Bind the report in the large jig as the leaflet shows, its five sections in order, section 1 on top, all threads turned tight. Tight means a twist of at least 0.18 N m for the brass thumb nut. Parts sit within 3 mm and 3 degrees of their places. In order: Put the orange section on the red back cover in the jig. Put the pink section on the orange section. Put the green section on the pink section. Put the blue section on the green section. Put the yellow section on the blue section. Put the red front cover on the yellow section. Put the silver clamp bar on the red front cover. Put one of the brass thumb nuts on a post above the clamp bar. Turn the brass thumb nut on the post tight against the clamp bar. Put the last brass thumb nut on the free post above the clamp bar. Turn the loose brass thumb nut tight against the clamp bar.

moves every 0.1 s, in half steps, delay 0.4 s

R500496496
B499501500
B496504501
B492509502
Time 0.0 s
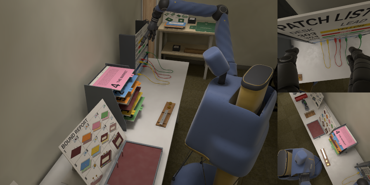C532 R517660708469595508547508588152t500408677i515590678m485590678e653597686

R501496494 B487514502
B483518503
B480522504
B476526505
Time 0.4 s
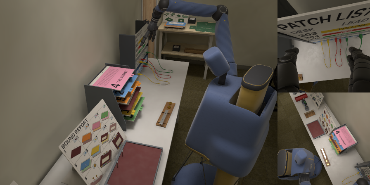C532 R517660707469595508546508588152t500408677i515590678m485590678e653597685

B472530505
B468534506
B465538507
B462541508
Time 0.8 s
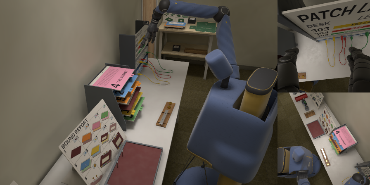C532 R516659694469595508546508589152t500408677i515590678m485590678e653597675

B459544508
B457546508
B456548509
B453551509
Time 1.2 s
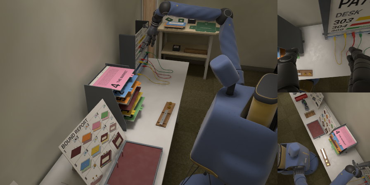C532 R515660671469595507544508590152t500408677i515590678m485590678e652597656

B451552509
B450553510
B449554510
B450554510
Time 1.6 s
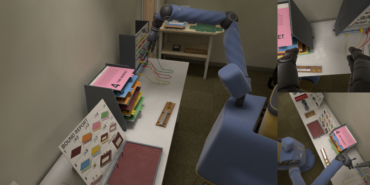C532 R513660641469595506541508591152t500408677i515590678m485590678e650597630

B450554510
B449555510
B450554510
B450553509
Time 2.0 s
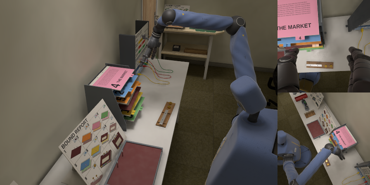C532 R513659605469595506539508592152t500408677i515590678m485590678e650597599

B452551509
B455549509
B456547509
B458545508
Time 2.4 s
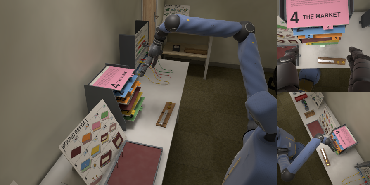C532 R513660570468595504536508593152t500408677i515590678m485590678e651597568

B460543508
B465538507
B467536506
B470532506
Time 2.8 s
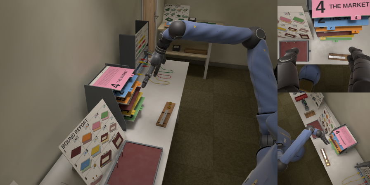C532 R514660539468595504534508594152t500408677i515590678m485590678e652598540

B474528505
B478524504
B482520503
B486516503
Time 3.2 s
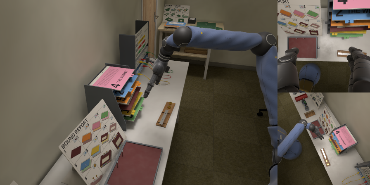C532 R516660514468595503532508594152t500408677i515590678m485590678e654598517

B490511502
B494506501
hold
hold
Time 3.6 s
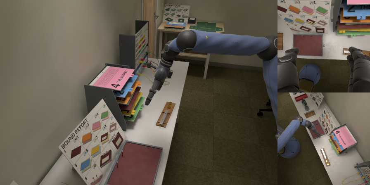C532 R518660499468595503531508595152t500408677i515590678m485590678e655598502

hold
hold
hold
hold
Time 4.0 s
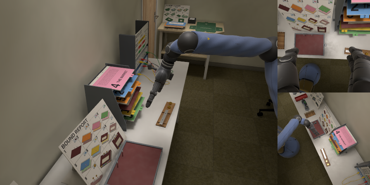C532 R518660496468595503530508595152t500408677i515590678m485590678e655598498

hold
hold
R502494496
R502486496e498494504
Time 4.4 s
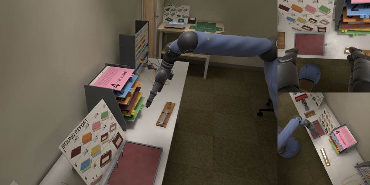C532 R518660496468595503530508595152t500408677i515590678m485590678e655597498

R500478496e498484504
R500470496e497474505
R502464496e497468505
R501454498e498462504
R501448498e497458501
R502444496e496456498
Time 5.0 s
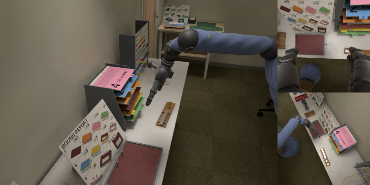C532 R518657495468595502530508595152t500408677i515590678m485590678e655595498

R502450496e497460501
R502456496e497464505
R501458498e497464505
R501456498e496462503
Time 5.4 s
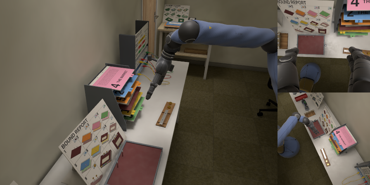C532 R518647496468595502530508595152t500408677i515590678m485590678e655587498

R500456496e498462504
R501456494e497462505
R502452496e498460504
R502454496e498462504
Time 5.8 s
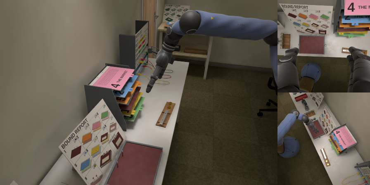C532 R518637496468595502530508595152t500408677i515590678m485590678e655577497

R502458496e497464505
R502456496e497462505
R500456496e497460505
R500454496e498460504
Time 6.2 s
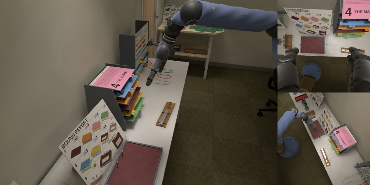C532 R518628496468595503530508595152t500408677i515590678m485590678e655568497

R502454496e496462503
R502454496e498462504
R502456496e497462505
R501456498e497462505
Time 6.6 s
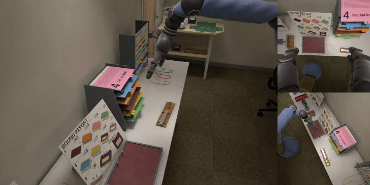C532 R518619495468595502530508595152t500408677i515590678m485590678e655559497

R500456496e497462505
R500454496e496462503
R502454496e496462503
R502456496e498462504
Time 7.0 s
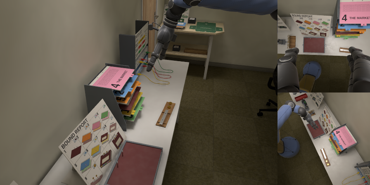C532 R518610496468595503530508595152t500408677i515590678m485590678e655550497

R502454496e498462504
R502456496e497462505
R500460496e497464507
R500466496e498464508
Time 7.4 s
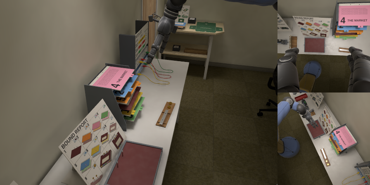C532 R518601496468595502530508595152t500408677i515590678m485590678e655541497

R502472496e498472508
R502480496e499484506
R502488496e497496505
hold
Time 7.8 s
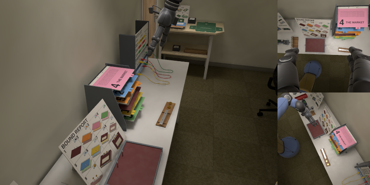C532 R518593496468595503530508595152t500408677i515590678m485590678e655532498

hold
hold
R501504503497504505500t500506500i500494500m500494500
R503516512494510508500t500512500i500488500m500488500
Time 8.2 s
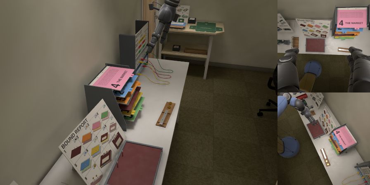C532 R518590496468595503530508595152t500408677i515590678m485590678e655527498

R507534528489516514500t500511500i500489500m500489500
R507546537484520519500t500509499i500490499m500490499
R509554542481524522500t500507499i500490499m500490499
R508552539480524524500t500506500i500489500m500489500e552610596
R506554538482524524500t500506500i500488500m500488500e552614590
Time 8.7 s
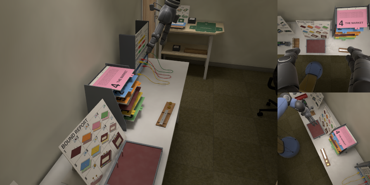C532 R518592497466594502533510594146t500415677i515583679m485583679e658530502

R507554541482524523500t500507500i500488500m500488500
R508554539482524523500t500508500i500488500m500488500
R508552539482524524500t500508500i500488500m500488500
R507556541482526524500t500509500i500488500m500488500
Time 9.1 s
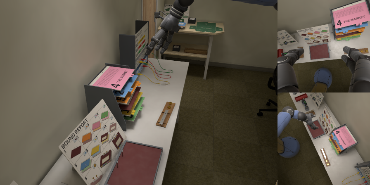C532 R519603506452588497546528584121t500426677i515569678m485569678e668548520

R507554541480526524500t500509500i500488500m500488500
R505554540482524524500t500509500i500488500m500488500
R506556538482524523500t500509500i500488500m500488500e558586528
R508556539482524523500t500510500i500488500m500488500e558580521
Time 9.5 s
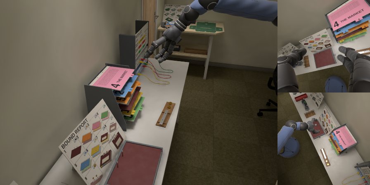C532 R520615515437578496554547570098t500434677i515555678m485555678e680568533

R508554539482524523500t500512500i500488500m500488500
R508554539482524524500t500512500i500488500m500488500
R507556541482524524500t500512500i500488500m500488500
R506554538482524523500t500512500i500489500m500489500
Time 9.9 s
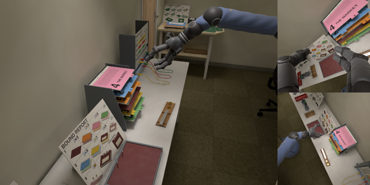C532 R520627525425566498556565552072t500446677i515540678m485540678e692586540

R506554538482526523500t500512500i500495500m500495500
R505554536482526523500t500512500i500496500m500496500
R506556538482524524500t500512500
R505556540482524523500t500504499i500495499m500495499e529548500
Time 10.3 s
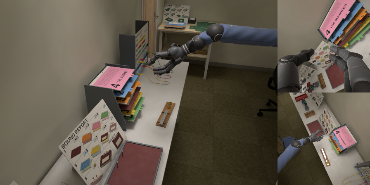C532 R521639535415553505551580532043t500460677i515526678m485526678e702602543

R507556541485524522500t500503500i500499500m500499500e518536500
R505560545486520520500t500504499i500497499m500497499
R506564547489516514500t500511497i500494498m500494498
R507574554493510510500t500501500i500501500m500501500
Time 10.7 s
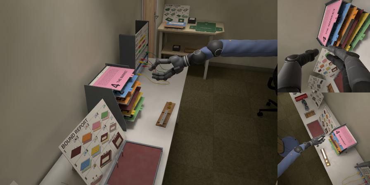C532 R522651544409540515541590511022t500475677i515519678m485519678e709615544

R506576561497506507500t500499501i500503501m500503501
R505578563e489516504
R506572556
R505552540
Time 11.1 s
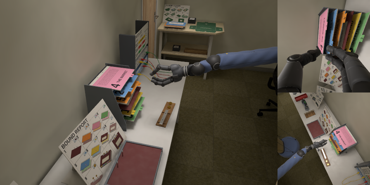C532 R523664555408530525530595495011t500481675i515515677m485515677e711621544

R503534526e496522503
R501512512e499522502
R504506502500502500500e497510501
hold
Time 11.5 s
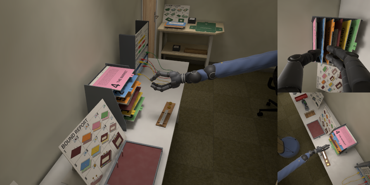C532 R524681568408528526527596492015t500480676i515518678m485518678e710625545

R499496497
R499496497
hold
hold
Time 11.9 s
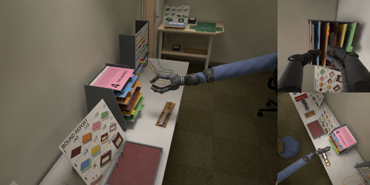C532 R524686572408528527526596492015t500480676i515518678m485518678e709628545

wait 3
R501494494
R501492494
hold
hold
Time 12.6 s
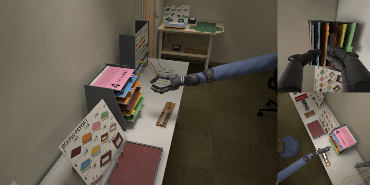C532 R524686572408528527526596492015t500480676i515518678m485518678e709628545

hold
R486506502
R467518509
R446532516500498500500
R438536519
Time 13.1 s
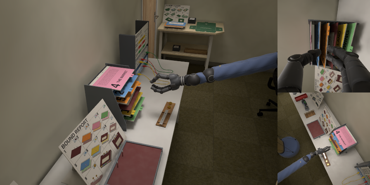C532 R524686572408527527526596492015t500480676i515518678m485518678e709628545

R447530514
R465518508e457518506
R486506502e483518503
R497500501
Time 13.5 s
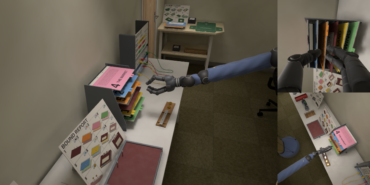C532 R515691575407528526527596492015t500480676i515518678m485518678e701628547

hold
R497498496
hold
hold
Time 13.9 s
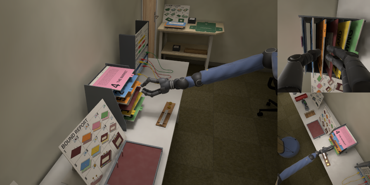C532 R509696577408528526527596492015t500480676i515518678m485518678e692630548

hold
R491500500
R479506503
R467510504
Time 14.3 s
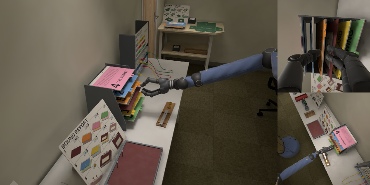C532 R508696577408528526526596492015t500480676i515518678m485518678e691630548

R463512509
R466510506
R472502507502500501500
R475496506
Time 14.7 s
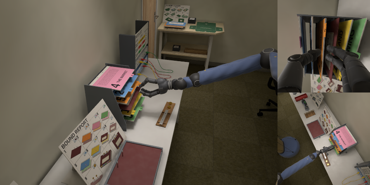C532 R505697578407527526526596492015t500480676i515518678m485518678e688631549

R475496506
R479498503
R481498502e471496500
R489496499e482498500
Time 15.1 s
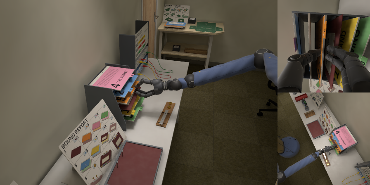C532 R498700580407527526526596493015t500480676i515518678m485518678e680632549

R496494498e491502500
hold
hold
hold
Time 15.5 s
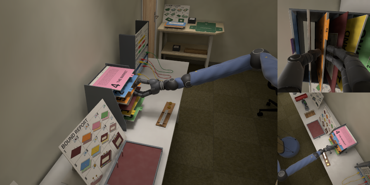C532 R493700581407527526526596493015t500480676i515518678m485518678e675631549

R499496497t500505500i500495500m500495500
hold
Rt500505500i500495500m500495500
Rt500505500i500495500m500495500
Rt500505500i500500499m500499500
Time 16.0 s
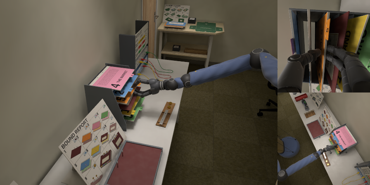C532 R493700581407527526526596493015t500480676i515518678m485518678e674631549

Rt500502500i500500499
Rt500506497i500493497m500493497
Rt500513493i500485495m500486494
Rt500519490i500481493m500481492
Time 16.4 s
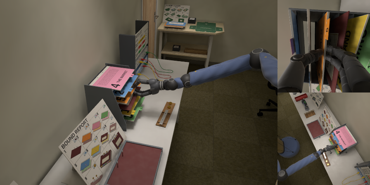C532 R493700581407527526526596493004t500487677i515513679m485513679e674631549

hold
R509494495
R522492491
R543488485499500502500
R559484479500500509500
R569478476502500519500
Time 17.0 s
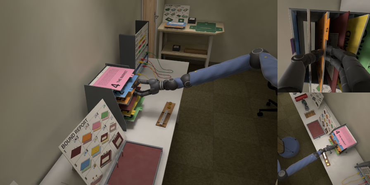C532 R493700581407527526526596493000t500489676i515512678m485512678e674631549

R574474476506498529500
R577470475508498535500
R577468475509498537500e550532493
R579468474508498535500e538526494
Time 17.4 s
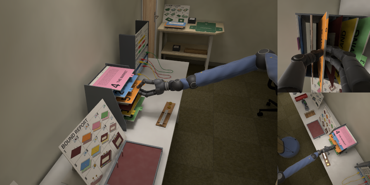C532 R503698579406523527522597493000t500489676i515511678m485512678e683632549

R582470473508498530500t500520489i500487494m500485493
R587470471505498522500
R590476466500498513500
R584480454i500489497m500486495
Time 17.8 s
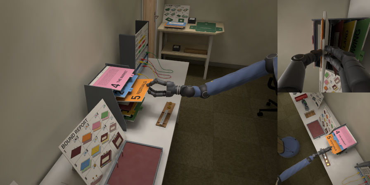C532 R519692574404499527498600497000t500487677i515510677m485511677e697638547

R572488439
R553496423
R536502411
R525510401499498502500
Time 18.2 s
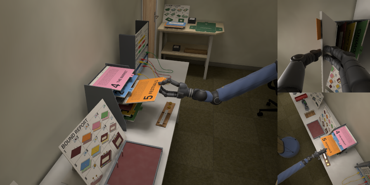C532 R538687568404488527487599499001t500486677i515509676m485511677e713640544

R516510397
R507512397e468508511
R495514400500498504500
R482516400
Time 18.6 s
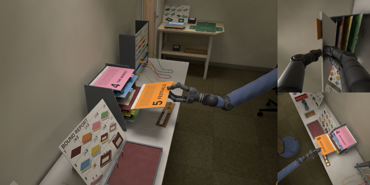C532 R549687551404487526487599499001t500486677i515509677m485511677e724641541

R473522400t500523488i500491496m500486495
R465522401
R461522401e391544519
R461522401503500504500e382548514
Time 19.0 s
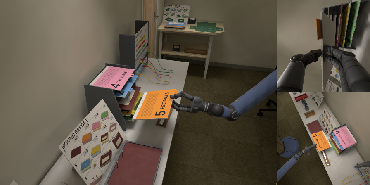C532 R550690530404487526487599498001t500486677i515509677m485511677e720643542

R461520401
R460522403500500504500
R461522401e386570492
R463522402e388572484
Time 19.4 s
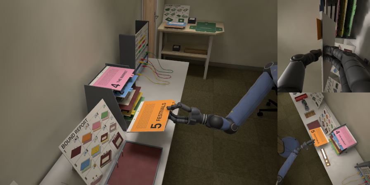C532 R543696510404487526486599498001t500486677i515509676m485511677e700650546

R461522401e392578475
R461522406e412590466
R465522416e448598461
R473526432502500505500e476596462
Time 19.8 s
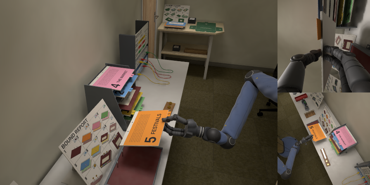C532 R535701489404486526486599499001t500486677i515509676m485511677e676664546

R480528446t500524487i500492498e491584464
R481532453e500576467
R480532459e512574466
R482530463e516568466
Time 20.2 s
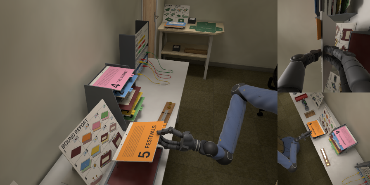C532 R527707471404486526485599499001t500486677i515509676m485511677e657682539

R489522472e514548476
R493512481e514532485
R498506490e517518493
Re520512496
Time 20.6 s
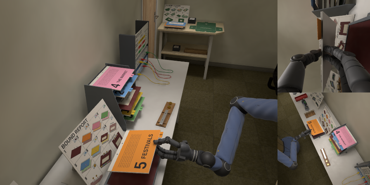C532 R522715462405485526484599499001t500486677i515509677m485511677e656700531

Re521510497
R500496496
hold
hold
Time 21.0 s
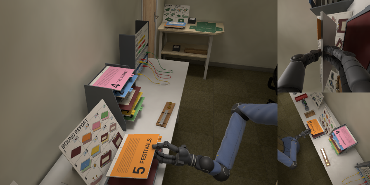C532 R521718459405485526484599499001t500486677i515509677m485511677e658709526

R501496498
hold
hold
hold
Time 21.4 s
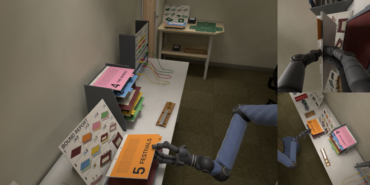C532 R521718459405485526484599499001t500486677i515509677m485511677e660711525

R501498498500500504500e510502503
R501504498t500525486i500492498m500487495e514508498
R501508498500500504500e516512494
R501508498499500506500e513512495
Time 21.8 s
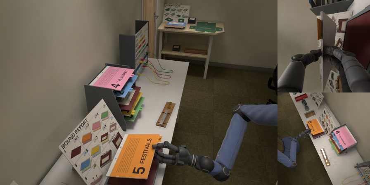C532 R521718459405485526484599499001t500486677i515509677m485511677e660711525

R503508499e513512495
R503508499500500504500e513512495
R501508498502500505500e512512493
R501508498501500507500e512512493
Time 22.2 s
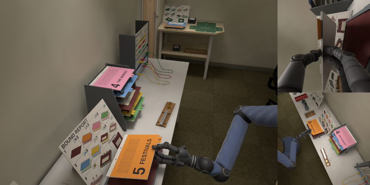C532 R521719459405483526483598499001t500486677i515510677m485511677e662713524

R503508499e515512492
R501508498e514512494
R501508498e515514492
R501508498500500504500e515514492
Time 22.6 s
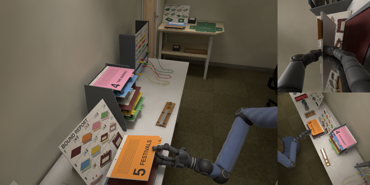C532 R521722459405481525480598500001t500486677i515510677m485511677e664716522

R503506499e515512492
R503508499497500496500e514502498
R503508499497500488500
R502504496496500485500
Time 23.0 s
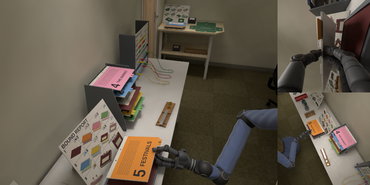C532 R521724460405480526479598500001t500486677i515510677m485511677e667719521

R502504496495500482500t500525486m500487496
R501504498496500480500
R504504497497500479500
R506502496497500483500
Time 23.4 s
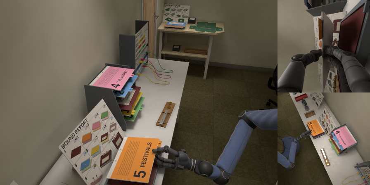C532 R522727460404486526485599498001t500487676i515510677m485511677e669719520

R507500495i500489496m500485494
R506498496
R506496496
R506496496
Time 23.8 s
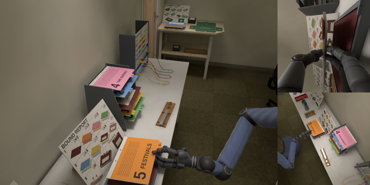C532 R522729460403501526500600495000t500489676i515511678m485513678e670716522

R507496495
R507498495
R507498495
R506496496
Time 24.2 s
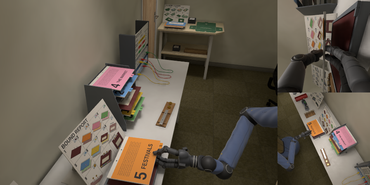C532 R523729460404503526502600494000t500489675i515511678m485513678e671715523

R501496498
hold
Rt500522488m500483493
hold
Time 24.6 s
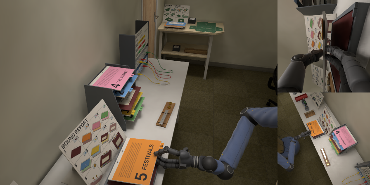C532 R524729459404503526502600495001t500489675i515512678m485513679e672716523

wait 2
R501500498497500492500
R498506499493500481500
R496510498492500474500
R496514494492500470500
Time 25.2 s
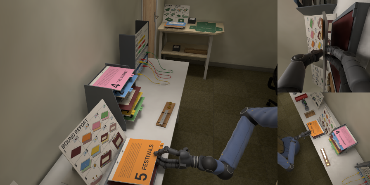C532 R524729459404503526502600495001t500489675i515512678m485513679e672716523

R499514493491500469500
R504514495491500469500
R504510500492498474500t500520488i500487494m500482492
R505506503494498480500e501430538
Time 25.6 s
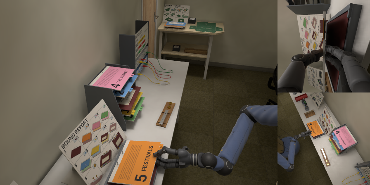C532 R523732459405518526516598490000t500490675i515512678m485513679e671712525

R504502502495500487500
R501500498
R502498496499500497500t500518490i500484494m500480491
hold
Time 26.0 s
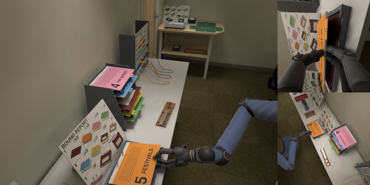C532 R523736459411538524536592485000t500491674i515513679m485514679e669704530

hold
hold
R504498495t500509496i500492497m500490496
R508500493t500501500i500499500m500499500
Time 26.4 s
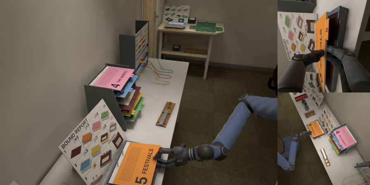C532 R523737460413543524540590483000t500492674i515513679m485514679e668699533

R515504492t500499500i500501500m500501500
R522508491t500498499i500503499m500502499
R528510489t500497499i500504499m500503499
R526510488t500494500i500506499m500505499
R526508488t500493502m500504500
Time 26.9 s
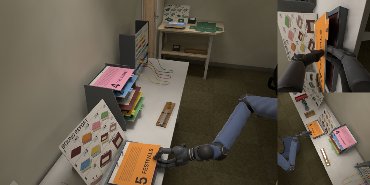C532 R524737459413543524540590483001t500491675i515514680m485515680e668699533

R530506488501500498500i500502500m500501500
R540498490t500496502m500499500
R547488500500500500500i500499500
R544472528e556440531
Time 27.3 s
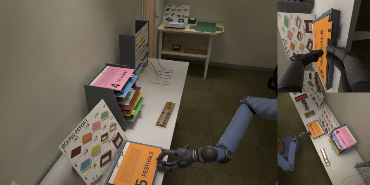C532 R529739458413543524540590483009t500487674i515518679m485519679e671701532

R535458557e565396549
R508450571502500501500e561374554
R485448577
R472446582
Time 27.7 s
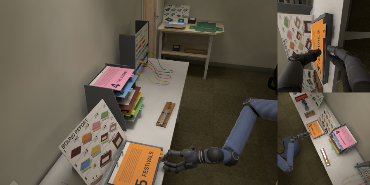C532 R537739457413544523541590483016t500481676i515520678m485519679e677703531

R469444587501498498500i500499500
R470442590
R470442590
R468442589501500498500
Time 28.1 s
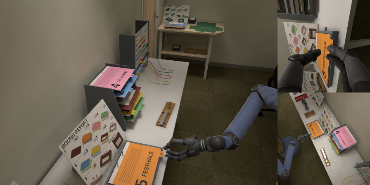C532 R539730471413543524540590484016t500480677i515519678m485519679e687681540

R466442588e518442509
R465442585e514450507
R466440588e513458504
R467442586503498499500
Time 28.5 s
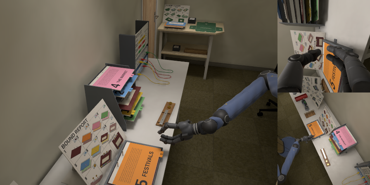C532 R532719490413543524540590485016t500480677i515518678m485519679e695662545

R467440586
R467442586
R467442586
R467442586503500499500
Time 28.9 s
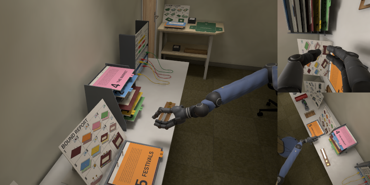C532 R525707510413543524541590485016t500480677i515518678m485519679e697652546

R468440585
R467440586e485478504
R468442585
R468442585502500501500
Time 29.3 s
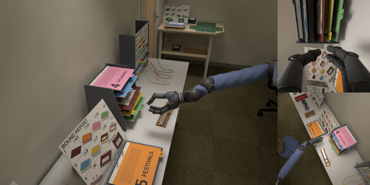C532 R517695529413543523541590486016t500480677i515518678m485519679e697647547

R468444585
R470454581
R473464576503502499500
R475478570
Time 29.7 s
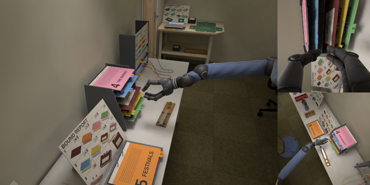C532 R510684548413543523541590487016t500480677i515518678m485519679e694643548

R477490567502500501500
R483500554
R488500539
R492498521
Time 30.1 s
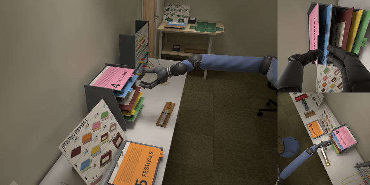C532 R503674567413543523542590488016t500480677i515518678m485519679e688641548

R497496507
hold
hold
hold
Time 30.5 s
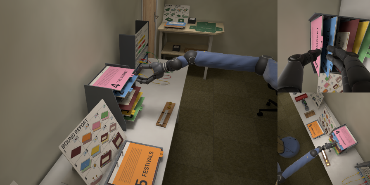C532 R499674579413543523541590489016t500480677i515518678m485519679e684642549

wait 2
R490500502t500498500i500502500m500501500
R478504505500502500500
R467508509e464504501
R463508509502502501500e460500501
R467504509502502501500e462506500
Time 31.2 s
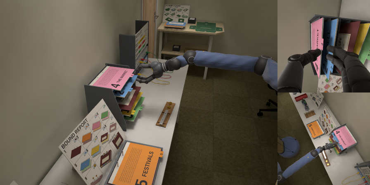C532 R498674580413543524541590489016t500480677i515518678m485519679e683642549

R471500506e465512499
R475496506e470508499
R475496506e470504499
R477496502
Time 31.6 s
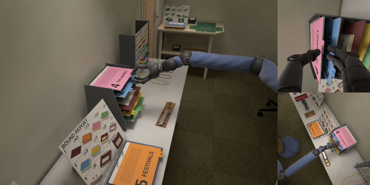C532 R492676583413543524541590489019t500479677i515520678m485520679e676642549

R481496502
R489496499
hold
hold
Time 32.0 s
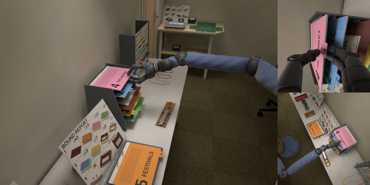C532 R486677585413542525541591489019t500479677i515520678m485520679e670643549

hold
hold
Rt500505500i500495500m500495500
Ri500494500m500494500
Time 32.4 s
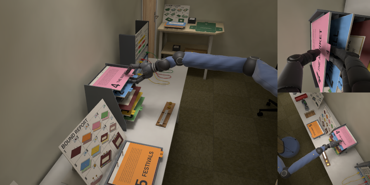C532 R483677585413542525541591488019t500479677i515520678m485520679e667643549

Rt500505500i500494500m500494500
Rt500505500i500494500m500494500
Rt500505500i500499499m500498499
Rt500505500
Rt500503498i500495498m500495498
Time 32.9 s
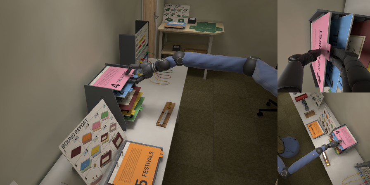C532 R483677585413542525541591489012t500482677i515517679m485517679e667643549

Rt500510495i500487496m500487496
Rt500517491i500482493m500481493
Rt500519490i500482492m500482492
R502496496t500519490i500483493
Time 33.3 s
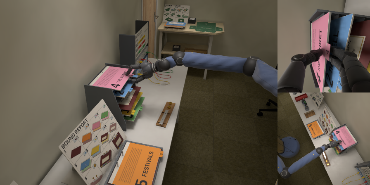C532 R483677585413542525541591489005t500487677i515515678m485515679e667643549

R515494492
R530492488499500502500
R548488483498500508500
R560484482502500514500
R562480481506500525500
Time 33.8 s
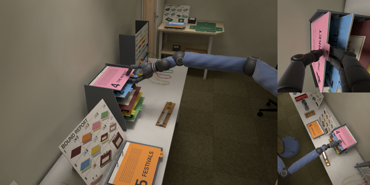C532 R483677585413542525541591489001t500488676i515512678m485512678e667643549

R559478479507498532500
R557476479509498537500
R557474479510498540500
R557474479510498540500
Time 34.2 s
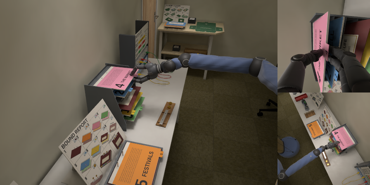C532 R492675583411537526535593489001t500488676i515511678m485511678e679644549

R559474479510498540500t500520490i500487495m500485494
R566474478508498535500
R574474476505498527500
R584474469503498517500
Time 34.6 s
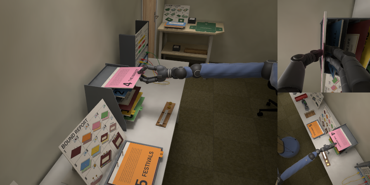C532 R504670579405513527512599494000t500487676i515510677m485510677e696649547

R592478462500500509500i500490496
R584486450
R571496436500498504500
R558508421
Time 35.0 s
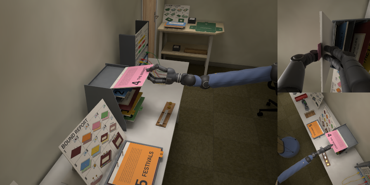C532 R518665575404490526489599499001t500486677i515508676m485510677e709650544

R548516410
R540520404
R533522403
R523526402
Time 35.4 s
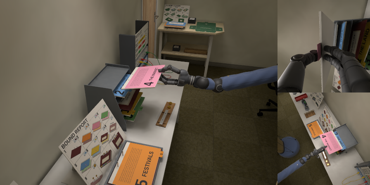C532 R536663565404487526486599499001t500486677i515508676m485510677e724644540

R512532406t500523488i500491497m500486495
R498538408e463534511
R485542406e448546515
R474544407500500504500e434560517
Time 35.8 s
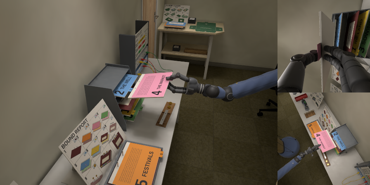C532 R546668546404487526486599499001t500486677i515508676m485510677e731642538

R467550407
R466550410500500504500
R467550411
R467550411502500505500
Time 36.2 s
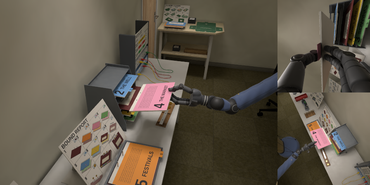C532 R546676527404487526486599499001t500486677i515509676m485510677e725648540

R466548410e419588494
R465550407
R466548410
R467548411500500504500
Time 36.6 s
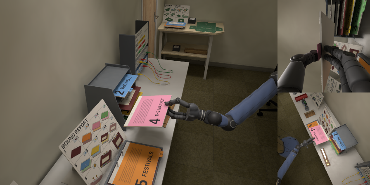C532 R540688508405486526485599498001t500486677i515509676m485511677e708665542

R468548414t500523487i500492497e428590465
R470546419500500504500e433582463
R473542427e442572463
R475538441e456558468
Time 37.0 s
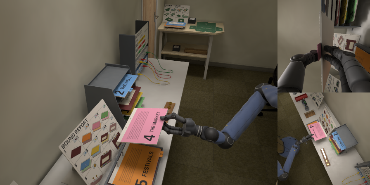C532 R532699489405484526484599499001t500486677i515509676m485511677e690685539

R479536452501500503500e463548471
R480536455e467542471
R482536460
R484526468
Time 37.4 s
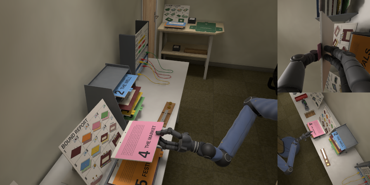C532 R526710473405483526482598499001t500486677i515509676m485511677e676704531

R489518477
R495508487
R499502493t500524487i500492498m500486495
hold
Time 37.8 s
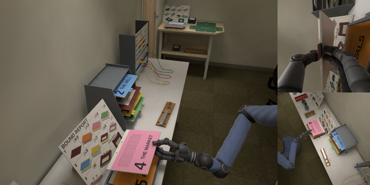C532 R521718464405482526482598500001t500486677i515509676m485511677e668714524

hold
hold
hold
hold
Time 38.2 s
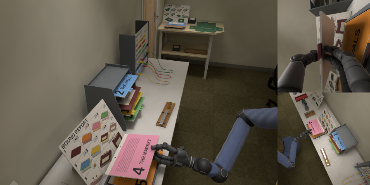C532 R520721461405482526482598500001t500486677i515509676m485511677e666717521

hold
R501498498
hold
R501496498
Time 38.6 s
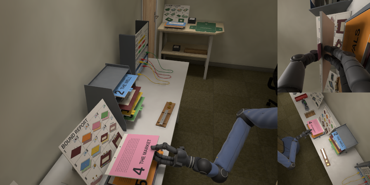C532 R519721461405483526482598499001t500486677i515509677m485511677e666717521

hold
hold
hold
Rt500525486i500493498
hold
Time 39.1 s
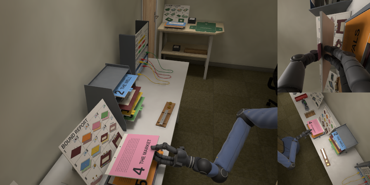C532 R519721461405483526482598500001t500486677i515509677m485511677e666717521

hold
R502498496500500504500
R502504496
R504508497e511508496
R504508497500500504500e515510496
R506506496e515510496
R504506495e514510494
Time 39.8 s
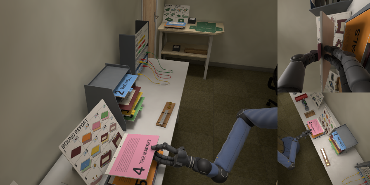C532 R520722461405482526481598500001t500486677i515509677m485511677e666717521

R504508497e514510494
R504508497499500502500e513508495
R504508497497500496500e513500502
R504506497496500489500e511490510
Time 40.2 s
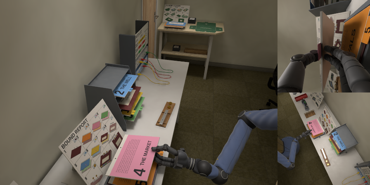C532 R521724461405481526480598500001t500486677i515509677m485511678e668719520

R504504497496500485500
R502504496496500476500
R503502499493500472500
R504498495495500482500
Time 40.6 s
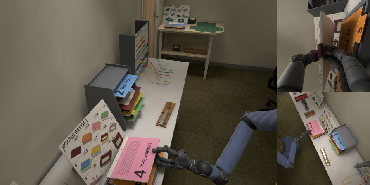C532 R521727461405484526483598498001t500486677i515509677m485511678e670721519

R507498495
R506498496
R506496496
R507496495
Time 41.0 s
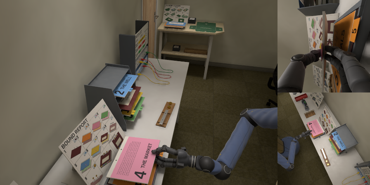C532 R521729461404501527500600494000t500488676i515511678m485512678e671717522

R507496495
R506496496
R507496495
R509496495
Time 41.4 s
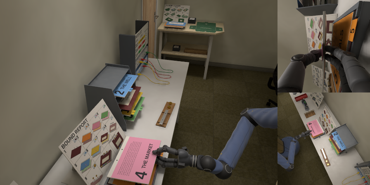C532 R523729460404503527501600494000t500489676i515511678m485512678e672716522

R501496498t500522487i500489497m500483493
hold
hold
hold
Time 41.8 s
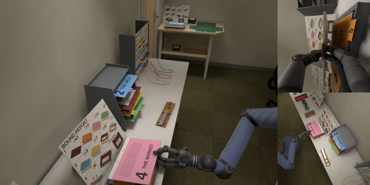C532 R523729460404503527501600494001t500489675i515512678m485513679e673717522

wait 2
R500500500497498492500i500488496m500481492
R497504501493498481500
R496506498492500474500
R495510496492500470500
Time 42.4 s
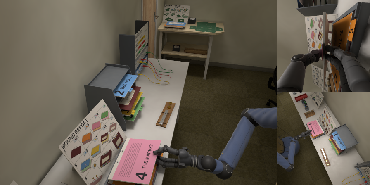C532 R523729460404503527501600494001t500490675i515512679m485513679e673717522

R496510494491500469500
R503508495491500469500
R505506498492500474500t500519489i500487495m500481491
R505504503493500481500e501430538
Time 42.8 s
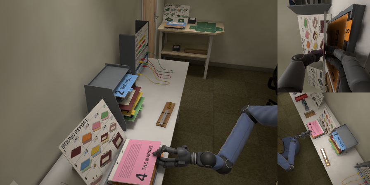C532 R523731460405518526516598490000t500490675i515512679m485513679e672713525

R504502502495500487500
hold
R501498498
hold
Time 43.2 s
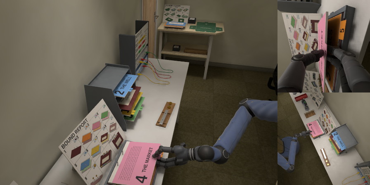C532 R522734460411538524535592484000t500491674i515513679m485514679e669704530

Rt500517491i500485494m500479491
hold
R502498496501500498500t500513493i500489495m500484493
R504498497t500505498i500496499m500495498
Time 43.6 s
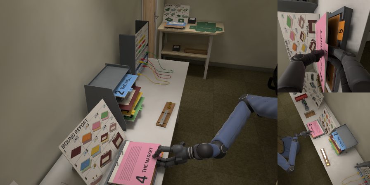C532 R522735460413542524539590483000t500492674i515513679m485514679e668698533

R506500496t500499500i500501500m500501500
R514504494t500498500i500502500m500502500
R522506491t500497500i500503500m500503500
R526508488t500496500i500503499m500503499
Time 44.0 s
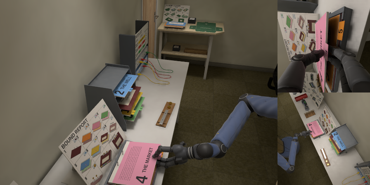C532 R522735460413543524540590484000t500491674i515513679m485514679e668698533

R526510488t500494501i500505498m500503498
R528508489t500494502
R530504488500500500500i500501498m500500498
R539494488t500497501
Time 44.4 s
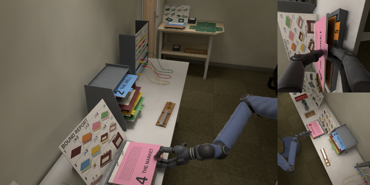C532 R526736460413543524540590483007t500488674i515517680m485518680e670699533

R546480491t500498501i500498499m500498499
R545452504i500498500m500499500
R539426521m500499501e542426538
R531420537e551390551
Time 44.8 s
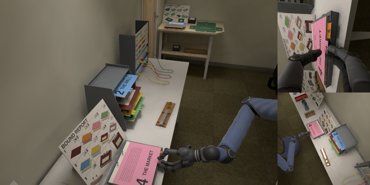C532 R532738458413544523540590483016t500482676i515521678m485520678e674702531

R524428552501500503500e564372551
R512452568502500505500e575370543
R500474582504500506500e574382531
R490492595504500506500e572412517
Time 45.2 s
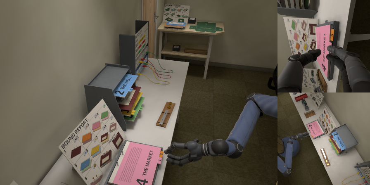C532 R540727461413543523540590483016t500480677i515519678m485519678e681697534

R484502603504498506500e567430508
R482506607504498506500
R482502607505500509500
R484504608505500509500
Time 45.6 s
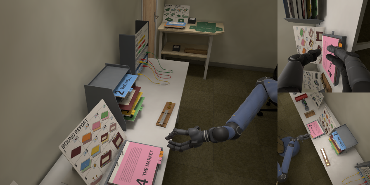C532 R542718477411539525537592485016t500480677i515519678m485519678e693674542

R482504607505500507500
R483504605504500506500
R482504607503500508500
R483502605505500509500
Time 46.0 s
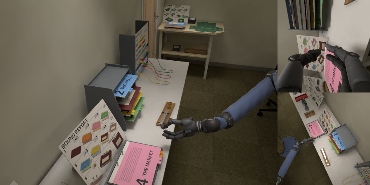C532 R537719500409533526531594488016t500480677i515519678m485519678e704663543

R482502607505500507500e502490501
R483504605505500507500e496490503
R480502606505500509500
R480504601503500508500
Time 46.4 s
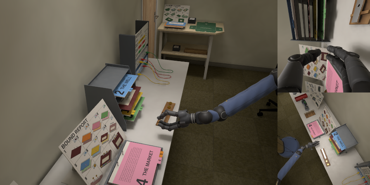C532 R533721524407528526526596490016t500480677i515519678m485519678e710659543

R478504596504502506500
R475506584
R472508573503502504500
R471508566
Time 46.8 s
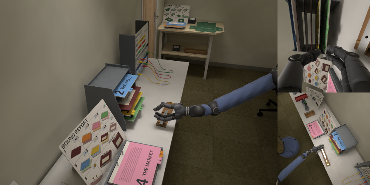C532 R529722547406521526520598494016t500480677i515519678m485519678e709657543

R470510559
R475508548
R483504532
R490500515
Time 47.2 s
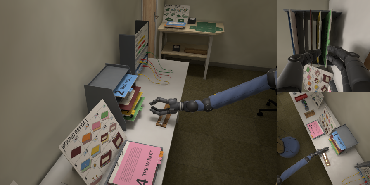C532 R523724565405518527517598495016t500480677i515519678m485519678e705660544

R496496505
R499496502
hold
hold
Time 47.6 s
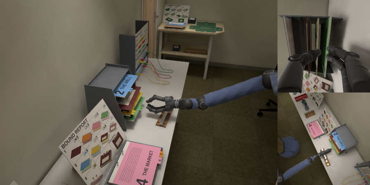C532 R518727575405518527517598495016t500480677i515519678m485519678e699663544

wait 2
R491506500
R480516504
R471524506e462518501
R465526508
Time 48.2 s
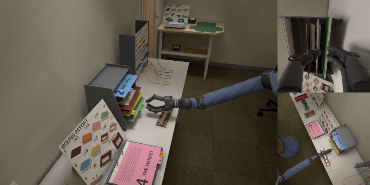C532 R517727575406518527517598495016t500480677i515519678m485519678e698663544

R468518507
R473512505
R475502506
R473498505
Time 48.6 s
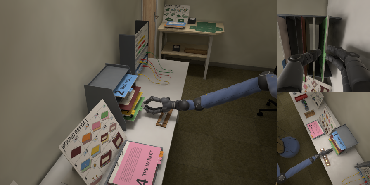C532 R513731577405518527517598495016t500480677i515519678m485519678e693665544

R475496506
R480496504
R489496499
R496496498
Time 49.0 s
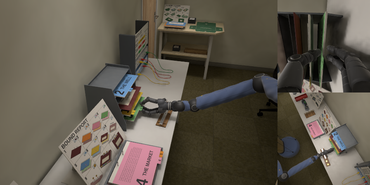C532 R506734579405518527517598495016t500480677i515519678m485519678e687669544

R500496500
hold
hold
hold
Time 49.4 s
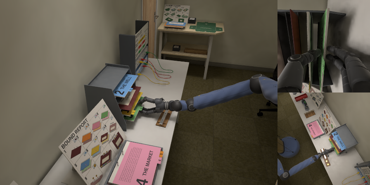C532 R502734580406518527517598495016t500480677i515519678m485519678e683670544

Rt500505500i500496501m500494500
hold
Rt500505500i500495500m500494500
Rt500505500i500494500m500494500
Rt500505500i500494500m500494500
Rt500500499i500494500m500499500
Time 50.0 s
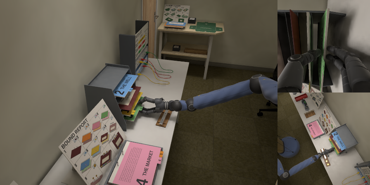C532 R502734580406518527517598495014t500481677i515519678m485518678e683670544

Rt500505498i500496498m500495498
Rt500513494i500491495m500489495
Rt500521490i500486493m500484492
Rt500522489i500484493m500483492
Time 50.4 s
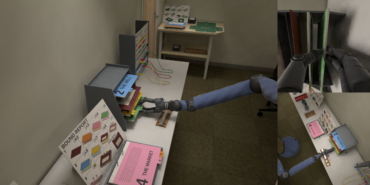C532 R502734580406518528517598495003t500486677i515513679m485512679e683670544

R509492495m500483492
R522488491499500502500
R540480486498500504500
R557472479499500506500
R574462476503500512500
R585456472504498520500
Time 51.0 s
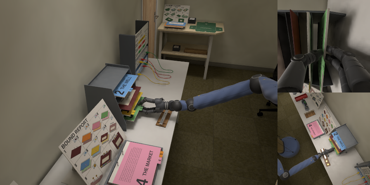C532 R503734580406518528517598495000t500488676i515511678m485510678e683670544

R589456472504498524500e563486493
R589456472503498526500
R592458471503498521500
R594464470502498514500i500487495
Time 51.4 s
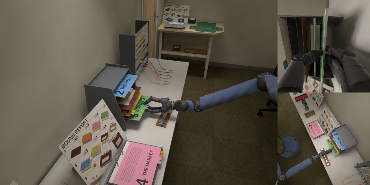C532 R515729576405513528513599495000t500488676i515510678m485510678e695667544

R591466464499498511500
R581470457
R561474443
R536474424
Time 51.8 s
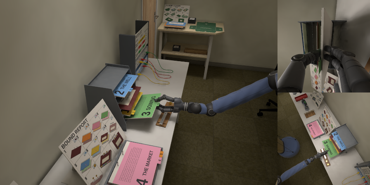C532 R534721571404499527498600497001t500486677i515509677m485510678e710662542

R511476408
R495478400500498504500
R486482396
R481484393e473526505
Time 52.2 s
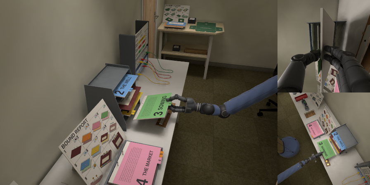C532 R551715562404496527495600496001t500486677i515509677m485510677e723654540

R476486397502498505500t500524488i500489496m500484494e459534507
R467490398
R464496399501498507500
R463496398
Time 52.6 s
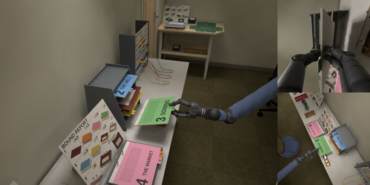C532 R552711542404495527494600496001t500486677i515509677m485510677e724655539

R463498398501500507500
R460496399503500508500
R460496399e427576491
R462496399501498507500e425574486
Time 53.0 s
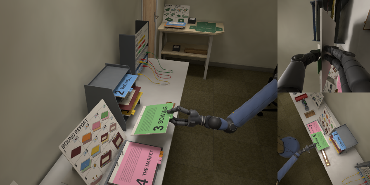C532 R546710520404493526492600497001t500486678i515509677m485510678e715664540

R462496399500498509500e425580480
R463496398503500508500e423586472
R464500405501500507500e426582469
R467504416501500507500e433572468
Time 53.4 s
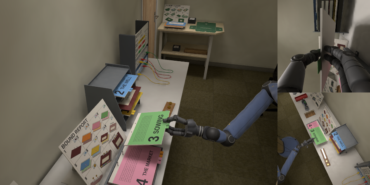C532 R538710499404490526489599498001t500486678i515509677m485510678e700680539

R472512429
R478518445
R481526453
R481532457t500525487i500490496m500485494
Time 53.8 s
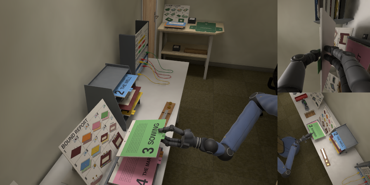C532 R529710478404486525485599499001t500486678i515509677m485510678e684698534

R482530463
R486524473
R493512483
R498504490
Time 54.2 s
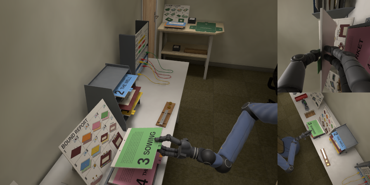C532 R524715466405485526484599499001t500486678i515509677m485510678e673710527

hold
R500498496
hold
hold
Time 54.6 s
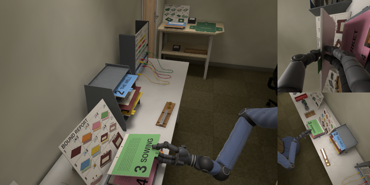C532 R521720461405485526484599499001t500486678i515509677m485510678e669717522

R501496498
hold
hold
hold
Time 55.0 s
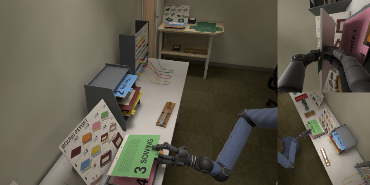C532 R521721460404485525484599499001t500486678i515509677m485510678e669717521

R499498497500500504500t500526486i500491497
R500502496e496498503
R500506496503500504500
R498506495
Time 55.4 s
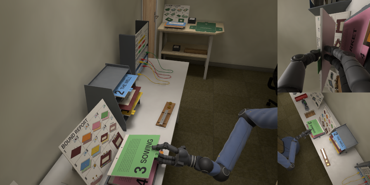C532 R521721460404485525484599499001t500486678i515509677m485510678e669717522

R497508496
R499508497500502500500
R501508498
R500506496500500496500
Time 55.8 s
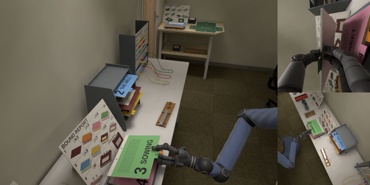C532 R521722460405484525483599500001t500486678i515509677m485510678e668717521

R502506496498500490500
R504506497495500487500
R504506497496500485500
R502504496497500483500
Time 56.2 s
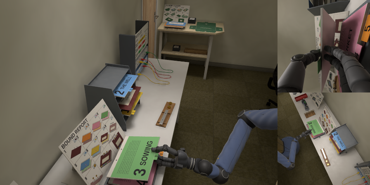C532 R520724460405484526484599500001t500486678i515509677m485510678e668719520

R502504496495500482500
R504502495
R506498496
R506498496501500498500
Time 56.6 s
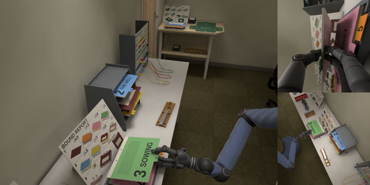C532 R521727459404494526493600498001t500487677i515510677m485511678e669717522

R506498496
R507496495
R507496495t500524486i500488495
R507496495e504492506
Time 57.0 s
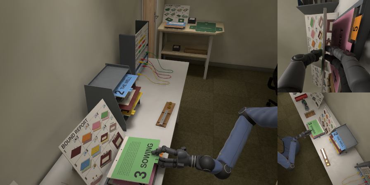C532 R521728459404503526502600496000t500488677i515511678m485511678e669715523

R501496498e503496504
hold
hold
hold
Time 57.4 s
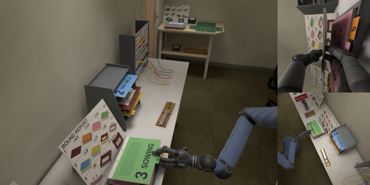C532 R522728459404504526503600496000t500488677i515511678m485511678e670715523

hold
hold
R502496496500500500500
R501498498497500492500
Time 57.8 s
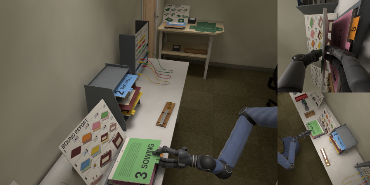C532 R522728459404504526503600496000t500488676i515511678m485511678e670715523

R499500502494500484500
R496502498492500476500
R496504494492500472500
R497504492491500469500
R500504496491500469500t500522488i500488496m500481493
R503502499492498474500
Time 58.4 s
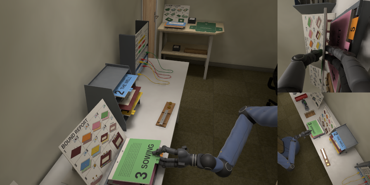C532 R522729459404511526509599494000t500489676i515511678m485511678e669713525

R505500503494500480500
R504500502497500488500i500486494m500481491e501442529
R503498499499500493500
R501498498
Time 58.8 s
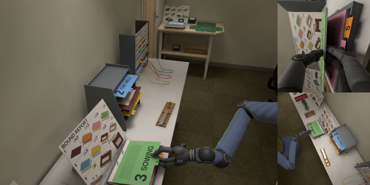C532 R521731458409533524530594487000t500490676i515512678m485512679e667705529

hold
hold
R504500497t500516492i500489496m500485494
R509500495t500505498i500496499m500495499
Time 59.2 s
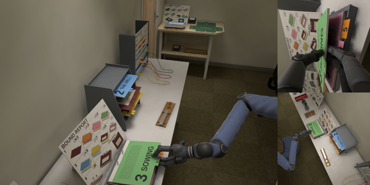C532 R521732459412542524540591486000t500490675i515512679m485513679e665696534

R517500493t500499500i500501500m500501500
R525502490t500498500i500502500m500502500
R530504488t500497499i500503499m500503499
R528506487500500500500t500496500i500503499m500503499
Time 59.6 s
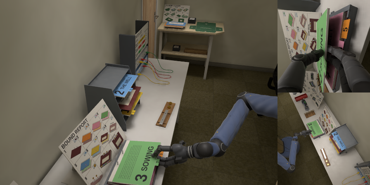C532 R521732459413543523540590485000t500490675i515512679m485513679e665695535

R531506486t500494501i500504499m500504499
R535500488t500495501i500503499m500502498
R544494492t500496501
R549490504i500500499m500498498
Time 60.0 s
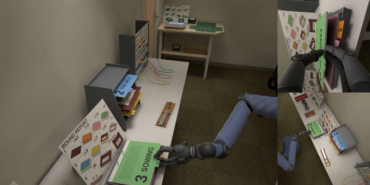C532 R526733458413543523540590485006t500488676i515516679m485516680e668697534

R546482533i500499500
R534472563501500503500t500499500m500499500e577392548
R509462582502500505500
R484456592502500505500
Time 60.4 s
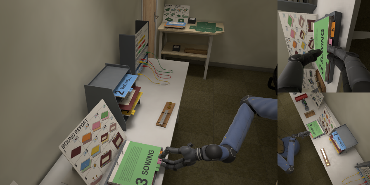C532 R533734456413543523541590485016t500482676i515519678m485521678e673701532

R472456595502500505500
R472454595502500505500
R472452595504500506500
R472452595504500506500
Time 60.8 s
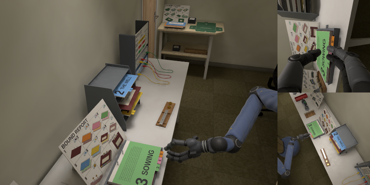C532 R540728468412541524538591486016t500480677i515518678m485519678e686685539

R470454594504498506500
R470454594502498505500
R472454595502500505500e525456503
R473452593504500506500e519462502
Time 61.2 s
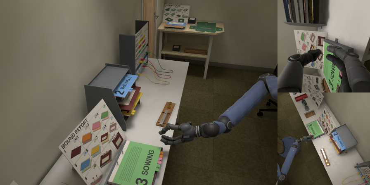C532 R533719489410536525534593487016t500480677i515518678m485519678e696667544

R473452593504500506500
R470454594503500508500
R470454594503502508500
R470452594504502506500
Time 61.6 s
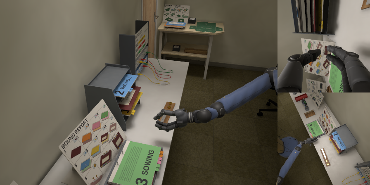C532 R527710510409532525530595489016t500480677i515518678m485519678e702657545

R473454593504500506500
R473452593503500508500
R474454592504500506500
R472454591504500506500
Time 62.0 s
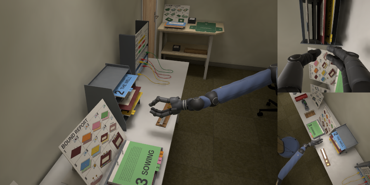C532 R520700531407526526525596491016t500480677i515518678m485519678e704653545

R473464584502502505500e482492505
R475476579502502505500
R476486573
R479494567
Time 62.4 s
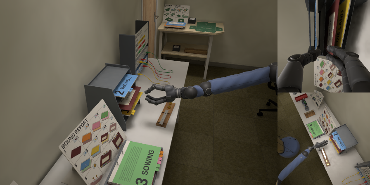C532 R514691552406521526520598493016t500480677i515518678m485519678e703651546

R485498550
R490500535
R494498517
R497496505
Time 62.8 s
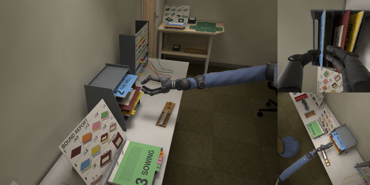C532 R508686570405518527517598495016t500480677i515518678m485519678e698650546

hold
hold
hold
hold
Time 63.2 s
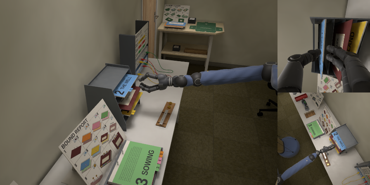C532 R505687579405518527517598495016t500480677i515518678m485519678e695651547

hold
R489500499t500496500i500504500m500503500
R477504502
R466506506502500501500t500497500
R462506506
R464504505
R471500504
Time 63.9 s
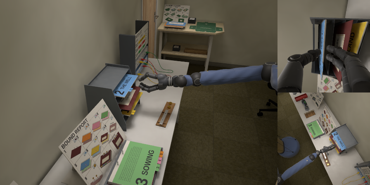C532 R504687580405518527517598495017t500479677i515519678m485519678e694651547

R473496505
R475496506
R478496505
R481496502e475498501
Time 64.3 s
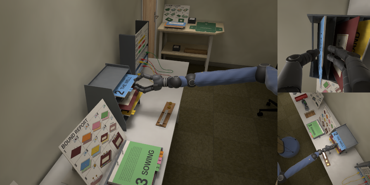C532 R496689581405517527517598495023t500476677i515522678m485522678e686654547

R489494499e484496501
R496496498e491502500
hold
hold
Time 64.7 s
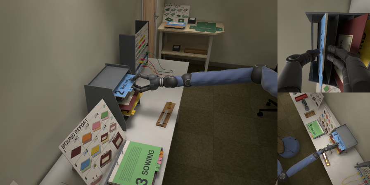C532 R491689583405517527517598495023t500476677i515522678m485522678e681655547

hold
hold
R500496496
R500494496
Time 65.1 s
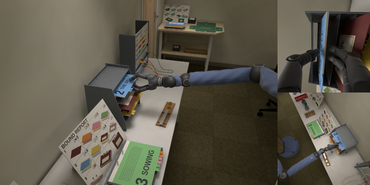C532 R489689584405517527517598495023t500476677i515522678m485522678e679655548

R500494496
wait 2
Rt500505500i500495500m500496500
hold
Rt500505500i500495500m500496500
Rt500505500i500495500m500495500
Rt500505500i500495500
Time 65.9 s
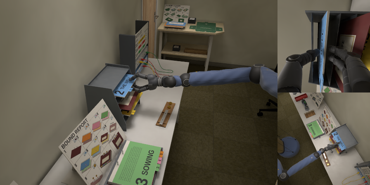C532 R489689583405517527517598495023t500476677i515522678m485522678e679655548

Rt500505500i500495500m500495500
Rt500505500i500495500m500495500
Rt500505500i500495500m500495500
Rt500500499i500500499m500499500
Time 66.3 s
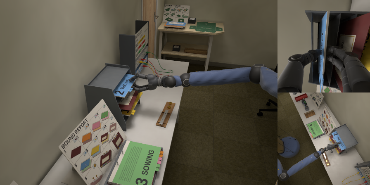C532 R489689583405517527517598495012t500482677i515516678m485517678e679655548

Rt500508496i500494497m500495497
Rt500516492i500488494m500489495
Rt500521490i500483493m500485493
R510494494
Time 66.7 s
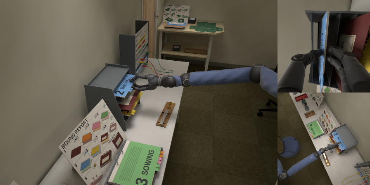C532 R489689583405517527517598495003t500487677i515512679m485513679e679655548

R522494491m500485493
R542488487501498503500
R562480481500498509500
R578472476503498517500
R587466471505498527500
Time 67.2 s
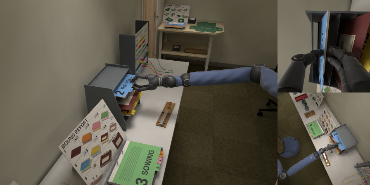C532 R490689583405517527517598495000t500489676i515512678m485512678e680654548

R592462471507498532500
R592462471507498532500
R594466472505498527500
R596470471502498519500
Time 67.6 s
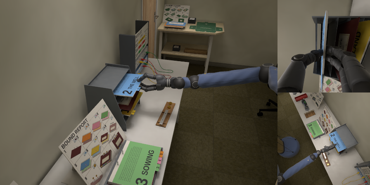C532 R504685579404509527508600496000t500489676i515511678m485511677e692653547

R594474465501498512500t500521489i500487495
R588480456499498506500
R575490441
R558500426500498504500
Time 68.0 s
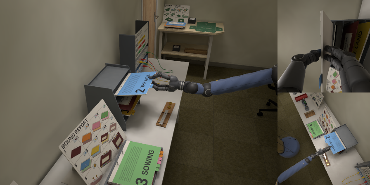C532 R524678573404490526489599500001t500487677i515510677m485511677e709653544

R545508415500498504500
R537514405t500522488i500488495m500486495
R530518401
R518518402
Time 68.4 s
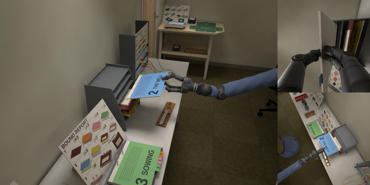C532 R542675563404488526487599499001t500486677i515509677m485511677e725646540

R507524401
R494528402e463534511
R482532405e447546514
R471532408e438556514
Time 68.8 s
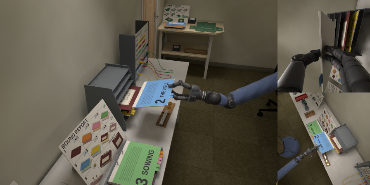C532 R550679544404487525486599499001t500486677i515509677m485512677e731644538

R466538408t500523488i500489496
R464538405
R462540404500498504500
R463536407
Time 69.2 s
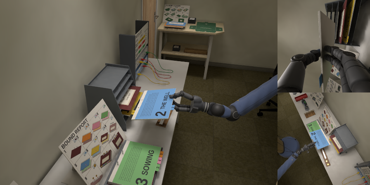C532 R548686524404487525486599499001t500486677i515509677m485512677e724651540

R465536407501500503500e418586491
R463538407501500503500e416588486
R462536408e417590478
R463538407500500504500e421594471
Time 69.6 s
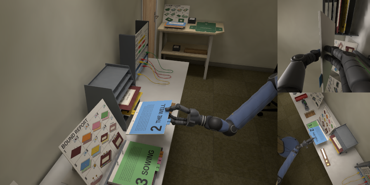C532 R540695505404486525485599499001t500487677i515509677m485512677e709667541

R466536413e425586466
R469536421e434576466
R472534433
R477532447
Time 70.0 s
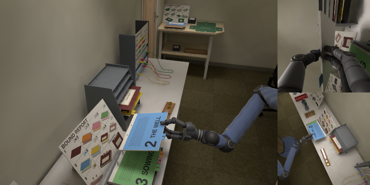C532 R532704485404486525485599499001t500486677i515509677m485512677e691686539

R480532455
R481534457
R484532464
R488522474
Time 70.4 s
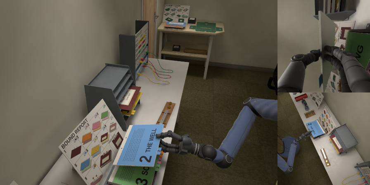C532 R526712470404485525484599499001t500487677i515509677m485512677e676703531

R493512481t500524487i500490496m500487495
R498504490
Re496494505
R499496497
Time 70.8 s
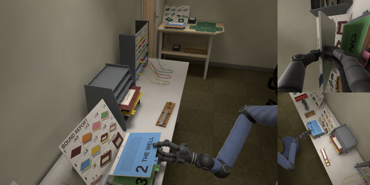C532 R522720462404485525484599499001t500487677i515509677m485512677e670713525

R499496497
hold
hold
hold
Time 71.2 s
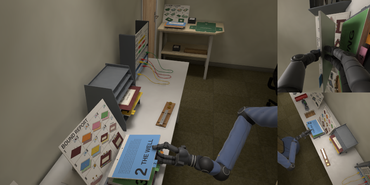C532 R521721461404485525484599499001t500487677i515510677m485512677e668715523

R499498497500500504500
R498502495497502505500e504514491
R496506494496502505500e505520485
R496508494496502503500e505522485
R495506496496502498500e510516489
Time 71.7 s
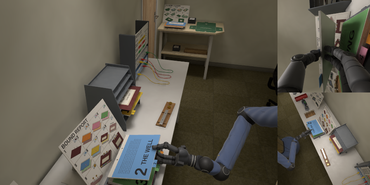C532 R521721461404485525484599499001t500487677i515510677m485512677e667714523

R499506497496502494500e514510494
R502504496496500489500t500524486i500491497
R504504497497500488500
R504504497497500483500
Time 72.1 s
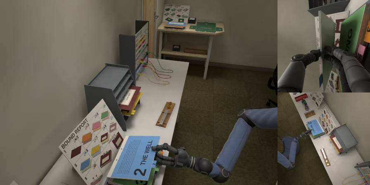C532 R520723460405484526483598497001t500487677i515510677m485512677e668718521

R502506496497500483500
R502504496497500483500
R504504495498500486500i500489496m500486495
R506500496
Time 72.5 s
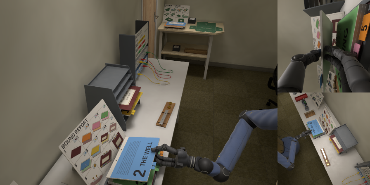C532 R520725460404492527490599495001t500488676i515510677m485512677e669719520

R507498495
R507496495
R507496495
R506496496
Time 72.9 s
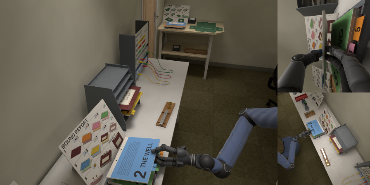C532 R521727460404505527503600493000t500489676i515511677m485513677e670716522

R506496496
R509496495t500521489i500488496m500484494
R501496498
hold
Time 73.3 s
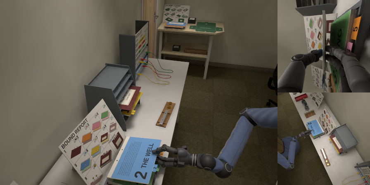C532 R522727460404506527504600492000t500489675i515511677m485513677e671716522

hold
Ri500487495m500482493
hold
hold
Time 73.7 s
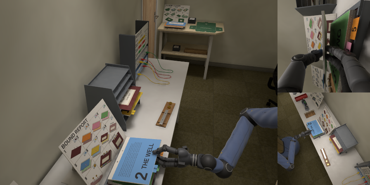C532 R522727460404506527504600493001t500490675i515512678m485514678e671716522

R501498498497500492500
R497500501495500482500
R496502498493500477500
R497502492491500473500
R497502492492500472500
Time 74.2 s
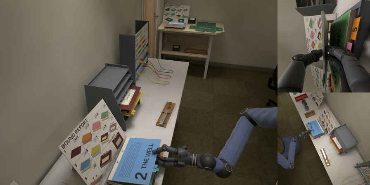C532 R522727460404507527505600492001t500490675i515512678m485514678e671716522

R502502492492500472500
R503502495492500476500t500519490i500485494m500482492
R504500500493500481500e502428541
R504498502497500488500
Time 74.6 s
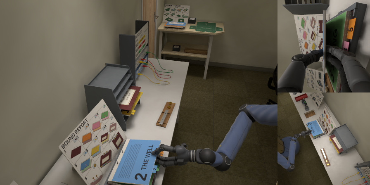C532 R521729459407525526523597487000t500490675i515512678m485514678e669711526

R501498498
R500498496499498497500
hold
hold
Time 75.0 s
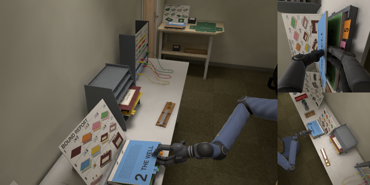C532 R521730460412541525537591483000t500491675i515512679m485514679e667701532

Rt500517491i500484492m500481491
R503500495t500513494i500488495m500485494
Rt500505498i500496498m500495498
R508498493t500499500i500501500m500501500
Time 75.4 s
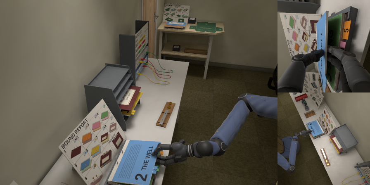C532 R521730460413543525539590482000t500491675i515513679m485514679e667697534

R516500490t500498500i500502500m500502500
R524502487t500497500i500502500m500502500
R527504486t500496500i500503500m500503500
R528504489t500494501i500505499m500503499
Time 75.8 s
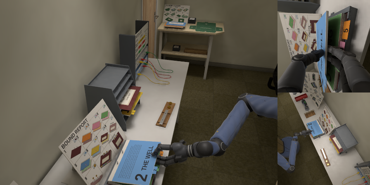C532 R521731460413543524539590482001t500491675i515514679m485515679e667697534

R532504489t500494501i500503498m500502498
R537500487t500495501
R545494489i500499500m500499500
R550484497i500499500m500498500e534496503
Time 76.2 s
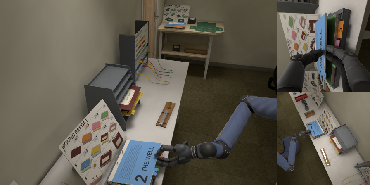C532 R526732458413543524540590482010t500486675i515518680m485520680e669699533

R550470524e554448526
R544460552502502501500e575402547
R523466576502502505500e582380551
R500480591505500509500e576384541
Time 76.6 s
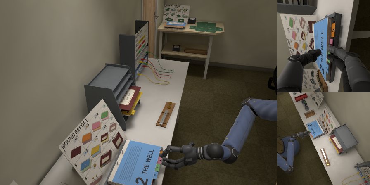C532 R535732456413543524540590482016t500481676i515520678m485520678e674704531

R485490601506500512500
R478492605506500512500
R477492604506498512500
R476490606506498512500
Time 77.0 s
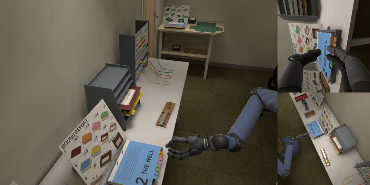C532 R541725469412540526537591483015t500481676i515519678m485519678e686689538

R477490607506500512500
R478492605507500512500
R476490606506500514500e516474503
R476490606505502513500
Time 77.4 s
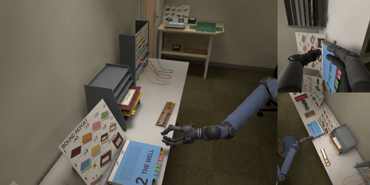C532 R536723492409531527529595487015t500481676i515519678m485519678e698673542

R476490601506502512500
R477492602507500512500
R478490605507500512500
R478490605506502512500
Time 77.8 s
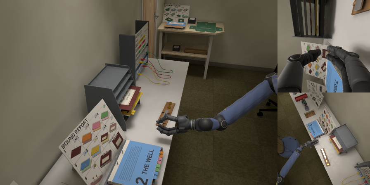C532 R531722516406521528519598491015t500481676i515519678m485519678e704667542

R477492604506502512500
R476492601506502512500
R474492592505502509500e474508503
R475496579504502506500e471504504
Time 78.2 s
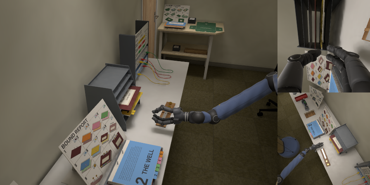C532 R526720539405511529511599495015t500481676i515519678m485519678e704665543

R474498572
R475500566
R478500550500500500500
R485500535
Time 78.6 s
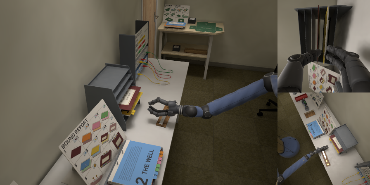C532 R520719560405503530503600499015t500481676i515519678m485519678e701666543

R493498519
R497496505
hold
hold
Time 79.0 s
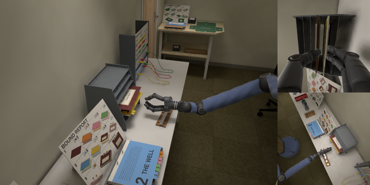C532 R515720573404502530502600499015t500481676i515519678m485519678e696668544

hold
hold
hold
R490500502
R477504507
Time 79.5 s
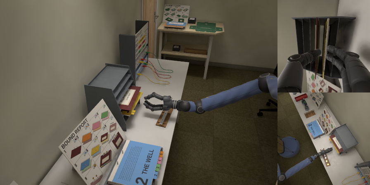C532 R514720575405502530502600499015t500481676i515519678m485519678e694668544

R466508510502500501500
R461508512
R463504511
R472500508
R475496506
R475496506
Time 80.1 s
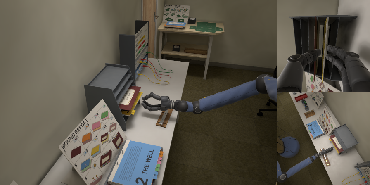C532 R509722577405502530502600500015t500481676i515519678m485519678e690670544

R476496504
R480496504
R488496501
hold
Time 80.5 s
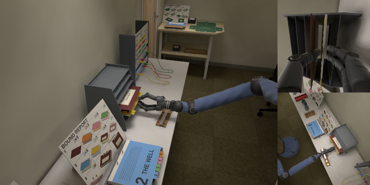C532 R503723579405502530502600500015t500481676i515519678m485519678e684673543

hold
R501496498
hold
hold
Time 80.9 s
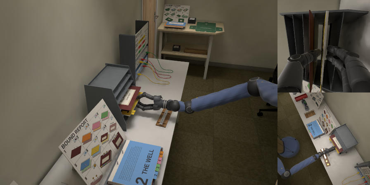C532 R498723581405502530502600500015t500481676i515519678m485519678e680674543

hold
Rt500504500i500495500m500495500
hold
Rt500504500i500495500m500495500
Rt500504500i500495500m500495500
Rt500504500i500495500m500495500
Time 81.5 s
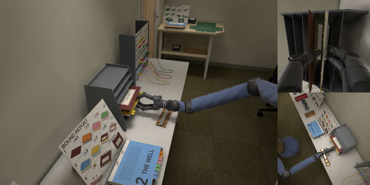C532 R498723581405502530502600500015t500481676i515519678m485519678e680675543

Rt500504500i500495500m500495500
Rt500503499i500497499m500497499
Rt500511495i500492496m500492496
Rt500518491i500486493m500486493
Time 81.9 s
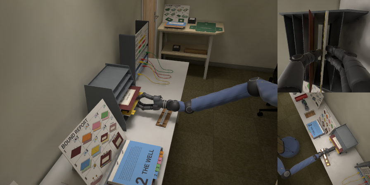C532 R498723581405502530502600500005t500485676i515513678m485513678e680675543

Rt500519490i500485493m500485493
R509494495499500502500t500520490i500484493m500484493
R522492491
R541488484499500502500e528490502
R560480478499500506500e546484502
R573470473501500512500e558484499
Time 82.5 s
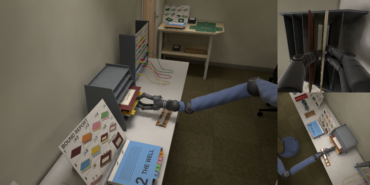C532 R498723581405502530502600500000t500488676i515511678m485511678e680675543

R583464471502498514500
R590458470503498517500
R593458469503498517500
R592462466502498514500
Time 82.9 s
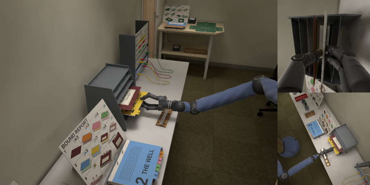C532 R508721577405500530499600499000t500488676i515511678m485511678e687672544

R592466466501496512500
R591472464500496509500i500487495
R583478456499498506500
R563482439
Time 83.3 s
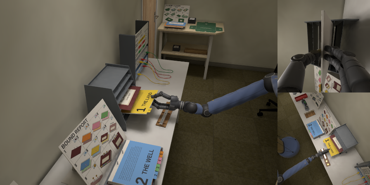C532 R527713571405490530490599500001t500487677i515510677m485511678e702667543

R539488423
R518496407e503502499
R505498398
R495496395500498504500
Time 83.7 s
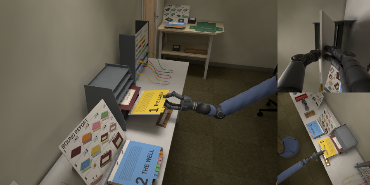C532 R546709563405487529486599499001t500486677i515509677m485511678e717659541

R489500395
R481498396
R475498399
R468498396500498504500
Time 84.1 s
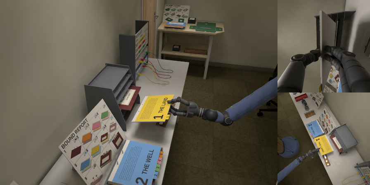C532 R550708544405487529486599499001t500486677i515509677m485511678e720658540

R464498399e443558499
R464498400e437562496
R464498400502498505500t500523488i500488495e437566492
R463500398e435572487
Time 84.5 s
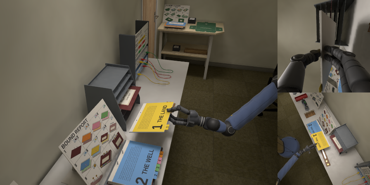C532 R546709522405487528486599499001t500486677i515509677m485511678e714667540

R463498398e434574481
R464498400500498504500e433574477
R464498399e432576472
R467500407e435572469
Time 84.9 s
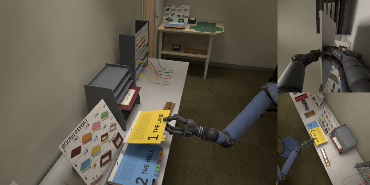C532 R538709501405485527484599499001t500486677i515509677m485511678e702680539

R469506416500500504500e440568469
R473512432
R476520444i500489496
R480526455
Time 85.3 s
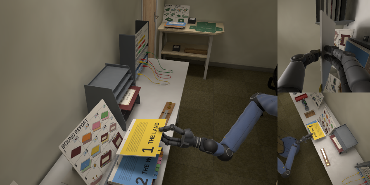C532 R530710480405484526483599499001t500486677i515509677m485511678e687696534

R482530460501498503500
R483530465
R486522473
R493512483e486510493
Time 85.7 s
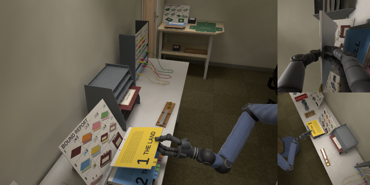C532 R524714467405483527482598499001t500486677i515509677m485511678e675710526

R496504489
hold
hold
hold
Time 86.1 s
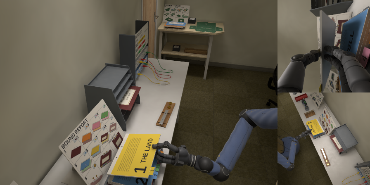C532 R521720461405483526482598499001t500486677i515510677m485511678e670718521

hold
hold
hold
hold
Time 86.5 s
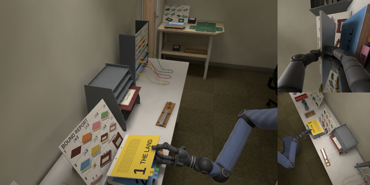C532 R521721460405483526482598499001t500486677i515510677m485511678e668718521

hold
R501498498t500524487i500490497m500485494
hold
R501496498
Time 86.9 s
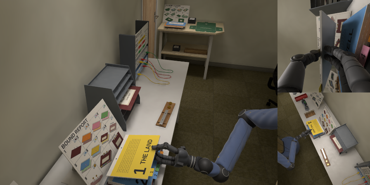C532 R521721460405483526482598499001t500486677i515510677m485511678e668718521

hold
hold
hold
R501502498
R501506498499502502500
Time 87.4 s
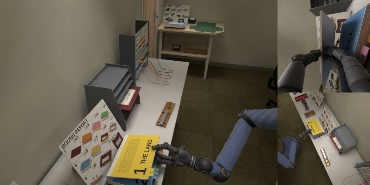C532 R521721460405483526482598499002t500486677i515510677m485511678e669718521

R501508498
R501506498498500499500
R501506498496500494500
R502506496496500489500
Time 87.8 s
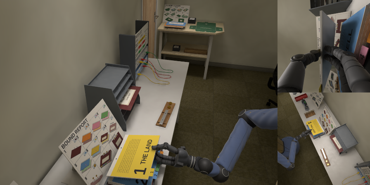C532 R521722460405483526482598499001t500486677i515510678m485511678e669718521

R502506496497500488500
R502504496496500485500
R504504497497500483500
R504504497497500483500
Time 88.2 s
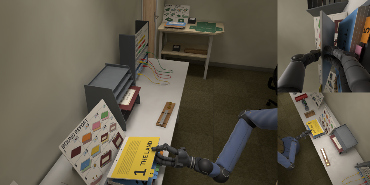C532 R521724460404487527486599497001t500486677i515510678m485511678e669719521

R504506497497498483500
R504502497496498489500
R506496496i500488495m500483493
R507496495500500500500
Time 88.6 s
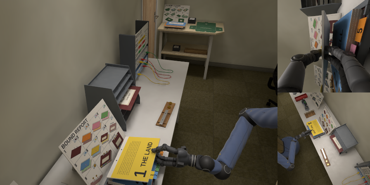C532 R521726460404500527498600495001t500488676i515510678m485511678e670716522

R507496495e501494503
R507496495
R501496498
hold
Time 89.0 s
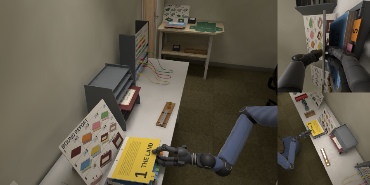C532 R522727460404507526505600493000t500489676i515511678m485512678e670714524

hold
hold
hold
hold
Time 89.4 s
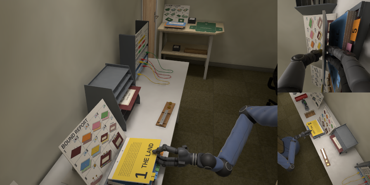C532 R522727460404507526505600493000t500488676i515511678m485512678e670713524

R500498500497500492500
R497500501495500482500
R495500496493500477500
R495502493492500474500
R499502493492500472500
R503500495492500472500
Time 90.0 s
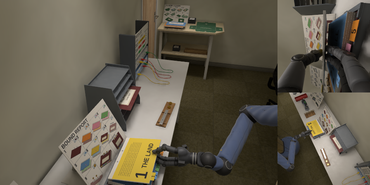C532 R522728460404511526510599492000t500489676i515511678m485512678e670712525

R504500497492500476500
R504500502493500481500t500519489i500486494m500481491
R504500502497500488500
R501498498499500493500
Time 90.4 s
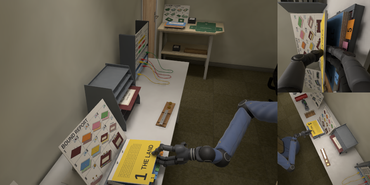C532 R522729459408531525529595487000t500490675i515511678m485512679e668706529

hold
hold
Rt500518491i500485494m500480491
hold
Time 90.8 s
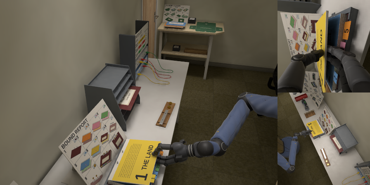C532 R522730460413542524539591484000t500490674i515512679m485513679e667696534

R502498496499500497500t500514493i500488495m500485493
R504500495t500505498i500496498m500495498
R507500495500500500500t500499500i500501500m500501500
R515504492t500498500i500502500m500502500
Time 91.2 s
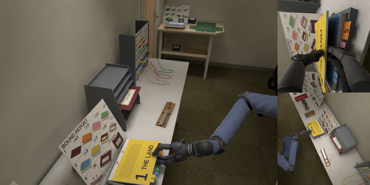C532 R522730460413543524540590483000t500490674i515512679m485513679e667694535

R526506488t500497500i500503500m500502500
R528506487t500496499i500503499m500503499
R528506489t500495501i500505499m500503499
R533506487t500495501m500502498
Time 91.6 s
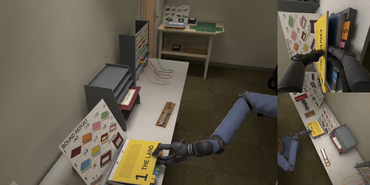C532 R522731460413544524541590483003t500489675i515514679m485515679e667694535

R540500486t500496502i500502499
R546492491t500497501i500500499m500500499e530502501
R549480504t500498501i500499500m500499500
R549466528
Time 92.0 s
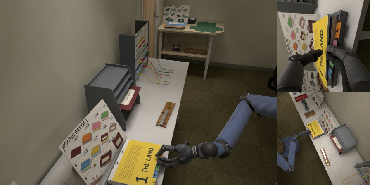C532 R528732458413544523541590483012t500484675i515519679m485519679e670697534

R541454553
R518458573501498503500i500499500
R496472582501498503500
R484482594502498501500e559384529
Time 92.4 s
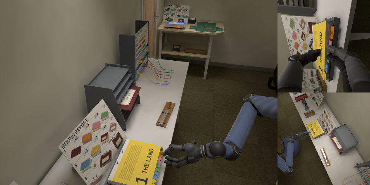C532 R538730458413544523541590483016t500481676i515519678m485519678e676698533

R477480602502498501500
R475478608502498501500
R477478609502498501500
R477478609503498504500
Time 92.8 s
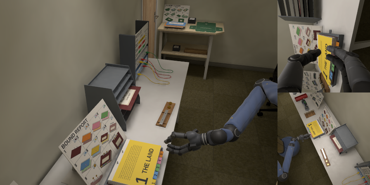C532 R540723475412542524539591484016t500480677i515519678m485519678e691676542

R476478606503498504500
R473478607
R473476607501498503500
R476478606503498504500e515472501
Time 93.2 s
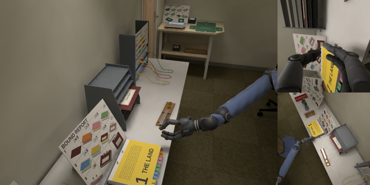C532 R535719498411540524538592486016t500480677i515519678m485519678e701660545

R477478604
R474476605504498502500
R475478603503498504500
R475478603503500504500
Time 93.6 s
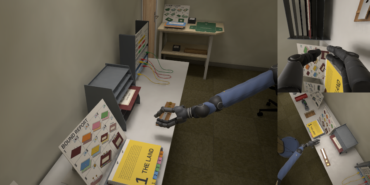C532 R529715522410538523536593488016t500480677i515519678m485519678e706654544

R476478606503500504500
R474482596
R473488584504500502500
R472494573
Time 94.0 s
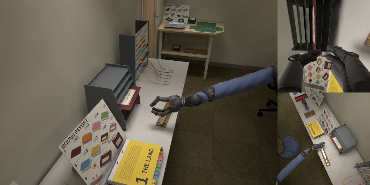C532 R523711545409535522534594490016t500480677i515519678m485519678e707650545

R470498568
R473500556
R481500540e471504504
R491496522e483498503
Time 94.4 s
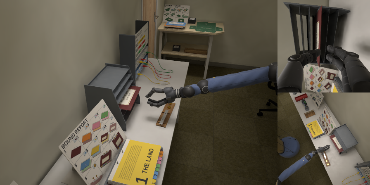C532 R517708566408533522533594492016t500480677i515519678m485519678e704651545

R496494509
hold
hold
hold
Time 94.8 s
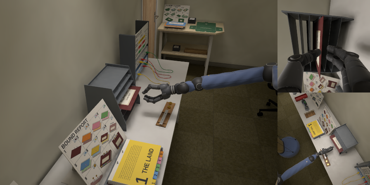C532 R512709577408533522532594492016t500480677i515519678m485519678e697652546

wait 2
R488500501t500498500i500502500m500502500
R478504505
R466508506499500502500
R463508509
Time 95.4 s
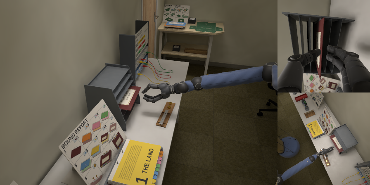C532 R511709578408533522532594492016t500480677i515519678m485519678e696652547

R466504506
R472500507
R473496505
R474496503
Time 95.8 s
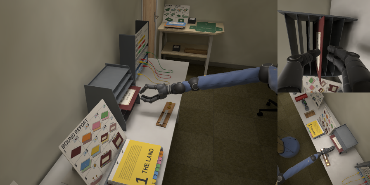C532 R505711579408533522532594492019t500478677i515520678m485520678e692653547

R478496505
R481496502
R489494499
R496494498
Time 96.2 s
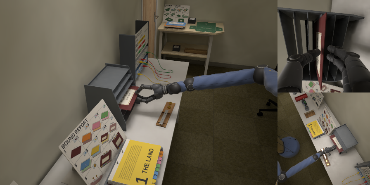C532 R499712581408533522532595492019t500478677i515520678m485520678e685656547

hold
hold
hold
Rt500505500i500495500m500496500
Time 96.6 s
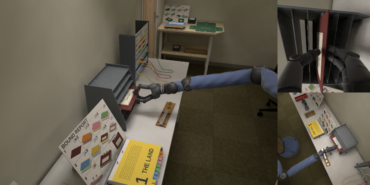C532 R495712582408533522532594492019t500478677i515520678m485520678e681657547

hold
Rt500505500i500495500m500496500
Rt500505500i500495500m500496500
Rt500505500i500495500m500496500
Rt500505500i500495500m500496500
Rt500505500i500495500m500496500
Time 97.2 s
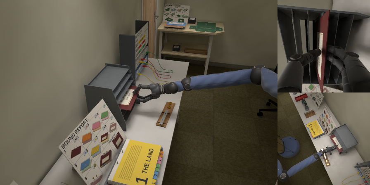C532 R495712582408533522532595492013t500482677i515517678m485518678e681657547

Rt500499500i500495500m500496500
Ri500499499m500495500
Rt500506498i500496498m500498499
Rt500515494i500491496m500494497
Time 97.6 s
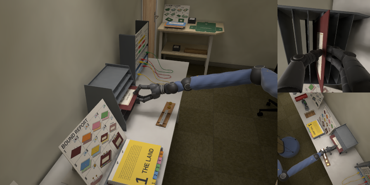C532 R495712582408533522532595492003t500487677i515512678m485513678e681657547

Rt500522490i500485494m500488494
R509496495t500522489i500483492m500485493
R521494493i500482492
R541492489501500503500
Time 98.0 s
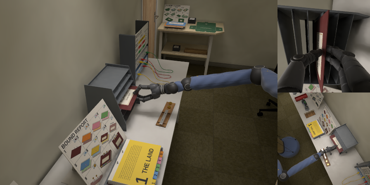C532 R495712582408533522532595492001t500487677i515510678m485510678e681657547

R557488483502500510500
R566486478504500520500t500520490
R570484478508500530500e560510491
R570486478509498536500
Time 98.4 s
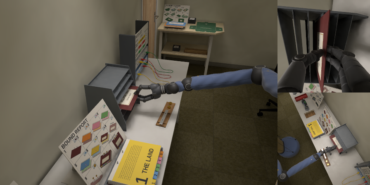C532 R497712582408533522531595492000t500490676i515510678m485511678e683656547

R569486480508498539500
R570486478508498539500
R575484478509500536500
R583482476507500528500
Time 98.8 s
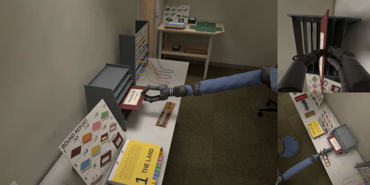C532 R511709578405520524519598494000t500490676i515510678m485510677e697656546

R591484473503498517500t500521489i500485494
R590484466
R579486451500498504500
R560492431
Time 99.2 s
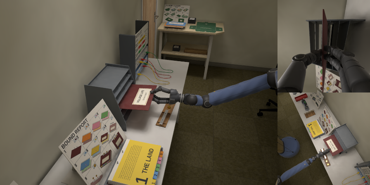C532 R526706574403494524494600500000t500489677i515508678m485510677e707660543

R542496414
R525500401
R515502394
R505502393e490514502
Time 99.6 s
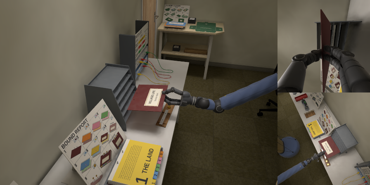C532 R545703567404487523487599500000t500489677i515508678m485510677e720655541

R495500395e480522504
R483500396500500500500e471528506
R473504396499500497500
R464500396499500497500
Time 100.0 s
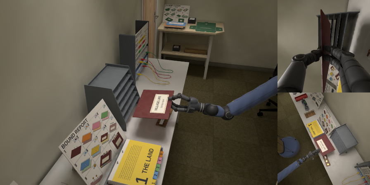C532 R552704548404487523487599500000t500489677i515508678m485510677e724654539

R460502399
R459502400500500500500
R460502399498502499500
R460502399499502497500e430564497
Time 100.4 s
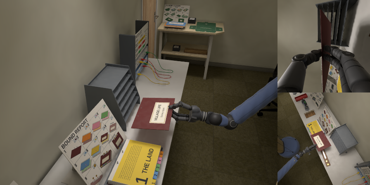C532 R549705526404489524488599500000t500489677i515508678m485510677e719659540

R461500397499500497500t500522488i500487494e423564494
R460500399499500497500
R459502400499502497500
R462504404
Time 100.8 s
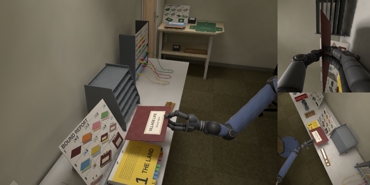C532 R540706505404491525490600499000t500489677i515508678m485510677e706673540

R466508413498500499500e426572469
R472514429500500500500e438558472
R477520442500500500500
R481530453
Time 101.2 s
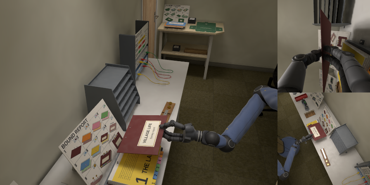C532 R531707484404494526494600498000t500489677i515508677m485510677e689689538

R481534457
R484532464
R487524472
R493512481
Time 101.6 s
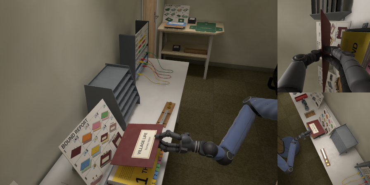C532 R525711469404496526495600498000t500489677i515508677m485510677e674703531

R498504490
R500500496
hold
hold
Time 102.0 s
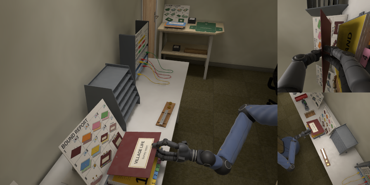C532 R521718461404496526495600498000t500489677i515508677m485510677e669712525

R501498498
hold
hold
hold
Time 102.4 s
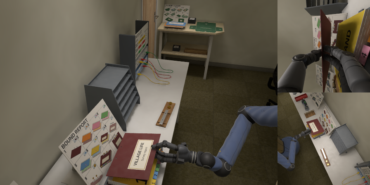C532 R521719460404496526495600498000t500489677i515508677m485510677e668713524

R502500496
R502504496499500502500
R502508496i500488495e499496502
R502508496496500503500
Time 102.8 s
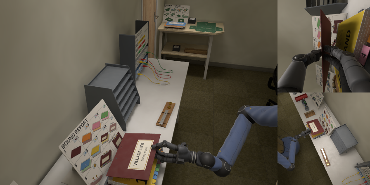C532 R521719461404496526495600498000t500489677i515508677m485510677e668713524

R501506498
R503506499496500503500
R504508497
R504508497498500504500
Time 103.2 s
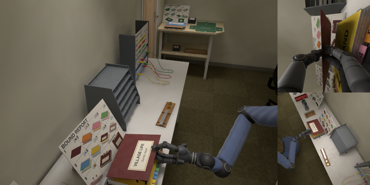C532 R521721460404496526495600497000t500489677i515508677m485510677e668713524

R501508498497500501500
R501508498497500496500
R502506496496500489500
R502506496496500485500
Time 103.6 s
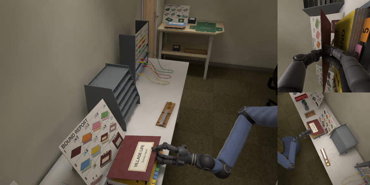C532 R521723460404495526493600495000t500489677i515508677m485510677e668714524

R502506496497500483500t500523488
R504504497497500488500
R506498496
R507496495
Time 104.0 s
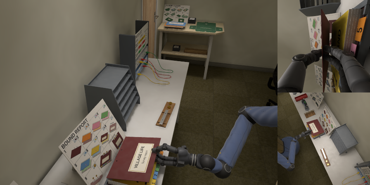C532 R522725460404501526499600492000t500489677i515508677m485510677e669714524

R507496495
R507496495
R507496495
R501496498
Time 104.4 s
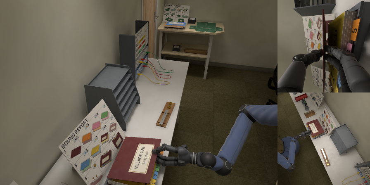C532 R522727460404508526506599490000t500490677i515509678m485510677e669712525

hold
hold
hold
hold
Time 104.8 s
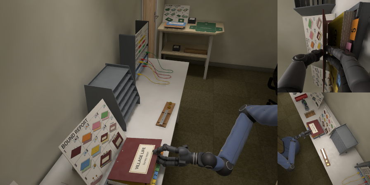C532 R523727460404508526506599490000t500490677i515509678m485511677e670712525

hold
R501498498498500490500
R498500499495500482500
R495500497493500477500
R496502494492500474500
R499500493492500472500
R500502496492500472500
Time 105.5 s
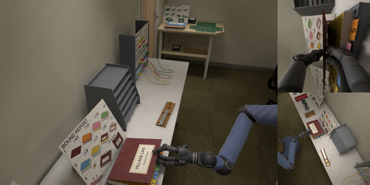C532 R523727460404511526509599490000t500490677i515509678m485511677e670711526

R501500498493500477500
R504498502493500481500t500521488m500483492e505418540
R501498503497500488500
R500498500499500493500
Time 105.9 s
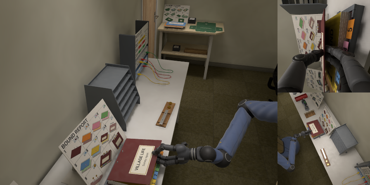C532 R522728460408530525526595485000t500491676i515509678m485511678e667704530

hold
Rt500519490i500485494m500482492
hold
hold
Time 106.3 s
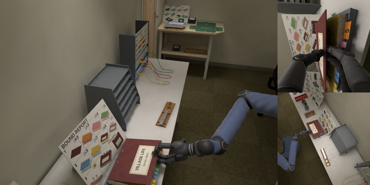C532 R522729460413542524539590481000t500491676i515510678m485512678e666692536

R502500496t500515492i500488495m500486494
R505502494t500505498i500496499m500495499
R512506493t500499500i500501500m500501500
R520510490t500498500i500502500m500502500
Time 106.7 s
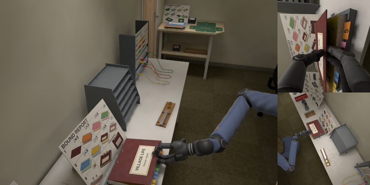C532 R522729460413543524540590481000t500492676i515510678m485512678e666691537

R526510488t500498499i500503499m500503499
R528510489t500497499i500504499m500504499
R528508489500500500500t500492500i500507499m500507499
R530506488t500493501i500507500m500506500
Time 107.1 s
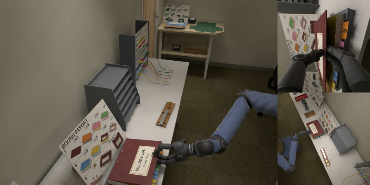C532 R523730460413544524540590481001t500489676i515512679m485514679e666692536

R538498485t500495501m500502500
R545492486503498499500i500501500m500498501
R538470500505494498500i500498499m500497500e540454524
R525452517510490498500t500499500i500498500e545394549
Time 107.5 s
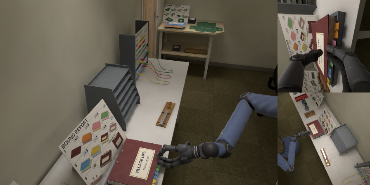C532 R529732458413544523540590481012t500484676i515518678m485520678e670695535

R513452524509488495500e546368553
R506466525505490494500e543374545
R504478524501490494500e534382536
R501480525499490493500e531394528
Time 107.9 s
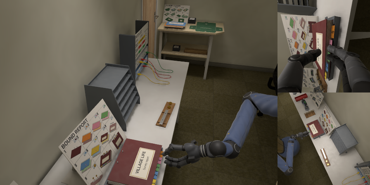C532 R537729458413544522542590484016t500481676i515520678m485519678e675695535

R500480527500492491500e527410522
R502480528500492491500e524424514
R499474535499488488500e532432511
R494466548498486486500e541446507
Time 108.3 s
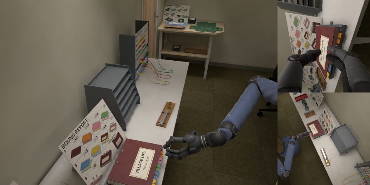C532 R538722464413546517545589491016t500480676i515519678m485519678e682672544

R494460559499484484500e546456502
R492456567498482481500e541458502
R491452573499480479500e534450503
R493454570498482481500
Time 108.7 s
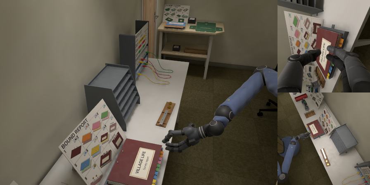C532 R537717471415551511551586494016t500480676i515519678m485519678e687657547

R495464551498486486500
R497478530500492491500
hold
R499496497
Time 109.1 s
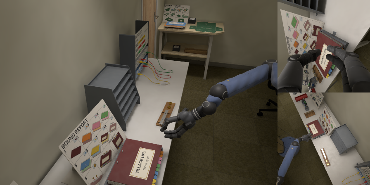C532 R536709486421562499562579501016t500480676i515519678m485519678e695648547

R500496496
hold
hold
hold
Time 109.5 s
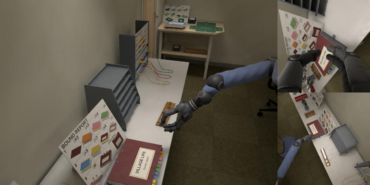C532 R535705491425566494566575504016t500480676i515519678m485519678e696643547

hold
R500498496
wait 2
R499496497500498500500
Rm500501500
Rt500490504i500510503m500510504
Rt500467508i500530506m500532507
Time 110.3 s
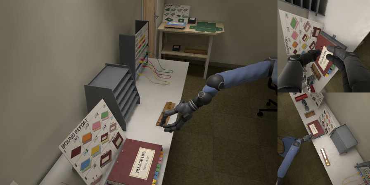C532 R535705491425566495566575504016t500480676i515519678m485519678e696643547

Rt500445505i500549505m500551505
Rt500442497i500550500m500557497
Rt500463493i500539494m500541493
Rt500480493i500526493m500523493
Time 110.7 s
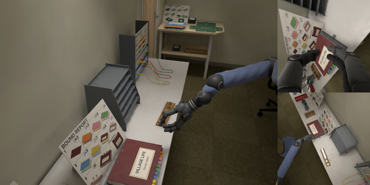C532 R535705491425566494566575504027t500474679i515524680m485525680e696643547

Rt500491496
hold
R501498498498502499500t500503500i500497500m500496500
R503498508492510498500t500512500i500488500m500488500
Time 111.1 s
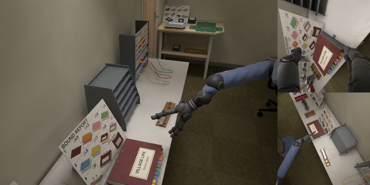C532 R535705491425566494566575504146t500413679i515580681m485585680e696643548

R503496521482520496500t500512500m500488500
R506496538468534493500t500510499i500490499m500489499
R508498553458548491500t500508500i500490500m500489500
R510500558454554489500t500507500i500489500m500488500
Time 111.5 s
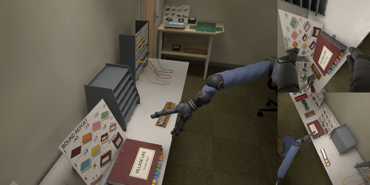C532 R535705491425566494566575502152t500410677i515587679m485587678e696643547

R507500559452558490500t500506500i500489500m500488500
R507502559453560491500t500506500i500489500m500488500
R508504562456560490500t500507500i500489500m500488500e500492500
R507506559456560490500t500508500i500489500m500488500e497490501
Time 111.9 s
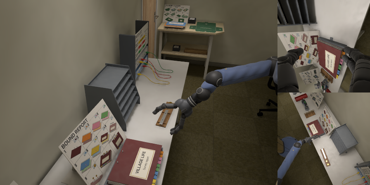C532 R537706501428569498565567465124t500425677i515572678m485571678e698643547

R507506559456564490500t500509500i500489500m500488499
R508508557459564489500t500509500i500488497m500488494
R507508559460566490500t500509500i500488492m500488488
R505508558460566490500t500509500i500488486m500487484
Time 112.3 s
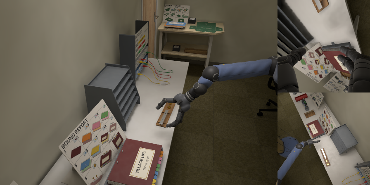C532 R538707515433574503544542420102t500433677i515558678m485556678e698642547

R507512554461566488500t500509499i500488485m500489488
R506512552464566487500t500511493i500489490m500491494e458494504
R505514554465568485500t500512488i500497495m500498498
R506514552468568484500t500512485i500497499m500497500
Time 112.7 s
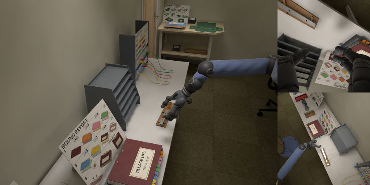C532 R540710528442581508502510401074t500444677i515542673m485539669e695641548

R505516549468568483500t500512488i500497500m500498500
R504522546471568482500t500509493
R503524548471570482500t500500503i500498499m500498499
R504528546474570481500t500500503i500495498m500495498
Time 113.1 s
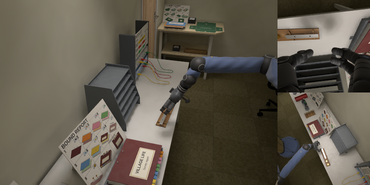C532 R541714540454588509454485412049t500459668i515531660m485530660e688640549

R504530542476570480500t500500499i500499500m500501500e432492498
R503534539482572478500i500501501m500501501e426460498
R501534538484572477500t500503497i500502501m500502501e423442494
R503534535486570478500t500503499e422446491
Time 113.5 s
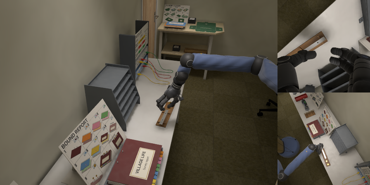C532 R542719552471595507416478451039t500466661i515528660m485528660e676641549

R503532530490562480500e426452489
R504526520494546484500e436466489
R501514512498530490500e453476491
R501506503500516496500e474482494
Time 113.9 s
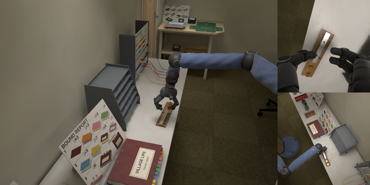C532 R543728561489599502401489504036t500469659i515528660m485528660e661634548

R503504499
R501496498503502499500e488488497
Re488486497
hold
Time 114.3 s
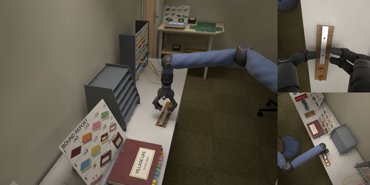C532 R544734565500600499406500534034t500471658i515528660m485528660e650625546

hold
R501496498
hold
hold
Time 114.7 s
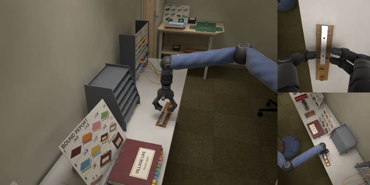C532 R544734565501600500407501536034t500471658i515528660m485528660e648622546

hold
R502508496e490496497
R501522498499500502500e490496497
R498536499e486508498
R500542500499500502500e489518499
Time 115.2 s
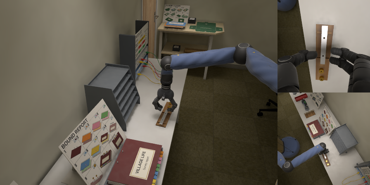C532 R544734565501600500407501536034t500471658i515528660m485528660e648622546

R501540498
R501530498
R502524496
R500516496
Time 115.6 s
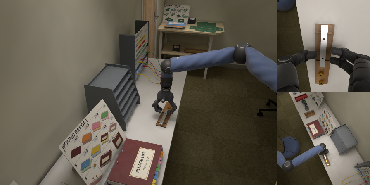C532 R544740565500600499407500536034t500471658i515528660m485528660e646621545

R500508496
hold
hold
hold
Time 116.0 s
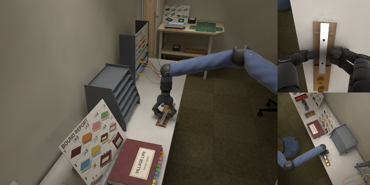C532 R544747565500600499407500536034t500471658i515528660m485528660e645625545

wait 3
Rt500505500i500495500m500495500
hold
Ri500495500m500495500
Rt500503500i500495500m500495500
Ri500495500m500495500
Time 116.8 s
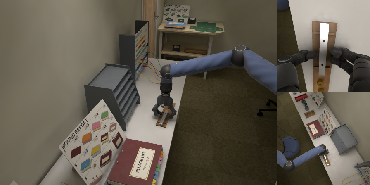C532 R543748565499600499407500536034t500471658i515528660m485527660e645625545

Rt500503500i500495500m500495500
Rt500503500i500495500m500495500
Rt500504500i500495500m500495500
Rt500504500i500495500m500495500
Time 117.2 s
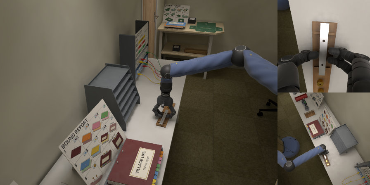C532 R543748565499600499407500536022t500476659i515521660m485521660e645625545

R501498498t500500499i500499500m500499500
Rt500503497i500498498m500498498
hold
R502488496t500505498i500497499m500497499
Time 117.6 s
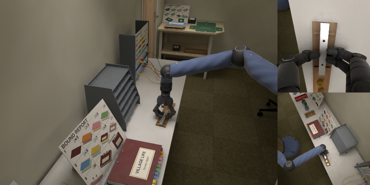C532 R543748565499600499407500536015t500479659i515516660m485516660e645625545

R502468496m500496499
R492446485505498504500i500496499
R475430464512498512500t500505498i500495498m500495498
R459430442520498518500e523474502
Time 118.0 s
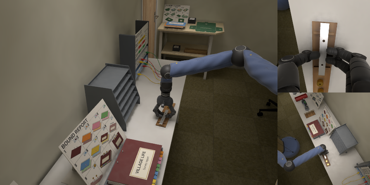C532 R543748565500600499407500536015t500479658i515516660m485516660e645626545

R449438427521498521500t500507497m500495498e515478501
R440450418521498521500e501484498
R438464417518498522500t500508496i500494497m500494497e490494497
R435470413516496523500e478500496
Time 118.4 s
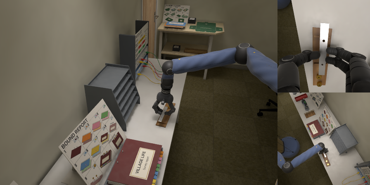C532 R540737561494600505407492535014t500479659i515515660m485515660e649622546

R435476413512496521500e471504495
R435480413509496518500t500509495i500493496m500493496e460504492
R435484413504496515500e452500488
R433484412499496511500t500510494i500492496m500492496e439502484
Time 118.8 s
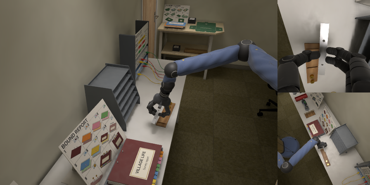C532 R527728544478596519409473531014t500479659i515516661m485516661e650617546

R432486412496496505500e430500480
R431490413492498498500e414500472
R432494416488498492500t500512493i500491495m500491495e410496466
R431494413486496487500e399494456
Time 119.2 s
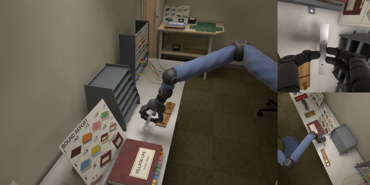C532 R513725526466591524412460527014t500479659i515515660m485515660e641617544

R432494416486496482500
R430496415486496478500
R430502415485498475500t500514492i500490495m500490495
R432506416488498474500e374506415
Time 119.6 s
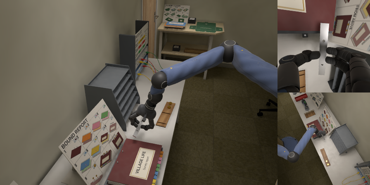C532 R498723508468593517411465528014t500479659i515515660m485515660e623615537

R434506421490498475500i500489494m500489494e377502405
R445504434493498479500e395500409
R464504454495500487500e426490429
R483502476497500492500e459486456
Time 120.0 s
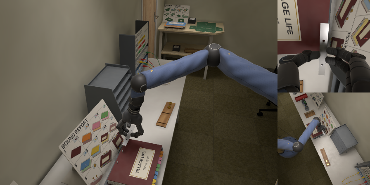C532 R483724490485599506405484528014t500479660i515515660m485515660e598615524

R493498488e477486474
Re487490485
Re491486487
hold
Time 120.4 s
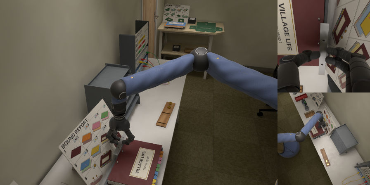C532 R473726477499600500404499528014t500479660i515515660m485515660e577613506

hold
R501496498
hold
hold
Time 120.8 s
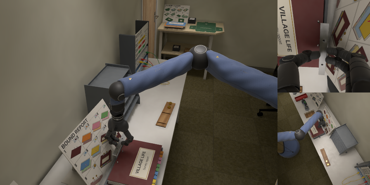C532 R472727477500600500404500527014t500479660i515515660m485515660e574609502

Rt500515491
hold
R503496499
hold
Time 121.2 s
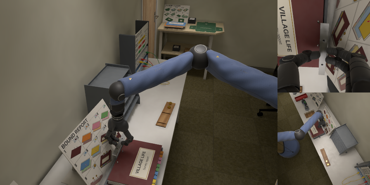C532 R472727477500600500404500528014t500479660i515515660m485515660e575608502

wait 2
R501500485
R503504470
R506510456
R505512449
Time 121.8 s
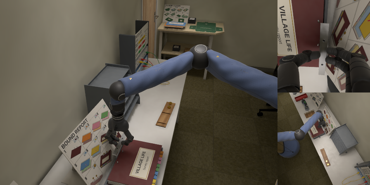C532 R473726477500600500404500528014t500479660i515516660m485516660e575608503

R504512446e482510482
R503510453
R503512466
R503512484
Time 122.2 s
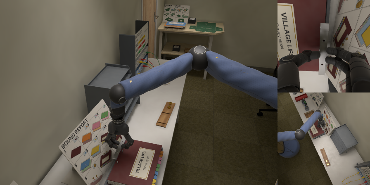C532 R473728470500600500404500528014t500479660i515516660m485516660e574610502

R503508495
hold
hold
hold
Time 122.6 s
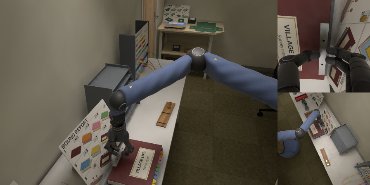C532 R474732462500600500404500528014t500479660i515516660m485516660e571611499

R501498498
R501504498
R501506498
R502506496
R502506496
R501508498
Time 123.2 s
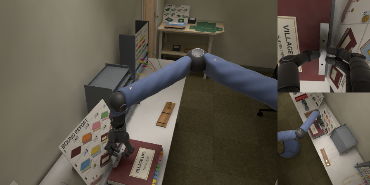C532 R474733462500600500404500528014t500479660i515516660m485516660e571612499

R501506498
R501504498
R501502498
R501502498
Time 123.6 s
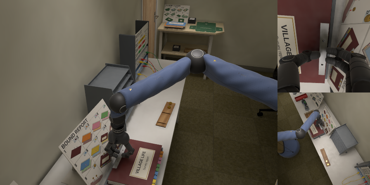C532 R474735462500600500404500528014t500479660i515516660m485516660e571613499

hold
R502498496
hold
hold
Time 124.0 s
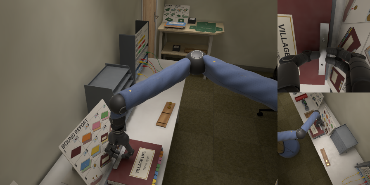C532 R474736462500600500404500528014t500479660i515516660m485516660e571615499

Rt500508495i500494497m500494497
Rt500500501i500499500m500499500
Rt500498500i500502500m500502500
Rt500497500i500503500m500503500
Rt500495500i500505500m500505500
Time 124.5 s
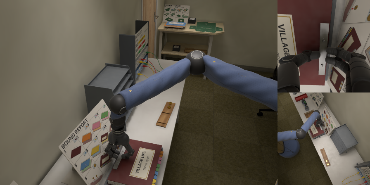C532 R474737462500600500404500528014t500479660i515516660m485516660e571615500

Rt500492500i500510500m500510500
Rt500495499
Rt500498499
hold
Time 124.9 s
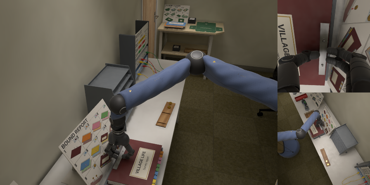C532 R474737462500600500404500528018t500477660i515518660m485517661e571615499

hold
hold
hold
R501488498500498500500
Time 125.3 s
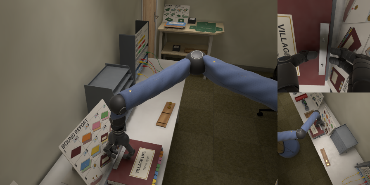C532 R474737462500600500404500528032t500471659i515527660m485527661e571615499

R503470499
R515458519503486508500e528468525
R537460551510468520500
R556468578516454527500
R564476588521448530500e619470595
R564484588525446527500e616474582
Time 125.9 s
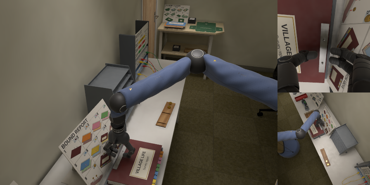C532 R474733462499600500403499526032t500472659i515527661m485527661e571613500

R563488586531448524500e610480571
R560490587533450518500e604486561
R561492589536452513500e597488551
R561496589539454507500e598516554
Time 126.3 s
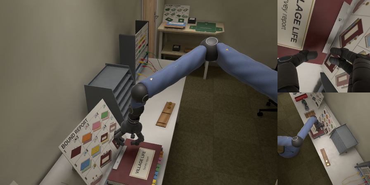C532 R485727480477597509403478490032t500472659i515527660m485527661e591604517

R563498590539454501500e599530552
R561500589537456493500e593540547
R560498591534456485500e586538539
R559498590531456482500e579522529
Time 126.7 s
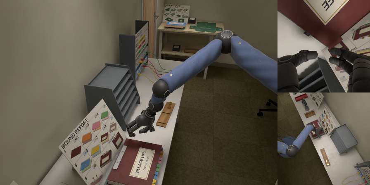C532 R497726500459589521418474450032t500472659i515527660m485527661e614599530

R558500588530458479500e574532527
R559500590531458477500
R560504593531456477500
R559506590528456474500e567526517
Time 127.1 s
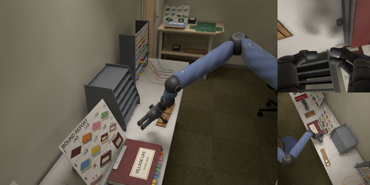C532 R510726520456585529439495421032t500472659i515527660m485527661e634606540

R558506588523456471500
R559508590516456466500
R555506593511454463500e533508505
R556508591503454461500e524518505
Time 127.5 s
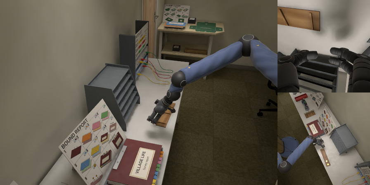C532 R523727541460585534469522408032t500472659i515527660m485527661e651610545

R558512592497454461500e504510502
R555514593492452461500e487512500
R553516592487450463500e471520500
R553522588483450467500
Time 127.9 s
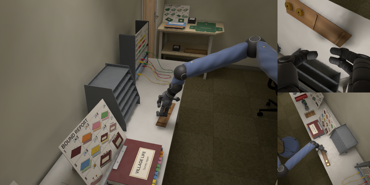C532 R535729561470590531508535407032t500472659i515527660m485527661e661613547

R550526584479450470500
R541522566482458478500
R527514544487470485500
R516508523495484493500
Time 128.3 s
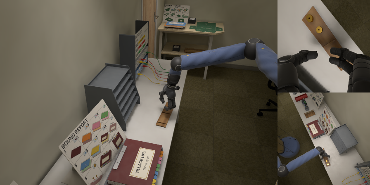C532 R547734581488598515550519415032t500472659i515527660m485527661e661615547

R509502509497492496500
R504498502
hold
hold
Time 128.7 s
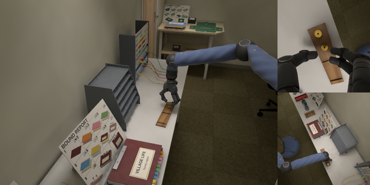C532 R555739594499600501572501431032t500472659i515527660m485527661e650617546

hold
hold
hold
R502506496t500501500i500499500m500499500
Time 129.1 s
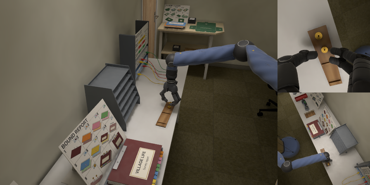C532 R556740595500600500574500433032t500472659i515527660m485527661e648618545

R504516497
R504524497t500501500
R502526496
R502526496
R500522496
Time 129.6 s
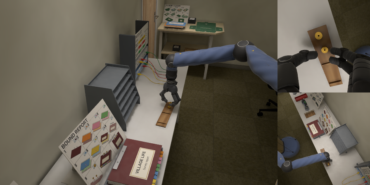C532 R556741595500600500574500433032t500472659i515526660m485526661e648618545

R502518496
R502512496
R501506498
hold
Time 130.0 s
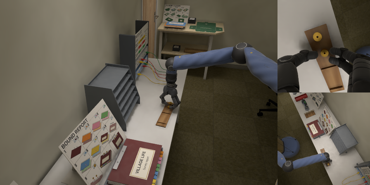C532 R556747595500600500574500433031t500473659i515526660m485526661e647621545

hold
R502496496
hold
hold
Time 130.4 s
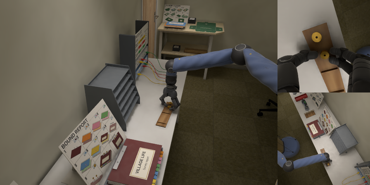C532 R556751595500600500574500433031t500473659i515526660m485526661e646623545

hold
Rt500505500i500495500m500494500
hold
Ri500495500m500494500
Rt500503500i500495500m500494500
Ri500495500m500494500
Rt500503500i500494500m500494500
Rt500500499i500499499m500499499
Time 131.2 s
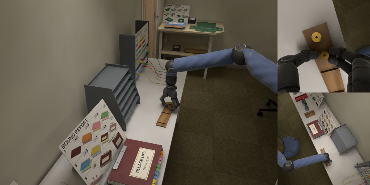C532 R556751595500600500574500433023t500476659i515523660m485522661e646623546

Rt500503498i500498498m500498498
Rt500505496i500497497m500496497
Rt500506496i500496497m500495497
R500486496502498501500t500507497i500494498m500494497e490494497
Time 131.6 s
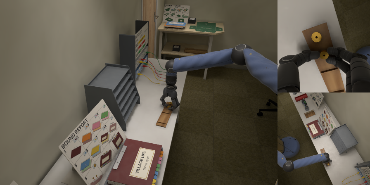C532 R556751595500600500574500433016t500478659i515518661m485516661e646623546

R499468493504496502500
R490450475511486505500t500506498
R480442450520470510500
R467442426526456515500e566490510
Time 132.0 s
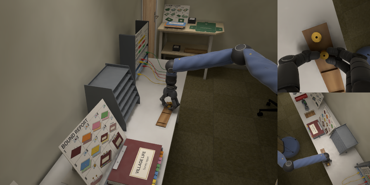C532 R556751595500600500574500433015t500479657i515517659m485516660e646623546

R459450414531452515500e558500508
R453460409532450513500
R448466404532450513500
R451474403531452510500
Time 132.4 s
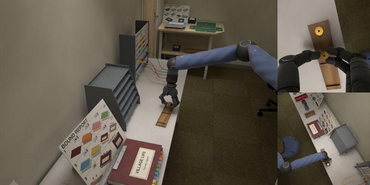C532 R553742590495600508581508442014t500479658i515517660m485516660e653617546

R453478404530454508500e496490498
R451480403528454507500e486492498
R449484402525454503500e473492496
R449486402521454497500e461492494
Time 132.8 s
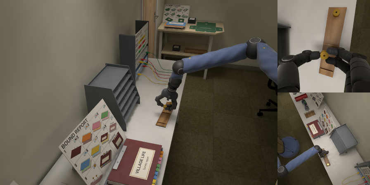C532 R543733572479594526594527479014t500479658i515517660m485516660e663615547

R450486405517454493500e449488491
R448486404513454491500e442484487
R448488404514456489500e436484485
R449488407514456489500e437484483
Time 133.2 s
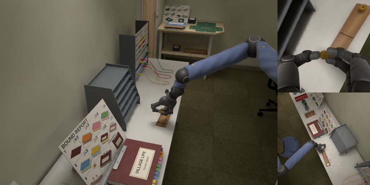C532 R532730551464586536593531518014t500479658i515517660m485516660e660612546

R448492404512456488500e432488480
R448492406511456490500e431488478
R448494404513454491500e430488475
R449494407512454488500e427488472
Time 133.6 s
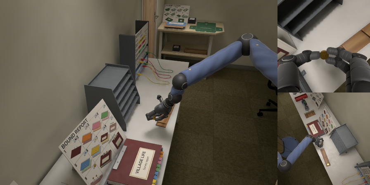C532 R521727531458585534583520552014t500479658i515517660m485516660e647607544

R448496404510454485500e422484464
R446496405508454479500
R446496405505454476500
R444496404502454472500
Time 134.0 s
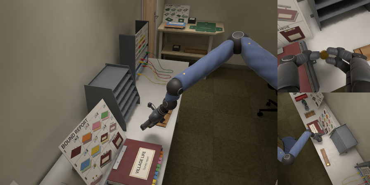C532 R510727511455585528562508578014t500479658i515517660m485516660e631603538

R445500407500454467500e397480433
R443502406499452466500
R443502406497450465500
R447506408497452465500
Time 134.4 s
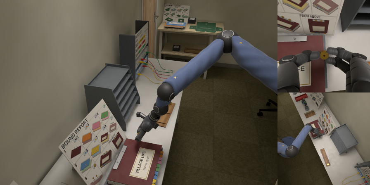C532 R498727491460590519533495594014t500479658i515517660m485516660e613598529

R447504412496454467500
R458504426495462473500
R472504449496474480500
R484502473498486490500
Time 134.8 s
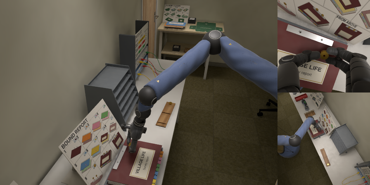C532 R487728470478597507495492600014t500479658i515517660m485516660e590595513

R495500487500494496500
hold
R500498496
hold
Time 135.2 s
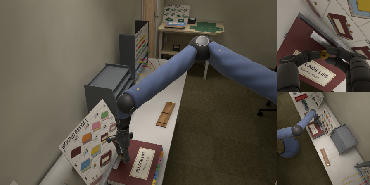C532 R478730455498600500467499594014t500479658i515517660m485516660e572595495

hold
hold
hold
R491502496500492500500
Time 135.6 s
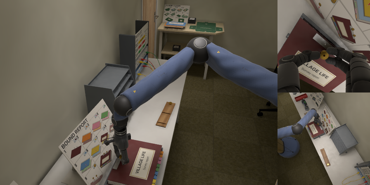C532 R477730454500600500464500593014t500479658i515517660m485516660e570596492

R482508491501484498500t500505498i500494496m500495498
R478512490501480498500
R478510490502482501500
R487508496502488501500
R495508497
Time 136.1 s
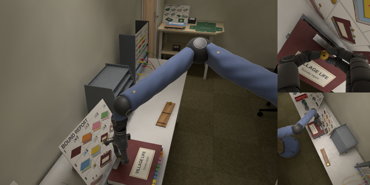C532 R476731453500600500462500593014t500479658i515517660m485516660e569596491

R499510497
R502508496
R502504496
hold
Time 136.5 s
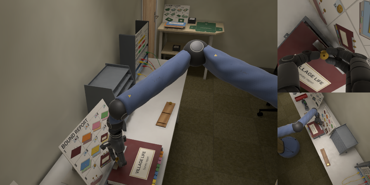C532 R472734452500600501451500587014t500479658i515516659m485516660e565597486

hold
R502500496499532502500
R502500496499568502500
R502500496500590500500
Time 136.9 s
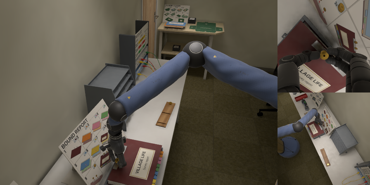C532 R472736452500600501451500587014t500479658i515517659m485516660e564599486

R500500496500604500500
R500500496502606501500
R502500496502604501500i500495498e497542510
R501502498501604503500
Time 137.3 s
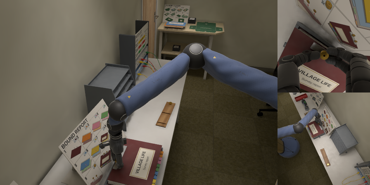C532 R472736452500600500480500598014t500479658i515517659m485516660e565601488

R501500498501602503500
R503500499500602500500
R501500498500602500500
R501500498502602501500
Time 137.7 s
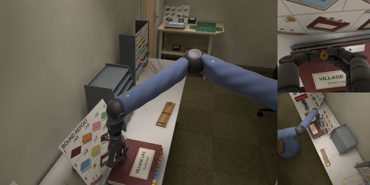C532 R471736452500600500555500584014t500479658i515517659m485515660e566610492

R503500499502602501500e498536504
R503500499500604500500
R503500499499604502500
R504502500502602501500
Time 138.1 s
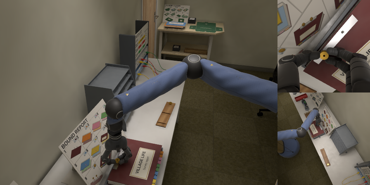C532 R471736452500600500597500524014t500479658i515517659m485515660e566618495

R505500498502598501500
R505502498502598501500e499528502
R505500498500598500500
R505500498500598500500
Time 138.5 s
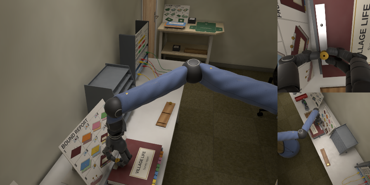C532 R471736452500600500587500450014t500479658i515516659m485515659e567625497

R505502498502594501500
R505500498502594501500e498522499
R506500496501596503500i500497499
R506500496501598503500
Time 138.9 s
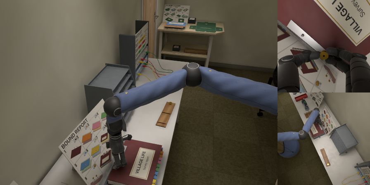C532 R471736452500600500531500405014t500479658i515516659m485515659e567630498

R506500496500600500500
R506500496500598500500
R505500494502596501500
R505500494501596503500
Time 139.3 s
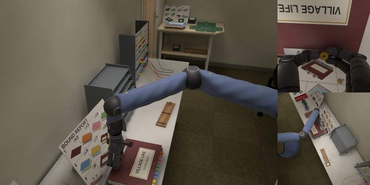C532 R471736453500600500462500407014t500479658i515516659m485515660e568635498

R504498495501596503500
R504496495500596500500e495490496
R503496493500596500500e494486495
R503494493501598503500
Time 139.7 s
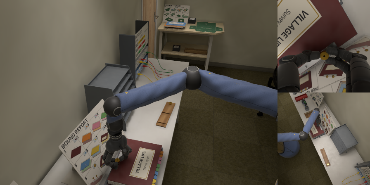C532 R472736453500600500410500456014t500479658i515516659m485516660e568635498

R503494495501598503500
R503494495502586501500i500495498m500493497e495496493
R503494495502550501500
R501494494500518500500
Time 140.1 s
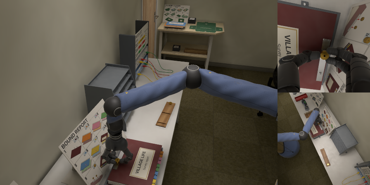C532 R472736452500600500403500526014t500480658i515517659m485516660e568633498

hold
R502494496
R501496498500500500500
hold
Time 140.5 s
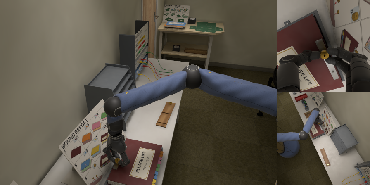C532 R472735452500600501427500569014t500480658i515518660m485516660e568633498

hold
hold
hold
hold
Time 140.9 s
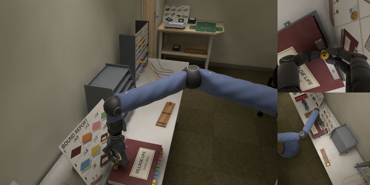C532 R472736452501600500428500570014t500480658i515517660m485516660e568634498

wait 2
R502496496500496500500m500495497
R503496495500492500500t500502499i500498499m500498499
R503496495502488501500t500499500i500501500m500501500
R502496496502480501500t500498500i500502500m500502500
R502496496500450500500t500497500i500503500m500503500e497474496
R502498496498420499500t500496500i500503500m500503500
R501496498500404500500t500497500i500503500m500503500
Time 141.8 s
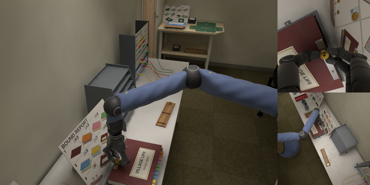C532 R472735452501600500426500567014t500480658i515518660m485516660e568633498

R501498498501402498500i500502500e496474494
R501498498501400498500m500501499
R501498498501400498500m500503499
R502496501498400499500e495474491
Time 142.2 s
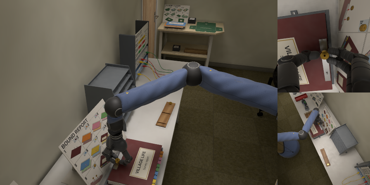C532 R472735452500600500407500537021t500476658i515521660m485519661e568629498

R500496500498402499500t500501500m500502500
R500496500500402500500
R501496498500400500500e492470485
R501496498501400498500
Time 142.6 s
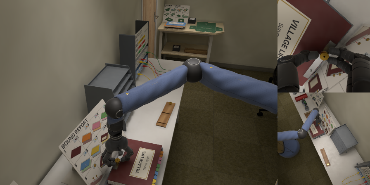C532 R472736452500600501407501464025t500475658i515523660m485522660e567623497

R499496497501398498500m500499500
R499498497500396500500
R498496499500396500500e493466481
R501496498501396498500
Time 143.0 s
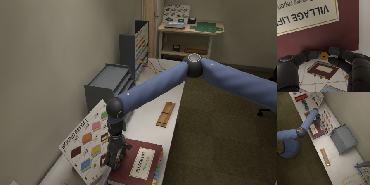C532 R472736452500600500455500411025t500475658i515523660m485524660e567616495

R500494496501396498500
R500496496498396499500e492466476
R501498498498396499500
R501496498500392500500
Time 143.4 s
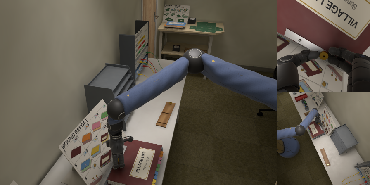C532 R472736453500600500530500404025t500476658i515523660m485523660e566608492

R500496496500392500500e489466468
R500496496500392500500
R502496496501390498500
R502496496500390500500e486462455
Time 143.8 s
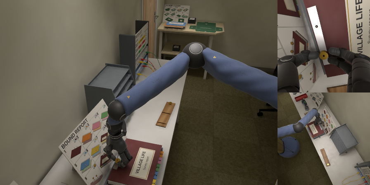C532 R471736452500600500588500453025t500476658i515523660m485523660e564599487

R501496498500390500500
R501496498500388500500
R502496496500388500500
R502498496501390498500
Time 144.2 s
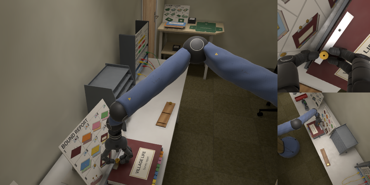C532 R471736452500600500595499531025t500476658i515523660m485523660e563590480

R502496496501400498500e492492476
R502496496498404499500e496506498
R501496498498404499500e497510505
R502498501500406500500e496510503
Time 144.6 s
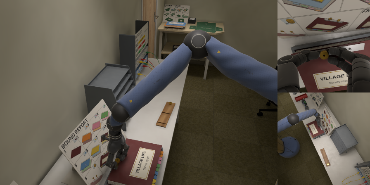C532 R472736452500600500540500592024t500476658i515523660m485523660e561581470

R501498498500438500500
R502496496500474500500e496510500
hold
hold
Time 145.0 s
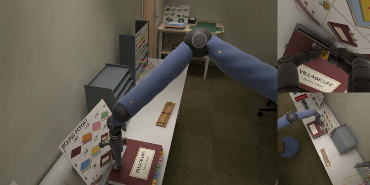C532 R472735452500600500468500595024t500476658i515523660m485523660e561579467

R501498498502488501500t500502500i500497500m500498500e494510499
R501496498502478501500t500505500i500495500m500495500
R501496498500496500500i500495500e497516507
R501498498500522500500t500499500i500495500m500495500e501528525
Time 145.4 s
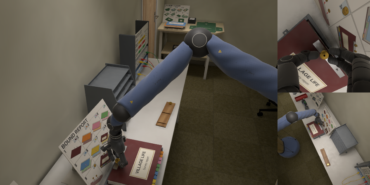C532 R472735452500600500442500582024t500476658i515523660m485523660e561579467

R501498498500544500500i500495500m500499500
R499498497500562500500t500501499i500500499
R500500496500584500500t500505498i500499499m500498499
R502498496500604500500t500507497i500497498m500495498
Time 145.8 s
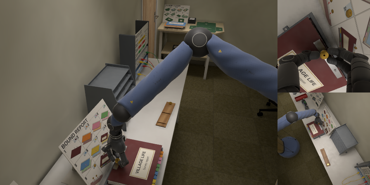C532 R472735452500600500437500577018t500479659i515519660m485519660e561579468

R503498499501612503500t500507497i500495498m500494497
R501498498501610503500t500507497i500494497m500493497
R501498498500608500500
R501498498500608500500
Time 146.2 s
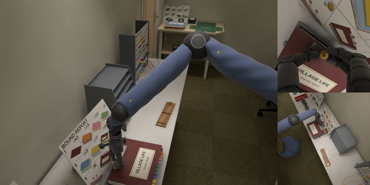C532 R471735452500600500477500597017t500478658i515517660m485518660e562585475

R502498496502608501500
R501498498501606503500i500495498
R503498499499602502500
R504498497500602500500e501542516
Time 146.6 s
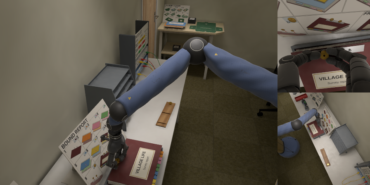C532 R471735452500600500555500584014t500480658i515516659m485517660e564594483

R504500497502602501500
R502498496502604501500
R504498497500604500500
R504500497499604502500e499544511
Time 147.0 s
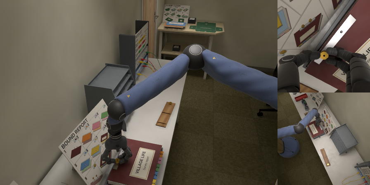C532 R471735452500600500598500519014t500479658i515516659m485517660e565604490

R504500497501604503500
R504498497502602501500
R504500497500600500500
R504500497500600500500e500532504
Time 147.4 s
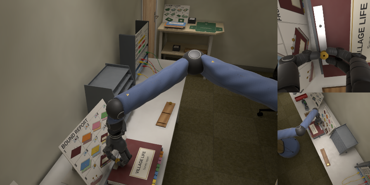C532 R471735453500600500584500446014t500479658i515515659m485516660e566612494

R504498497502598501500
R504498497502598501500
R502500496501600503500
R504500497501600503500
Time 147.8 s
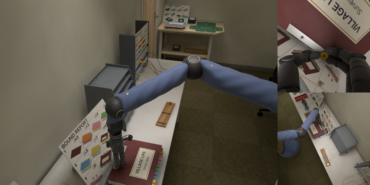C532 R472735453500600500523500403014t500479658i515515659m485517660e567620496

R504500497502598501500e499528502
R502498496500598500500
R503498495500600500500
R502500496501600503500e500526500
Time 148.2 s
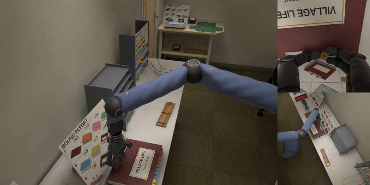C532 R472735453500600500452500412014t500480658i515515659m485517660e568626498

R502498496501596503500
R502498496502594501500
R502500496500596500500e494498495
R502498496499594502500
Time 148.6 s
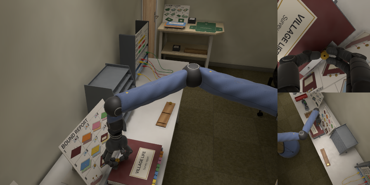C532 R472735452500600500405500468014t500480658i515516659m485518660e568632498

R502498496501566503500e498502499
R504500497500530500500
hold
hold
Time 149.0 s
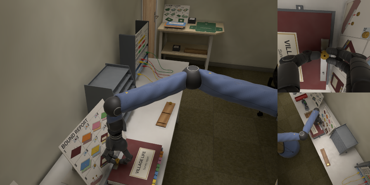C532 R472735452500600500408500538014t500480658i515516659m485517660e568634498

R501498498500500500500
hold
hold
hold
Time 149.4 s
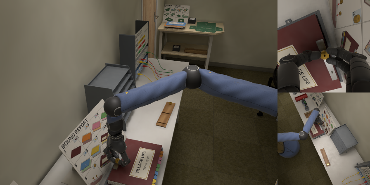C532 R472735452500600500423500564014t500481658i515516659m485517660e568634498

hold
R501498498500500500500
hold
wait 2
R502498496500494500500t500504499i500497499m500496499
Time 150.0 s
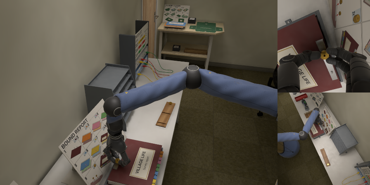C532 R472735452500600500424500565014t500480658i515516659m485517660e568634498

R504498497500488500500t500501500i500499500m500499500
R504498497500486500500t500499500i500501500m500501500e498484499
R504500497500480500500t500497500i500502500m500502500
R503500499500450500500t500496500i500503500m500504500
R501500498500420500500t500496500i500503500
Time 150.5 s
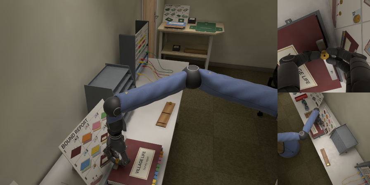C532 R472735452501600500422500563014t500480658i515516660m485518660e568634498

R501498498500402500500t500498500e496474494
R502496496500398500500
R499494497500398500500
R501496498501398498500i500501500m500501500e494476490
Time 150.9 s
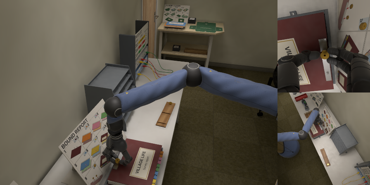C532 R472736452500600500408500540021t500477658i515520660m485521660e568630498

R500496500499400497500
R499498497499398497500i500501500e494470488
R500498500500400500500i500501500
R498494499500400500500
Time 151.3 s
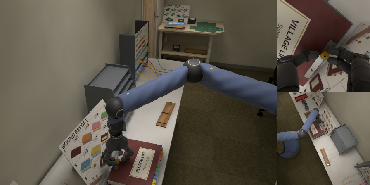C532 R472736452500600501406500467024t500475658i515521660m485522660e568625497

R501496498501398498500e491470482
R499496497501398498500
R500496496500398500500
R499496497498400499500e493466481
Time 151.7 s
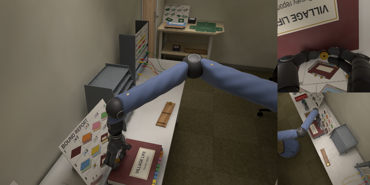C532 R472736453500600501454500411025t500475658i515522660m485523660e567618496

R501498498501400498500
R499496497501396498500
R500496496500396500500
R499496497500394500500e492464474
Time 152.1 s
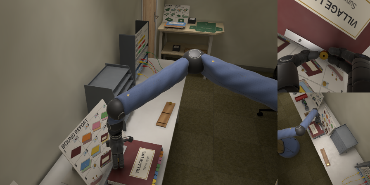C532 R472736453500600500528500404025t500475658i515523660m485523660e566610493

R501498498500394500500
R500496496501394498500
R500496496501394498500e489464463
R500496496500394500500
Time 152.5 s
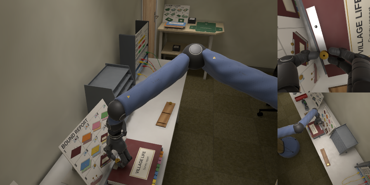C532 R471736452500600501582500442025t500475658i515523660m485523660e565602488

R502494496500390500500
R504496497501388498500e488464456
R502496496501390498500
R502496496499392497500
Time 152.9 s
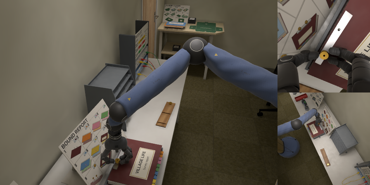C532 R471736452500600501596500527025t500475658i515523660m485523660e563593481

R502498496498396499500
R501496498500400500500e493488477
R503496499500402500500e495500491
R503498499500404500500e496508500
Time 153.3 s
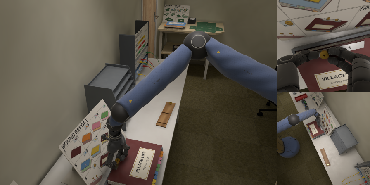C532 R472736452500600501545499589025t500475658i515523660m485523660e562583472

R501498498500428500500e496510500
R501496498500468500500
hold
R502496496
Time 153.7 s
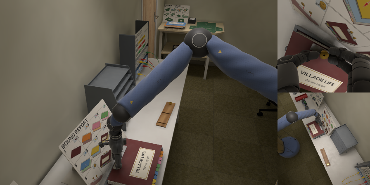C532 R472736452500600500473500596025t500475658i515523660m485523660e561579467

Rt500501500i500499500m500499499
R501498498500492500500t500505500i500495500m500494499e493512501
R501498498501478498500m500495500e493514501
R501498498500486500500t500504500i500495500m500495500e497520512
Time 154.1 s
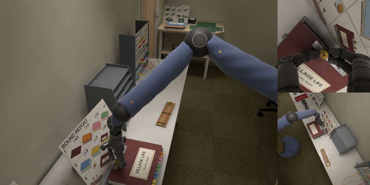C532 R472735452500600500451500587025t500475658i515523660m485523660e561578467

R501498498502510501500t500498500i500495500m500495500e499526520
R501498498502538501500i500495500m500501500
R499498497500556500500t500502499i500499499m500499499
R502498496500576500500t500506497i500499498m500497498
R502498496499598502500t500508496i500497497m500494497
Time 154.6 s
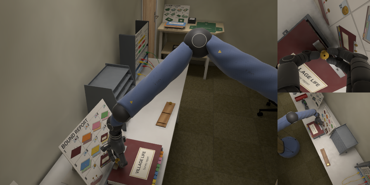C532 R472736452500600500443500582017t500479659i515518660m485518660e561579468

R502498496499608502500i500496497
R501498498500608500500t500506498i500494498m500493498
R501498498502608501500
R502498496502608501500e502546528
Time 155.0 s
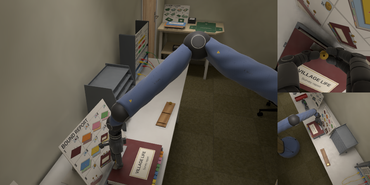C532 R472735452500600501480500598016t500478658i515516660m485518660e562584474

R502498496501608503500
R502498496499604502500
R502498496500604500500
R502500496500604500500e499546515
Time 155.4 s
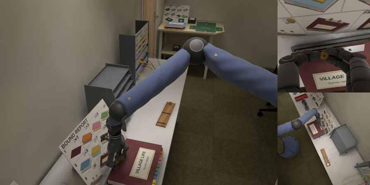C532 R471736452500600500557500583014t500479658i515515659m485517660e564594483

R502500496502602501500
R502498496502602501500
R502500496502602501500
R502500496501604503500
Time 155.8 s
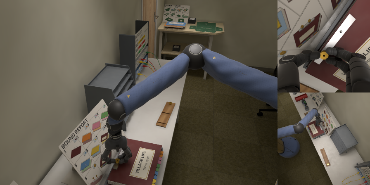C532 R471735452500600500599500517014t500479658i515515660m485516660e565603489

R502500496501604503500e503540512
R502500496500602500500
R502500496500600500500
R502500496502600501500e498536504
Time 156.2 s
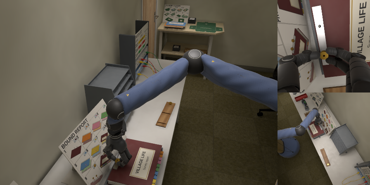C532 R471735453500600500583500444014t500479659i515515660m485516660e566612493

R504500497502600501500
R504498497501598503500
R504500497499598502500
R504500497500598500500e499528502
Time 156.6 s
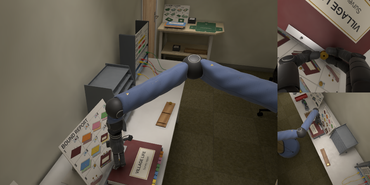C532 R472735453500600500521500402014t500479659i515514659m485516660e567619496

R502500496500600500500
R502500496502600501500
R502500496502600501500
R504500497502600501500
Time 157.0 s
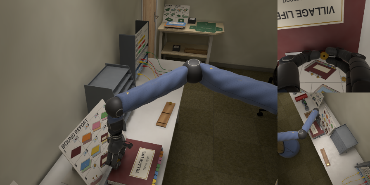C532 R472735453500600500450500413013t500479658i515514659m485517660e568626498

R504500497499596502500
R504500497499594502500
R504500497502594501500
R502500496502596501500
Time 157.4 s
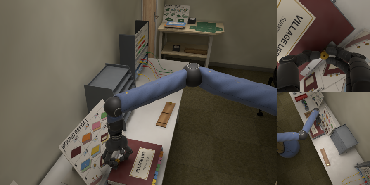C532 R472735452500600501404500471013t500480658i515515659m485517660e568632498

R502500496501580503500t500506497i500496499m500493497e496494498
R504500497499546502500
R504500497500514500500
hold
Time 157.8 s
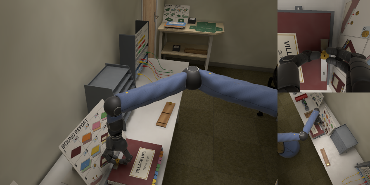C532 R472735452500600500408500540013t500480658i515515660m485517660e568635498

hold
R501496498500500500500
hold
hold
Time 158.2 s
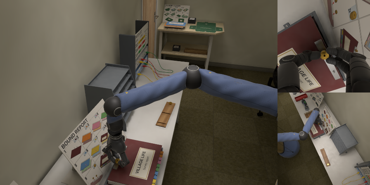C532 R472735452500600500430500571013t500480658i515516660m485517660e568634498

hold
R501498498500500500500
hold
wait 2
R504498497500494500500t500505497m500494497
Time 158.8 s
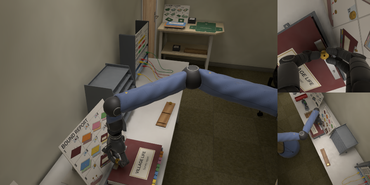C532 R472735452500600501430500572013t500480658i515515660m485517660e568634498

R504500497500488500500t500502499i500499499m500498499
R504500497500486500500t500499500i500501500m500501500
R504500497500480500500t500498500i500502500m500502500
R503500499500450500500t500497500i500503500m500503500e498474499
R503500499500418500500t500496500i500504500m500504500
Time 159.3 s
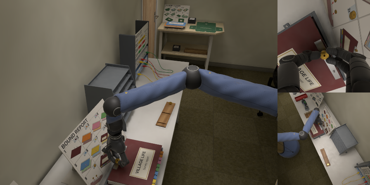C532 R472735452500600501430500571014t500480658i515516660m485517660e568634498

R501496498500400500500i500505500m500505500
R502496496498398499500t500499500i500505500m500503500e496474494
R501496498498398499500i500503500
R501496498501400498500i500501500
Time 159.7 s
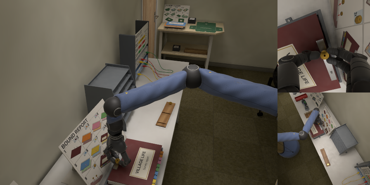C532 R472736452500600501417500556018t500478658i515519660m485519660e568631498

R500496500501398498500i500499500
R498496499500400500500e493470488
R500498500500400500500
R501496498500402500500
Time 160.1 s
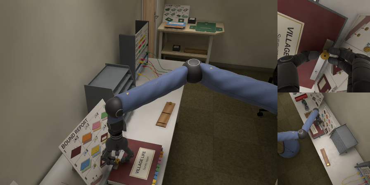C532 R472736452500600500401500486026t500475658i515524660m485523660e568624497

R501498498499402497500e494474486
R499496497501400498500
R497496496500398500500
R499496497500394500500e492466480
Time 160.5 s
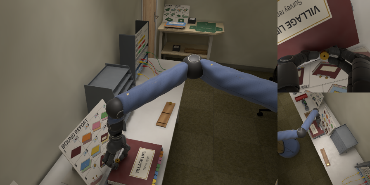C532 R472736453500600501438500422025t500475658i515523660m485523660e567618496

R501496498501396498500
R499496497501396498500
R500498496501396498500e492468476
R499496497500396500500
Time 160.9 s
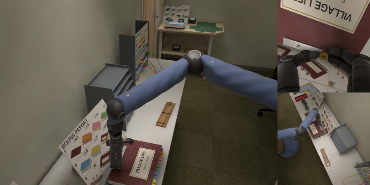C532 R472736452500600500508500400025t500475658i515523660m485523660e566611493

R501496498500396500500e492462472
R502496496501392498500
R500496496501390498500
R500496496498392499500
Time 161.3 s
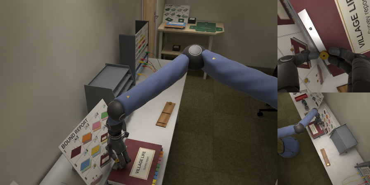C532 R471736452500600501576500435025t500475658i515523660m485523660e564602488

R502496496498392499500e490462462
R504496497500390500500
R500494496500390500500
R501496498501386498500
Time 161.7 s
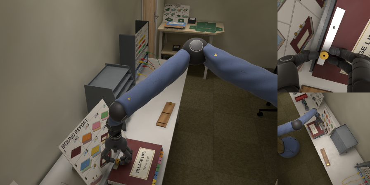C532 R471736452500600501600500509025t500475658i515523660m485523660e563593482

R502498496501390498500
R504498497500398500500e492488474
R504496497500404500500e497502496
R503496499500404500500e498508504
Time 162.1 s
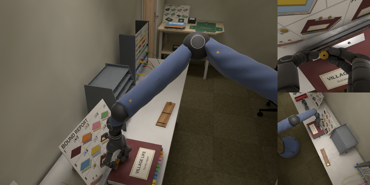C532 R471736452500600500561500579025t500475658i515523660m485523660e561583473

R501496498500408500500e496510503
R501498498501436498500
R499498497500474500500e494510499
R500496496
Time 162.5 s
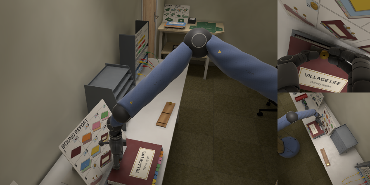C532 R472736452500600501488499599025t500475658i515523660m485523660e561579467

hold
R501498498500500500500t500502500i500497500m500497500
R501498498501490498500t500505500i500495500m500495500e496512500
R502498496501478498500i500495500m500495500
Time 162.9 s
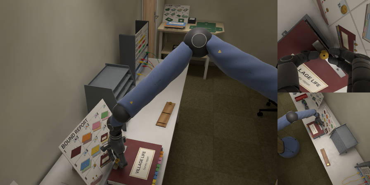C532 R472736452500600500445500583025t500475658i515523660m485523660e560578467

R502498496500492500500t500499500i500495500m500495500e499520515
R501496498500516500500i500495500m500498500e502528528
R502498501500540500500t500500499i500499499
R501498498502558501500t500504498i500498498m500497498
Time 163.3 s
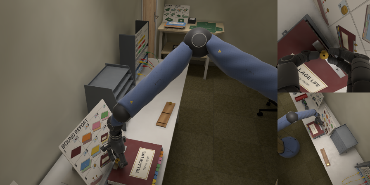C532 R472736452500600500443500582021t500477658i515521660m485521660e561579467

R500498496502582501500t500506498i500497498m500496498
R500498496499602502500t500506498i500496498m500495497
R501498498499610502500t500506498
R501498498500610500500i500496498
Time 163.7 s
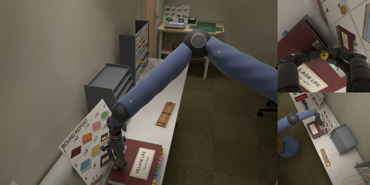C532 R472736452500600500450500586018t500477658i515516660m485518661e561582471

R501498498502608501500t500507498i500494498m500494498
R501498498502608501500t500507497
R501498498500606500500e502546523
R503498499499606502500
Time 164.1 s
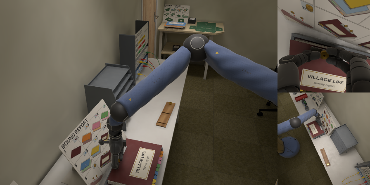C532 R471736452500600500517500599014t500479658i515516660m485517660e563590480

R504498497501604503500
R504498497502604501500
R504500497500602500500
R502500496500604500500e499540511
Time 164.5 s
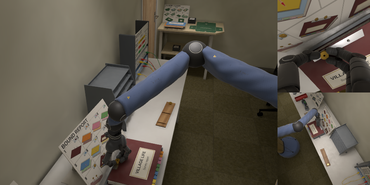C532 R471736452500600500583500556014t500480658i515515660m485517660e564599486

R504500497502604501500
R504500497502604501500
R504500497499602502500
R504500497501602503500
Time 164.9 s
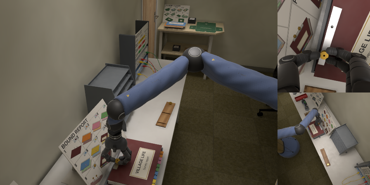C532 R471736453500600500598500482014t500479658i515515660m485516660e566608492

R504500497502600501500
R504500497500600500500e500532504
R502500496500598500500
R504500497502600501500
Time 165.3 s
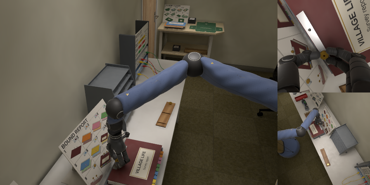C532 R471736453500600500558500418014t500479658i515515660m485516660e567616495

R504500497501600503500
R504500495501598503500
R503500495500598500500e497530501
R503498495500598500500
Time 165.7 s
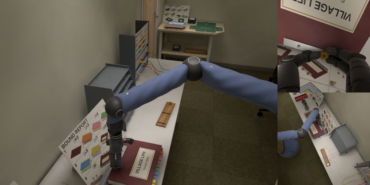C532 R472736453500600500488500401013t500479658i515515660m485516660e567623497

R503500495502598501500
R502500496501600503500
R502498496501596503500
R502500496500596500500
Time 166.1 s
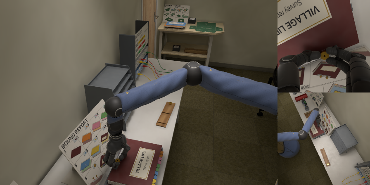C532 R472736453500600500424500435013t500480658i515515660m485517660e568629498

R502500496500596500500e496494494
R502498496502596501500
R502498496502574501500
R502500496499536502500
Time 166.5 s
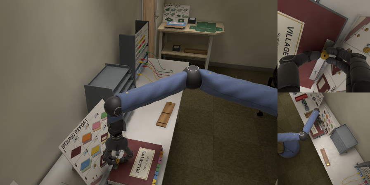C532 R472736452500600500400500502013t500480658i515516660m485517660e568635499

hold
Re495492496
hold
Ri500495498m500493497
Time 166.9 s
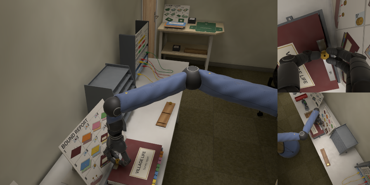C532 R472736452500600501422500562013t500480658i515516660m485517660e568635498

R501498498500500500500
hold
hold
hold
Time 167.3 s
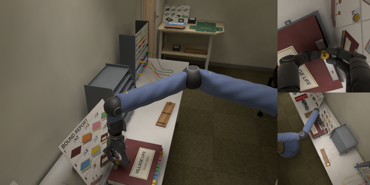C532 R472736452500600500425500566013t500480658i515516660m485517660e568634498

R502498496500494500500t500504498i500497499m500496498
R504500497502490501500t500501500i500499500m500499500e495490497
R503500499502488501500t500499500i500501500m500501500
R503498499500480500500t500497500i500502500m500502500
R503500499498450499500t500496500i500503500m500504500
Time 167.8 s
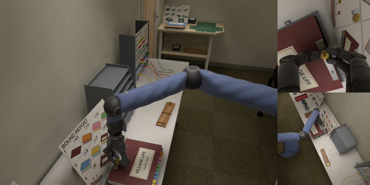C532 R472736452500600500425500566013t500480658i515516660m485517660e568634498

R501500498500420500500t500496500i500503500m500504500e497480496
R501498498501404498500t500498500i500503500
R502494496501398498500m500503500
R502496496498398499500i500501499m500501500e496476494
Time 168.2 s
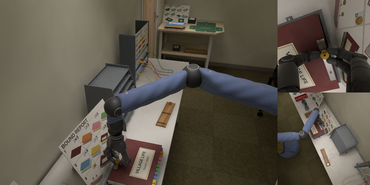C532 R472736452500600500417500556018t500478658i515519660m485519660e568632498

R501498498498398499500i500497498
R504498497501398498500i500492497
R506498492501398498500i500487495e493474488
R511498487499394497500i500481493e494470488
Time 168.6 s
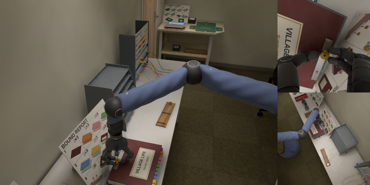C532 R472736453500600501401500488027t500475658i515527662m485523660e567627498

R519500485500392496500i500475491e496470489
R529500481500386496500i500471489e492472485
R506492496500500500500t500496500i500474488m500505500e493510492 B500500500
Ri500475487
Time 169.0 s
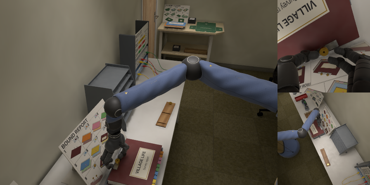C532 R469736455499600501433500426033t500475658i515540665m485523660e567620496

Rt500496500i500480488
Ri500503501m500502500
Ri500509505
R494504495t500501501i500510507m500499500
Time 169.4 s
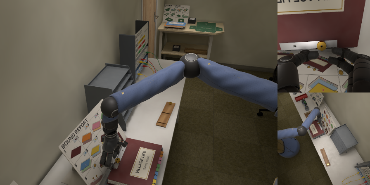C532 R466735453498600500455499411029t500473658i515525659m485525660e565615493

R499496493501498498500t500502501i500509507m500498500
R504494491502500496500t500502500i500509507e490488484
R510494489502498496500i500509506e489478481
R514494485501492498500i500510506e496476489
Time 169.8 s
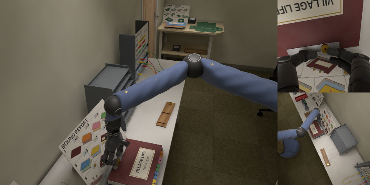C532 R468734455498600500453499412030t500471658i515518655m485528660e566617495

R515494487500482500500i500503501e501488498
R511494492500470500500i500499499e500500500
R504496495500440500500i500497498e495496493
R502498496501414498500
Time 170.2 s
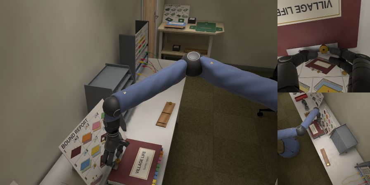C532 R469733453500600500455501410031t500473659i515526661m485526660e565613492

R500496496501402498500
R500496496498398499500
R499496497498396499500e493468479
R501498498500396500500
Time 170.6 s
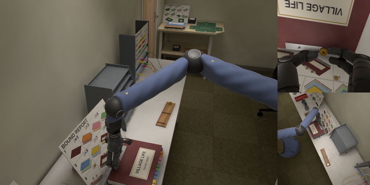C532 R470733452500600500488500401031t500473658i515526660m485526660e565610492

R499496497500394500500
R499498497501394498500e489464468
R499498497500394500500
R500500496500392500500
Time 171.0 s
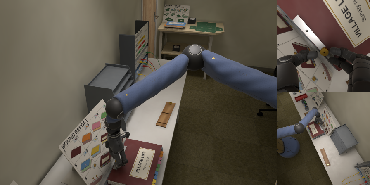C532 R470733452501600500560500420030t500473658i515526660m485526660e564603489

R502502496500394500500e489468463
R502502496500392500500
R502500496500390500500
R502502496501388498500
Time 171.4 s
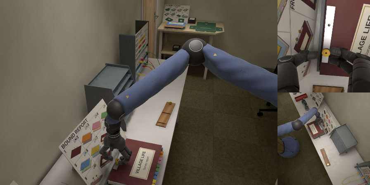C532 R470733452500600500599500487030t500473658i515526660m485526660e563594483

R502504496501390498500e484472450
R500502496498398499500
R501502498498400499500e490488471
R503500499500402500500e494502490
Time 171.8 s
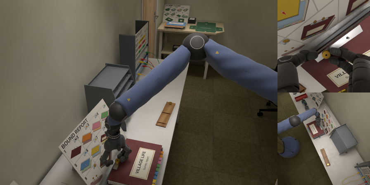C532 R470735452500600500577500563030t500473658i515526660m485526660e561586475

R503502499500410500500e496510500
R502500496500440500500e497516507
R502500496500470500500
R502498496500490500500e497518510
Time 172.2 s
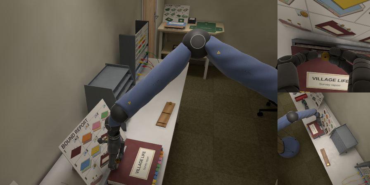C532 R470736452501600500512500599030t500473658i515526660m485526660e559580466

R502498496500496500500e498520514
R501498498e497518510
Re495512502
hold
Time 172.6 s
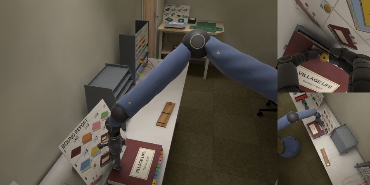C532 R470736451500600500473500596030t500473658i515526660m485526660e559580467

hold
hold
hold
R504492500t500503500i500497500m500497500e497512505
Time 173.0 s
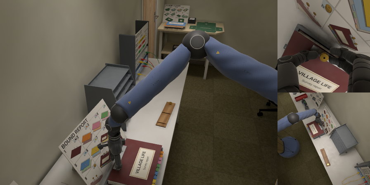C532 R470736451500600500472500596030t500473658i515526660m485526660e560582469

R507490499t500501499i500498499m500498499e504512515
R509492500t500502500i500498500m500498500e504516520
R507496499t500501499i500498499m500498499e502518519
R505498498t500501501i500499501m500499501e499520515
R504498497t500501500i500498500m500498500e498522513
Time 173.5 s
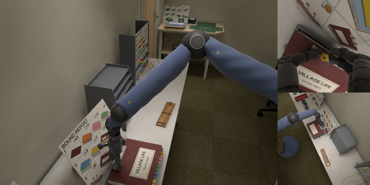C532 R470736451500600500472500596029t500473658i515525660m485525660e560582470

Rt500499500i500501500m500500501e497518507
Rt500500501i500501500
Ri500501500m500501500
Rt500501500
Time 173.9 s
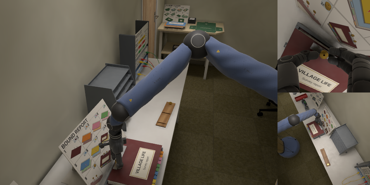C532 R472735452500600500473500596025t500475658i515523660m485523660e562583474

hold
hold
R501498498502512501500t500505500i500495500m500495500e498526514
R500498496502524501500e501542529
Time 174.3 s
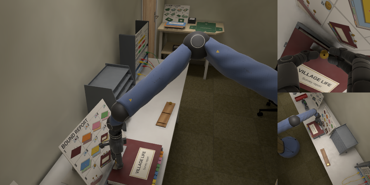C532 R472735452500600500472500596025t500475659i515523660m485523660e562584475

R501500498500530500500t500504500i500495500m500495500e503550535
R501500498500532500500t500498500i500495500m500495500e502550532
R501498498500540500500t500501499i500499500m500498499e502562537
R502500496500552500500t500506496i500496498m500495497e503562535
R502500496500574500500t500512494i500493496m500492495
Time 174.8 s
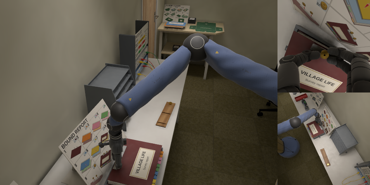C532 R472735452500600501484499599017t500479659i515519660m485519660e563588479

R500498496502594501500t500512493i500491495m500492495
R499498497502606501500t500512494i500489495m500490496
R501498498499604502500
R501498498499598502500e501534512
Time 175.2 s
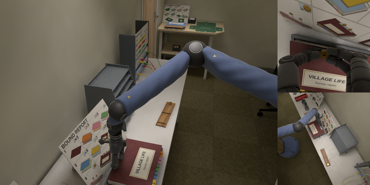C532 R472735452500600500518500598015t500479658i515518660m485517660e564598487

R501498498499590502500m500490495
R501498498499590502500e500532509
R503498499499596502500
R503500499501600503500
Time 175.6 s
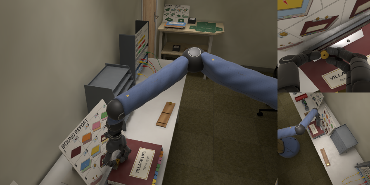C532 R471735452500600500581500559014t500480658i515518660m485517660e565607491

R503498499501602503500
R504498497499596502500e498526504
R504500497500584500500e495486491
R504498497502574501500e494472486
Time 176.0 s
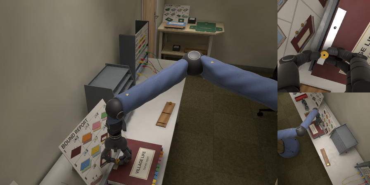C532 R471735452500600500600500494014t500480658i515518660m485517660e566613494

R504498497501570503500
R504498497501568503500e498504499
R504498497502570501500e496496494
R504498497502570501500e494492490
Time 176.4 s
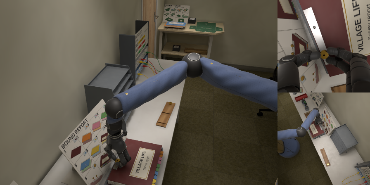C532 R471735453501600500574500433014t500480658i515517660m485517660e566616495

R504498497501570503500
R504500497501570503500e500518504
R504500497502570501500e497502496
R504498495502570501500e495498493
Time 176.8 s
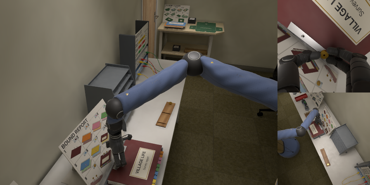C532 R471735453500600500531500405014t500480658i515517660m485517660e566614494

R504498495502570501500
R504500495500568500500e497502496
R504500495500568500500e496496494
R503498495502570501500
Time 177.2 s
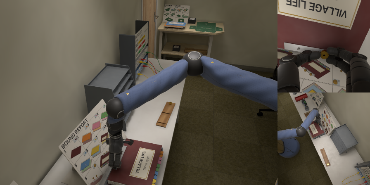C532 R471735453500600500479500402015t500480658i515517660m485517660e566614495

R502498496502572501500e493504492
R501500498502570501500e494494490
R499498497502568501500t500510496m500487494
R498498499500564500500e495508496
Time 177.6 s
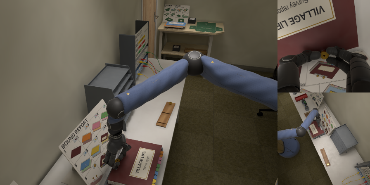C532 R472735452500600500434500425014t500480657i515516660m485519660e567613495

R500498500500546500500e496494494
R500498500502530501500
R501498498500498500500
hold
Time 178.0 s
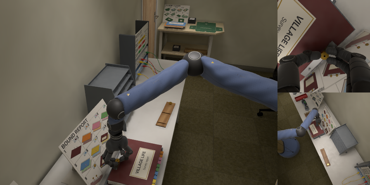C532 R472735452500600500406500467013t500481657i515515659m485519660e566614495

R501498498500494500500
hold
hold
R501498498500512500500
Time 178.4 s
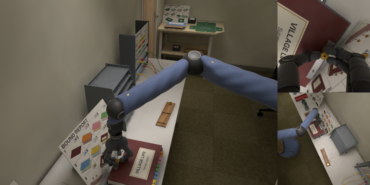C532 R472735452500600500402500478013t500481657i515514659m485519660e566613494

R501498498500522500500
R501498498501526503500
R501498498501524503500
R501498498500518500500t500510496i500495495m500486492
R503498499500514500500t500511496i500494495m500484492
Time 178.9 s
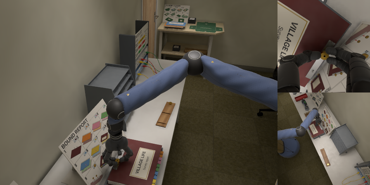C532 R472735452500600500402500481013t500481657i515514659m485519660e566613494

hold
hold
R500498500500514500500e496494494
R500498500500526500500e497484492
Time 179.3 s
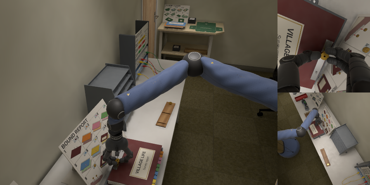C532 R472735452500600500400500497012t500481657i515512659m485519661e566615495

R501496498499530502500
R502496501499530502500i500496498
R502498501500530500500
R502498501500530500500e498508499
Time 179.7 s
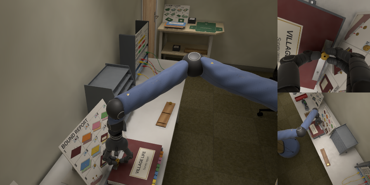C532 R472735451500600500400500503011t500482658i515512658m485519660e566614495

R501496498500496500500
Rm500483491
hold
hold
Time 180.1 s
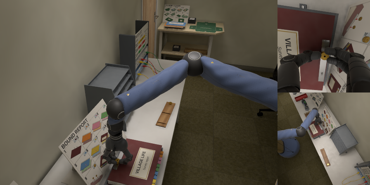C532 R472735451500600500403500524011t500482658i515511657m485520661e566614495

hold
Rt500509496i500497499m500486493
Rt500503499i500499500m500494498
Rt500499500i500501500m500501500
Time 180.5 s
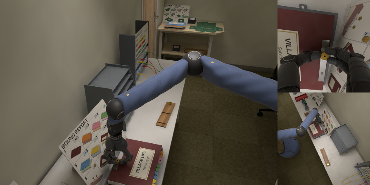C532 R472735451500600500403500522011t500482658i515511658m485519661e566613494

Rt500498500i500502500m500502500
Rt500497500i500503500m500503500
Rt500496500i500504500m500503500
Rt500493500i500513501m500507499
R501498498t500495500i500515501m500505499
Ri500512501m500501499
Ri500503501
R502496496i500499501
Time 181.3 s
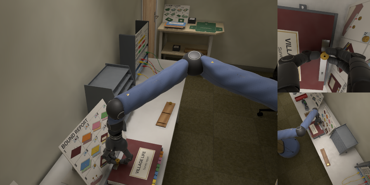C532 R472735451500600500403500523018t500478658i515514658m485523661e566613494

R504484500501498503500
R509470509502494505500
R526468537506480514500
R545476568510466525500
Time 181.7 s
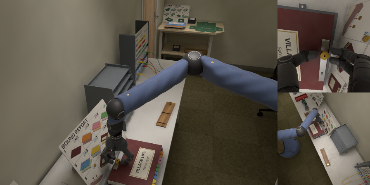C532 R472735452500600500403500523031t500473658i515528659m485526660e566613494

R557484585515458529500
R560488591519456529500
R559492589525456527500e606480580
R558494588528458525500
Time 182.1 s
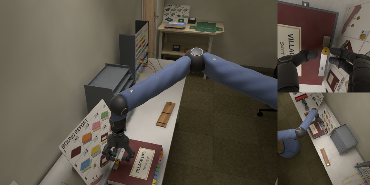C532 R474731455495600502401494516030t500473658i515526660m485526660e572609500

R556492587531460519500
R559496590533460514500e594494554
R559498590534462508500e584490543
R559498590535462501500e586510543
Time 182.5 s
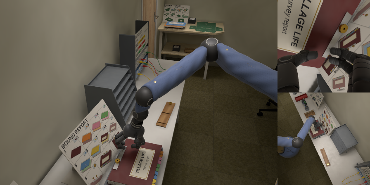C532 R486729475471595511405473482030t500473658i515526660m485526660e595604520

R556498591532464493500e587532546
R555500593531464486500e579526538
R556498591530464483500e581528535
R554498590528464483500e575528529
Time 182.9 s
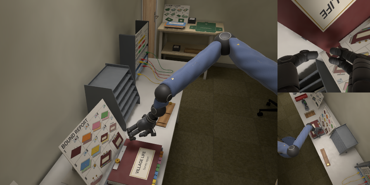C532 R497728495456587521419472449030t500473658i515526660m485526660e615602531

R554500590527464482500
R554500590527464480500e569526522
R555500589526466479500e570528520
R555502593526466479500
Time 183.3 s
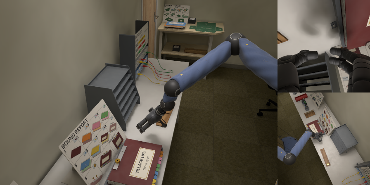C532 R509728516455585529436492424030t500473658i515526660m485526660e633606540

R553502592524464478500e568526515
R554504590523464476500e563528512
R556504591519464474500e554514508
R554504590516464472500
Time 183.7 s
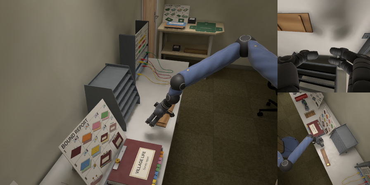C532 R521729536459585534459516410030t500473658i515526660m485526660e649611545

R553504592508462469500e533516505
R553506592501462465500e516518503
R552508594495460464500e497508501
R551508593491460464500e479498499
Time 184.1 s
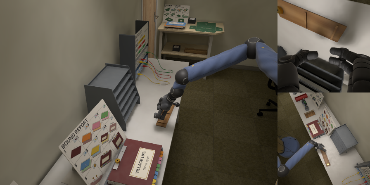C532 R532730557464586537488535407030t500473658i515526660m485526660e662614547

R552510594486458464500e465510499
R552514594483456467500e450520498
R551518591478458472500e427516494
R545516582478460476500
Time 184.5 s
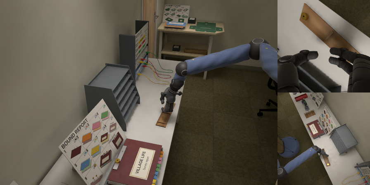C532 R544733577476592529524535410030t500473658i515526660m485526660e667616548

R531510559484470483500
R520506536491482491500
R512502517496490494500
R508498506
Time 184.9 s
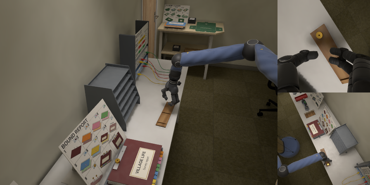C532 R555737597492599511558513420030t500473658i515526660m485526660e659617547

R502496501501498498500
hold
hold
hold
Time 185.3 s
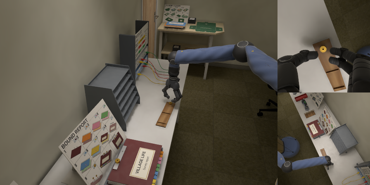C532 R561740607499600500571501430030t500473658i515526660m485526660e648619546

hold
hold
hold
hold
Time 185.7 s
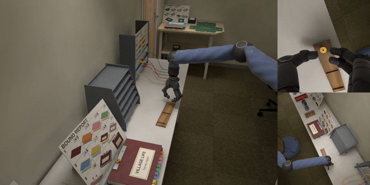C532 R561740608500600500572500430030t500473658i515526660m485526660e646619545

R500496496
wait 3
R501504498
R498514499
R498522499
R498526499
R501526498
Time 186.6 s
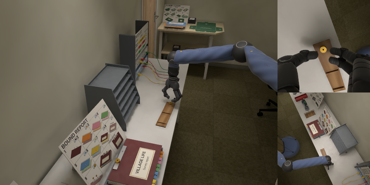C532 R561740607500600500572500430030t500473658i515526660m485526660e646619545

R499522497
R499516497
R502512496
R502504496
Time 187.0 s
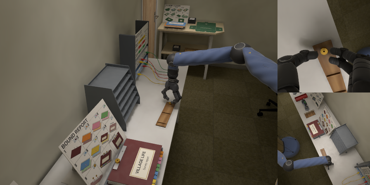C532 R560745608500600500572500430030t500473658i515526660m485526660e644622545

R502500496
hold
hold
hold
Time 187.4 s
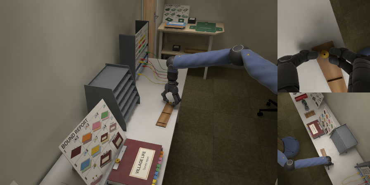C532 R560750608500600500572500430030t500473658i515526660m485526660e643624545

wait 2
Rt500504500i500495500m500495500
hold
Rt500504500i500495500m500495500
Rt500503500i500495500m500495500
Rt500503500i500495500m500495500
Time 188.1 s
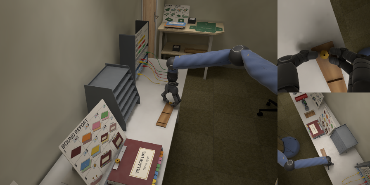C532 R560750608500600500572500430030t500473658i515526660m485526660e643625545

Rt500503500i500495500m500495500
Rt500498500i500500499m500495500
Ri500501500m500498500
Rt500502499i500497499m500499499
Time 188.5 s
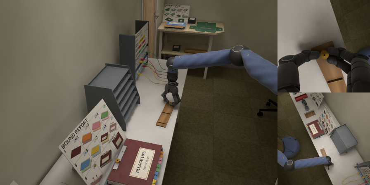C532 R560750608500600500572500430019t500478659i515519660m485519660e643625545

Rt500506497i500495498m500498498
R500486496502498501500t500505498i500497499m500500499
R497468492504496502500i500497499m500499499
R491452473509484504500t500504499m500498499
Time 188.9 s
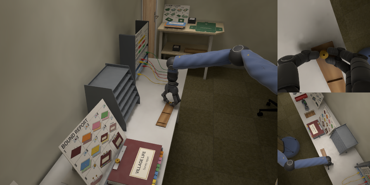C532 R560750608500600500572500430018t500476659i515519660m485515660e643625545

R477440447520466510500i500496498e570480511
R463440425529454514500t500504498i500495498m500497499e583478511
R455446409533450514500t500505498
R451460403534450512500i500494497m500496498
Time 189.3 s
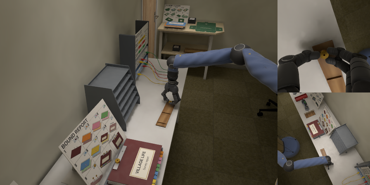C532 R559747607499600502574502432015t500479658i515518660m485516660e645623545

R448470401532450511500
R448476400531450508500t500506497i500493497m500495498
R448478400531450506500e503490499
R448480401528452502500e492492498
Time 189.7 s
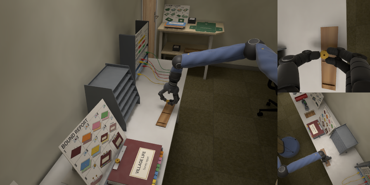C532 R551735591486597522590522463014t500479658i515517660m485515660e662616548

R448482401524454501500e484516501
R448486401520454494500e471516500
R446486401516452490500e453500495
R444486400514452489500e446488492
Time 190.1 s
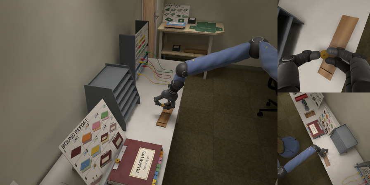C532 R539730571470588536595530505014t500479658i515517660m485515659e667614548

R444490400512452488500e441486489
R446490401513454486500e435486487
R446490405515454487500e430488484
R445492402513452486500e429484481
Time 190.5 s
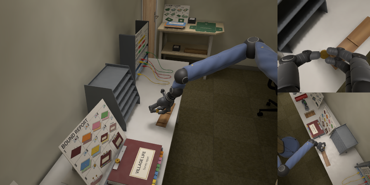C532 R527727550461585537588522541014t500479658i515517660m485515659e660614547

R445494402510452485500e425482477
R445494402507454481500e416480471
R445496402503454475500e409476463
R442496403500452471500
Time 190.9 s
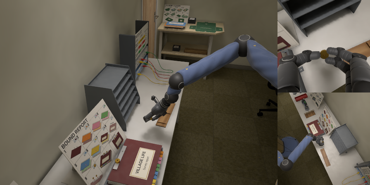C532 R515726529458585532570508571014t500479658i515517660m485515659e645610544

R441498405498452468500
R442500403496450467500
R440502402493448463500
R445504407493450463500e376488416
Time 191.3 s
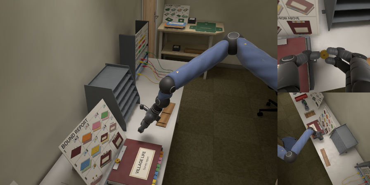C532 R503726508462590521541496591014t500479658i515517660m485515659e626604537

R444504409492452465500
R453504422493460472500
R470504448495474482500
R484502473496484489500
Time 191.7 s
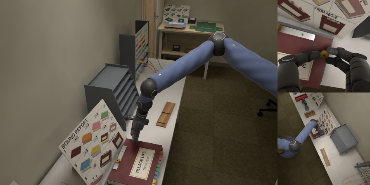C532 R491728487481598507503493600014t500479658i515517660m485515659e602600524

R494500488
R499498493
R500498496500500500500
hold
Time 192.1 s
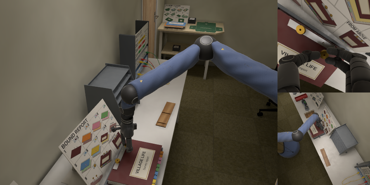C532 R483730473498600500476499597014t500479658i515517660m485515659e582599507

hold
hold
hold
hold
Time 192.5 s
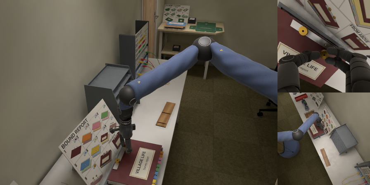C532 R482730472499600499474500597014t500479658i515517660m485515659e579599505

hold
R503498499t500506498i500492496m500497499
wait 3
R491502496501492498500
R481506493501484498500
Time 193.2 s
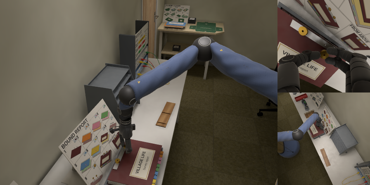C532 R482730472499600499474500597014t500479658i515517660m485515660e579599505

R477510493503480499500
R480510495503482499500
R488510497502488501500
R495508496
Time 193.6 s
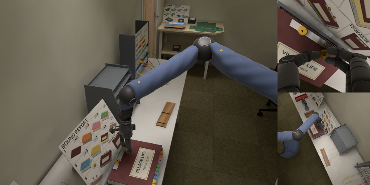C532 R482730472500600499472500596014t500479659i515517660m485515660e578600504

R501508498
R501506498
R501504498
hold
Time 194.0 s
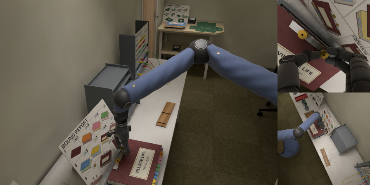C532 R478733471501600500461500592014t500479659i515517660m485515660e574601500

hold
R502500496500532500500
R502500496500568500500
R500500496500590500500
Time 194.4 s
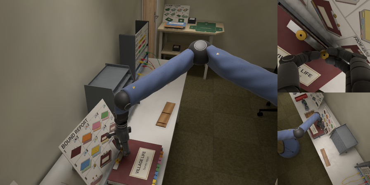C532 R477735471500600501460499592013t500480658i515517660m485515660e573602500

R500500496502598501500
R502500496501602503500
R501500498501602503500
R501500498500604500500e497538505
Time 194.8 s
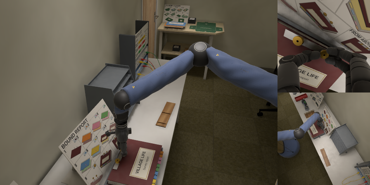C532 R477735471500600500491500600013t500480658i515517659m485515660e574604501

R501500498500604500500
R501500498502604501500
R501500498502604501500
R501500498499604502500
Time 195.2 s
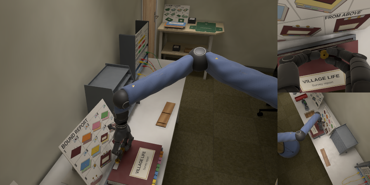C532 R477735471500600501561500579013t500479658i515516659m485514659e575612504

R501500498499604502500
R503500499502602501500
R503500499502602501500e496528498
R503500499500602500500
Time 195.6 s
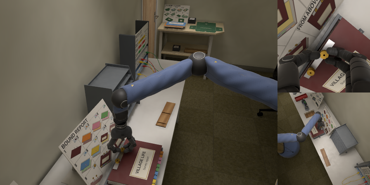C532 R477735471500600500599500515013t500479658i515516659m485514659e575619506

R504500497500600500500
R504500497502598501500
R504500497502598501500
R504500497500598500500
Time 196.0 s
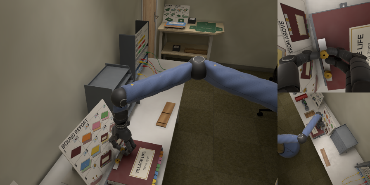C532 R476735472500600500582500443013t500479659i515516659m485514659e576625507

R504500497500598500500t500507497i500494498
R505500498502598501500e501508498
R505500498501598503500
R504500495501598503500
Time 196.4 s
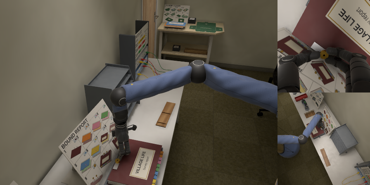C532 R476735472500600500523500403013t500479659i515516659m485514659e577631508

R504500495500600500500e495498496
R504500495500600500500e495490496
R504500495502598501500
R504498495502596501500
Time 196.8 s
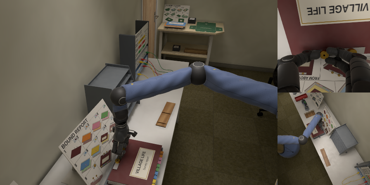C532 R477735472500600500453500412013t500479658i515516660m485515660e577634509

R504498495501594503500
R504496495501594503500
R503496495502594501500
R503494495500594500500e494486495
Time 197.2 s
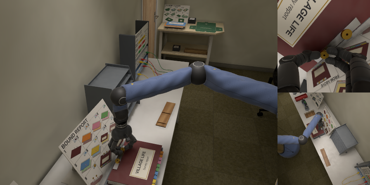C532 R477735472500600500406501466013t500480658i515517660m485515660e577633509

R503494495499594502500
R503494495501590503500
R502494496502554501500
R502494496500520500500
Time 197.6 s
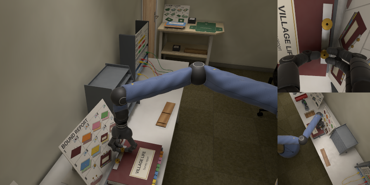C532 R477735472500600501406500534013t500480658i515517660m485515660e577634509

Re495488493
hold
hold
R502494496500496500500t500504498i500494497
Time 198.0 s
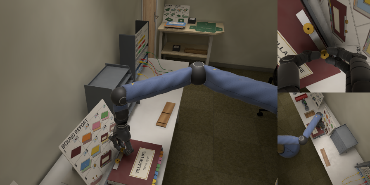C532 R477735472500600500435500576013t500480659i515517660m485515660e577634509

R502494496500492500500t500501499i500498499m500499499
R502494496500490500500t500499500i500501500m500501500
R502494496500482500500t500498500i500502500m500502500
R501494498500450500500t500497500i500503500m500504500e493468492
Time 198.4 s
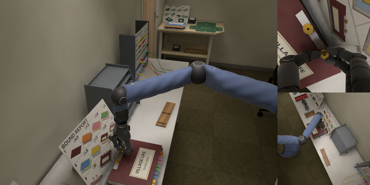C532 R477735472500600500435500576014t500480659i515517660m485515660e577633509

R501492498500418500500t500495500i500503500m500505500
R499492497500404500500i500504499m500508500
R501500498501400498500t500498500m500505500e494480490
R499494502500400500500
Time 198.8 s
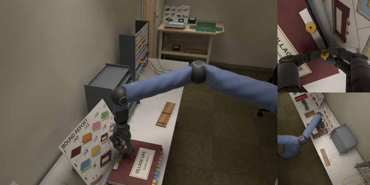C532 R478735472500600500426500567018t500478659i515520661m485517661e577632509

R500492500500400500500
R501492498501400498500e494472490
R500498496499400497500e491474487
R499496497499402497500
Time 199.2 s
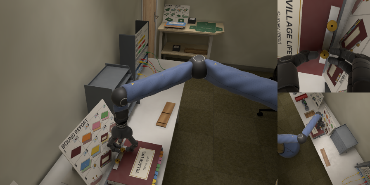C532 R477734472500600501400500502027t500474659i515524660m485524661e576624508

R500496500500400500500e493470488
R501498498500400500500
R499496497500402500500
R499496497501400498500
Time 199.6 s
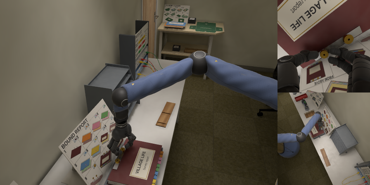C532 R477734472500600500425500434027t500474659i515525660m485524661e576618506

R499496497501400498500e486470478
R500498496498398499500
R500496496498396499500i500499500
R502496496500394500500e489466477
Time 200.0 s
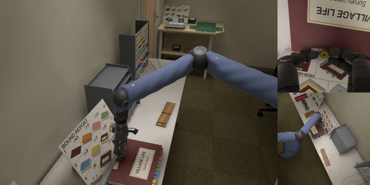C532 R477734472500600500489500401027t500474659i515525660m485524661e575611504

R500496496500394500500
R500496496500396500500
R502496496500396500500e485466471
R502496496501394498500
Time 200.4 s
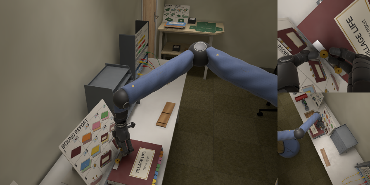C532 R477734472501600500562500421027t500474659i515524660m485524661e574604501

R502496496501392498500
R502496496500392500500
R501496498498390499500e488466465
R503494499498392499500
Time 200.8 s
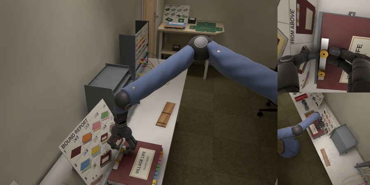C532 R477734471500600500599500487027t500474659i515524660m485524661e572595495

R502496496500392500500
R503498499500392500500
R504500497501398498500e488488474
R501500498500402500500e494502490
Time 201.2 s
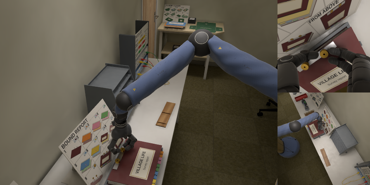C532 R477734471501600500577499563027t500474659i515524660m485524661e570586488

R501502498500404500500e496510500
R502502501500404500500e496514505
R501500498501426498500e495512502
R502498496501464498500
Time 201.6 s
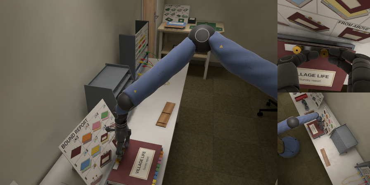C532 R477734471501600501510499599027t500474659i515524660m485524661e568579481

hold
hold
hold
R501498498499488502500t500505500i500495500m500494500
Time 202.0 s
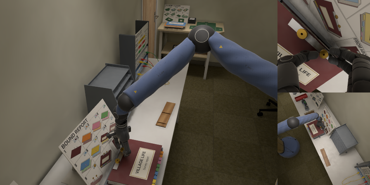C532 R477735471500600501452500588027t500474659i515524660m485524661e568579481

R501500498499478502500e500514509
R501498498499496502500t500505500i500495500m500494500e502528523
R501498498500522500500t500498500i500495500m500494500e503532526
R501498498500544500500i500495500m500494499
R499498497500562500500t500499499i500499500m500499499
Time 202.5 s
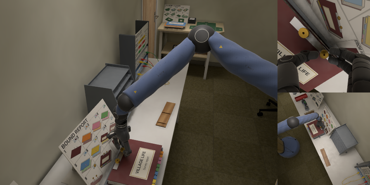C532 R477735471500600500448500586025t500475659i515523660m485523661e568579481

R500498496500582500500t500504498i500499499m500499499
R501498494500600500500t500507497i500497498m500496497
R502498496499606502500t500508497i500495497m500494497
R501498498499606502500m500494497
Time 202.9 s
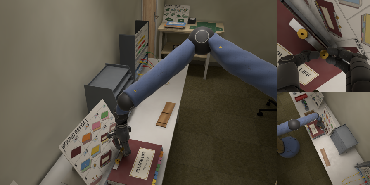C532 R477735471500600500459500591018t500476659i515517660m485516661e569583486

R501498498500608500500t500507497i500493497m500493497
R499498497500608500500e499548520
R501498498500606500500
R501498498500604500500
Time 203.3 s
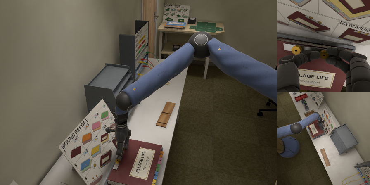C532 R477735471500600500526500596015t500479658i515517660m485516660e572591493

R500498500500604500500
R500498500500604500500e502542514
R503498499500604500500
R503498499500602500500
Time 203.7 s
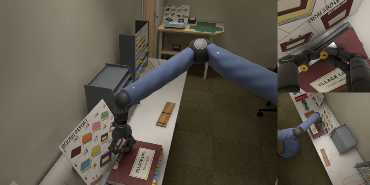C532 R477735471500600500588500548014t500479658i515516660m485515660e573600499

R503498499500602500500
R503498499500602500500e502540510
R503498499502602501500
R503498499502600501500
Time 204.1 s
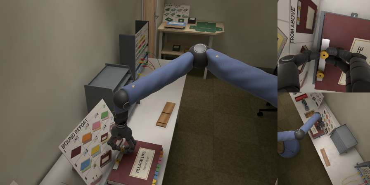C532 R477735472500600500596500473014t500479658i515516660m485515660e575609503

R504498500500600500500e503536508
R505498498500598500500
R504498497500598500500
R504498497500598500500e499532502
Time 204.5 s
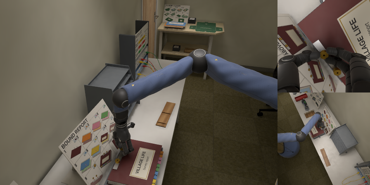C532 R477735472500600500551500414014t500479658i515516660m485515660e576616506

R504498497499600502500
R504498495500598500500
R504498495500600500500e500528504
R504498495502600501500
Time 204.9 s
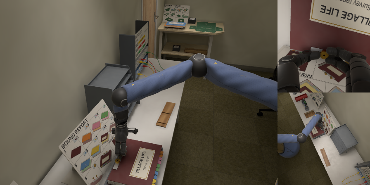C532 R477735472500600500480500402014t500479658i515516660m485515660e577623508

R504498495502600501500
R504500495500598500500
R503500495499596502500
R503498495499594502500
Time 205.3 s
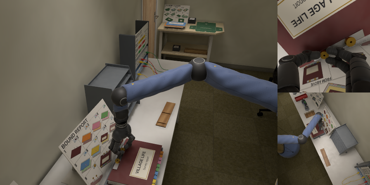C532 R477735472500600499419500441014t500480658i515516660m485516660e577629509

R503498495500594500500e495496496
R503498495500594500500
R502498496502574501500e497500496
R502498496502536501500
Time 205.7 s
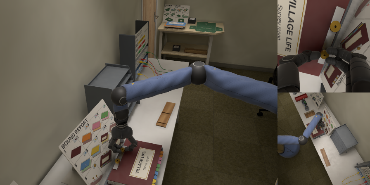C532 R477735472500600500401500510013t500480658i515516660m485516660e578634509

R502498496500510500500
hold
hold
R502498496500494500500t500503499i500496499m500497499e495492497
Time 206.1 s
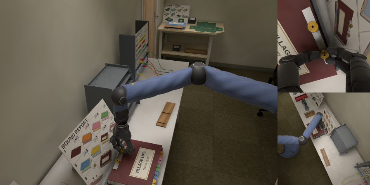C532 R477735472500600500427500568013t500480658i515517660m485515660e578634509

R502498496500490500500t500500499i500499500m500499500e495486496
R502498496500488500500t500499500i500501500m500502500e495490496
R502496496500482500500t500497500i500503500m500503500
R502496496500450500500t500496500i500504500m500504500
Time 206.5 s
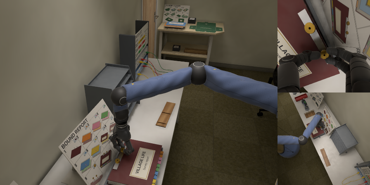C532 R477735472500600500430500572013t500480658i515517660m485515660e578634509

R502494496500418500500t500495500i500506500m500508500
R501492498500404500500t500498500i500505499e497474496
R501492498500402500500i500503500m500504500e495470493
R501492498500402500500t500500501i500501500e495476493
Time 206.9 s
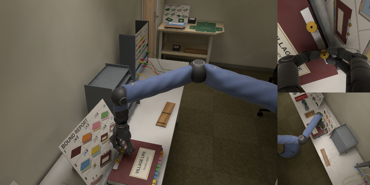C532 R477735472500600500425501566017t500478658i515519660m485517660e577631509

R501496498500402500500e496474494
R500498500500400500500
R501496498500398500500
R499496497500398500500
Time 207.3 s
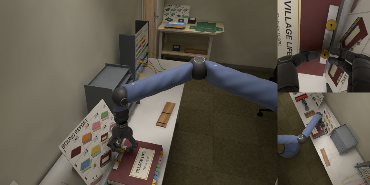C532 R477734472500600500400500506027t500474658i515524660m485524660e577626508

R499496497500396500500e491472487
R499496497500398500500
R501496498500398500500
R500498500500400500500e490472484
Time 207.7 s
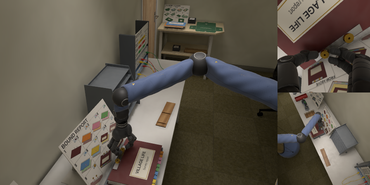C532 R477734472500600500422500437028t500474659i515524660m485524660e577620507

R500496500502398501500
R499494497502398501500
R500496496500396500500e486470478
R500498496501396498500
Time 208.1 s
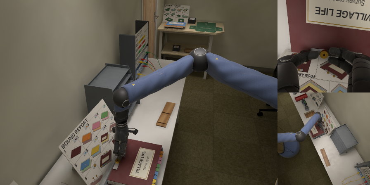C532 R477734472500600499488499401028t500474659i515524660m485524660e576613505

R499496497500396500500
R502496496500394500500e490464475
R501496498500392500500
R500496496502394501500
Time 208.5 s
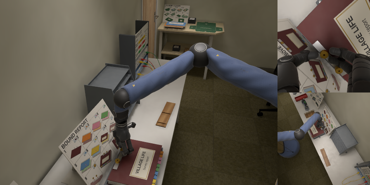C532 R477734472500600500560500420028t500474659i515524660m485524660e574605502

R500496496500394500500
R502496496500394500500
R502496496500394500500e486464464
R502496496500392500500
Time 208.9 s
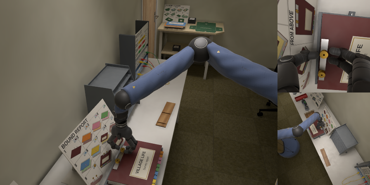C532 R477734472500600500599500486028t500474659i515524660m485524660e573596497

R501496498502390501500
R502498496500396500500
R502500496500400500500
R503500499500402500500e490492480
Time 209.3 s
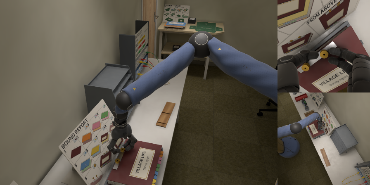C532 R477734471500600500580500560028t500474659i515524660m485524660e571588490

R503502499500402500500e495508497
R501502498500422500500e497514505
R501500498500460500500
hold
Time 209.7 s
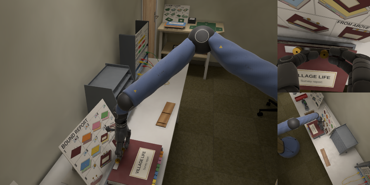C532 R477735471500600500514500599028t500474659i515524660m485524660e568580482

hold
R500496496
hold
hold
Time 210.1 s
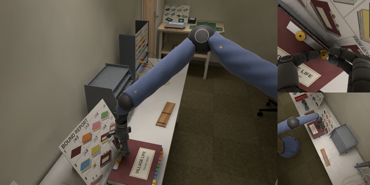C532 R477735472500600499461501592028t500474659i515524660m485524660e568580482

R500496496
hold
hold
R501498498
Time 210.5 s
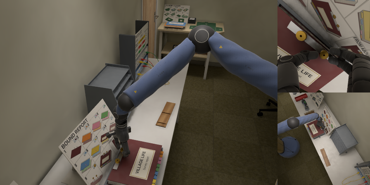C532 R477735471500600499461501592028t500474659i515524660m485524660e568580481

hold
R501498498502494501500t500506500i500495500m500495500
R501496498502480501500e496510500
R502496496i500495500m500495500e499518511
R501498498500506500500t500498500i500495500m500495500e501526521
R501498498500532500500i500495500m500495500e500530522
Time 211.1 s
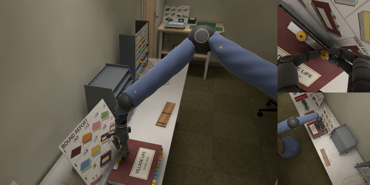C532 R477735471500600499461501592028t500474659i515524660m485524660e568580481

R501498498500552500500i500495500m500500499
R502498496500570500500i500498500m500501499
R502498496500588500500t500504498i500499499m500497498
R502498496500604500500t500507497i500497498m500494498
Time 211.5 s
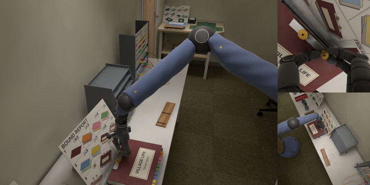C532 R477735471499600500456500590018t500478659i515519660m485519660e568581483

R501498498500608500500t500508496i500495497m500492497
R502496496500608500500t500506497
R502496496500610500500t500506497i500495497m500493497e504546524
R502498496500608500500
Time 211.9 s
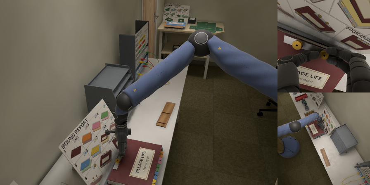C532 R477735471500600500504500600018t500477659i515515660m485519660e570587489

R502496496502606501500
R502496496502604501500i500495498
R502496496499604502500
R502498496499602502500e500542513
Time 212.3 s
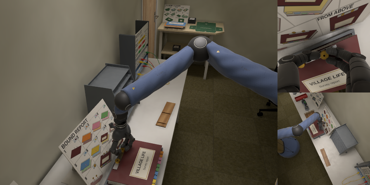C532 R477735471500600499575500566014t500479658i515515660m485517660e572597496

R502498496500602500500
R500498496502604501500
R500498496502604501500
R502498496500602500500
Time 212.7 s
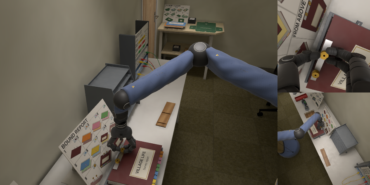C532 R477735472500600499600500493013t500479658i515514660m485517660e574606502

R500498496500602500500e496536503
R500498496500600500500
R500496496500598500500
R502498496500600500500
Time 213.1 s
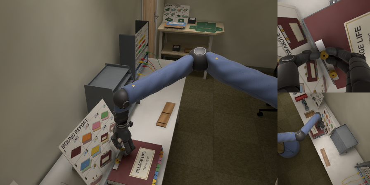C532 R477735472499600500568500426013t500479658i515514660m485516660e576613505

R502498496500600500500e499528502
R502498496500600500500
R500498496502600501500
R502498496502598501500
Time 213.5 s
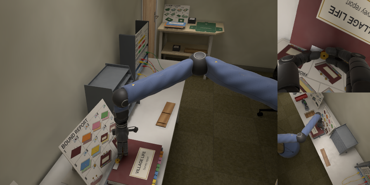C532 R477735472500600500499500400013t500479658i515514660m485516660e576621507

R502498496500600500500
R502498496500598500500
R502498496500598500500e496522498
R502498496500598500500
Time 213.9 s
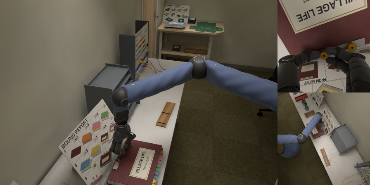C532 R477735472500600500432500426013t500479658i515514660m485516660e577626508

R502498496500596500500
R502498496500594500500e497510496
R502498496502596501500
R502496496502592501500
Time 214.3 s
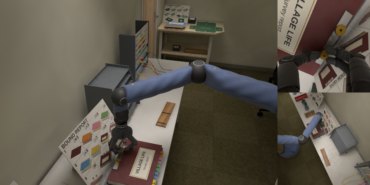C532 R477735471500600500400500491013t500479658i515514659m485517660e577632509

R502498496500560500500
Re498494499
hold
hold
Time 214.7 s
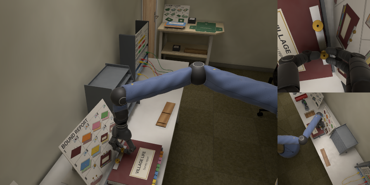C532 R477735471500600500419500559013t500480657i515514660m485517660e577634509

R501496498500500500500
hold
hold
hold
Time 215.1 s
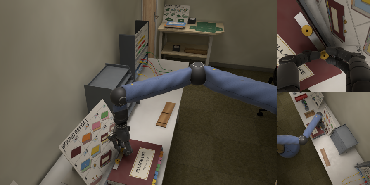C532 R477735471500600500437501578013t500480657i515514660m485517660e577634509

hold
hold
hold
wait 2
R502498496500496500500t500503499i500498499m500496498
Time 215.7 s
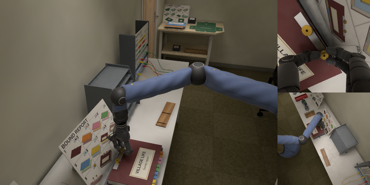C532 R477735471500600499437501578013t500479658i515514660m485517660e577634508

R504498497502492501500t500501500i500499500m500499500e499488497
R504496497502490501500t500498500i500501500m500501500e497486501
R504496497500482500500t500497500i500503500m500503500
R504496497500450500500t500496500i500504500m500504500
R504494497500418500500t500495500i500508500m500506500e497480496
R501492498500402500500t500498500i500508500m500505500
R501492498500400500500m500503500
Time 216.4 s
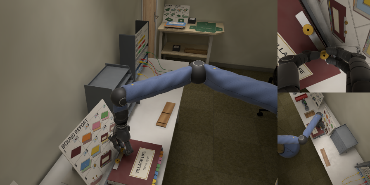C532 R477735471500600500434500575015t500478658i515515660m485518660e577632508

R501496498500400500500i500502500m500501500e495480493
R500494500500402500500t500501501i500499500
R501496498500400500500i500499500
R501496498501400498500e494472490
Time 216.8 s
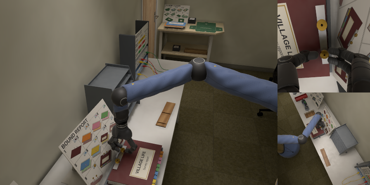C532 R477734471500600500405500532027t500474658i515523660m485523660e577628509

R501496498501400498500
R499496497501400498500
R499496497500400500500e491472487
R500496500500400500500
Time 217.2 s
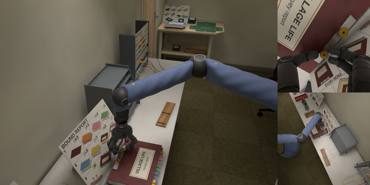C532 R477734472499600500408499460027t500474659i515524660m485524660e577623508

R500494500500400500500
R499498497500400500500
R499496497500398500500e489470481
R500498496500396500500
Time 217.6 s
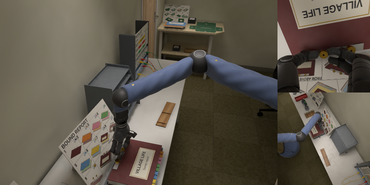C532 R477734472500600500460500408027t500475659i515524660m485524660e576615506

R500496496500396500500
R502496496500398500500e487466476
R499496497502394501500
R499496497502394501500
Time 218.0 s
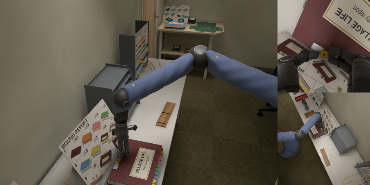C532 R477734472500600500534500406027t500475659i515524660m485524660e575608503

R499496497500394500500
R500496496500392500500e485462466
R502496496500390500500
R502496496500390500500
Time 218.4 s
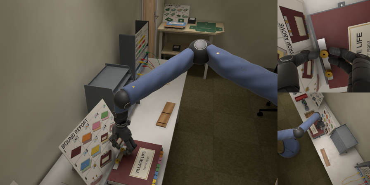C532 R477734471500600500590500457027t500475659i515524660m485524660e573600499

R502496496500390500500
R502496496502392501500
R502498496502394501500
R502498496500398500500
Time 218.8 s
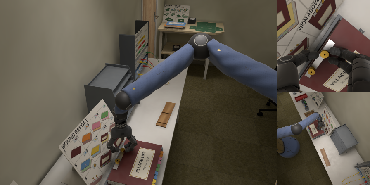C532 R476734471500600500594500534027t500475659i515524660m485524660e571591492

R502500496500402500500e485486471
R503500499500404500500e491500487
R503502499501404498500e495510497
R503502499500426500500e495514502
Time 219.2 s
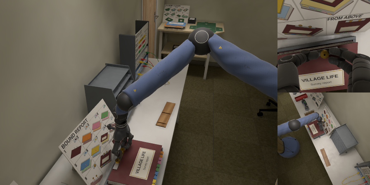C532 R477734471500600500540500592027t500475659i515524660m485524660e569583485

R501498498500464500500
hold
R500496496502500501500
hold
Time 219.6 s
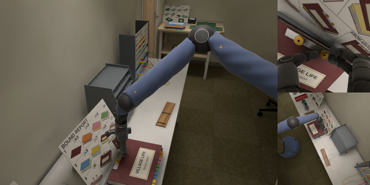C532 R477735471500600500469500595027t500475659i515524660m485524660e568580481

R501498498500500500500
R501498498
hold
hold
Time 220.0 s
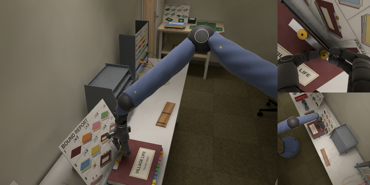C532 R477735471500600500454500589027t500475659i515524660m485524660e568580481

R502496496500488500500t500504500i500496500m500496500e495512502
R502496496500478500500t500505500i500495500m500495500e496514505
R501498498500494500500i500495500m500495500e500524518
R501498498500520500500t500503500i500495500m500495500e502530523
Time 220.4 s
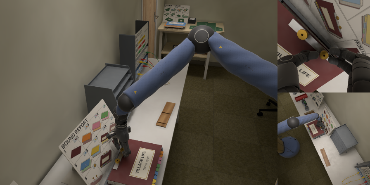C532 R477736471500600500454500589027t500475659i515524660m485524660e568580481

R501498498500544500500t500498500i500495500m500495500
R501498498500562500500i500495500m500500499
R499498497500582500500t500501499i500500499m500499499
R500498496500600500500t500505497i500499498m500497498
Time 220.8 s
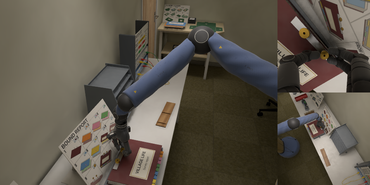C532 R477735471500600499450500586018t500479659i515519660m485520660e568581483

R502498496500606500500t500507497i500497498m500494498
R502498496502608501500t500507497i500495498m500493497
R502498496500608500500
R502498496500606500500i500494498
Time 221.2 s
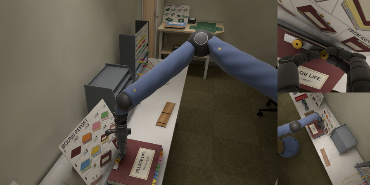C532 R477735471500600499500501600017t500478659i515516660m485519660e570587489

R502498496500606500500m500493497e502544519
R502498496500606500500
R503498495500604500500
R503498495500604500500
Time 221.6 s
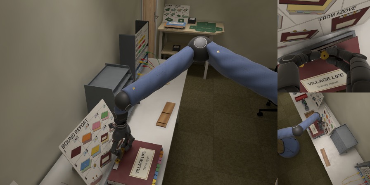C532 R476735471500600499572501570014t500480658i515516659m485518660e572596496

R501498494500604500500
R501498494500604500500e503540512
R500498496502604501500
R500498496502600501500
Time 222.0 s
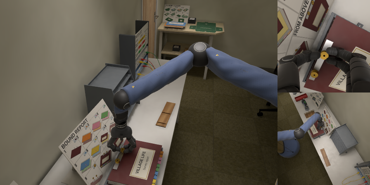C532 R477735472500600500600500499014t500479658i515516660m485517660e574605501

R500498496499600502500
R500500496499600502500e501538507
R500498496500600500500
R500498496502598501500
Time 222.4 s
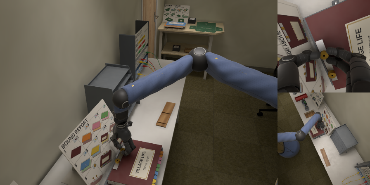C532 R477735472500600500571500430014t500479658i515516660m485517660e575613504

R500498496502598501500
R500498496500598500500e499530502
R500498496500600500500
R500498496502598501500
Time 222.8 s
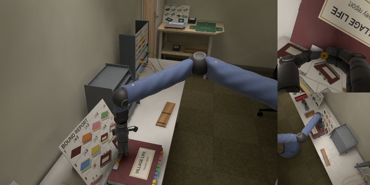C532 R477735472500600499504499400014t500479658i515516660m485517660e576620507

R500498496502598501500
R500498496500598500500e497524501
R502498496500598500500
R502498496500598500500
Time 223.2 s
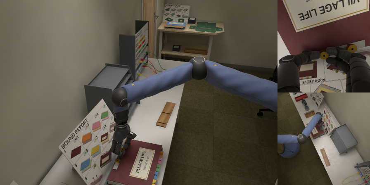C532 R477735472500600500436500423014t500479658i515515660m485517660e577626508

R502500496502598501500e499522497
R502498496502596501500e497510496
R502498496500594500500
R502498496500594500500
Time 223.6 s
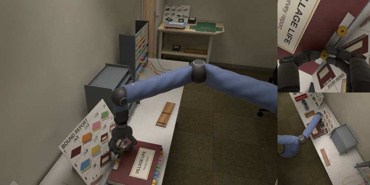C532 R477735471500600499401500485014t500480658i515515660m485517660e577631509

R502500496500574500500
R504498497502538501500e495494497
R504498497
hold
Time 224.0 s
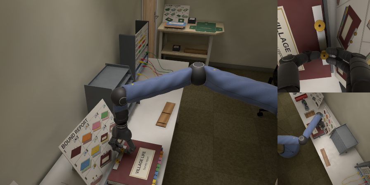C532 R477735471500600499416500554014t500480658i515516660m485517660e577635509

hold
R502498496500496500500t500503499i500498499m500497499e495496497
R504498497500492500500t500500501i500499500m500499500e496488498
R504496497500488500500t500498500i500502500m500501500e496490498
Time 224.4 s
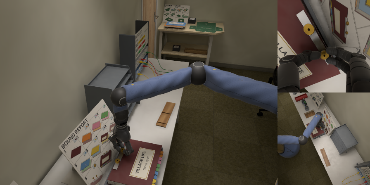C532 R477735471500600500432500574014t500480658i515515660m485517660e577634509

R504496497500480500500t500497500i500503500m500503500
R501496498500450500500t500496500i500503500m500504500
R501494498500420500500t500496500i500507500m500505500
R501492498500406500500t500498500i500507500e497472496
R501492498500402500500t500499500i500504500
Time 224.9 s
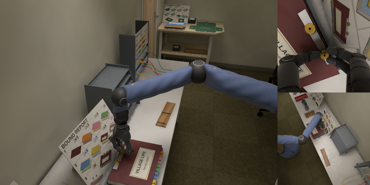C532 R477735471500600500429500571016t500479659i515517660m485518660e577632509

R501492498500402500500
R501494498500400500500
R501498498500398500500e492474489
R500496500501400498500
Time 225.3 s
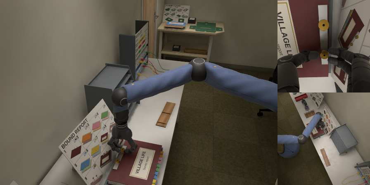C532 R477735471500600500404500527026t500475658i515523660m485523660e577628508

R499496497501400498500
R499496497500398500500e494476490
R501498498500398500500
R500496500500400500500e493472488
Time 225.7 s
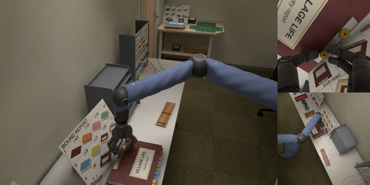C532 R477735472499600500411499455027t500474658i515524660m485524660e577621508

R500496500500398500500
R499496497500398500500e489468481
R499496497500398500500
R500496496500398500500
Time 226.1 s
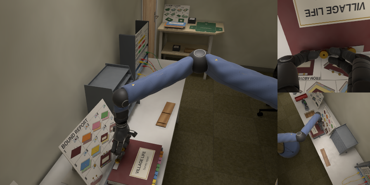C532 R477734472500600500466500406027t500474658i515524660m485524660e576615506

R500496496500396500500
R499498497502394501500e486464473
R499496497502394501500
R502496496500394500500
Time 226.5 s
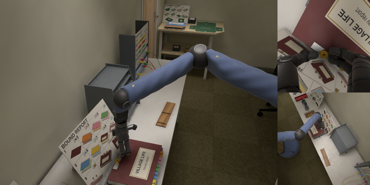C532 R477734472500600499540500408027t500474658i515524660m485524660e574607503

R502496496500394500500
R502496496500394500500e485464466
R502496496502390501500
R500496496502390501500
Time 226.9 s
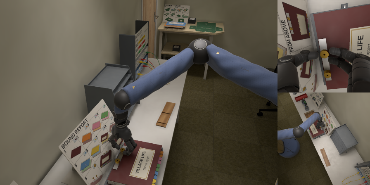C532 R476735471500600500593500463027t500474658i515524660m485524660e573599498

R502498496500390500500
R501500498501390498500
R503502499500394500500e481470456
R502500496500402500500e483480465
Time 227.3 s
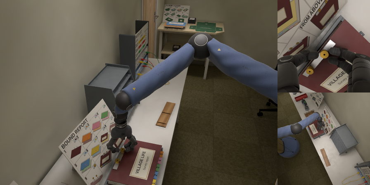C532 R477735471500600500591500541027t500474658i515524660m485524660e571590492

R504498497500436500500
R501498498
R501498498500496500500
hold
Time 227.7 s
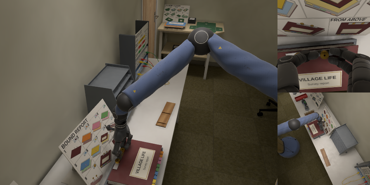C532 R477735471500600500533500594027t500474658i515524660m485524660e568582483

Rt500504500i500497500m500497500
R499498497502510501500t500506500i500495500m500495500e501524516
R501498498502522501500i500495500m500495500e506538534
R503498499500528500500t500504500i500495500m500495500e508546539
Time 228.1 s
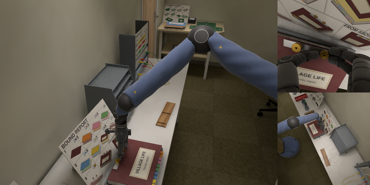C532 R477736471500600499505501600027t500474658i515524660m485524660e567580481

R501498498500530500500t500498500i500495500m500498500e508548539
R502500496500538500500i500495500m500500499e507558541
R499498497500550500500t500500499i500499500m500498499e511568547
R502498496500570500500t500507497i500496497m500493497e511578547
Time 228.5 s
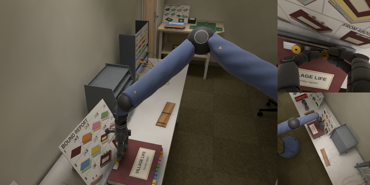C532 R477736471500600500512500599019t500479659i515520660m485520660e568583484

R502498496500592500500t500511494i500493495m500489495
R502498496500604500500t500512494i500491495m500488495
R503498495500606500500t500512494i500490495
R503498495500600500500m500489495
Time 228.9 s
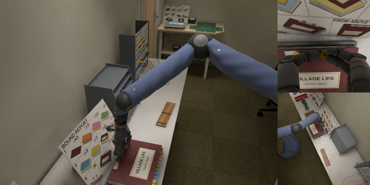C532 R476735471499600500540500592017t500478658i515516660m485519660e571593494

R503498495500590500500t500512494
R501498494500588500500e498524504
R501498494500596500500
R501498494500600500500e499532506
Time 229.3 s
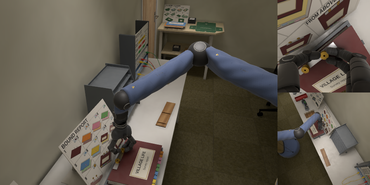C532 R476736472500600500591500542014t500480658i515516659m485517660e574605501

R500498496499602502500
R500498496501598503500e501530507
R500498496502586501500e495506496
R501498494500576500500
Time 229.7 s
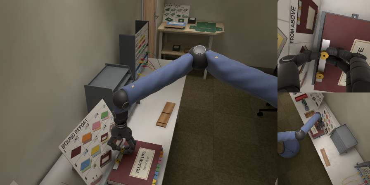C532 R477736472500600500597500475013t500480658i515516660m485517660e574611503

R501498494500572500500e496512498
R500498496499570502500e495496496
R500498496502570501500
R500498496502568501500e494508495
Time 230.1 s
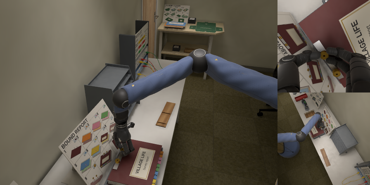C532 R477736472500600500557500418013t500480658i515516660m485517660e575615505

R500498496500570500500e495496493
R500498496499570502500
R500498496502570501500e499516502
R499498497502570501500e496512498
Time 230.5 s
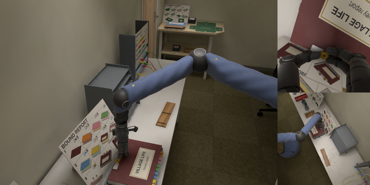C532 R477735472500600500508500400013t500480658i515516660m485517660e575615505

R499498497500568500500e495502496
R499498497500568500500e496492494
R499498497502570501500
R499498497502570501500e498508499
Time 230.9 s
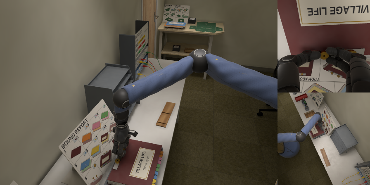C532 R477736472500600500457499410013t500480658i515516660m485517660e576615506

R501498498500570500500e495494493
R501498498500570500500
R501496498500570500500e497518501
R501498498500568500500e494504495
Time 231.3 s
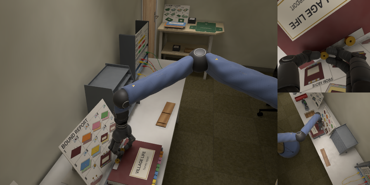C532 R477736471500600500418500443013t500480658i515516660m485517660e576615506

R501498498502570501500t500511495i500492496m500490495e493496492
R501496498502570501500t500512494i500491496m500489495
R501498498500570500500e497522501
R501498498500562500500m500488494
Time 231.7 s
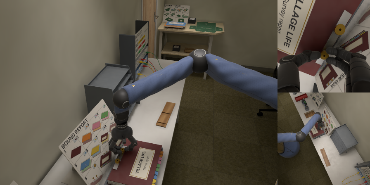C532 R477736471500600499400500491013t500480658i515516660m485517660e576615506

R503498499500540500500
hold
hold
R501496498500500500500
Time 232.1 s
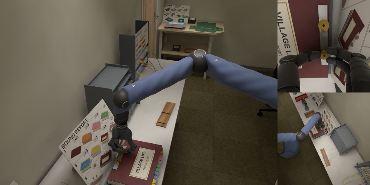C532 R477736471499600500409500541013t500480658i515515660m485517660e576616506

hold
hold
hold
hold
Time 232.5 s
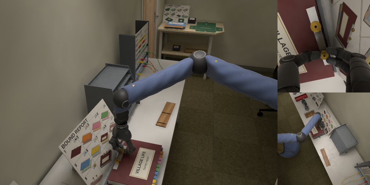C532 R477736471499600499418500557013t500480658i515515660m485517660e576618507

R503498499501522498500t500507497i500495498m500493497e492488489
R503498499501536498500t500501500i500499500m500499500e492486489
R503496499503508499500t500499500i500501500m500501500
R503496499503468499500t500497500i500503500m500501500
R503494499500432500500t500496500i500504500m500503500e493476488
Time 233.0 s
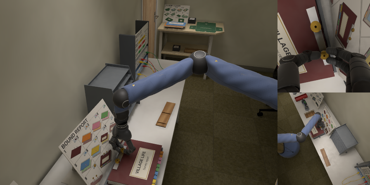C532 R477735471499600499418500557013t500480658i515515660m485517660e576618507

R503494499500408500500t500495499i500508499m500505499
R503492499500404500500t500496500i500508500
R502492496500410500500t500499500
R499494497500410500500i500501500m500501500
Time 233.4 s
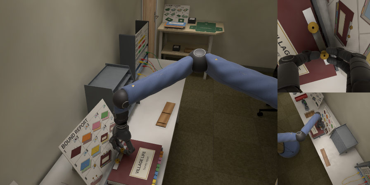C532 R477735471500600500420500560017t500478658i515517660m485520661e575614505

R498496499501404498500
R500498500501400498500
R500496500500400500500e492470480
R501496498500398500500
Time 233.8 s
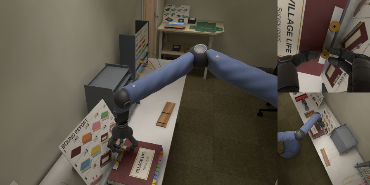C532 R477735471499600500400499496028t500474658i515525660m485524660e575608503

R501498498502396501500e488468474
R501500498500394500500
R499502497500392500500e484468468
R499502497500406500500
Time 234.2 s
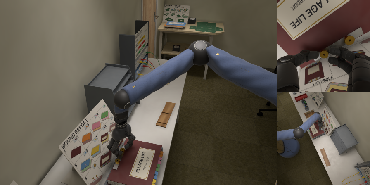C532 R477735472500600499428500430027t500474658i515524660m485524660e574601500

R501498498502444501500
hold
hold
hold
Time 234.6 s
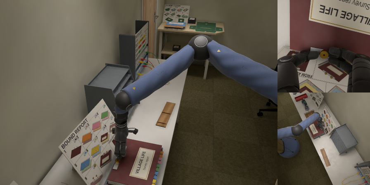C532 R477735472500600499498499400027t500474658i515524660m485524660e572593494

R500498496500514500500t500505500i500495500m500495500e499526511
R500498496500524500500e502544523
R501498498500528500500i500495500m500495500e503550526
R501496498500532500500t500498500i500495500m500495500e502550523
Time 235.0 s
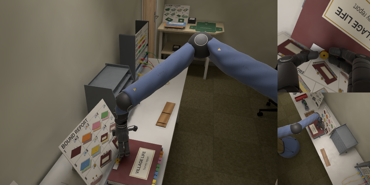C532 R477736472499600500523500403027t500474658i515524660m485524660e571590492

R504498495500540500500i500499500m500495500
R502498496500548500500i500501500m500495500
R502498496500560500500t500503499i500498499m500498499
R501498498500568500500t500508497i500494498m500495497
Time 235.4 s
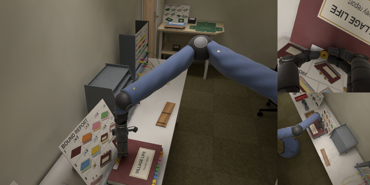C532 R477735472499600500509500400019t500478658i515520660m485520660e572596496

R503498499500570500500t500513494i500490495m500492495
R504498497500570500500t500512494i500490496m500490495e497528505
R502496496500568500500t500511495
R501496498500570500500m500488494e496524503
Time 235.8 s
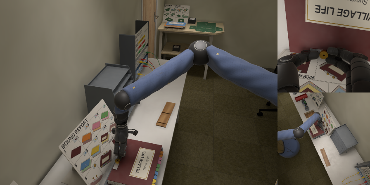C532 R477735472499600500473500404019t500476658i515519660m485516661e574603500

R501498498500570500500t500511495i500491496e496518500
R498498499502568501500i500493496m500486493
R498496499502552501500
R499496502500534500500
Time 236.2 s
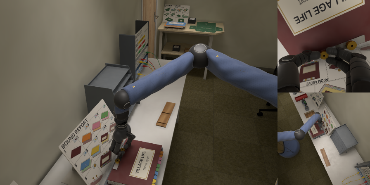C532 R477735471500600500429500429013t500480657i515515659m485517660e575608503

R499496502500526500500
R501496498500492500500
Ri500498498m500484492
hold
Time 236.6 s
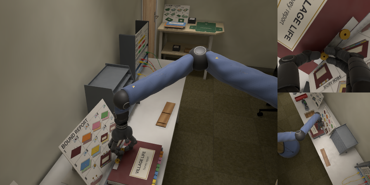C532 R477736471500600500405500468011t500480657i515510659m485518660e575612504

hold
hold
Rt500506497i500499499m500491496
R501494498t500501500i500499500m500499500
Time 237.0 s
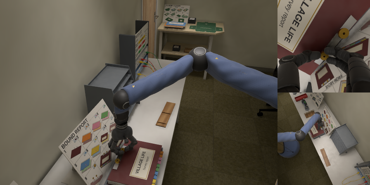C532 R477736471500600500405500470011t500480657i515510658m485518661e575612504

Rt500499500i500501500m500501500
R501490498t500497500i500503500m500502500
R501476498t500496500i500504499m500503499
R501460498501498503500t500493500i500511500m500506499
R510442494503498508500t500486502i500520500m500514499e519466511
R520432490505500513500t500485508i500527512m500520511e538460527
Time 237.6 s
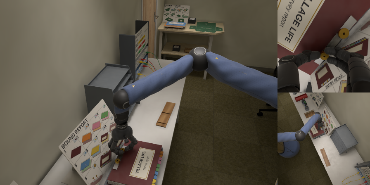C532 R478735471500600500405500470014t500479658i515511659m485521661e575612505

R534430490507500521500t500483515i500521515m500517514e561458545
R543440485510500529500t500489512i500511511
R548442483510500534500i500504505
R546442482510498534500t500496503
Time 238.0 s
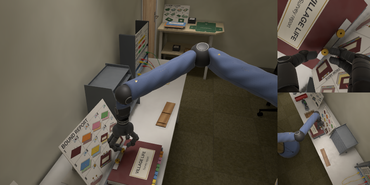C532 R479726471496600501405497469038t500468659i515527660m485530661e578607506

R544446483509498531500t500499501
R539452483508500528500t500500499
R530464488506500520500t500502498e542488523
R520476492505500513500t500501499
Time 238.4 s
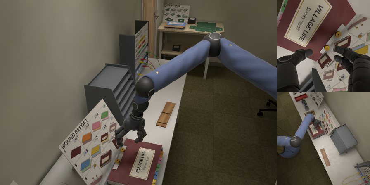C532 R487713468474596508408478469067t500454673i515544674m485544674e593599517

R510488494
hold
hold
R501496498
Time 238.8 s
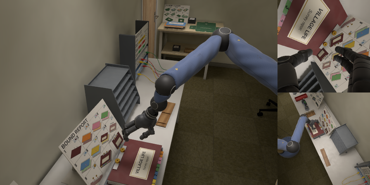C532 R494704466456589514413463467067t500454673i515544674m485544674e606594524

hold
hold
R503498499
hold
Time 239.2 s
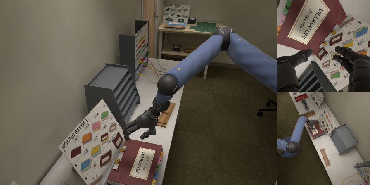C532 R495703466455588514414462467067t500454673i515544674m485544674e607594525

hold
hold
hold
hold
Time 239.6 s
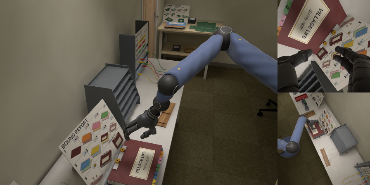C532 R495703466455588514414462467067t500454673i515544674m485544674e608594525

hold
hold
hold
hold
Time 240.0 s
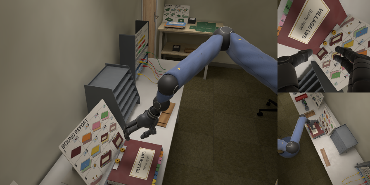C532 R495703466455588514414462467067t500454673i515544674m485544674e608594525

hold
hold
hold
hold
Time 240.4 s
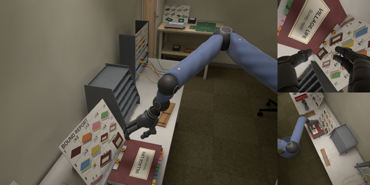C532 R495703466455588514414462467067t500454673i515544674m485544674e608594525

done
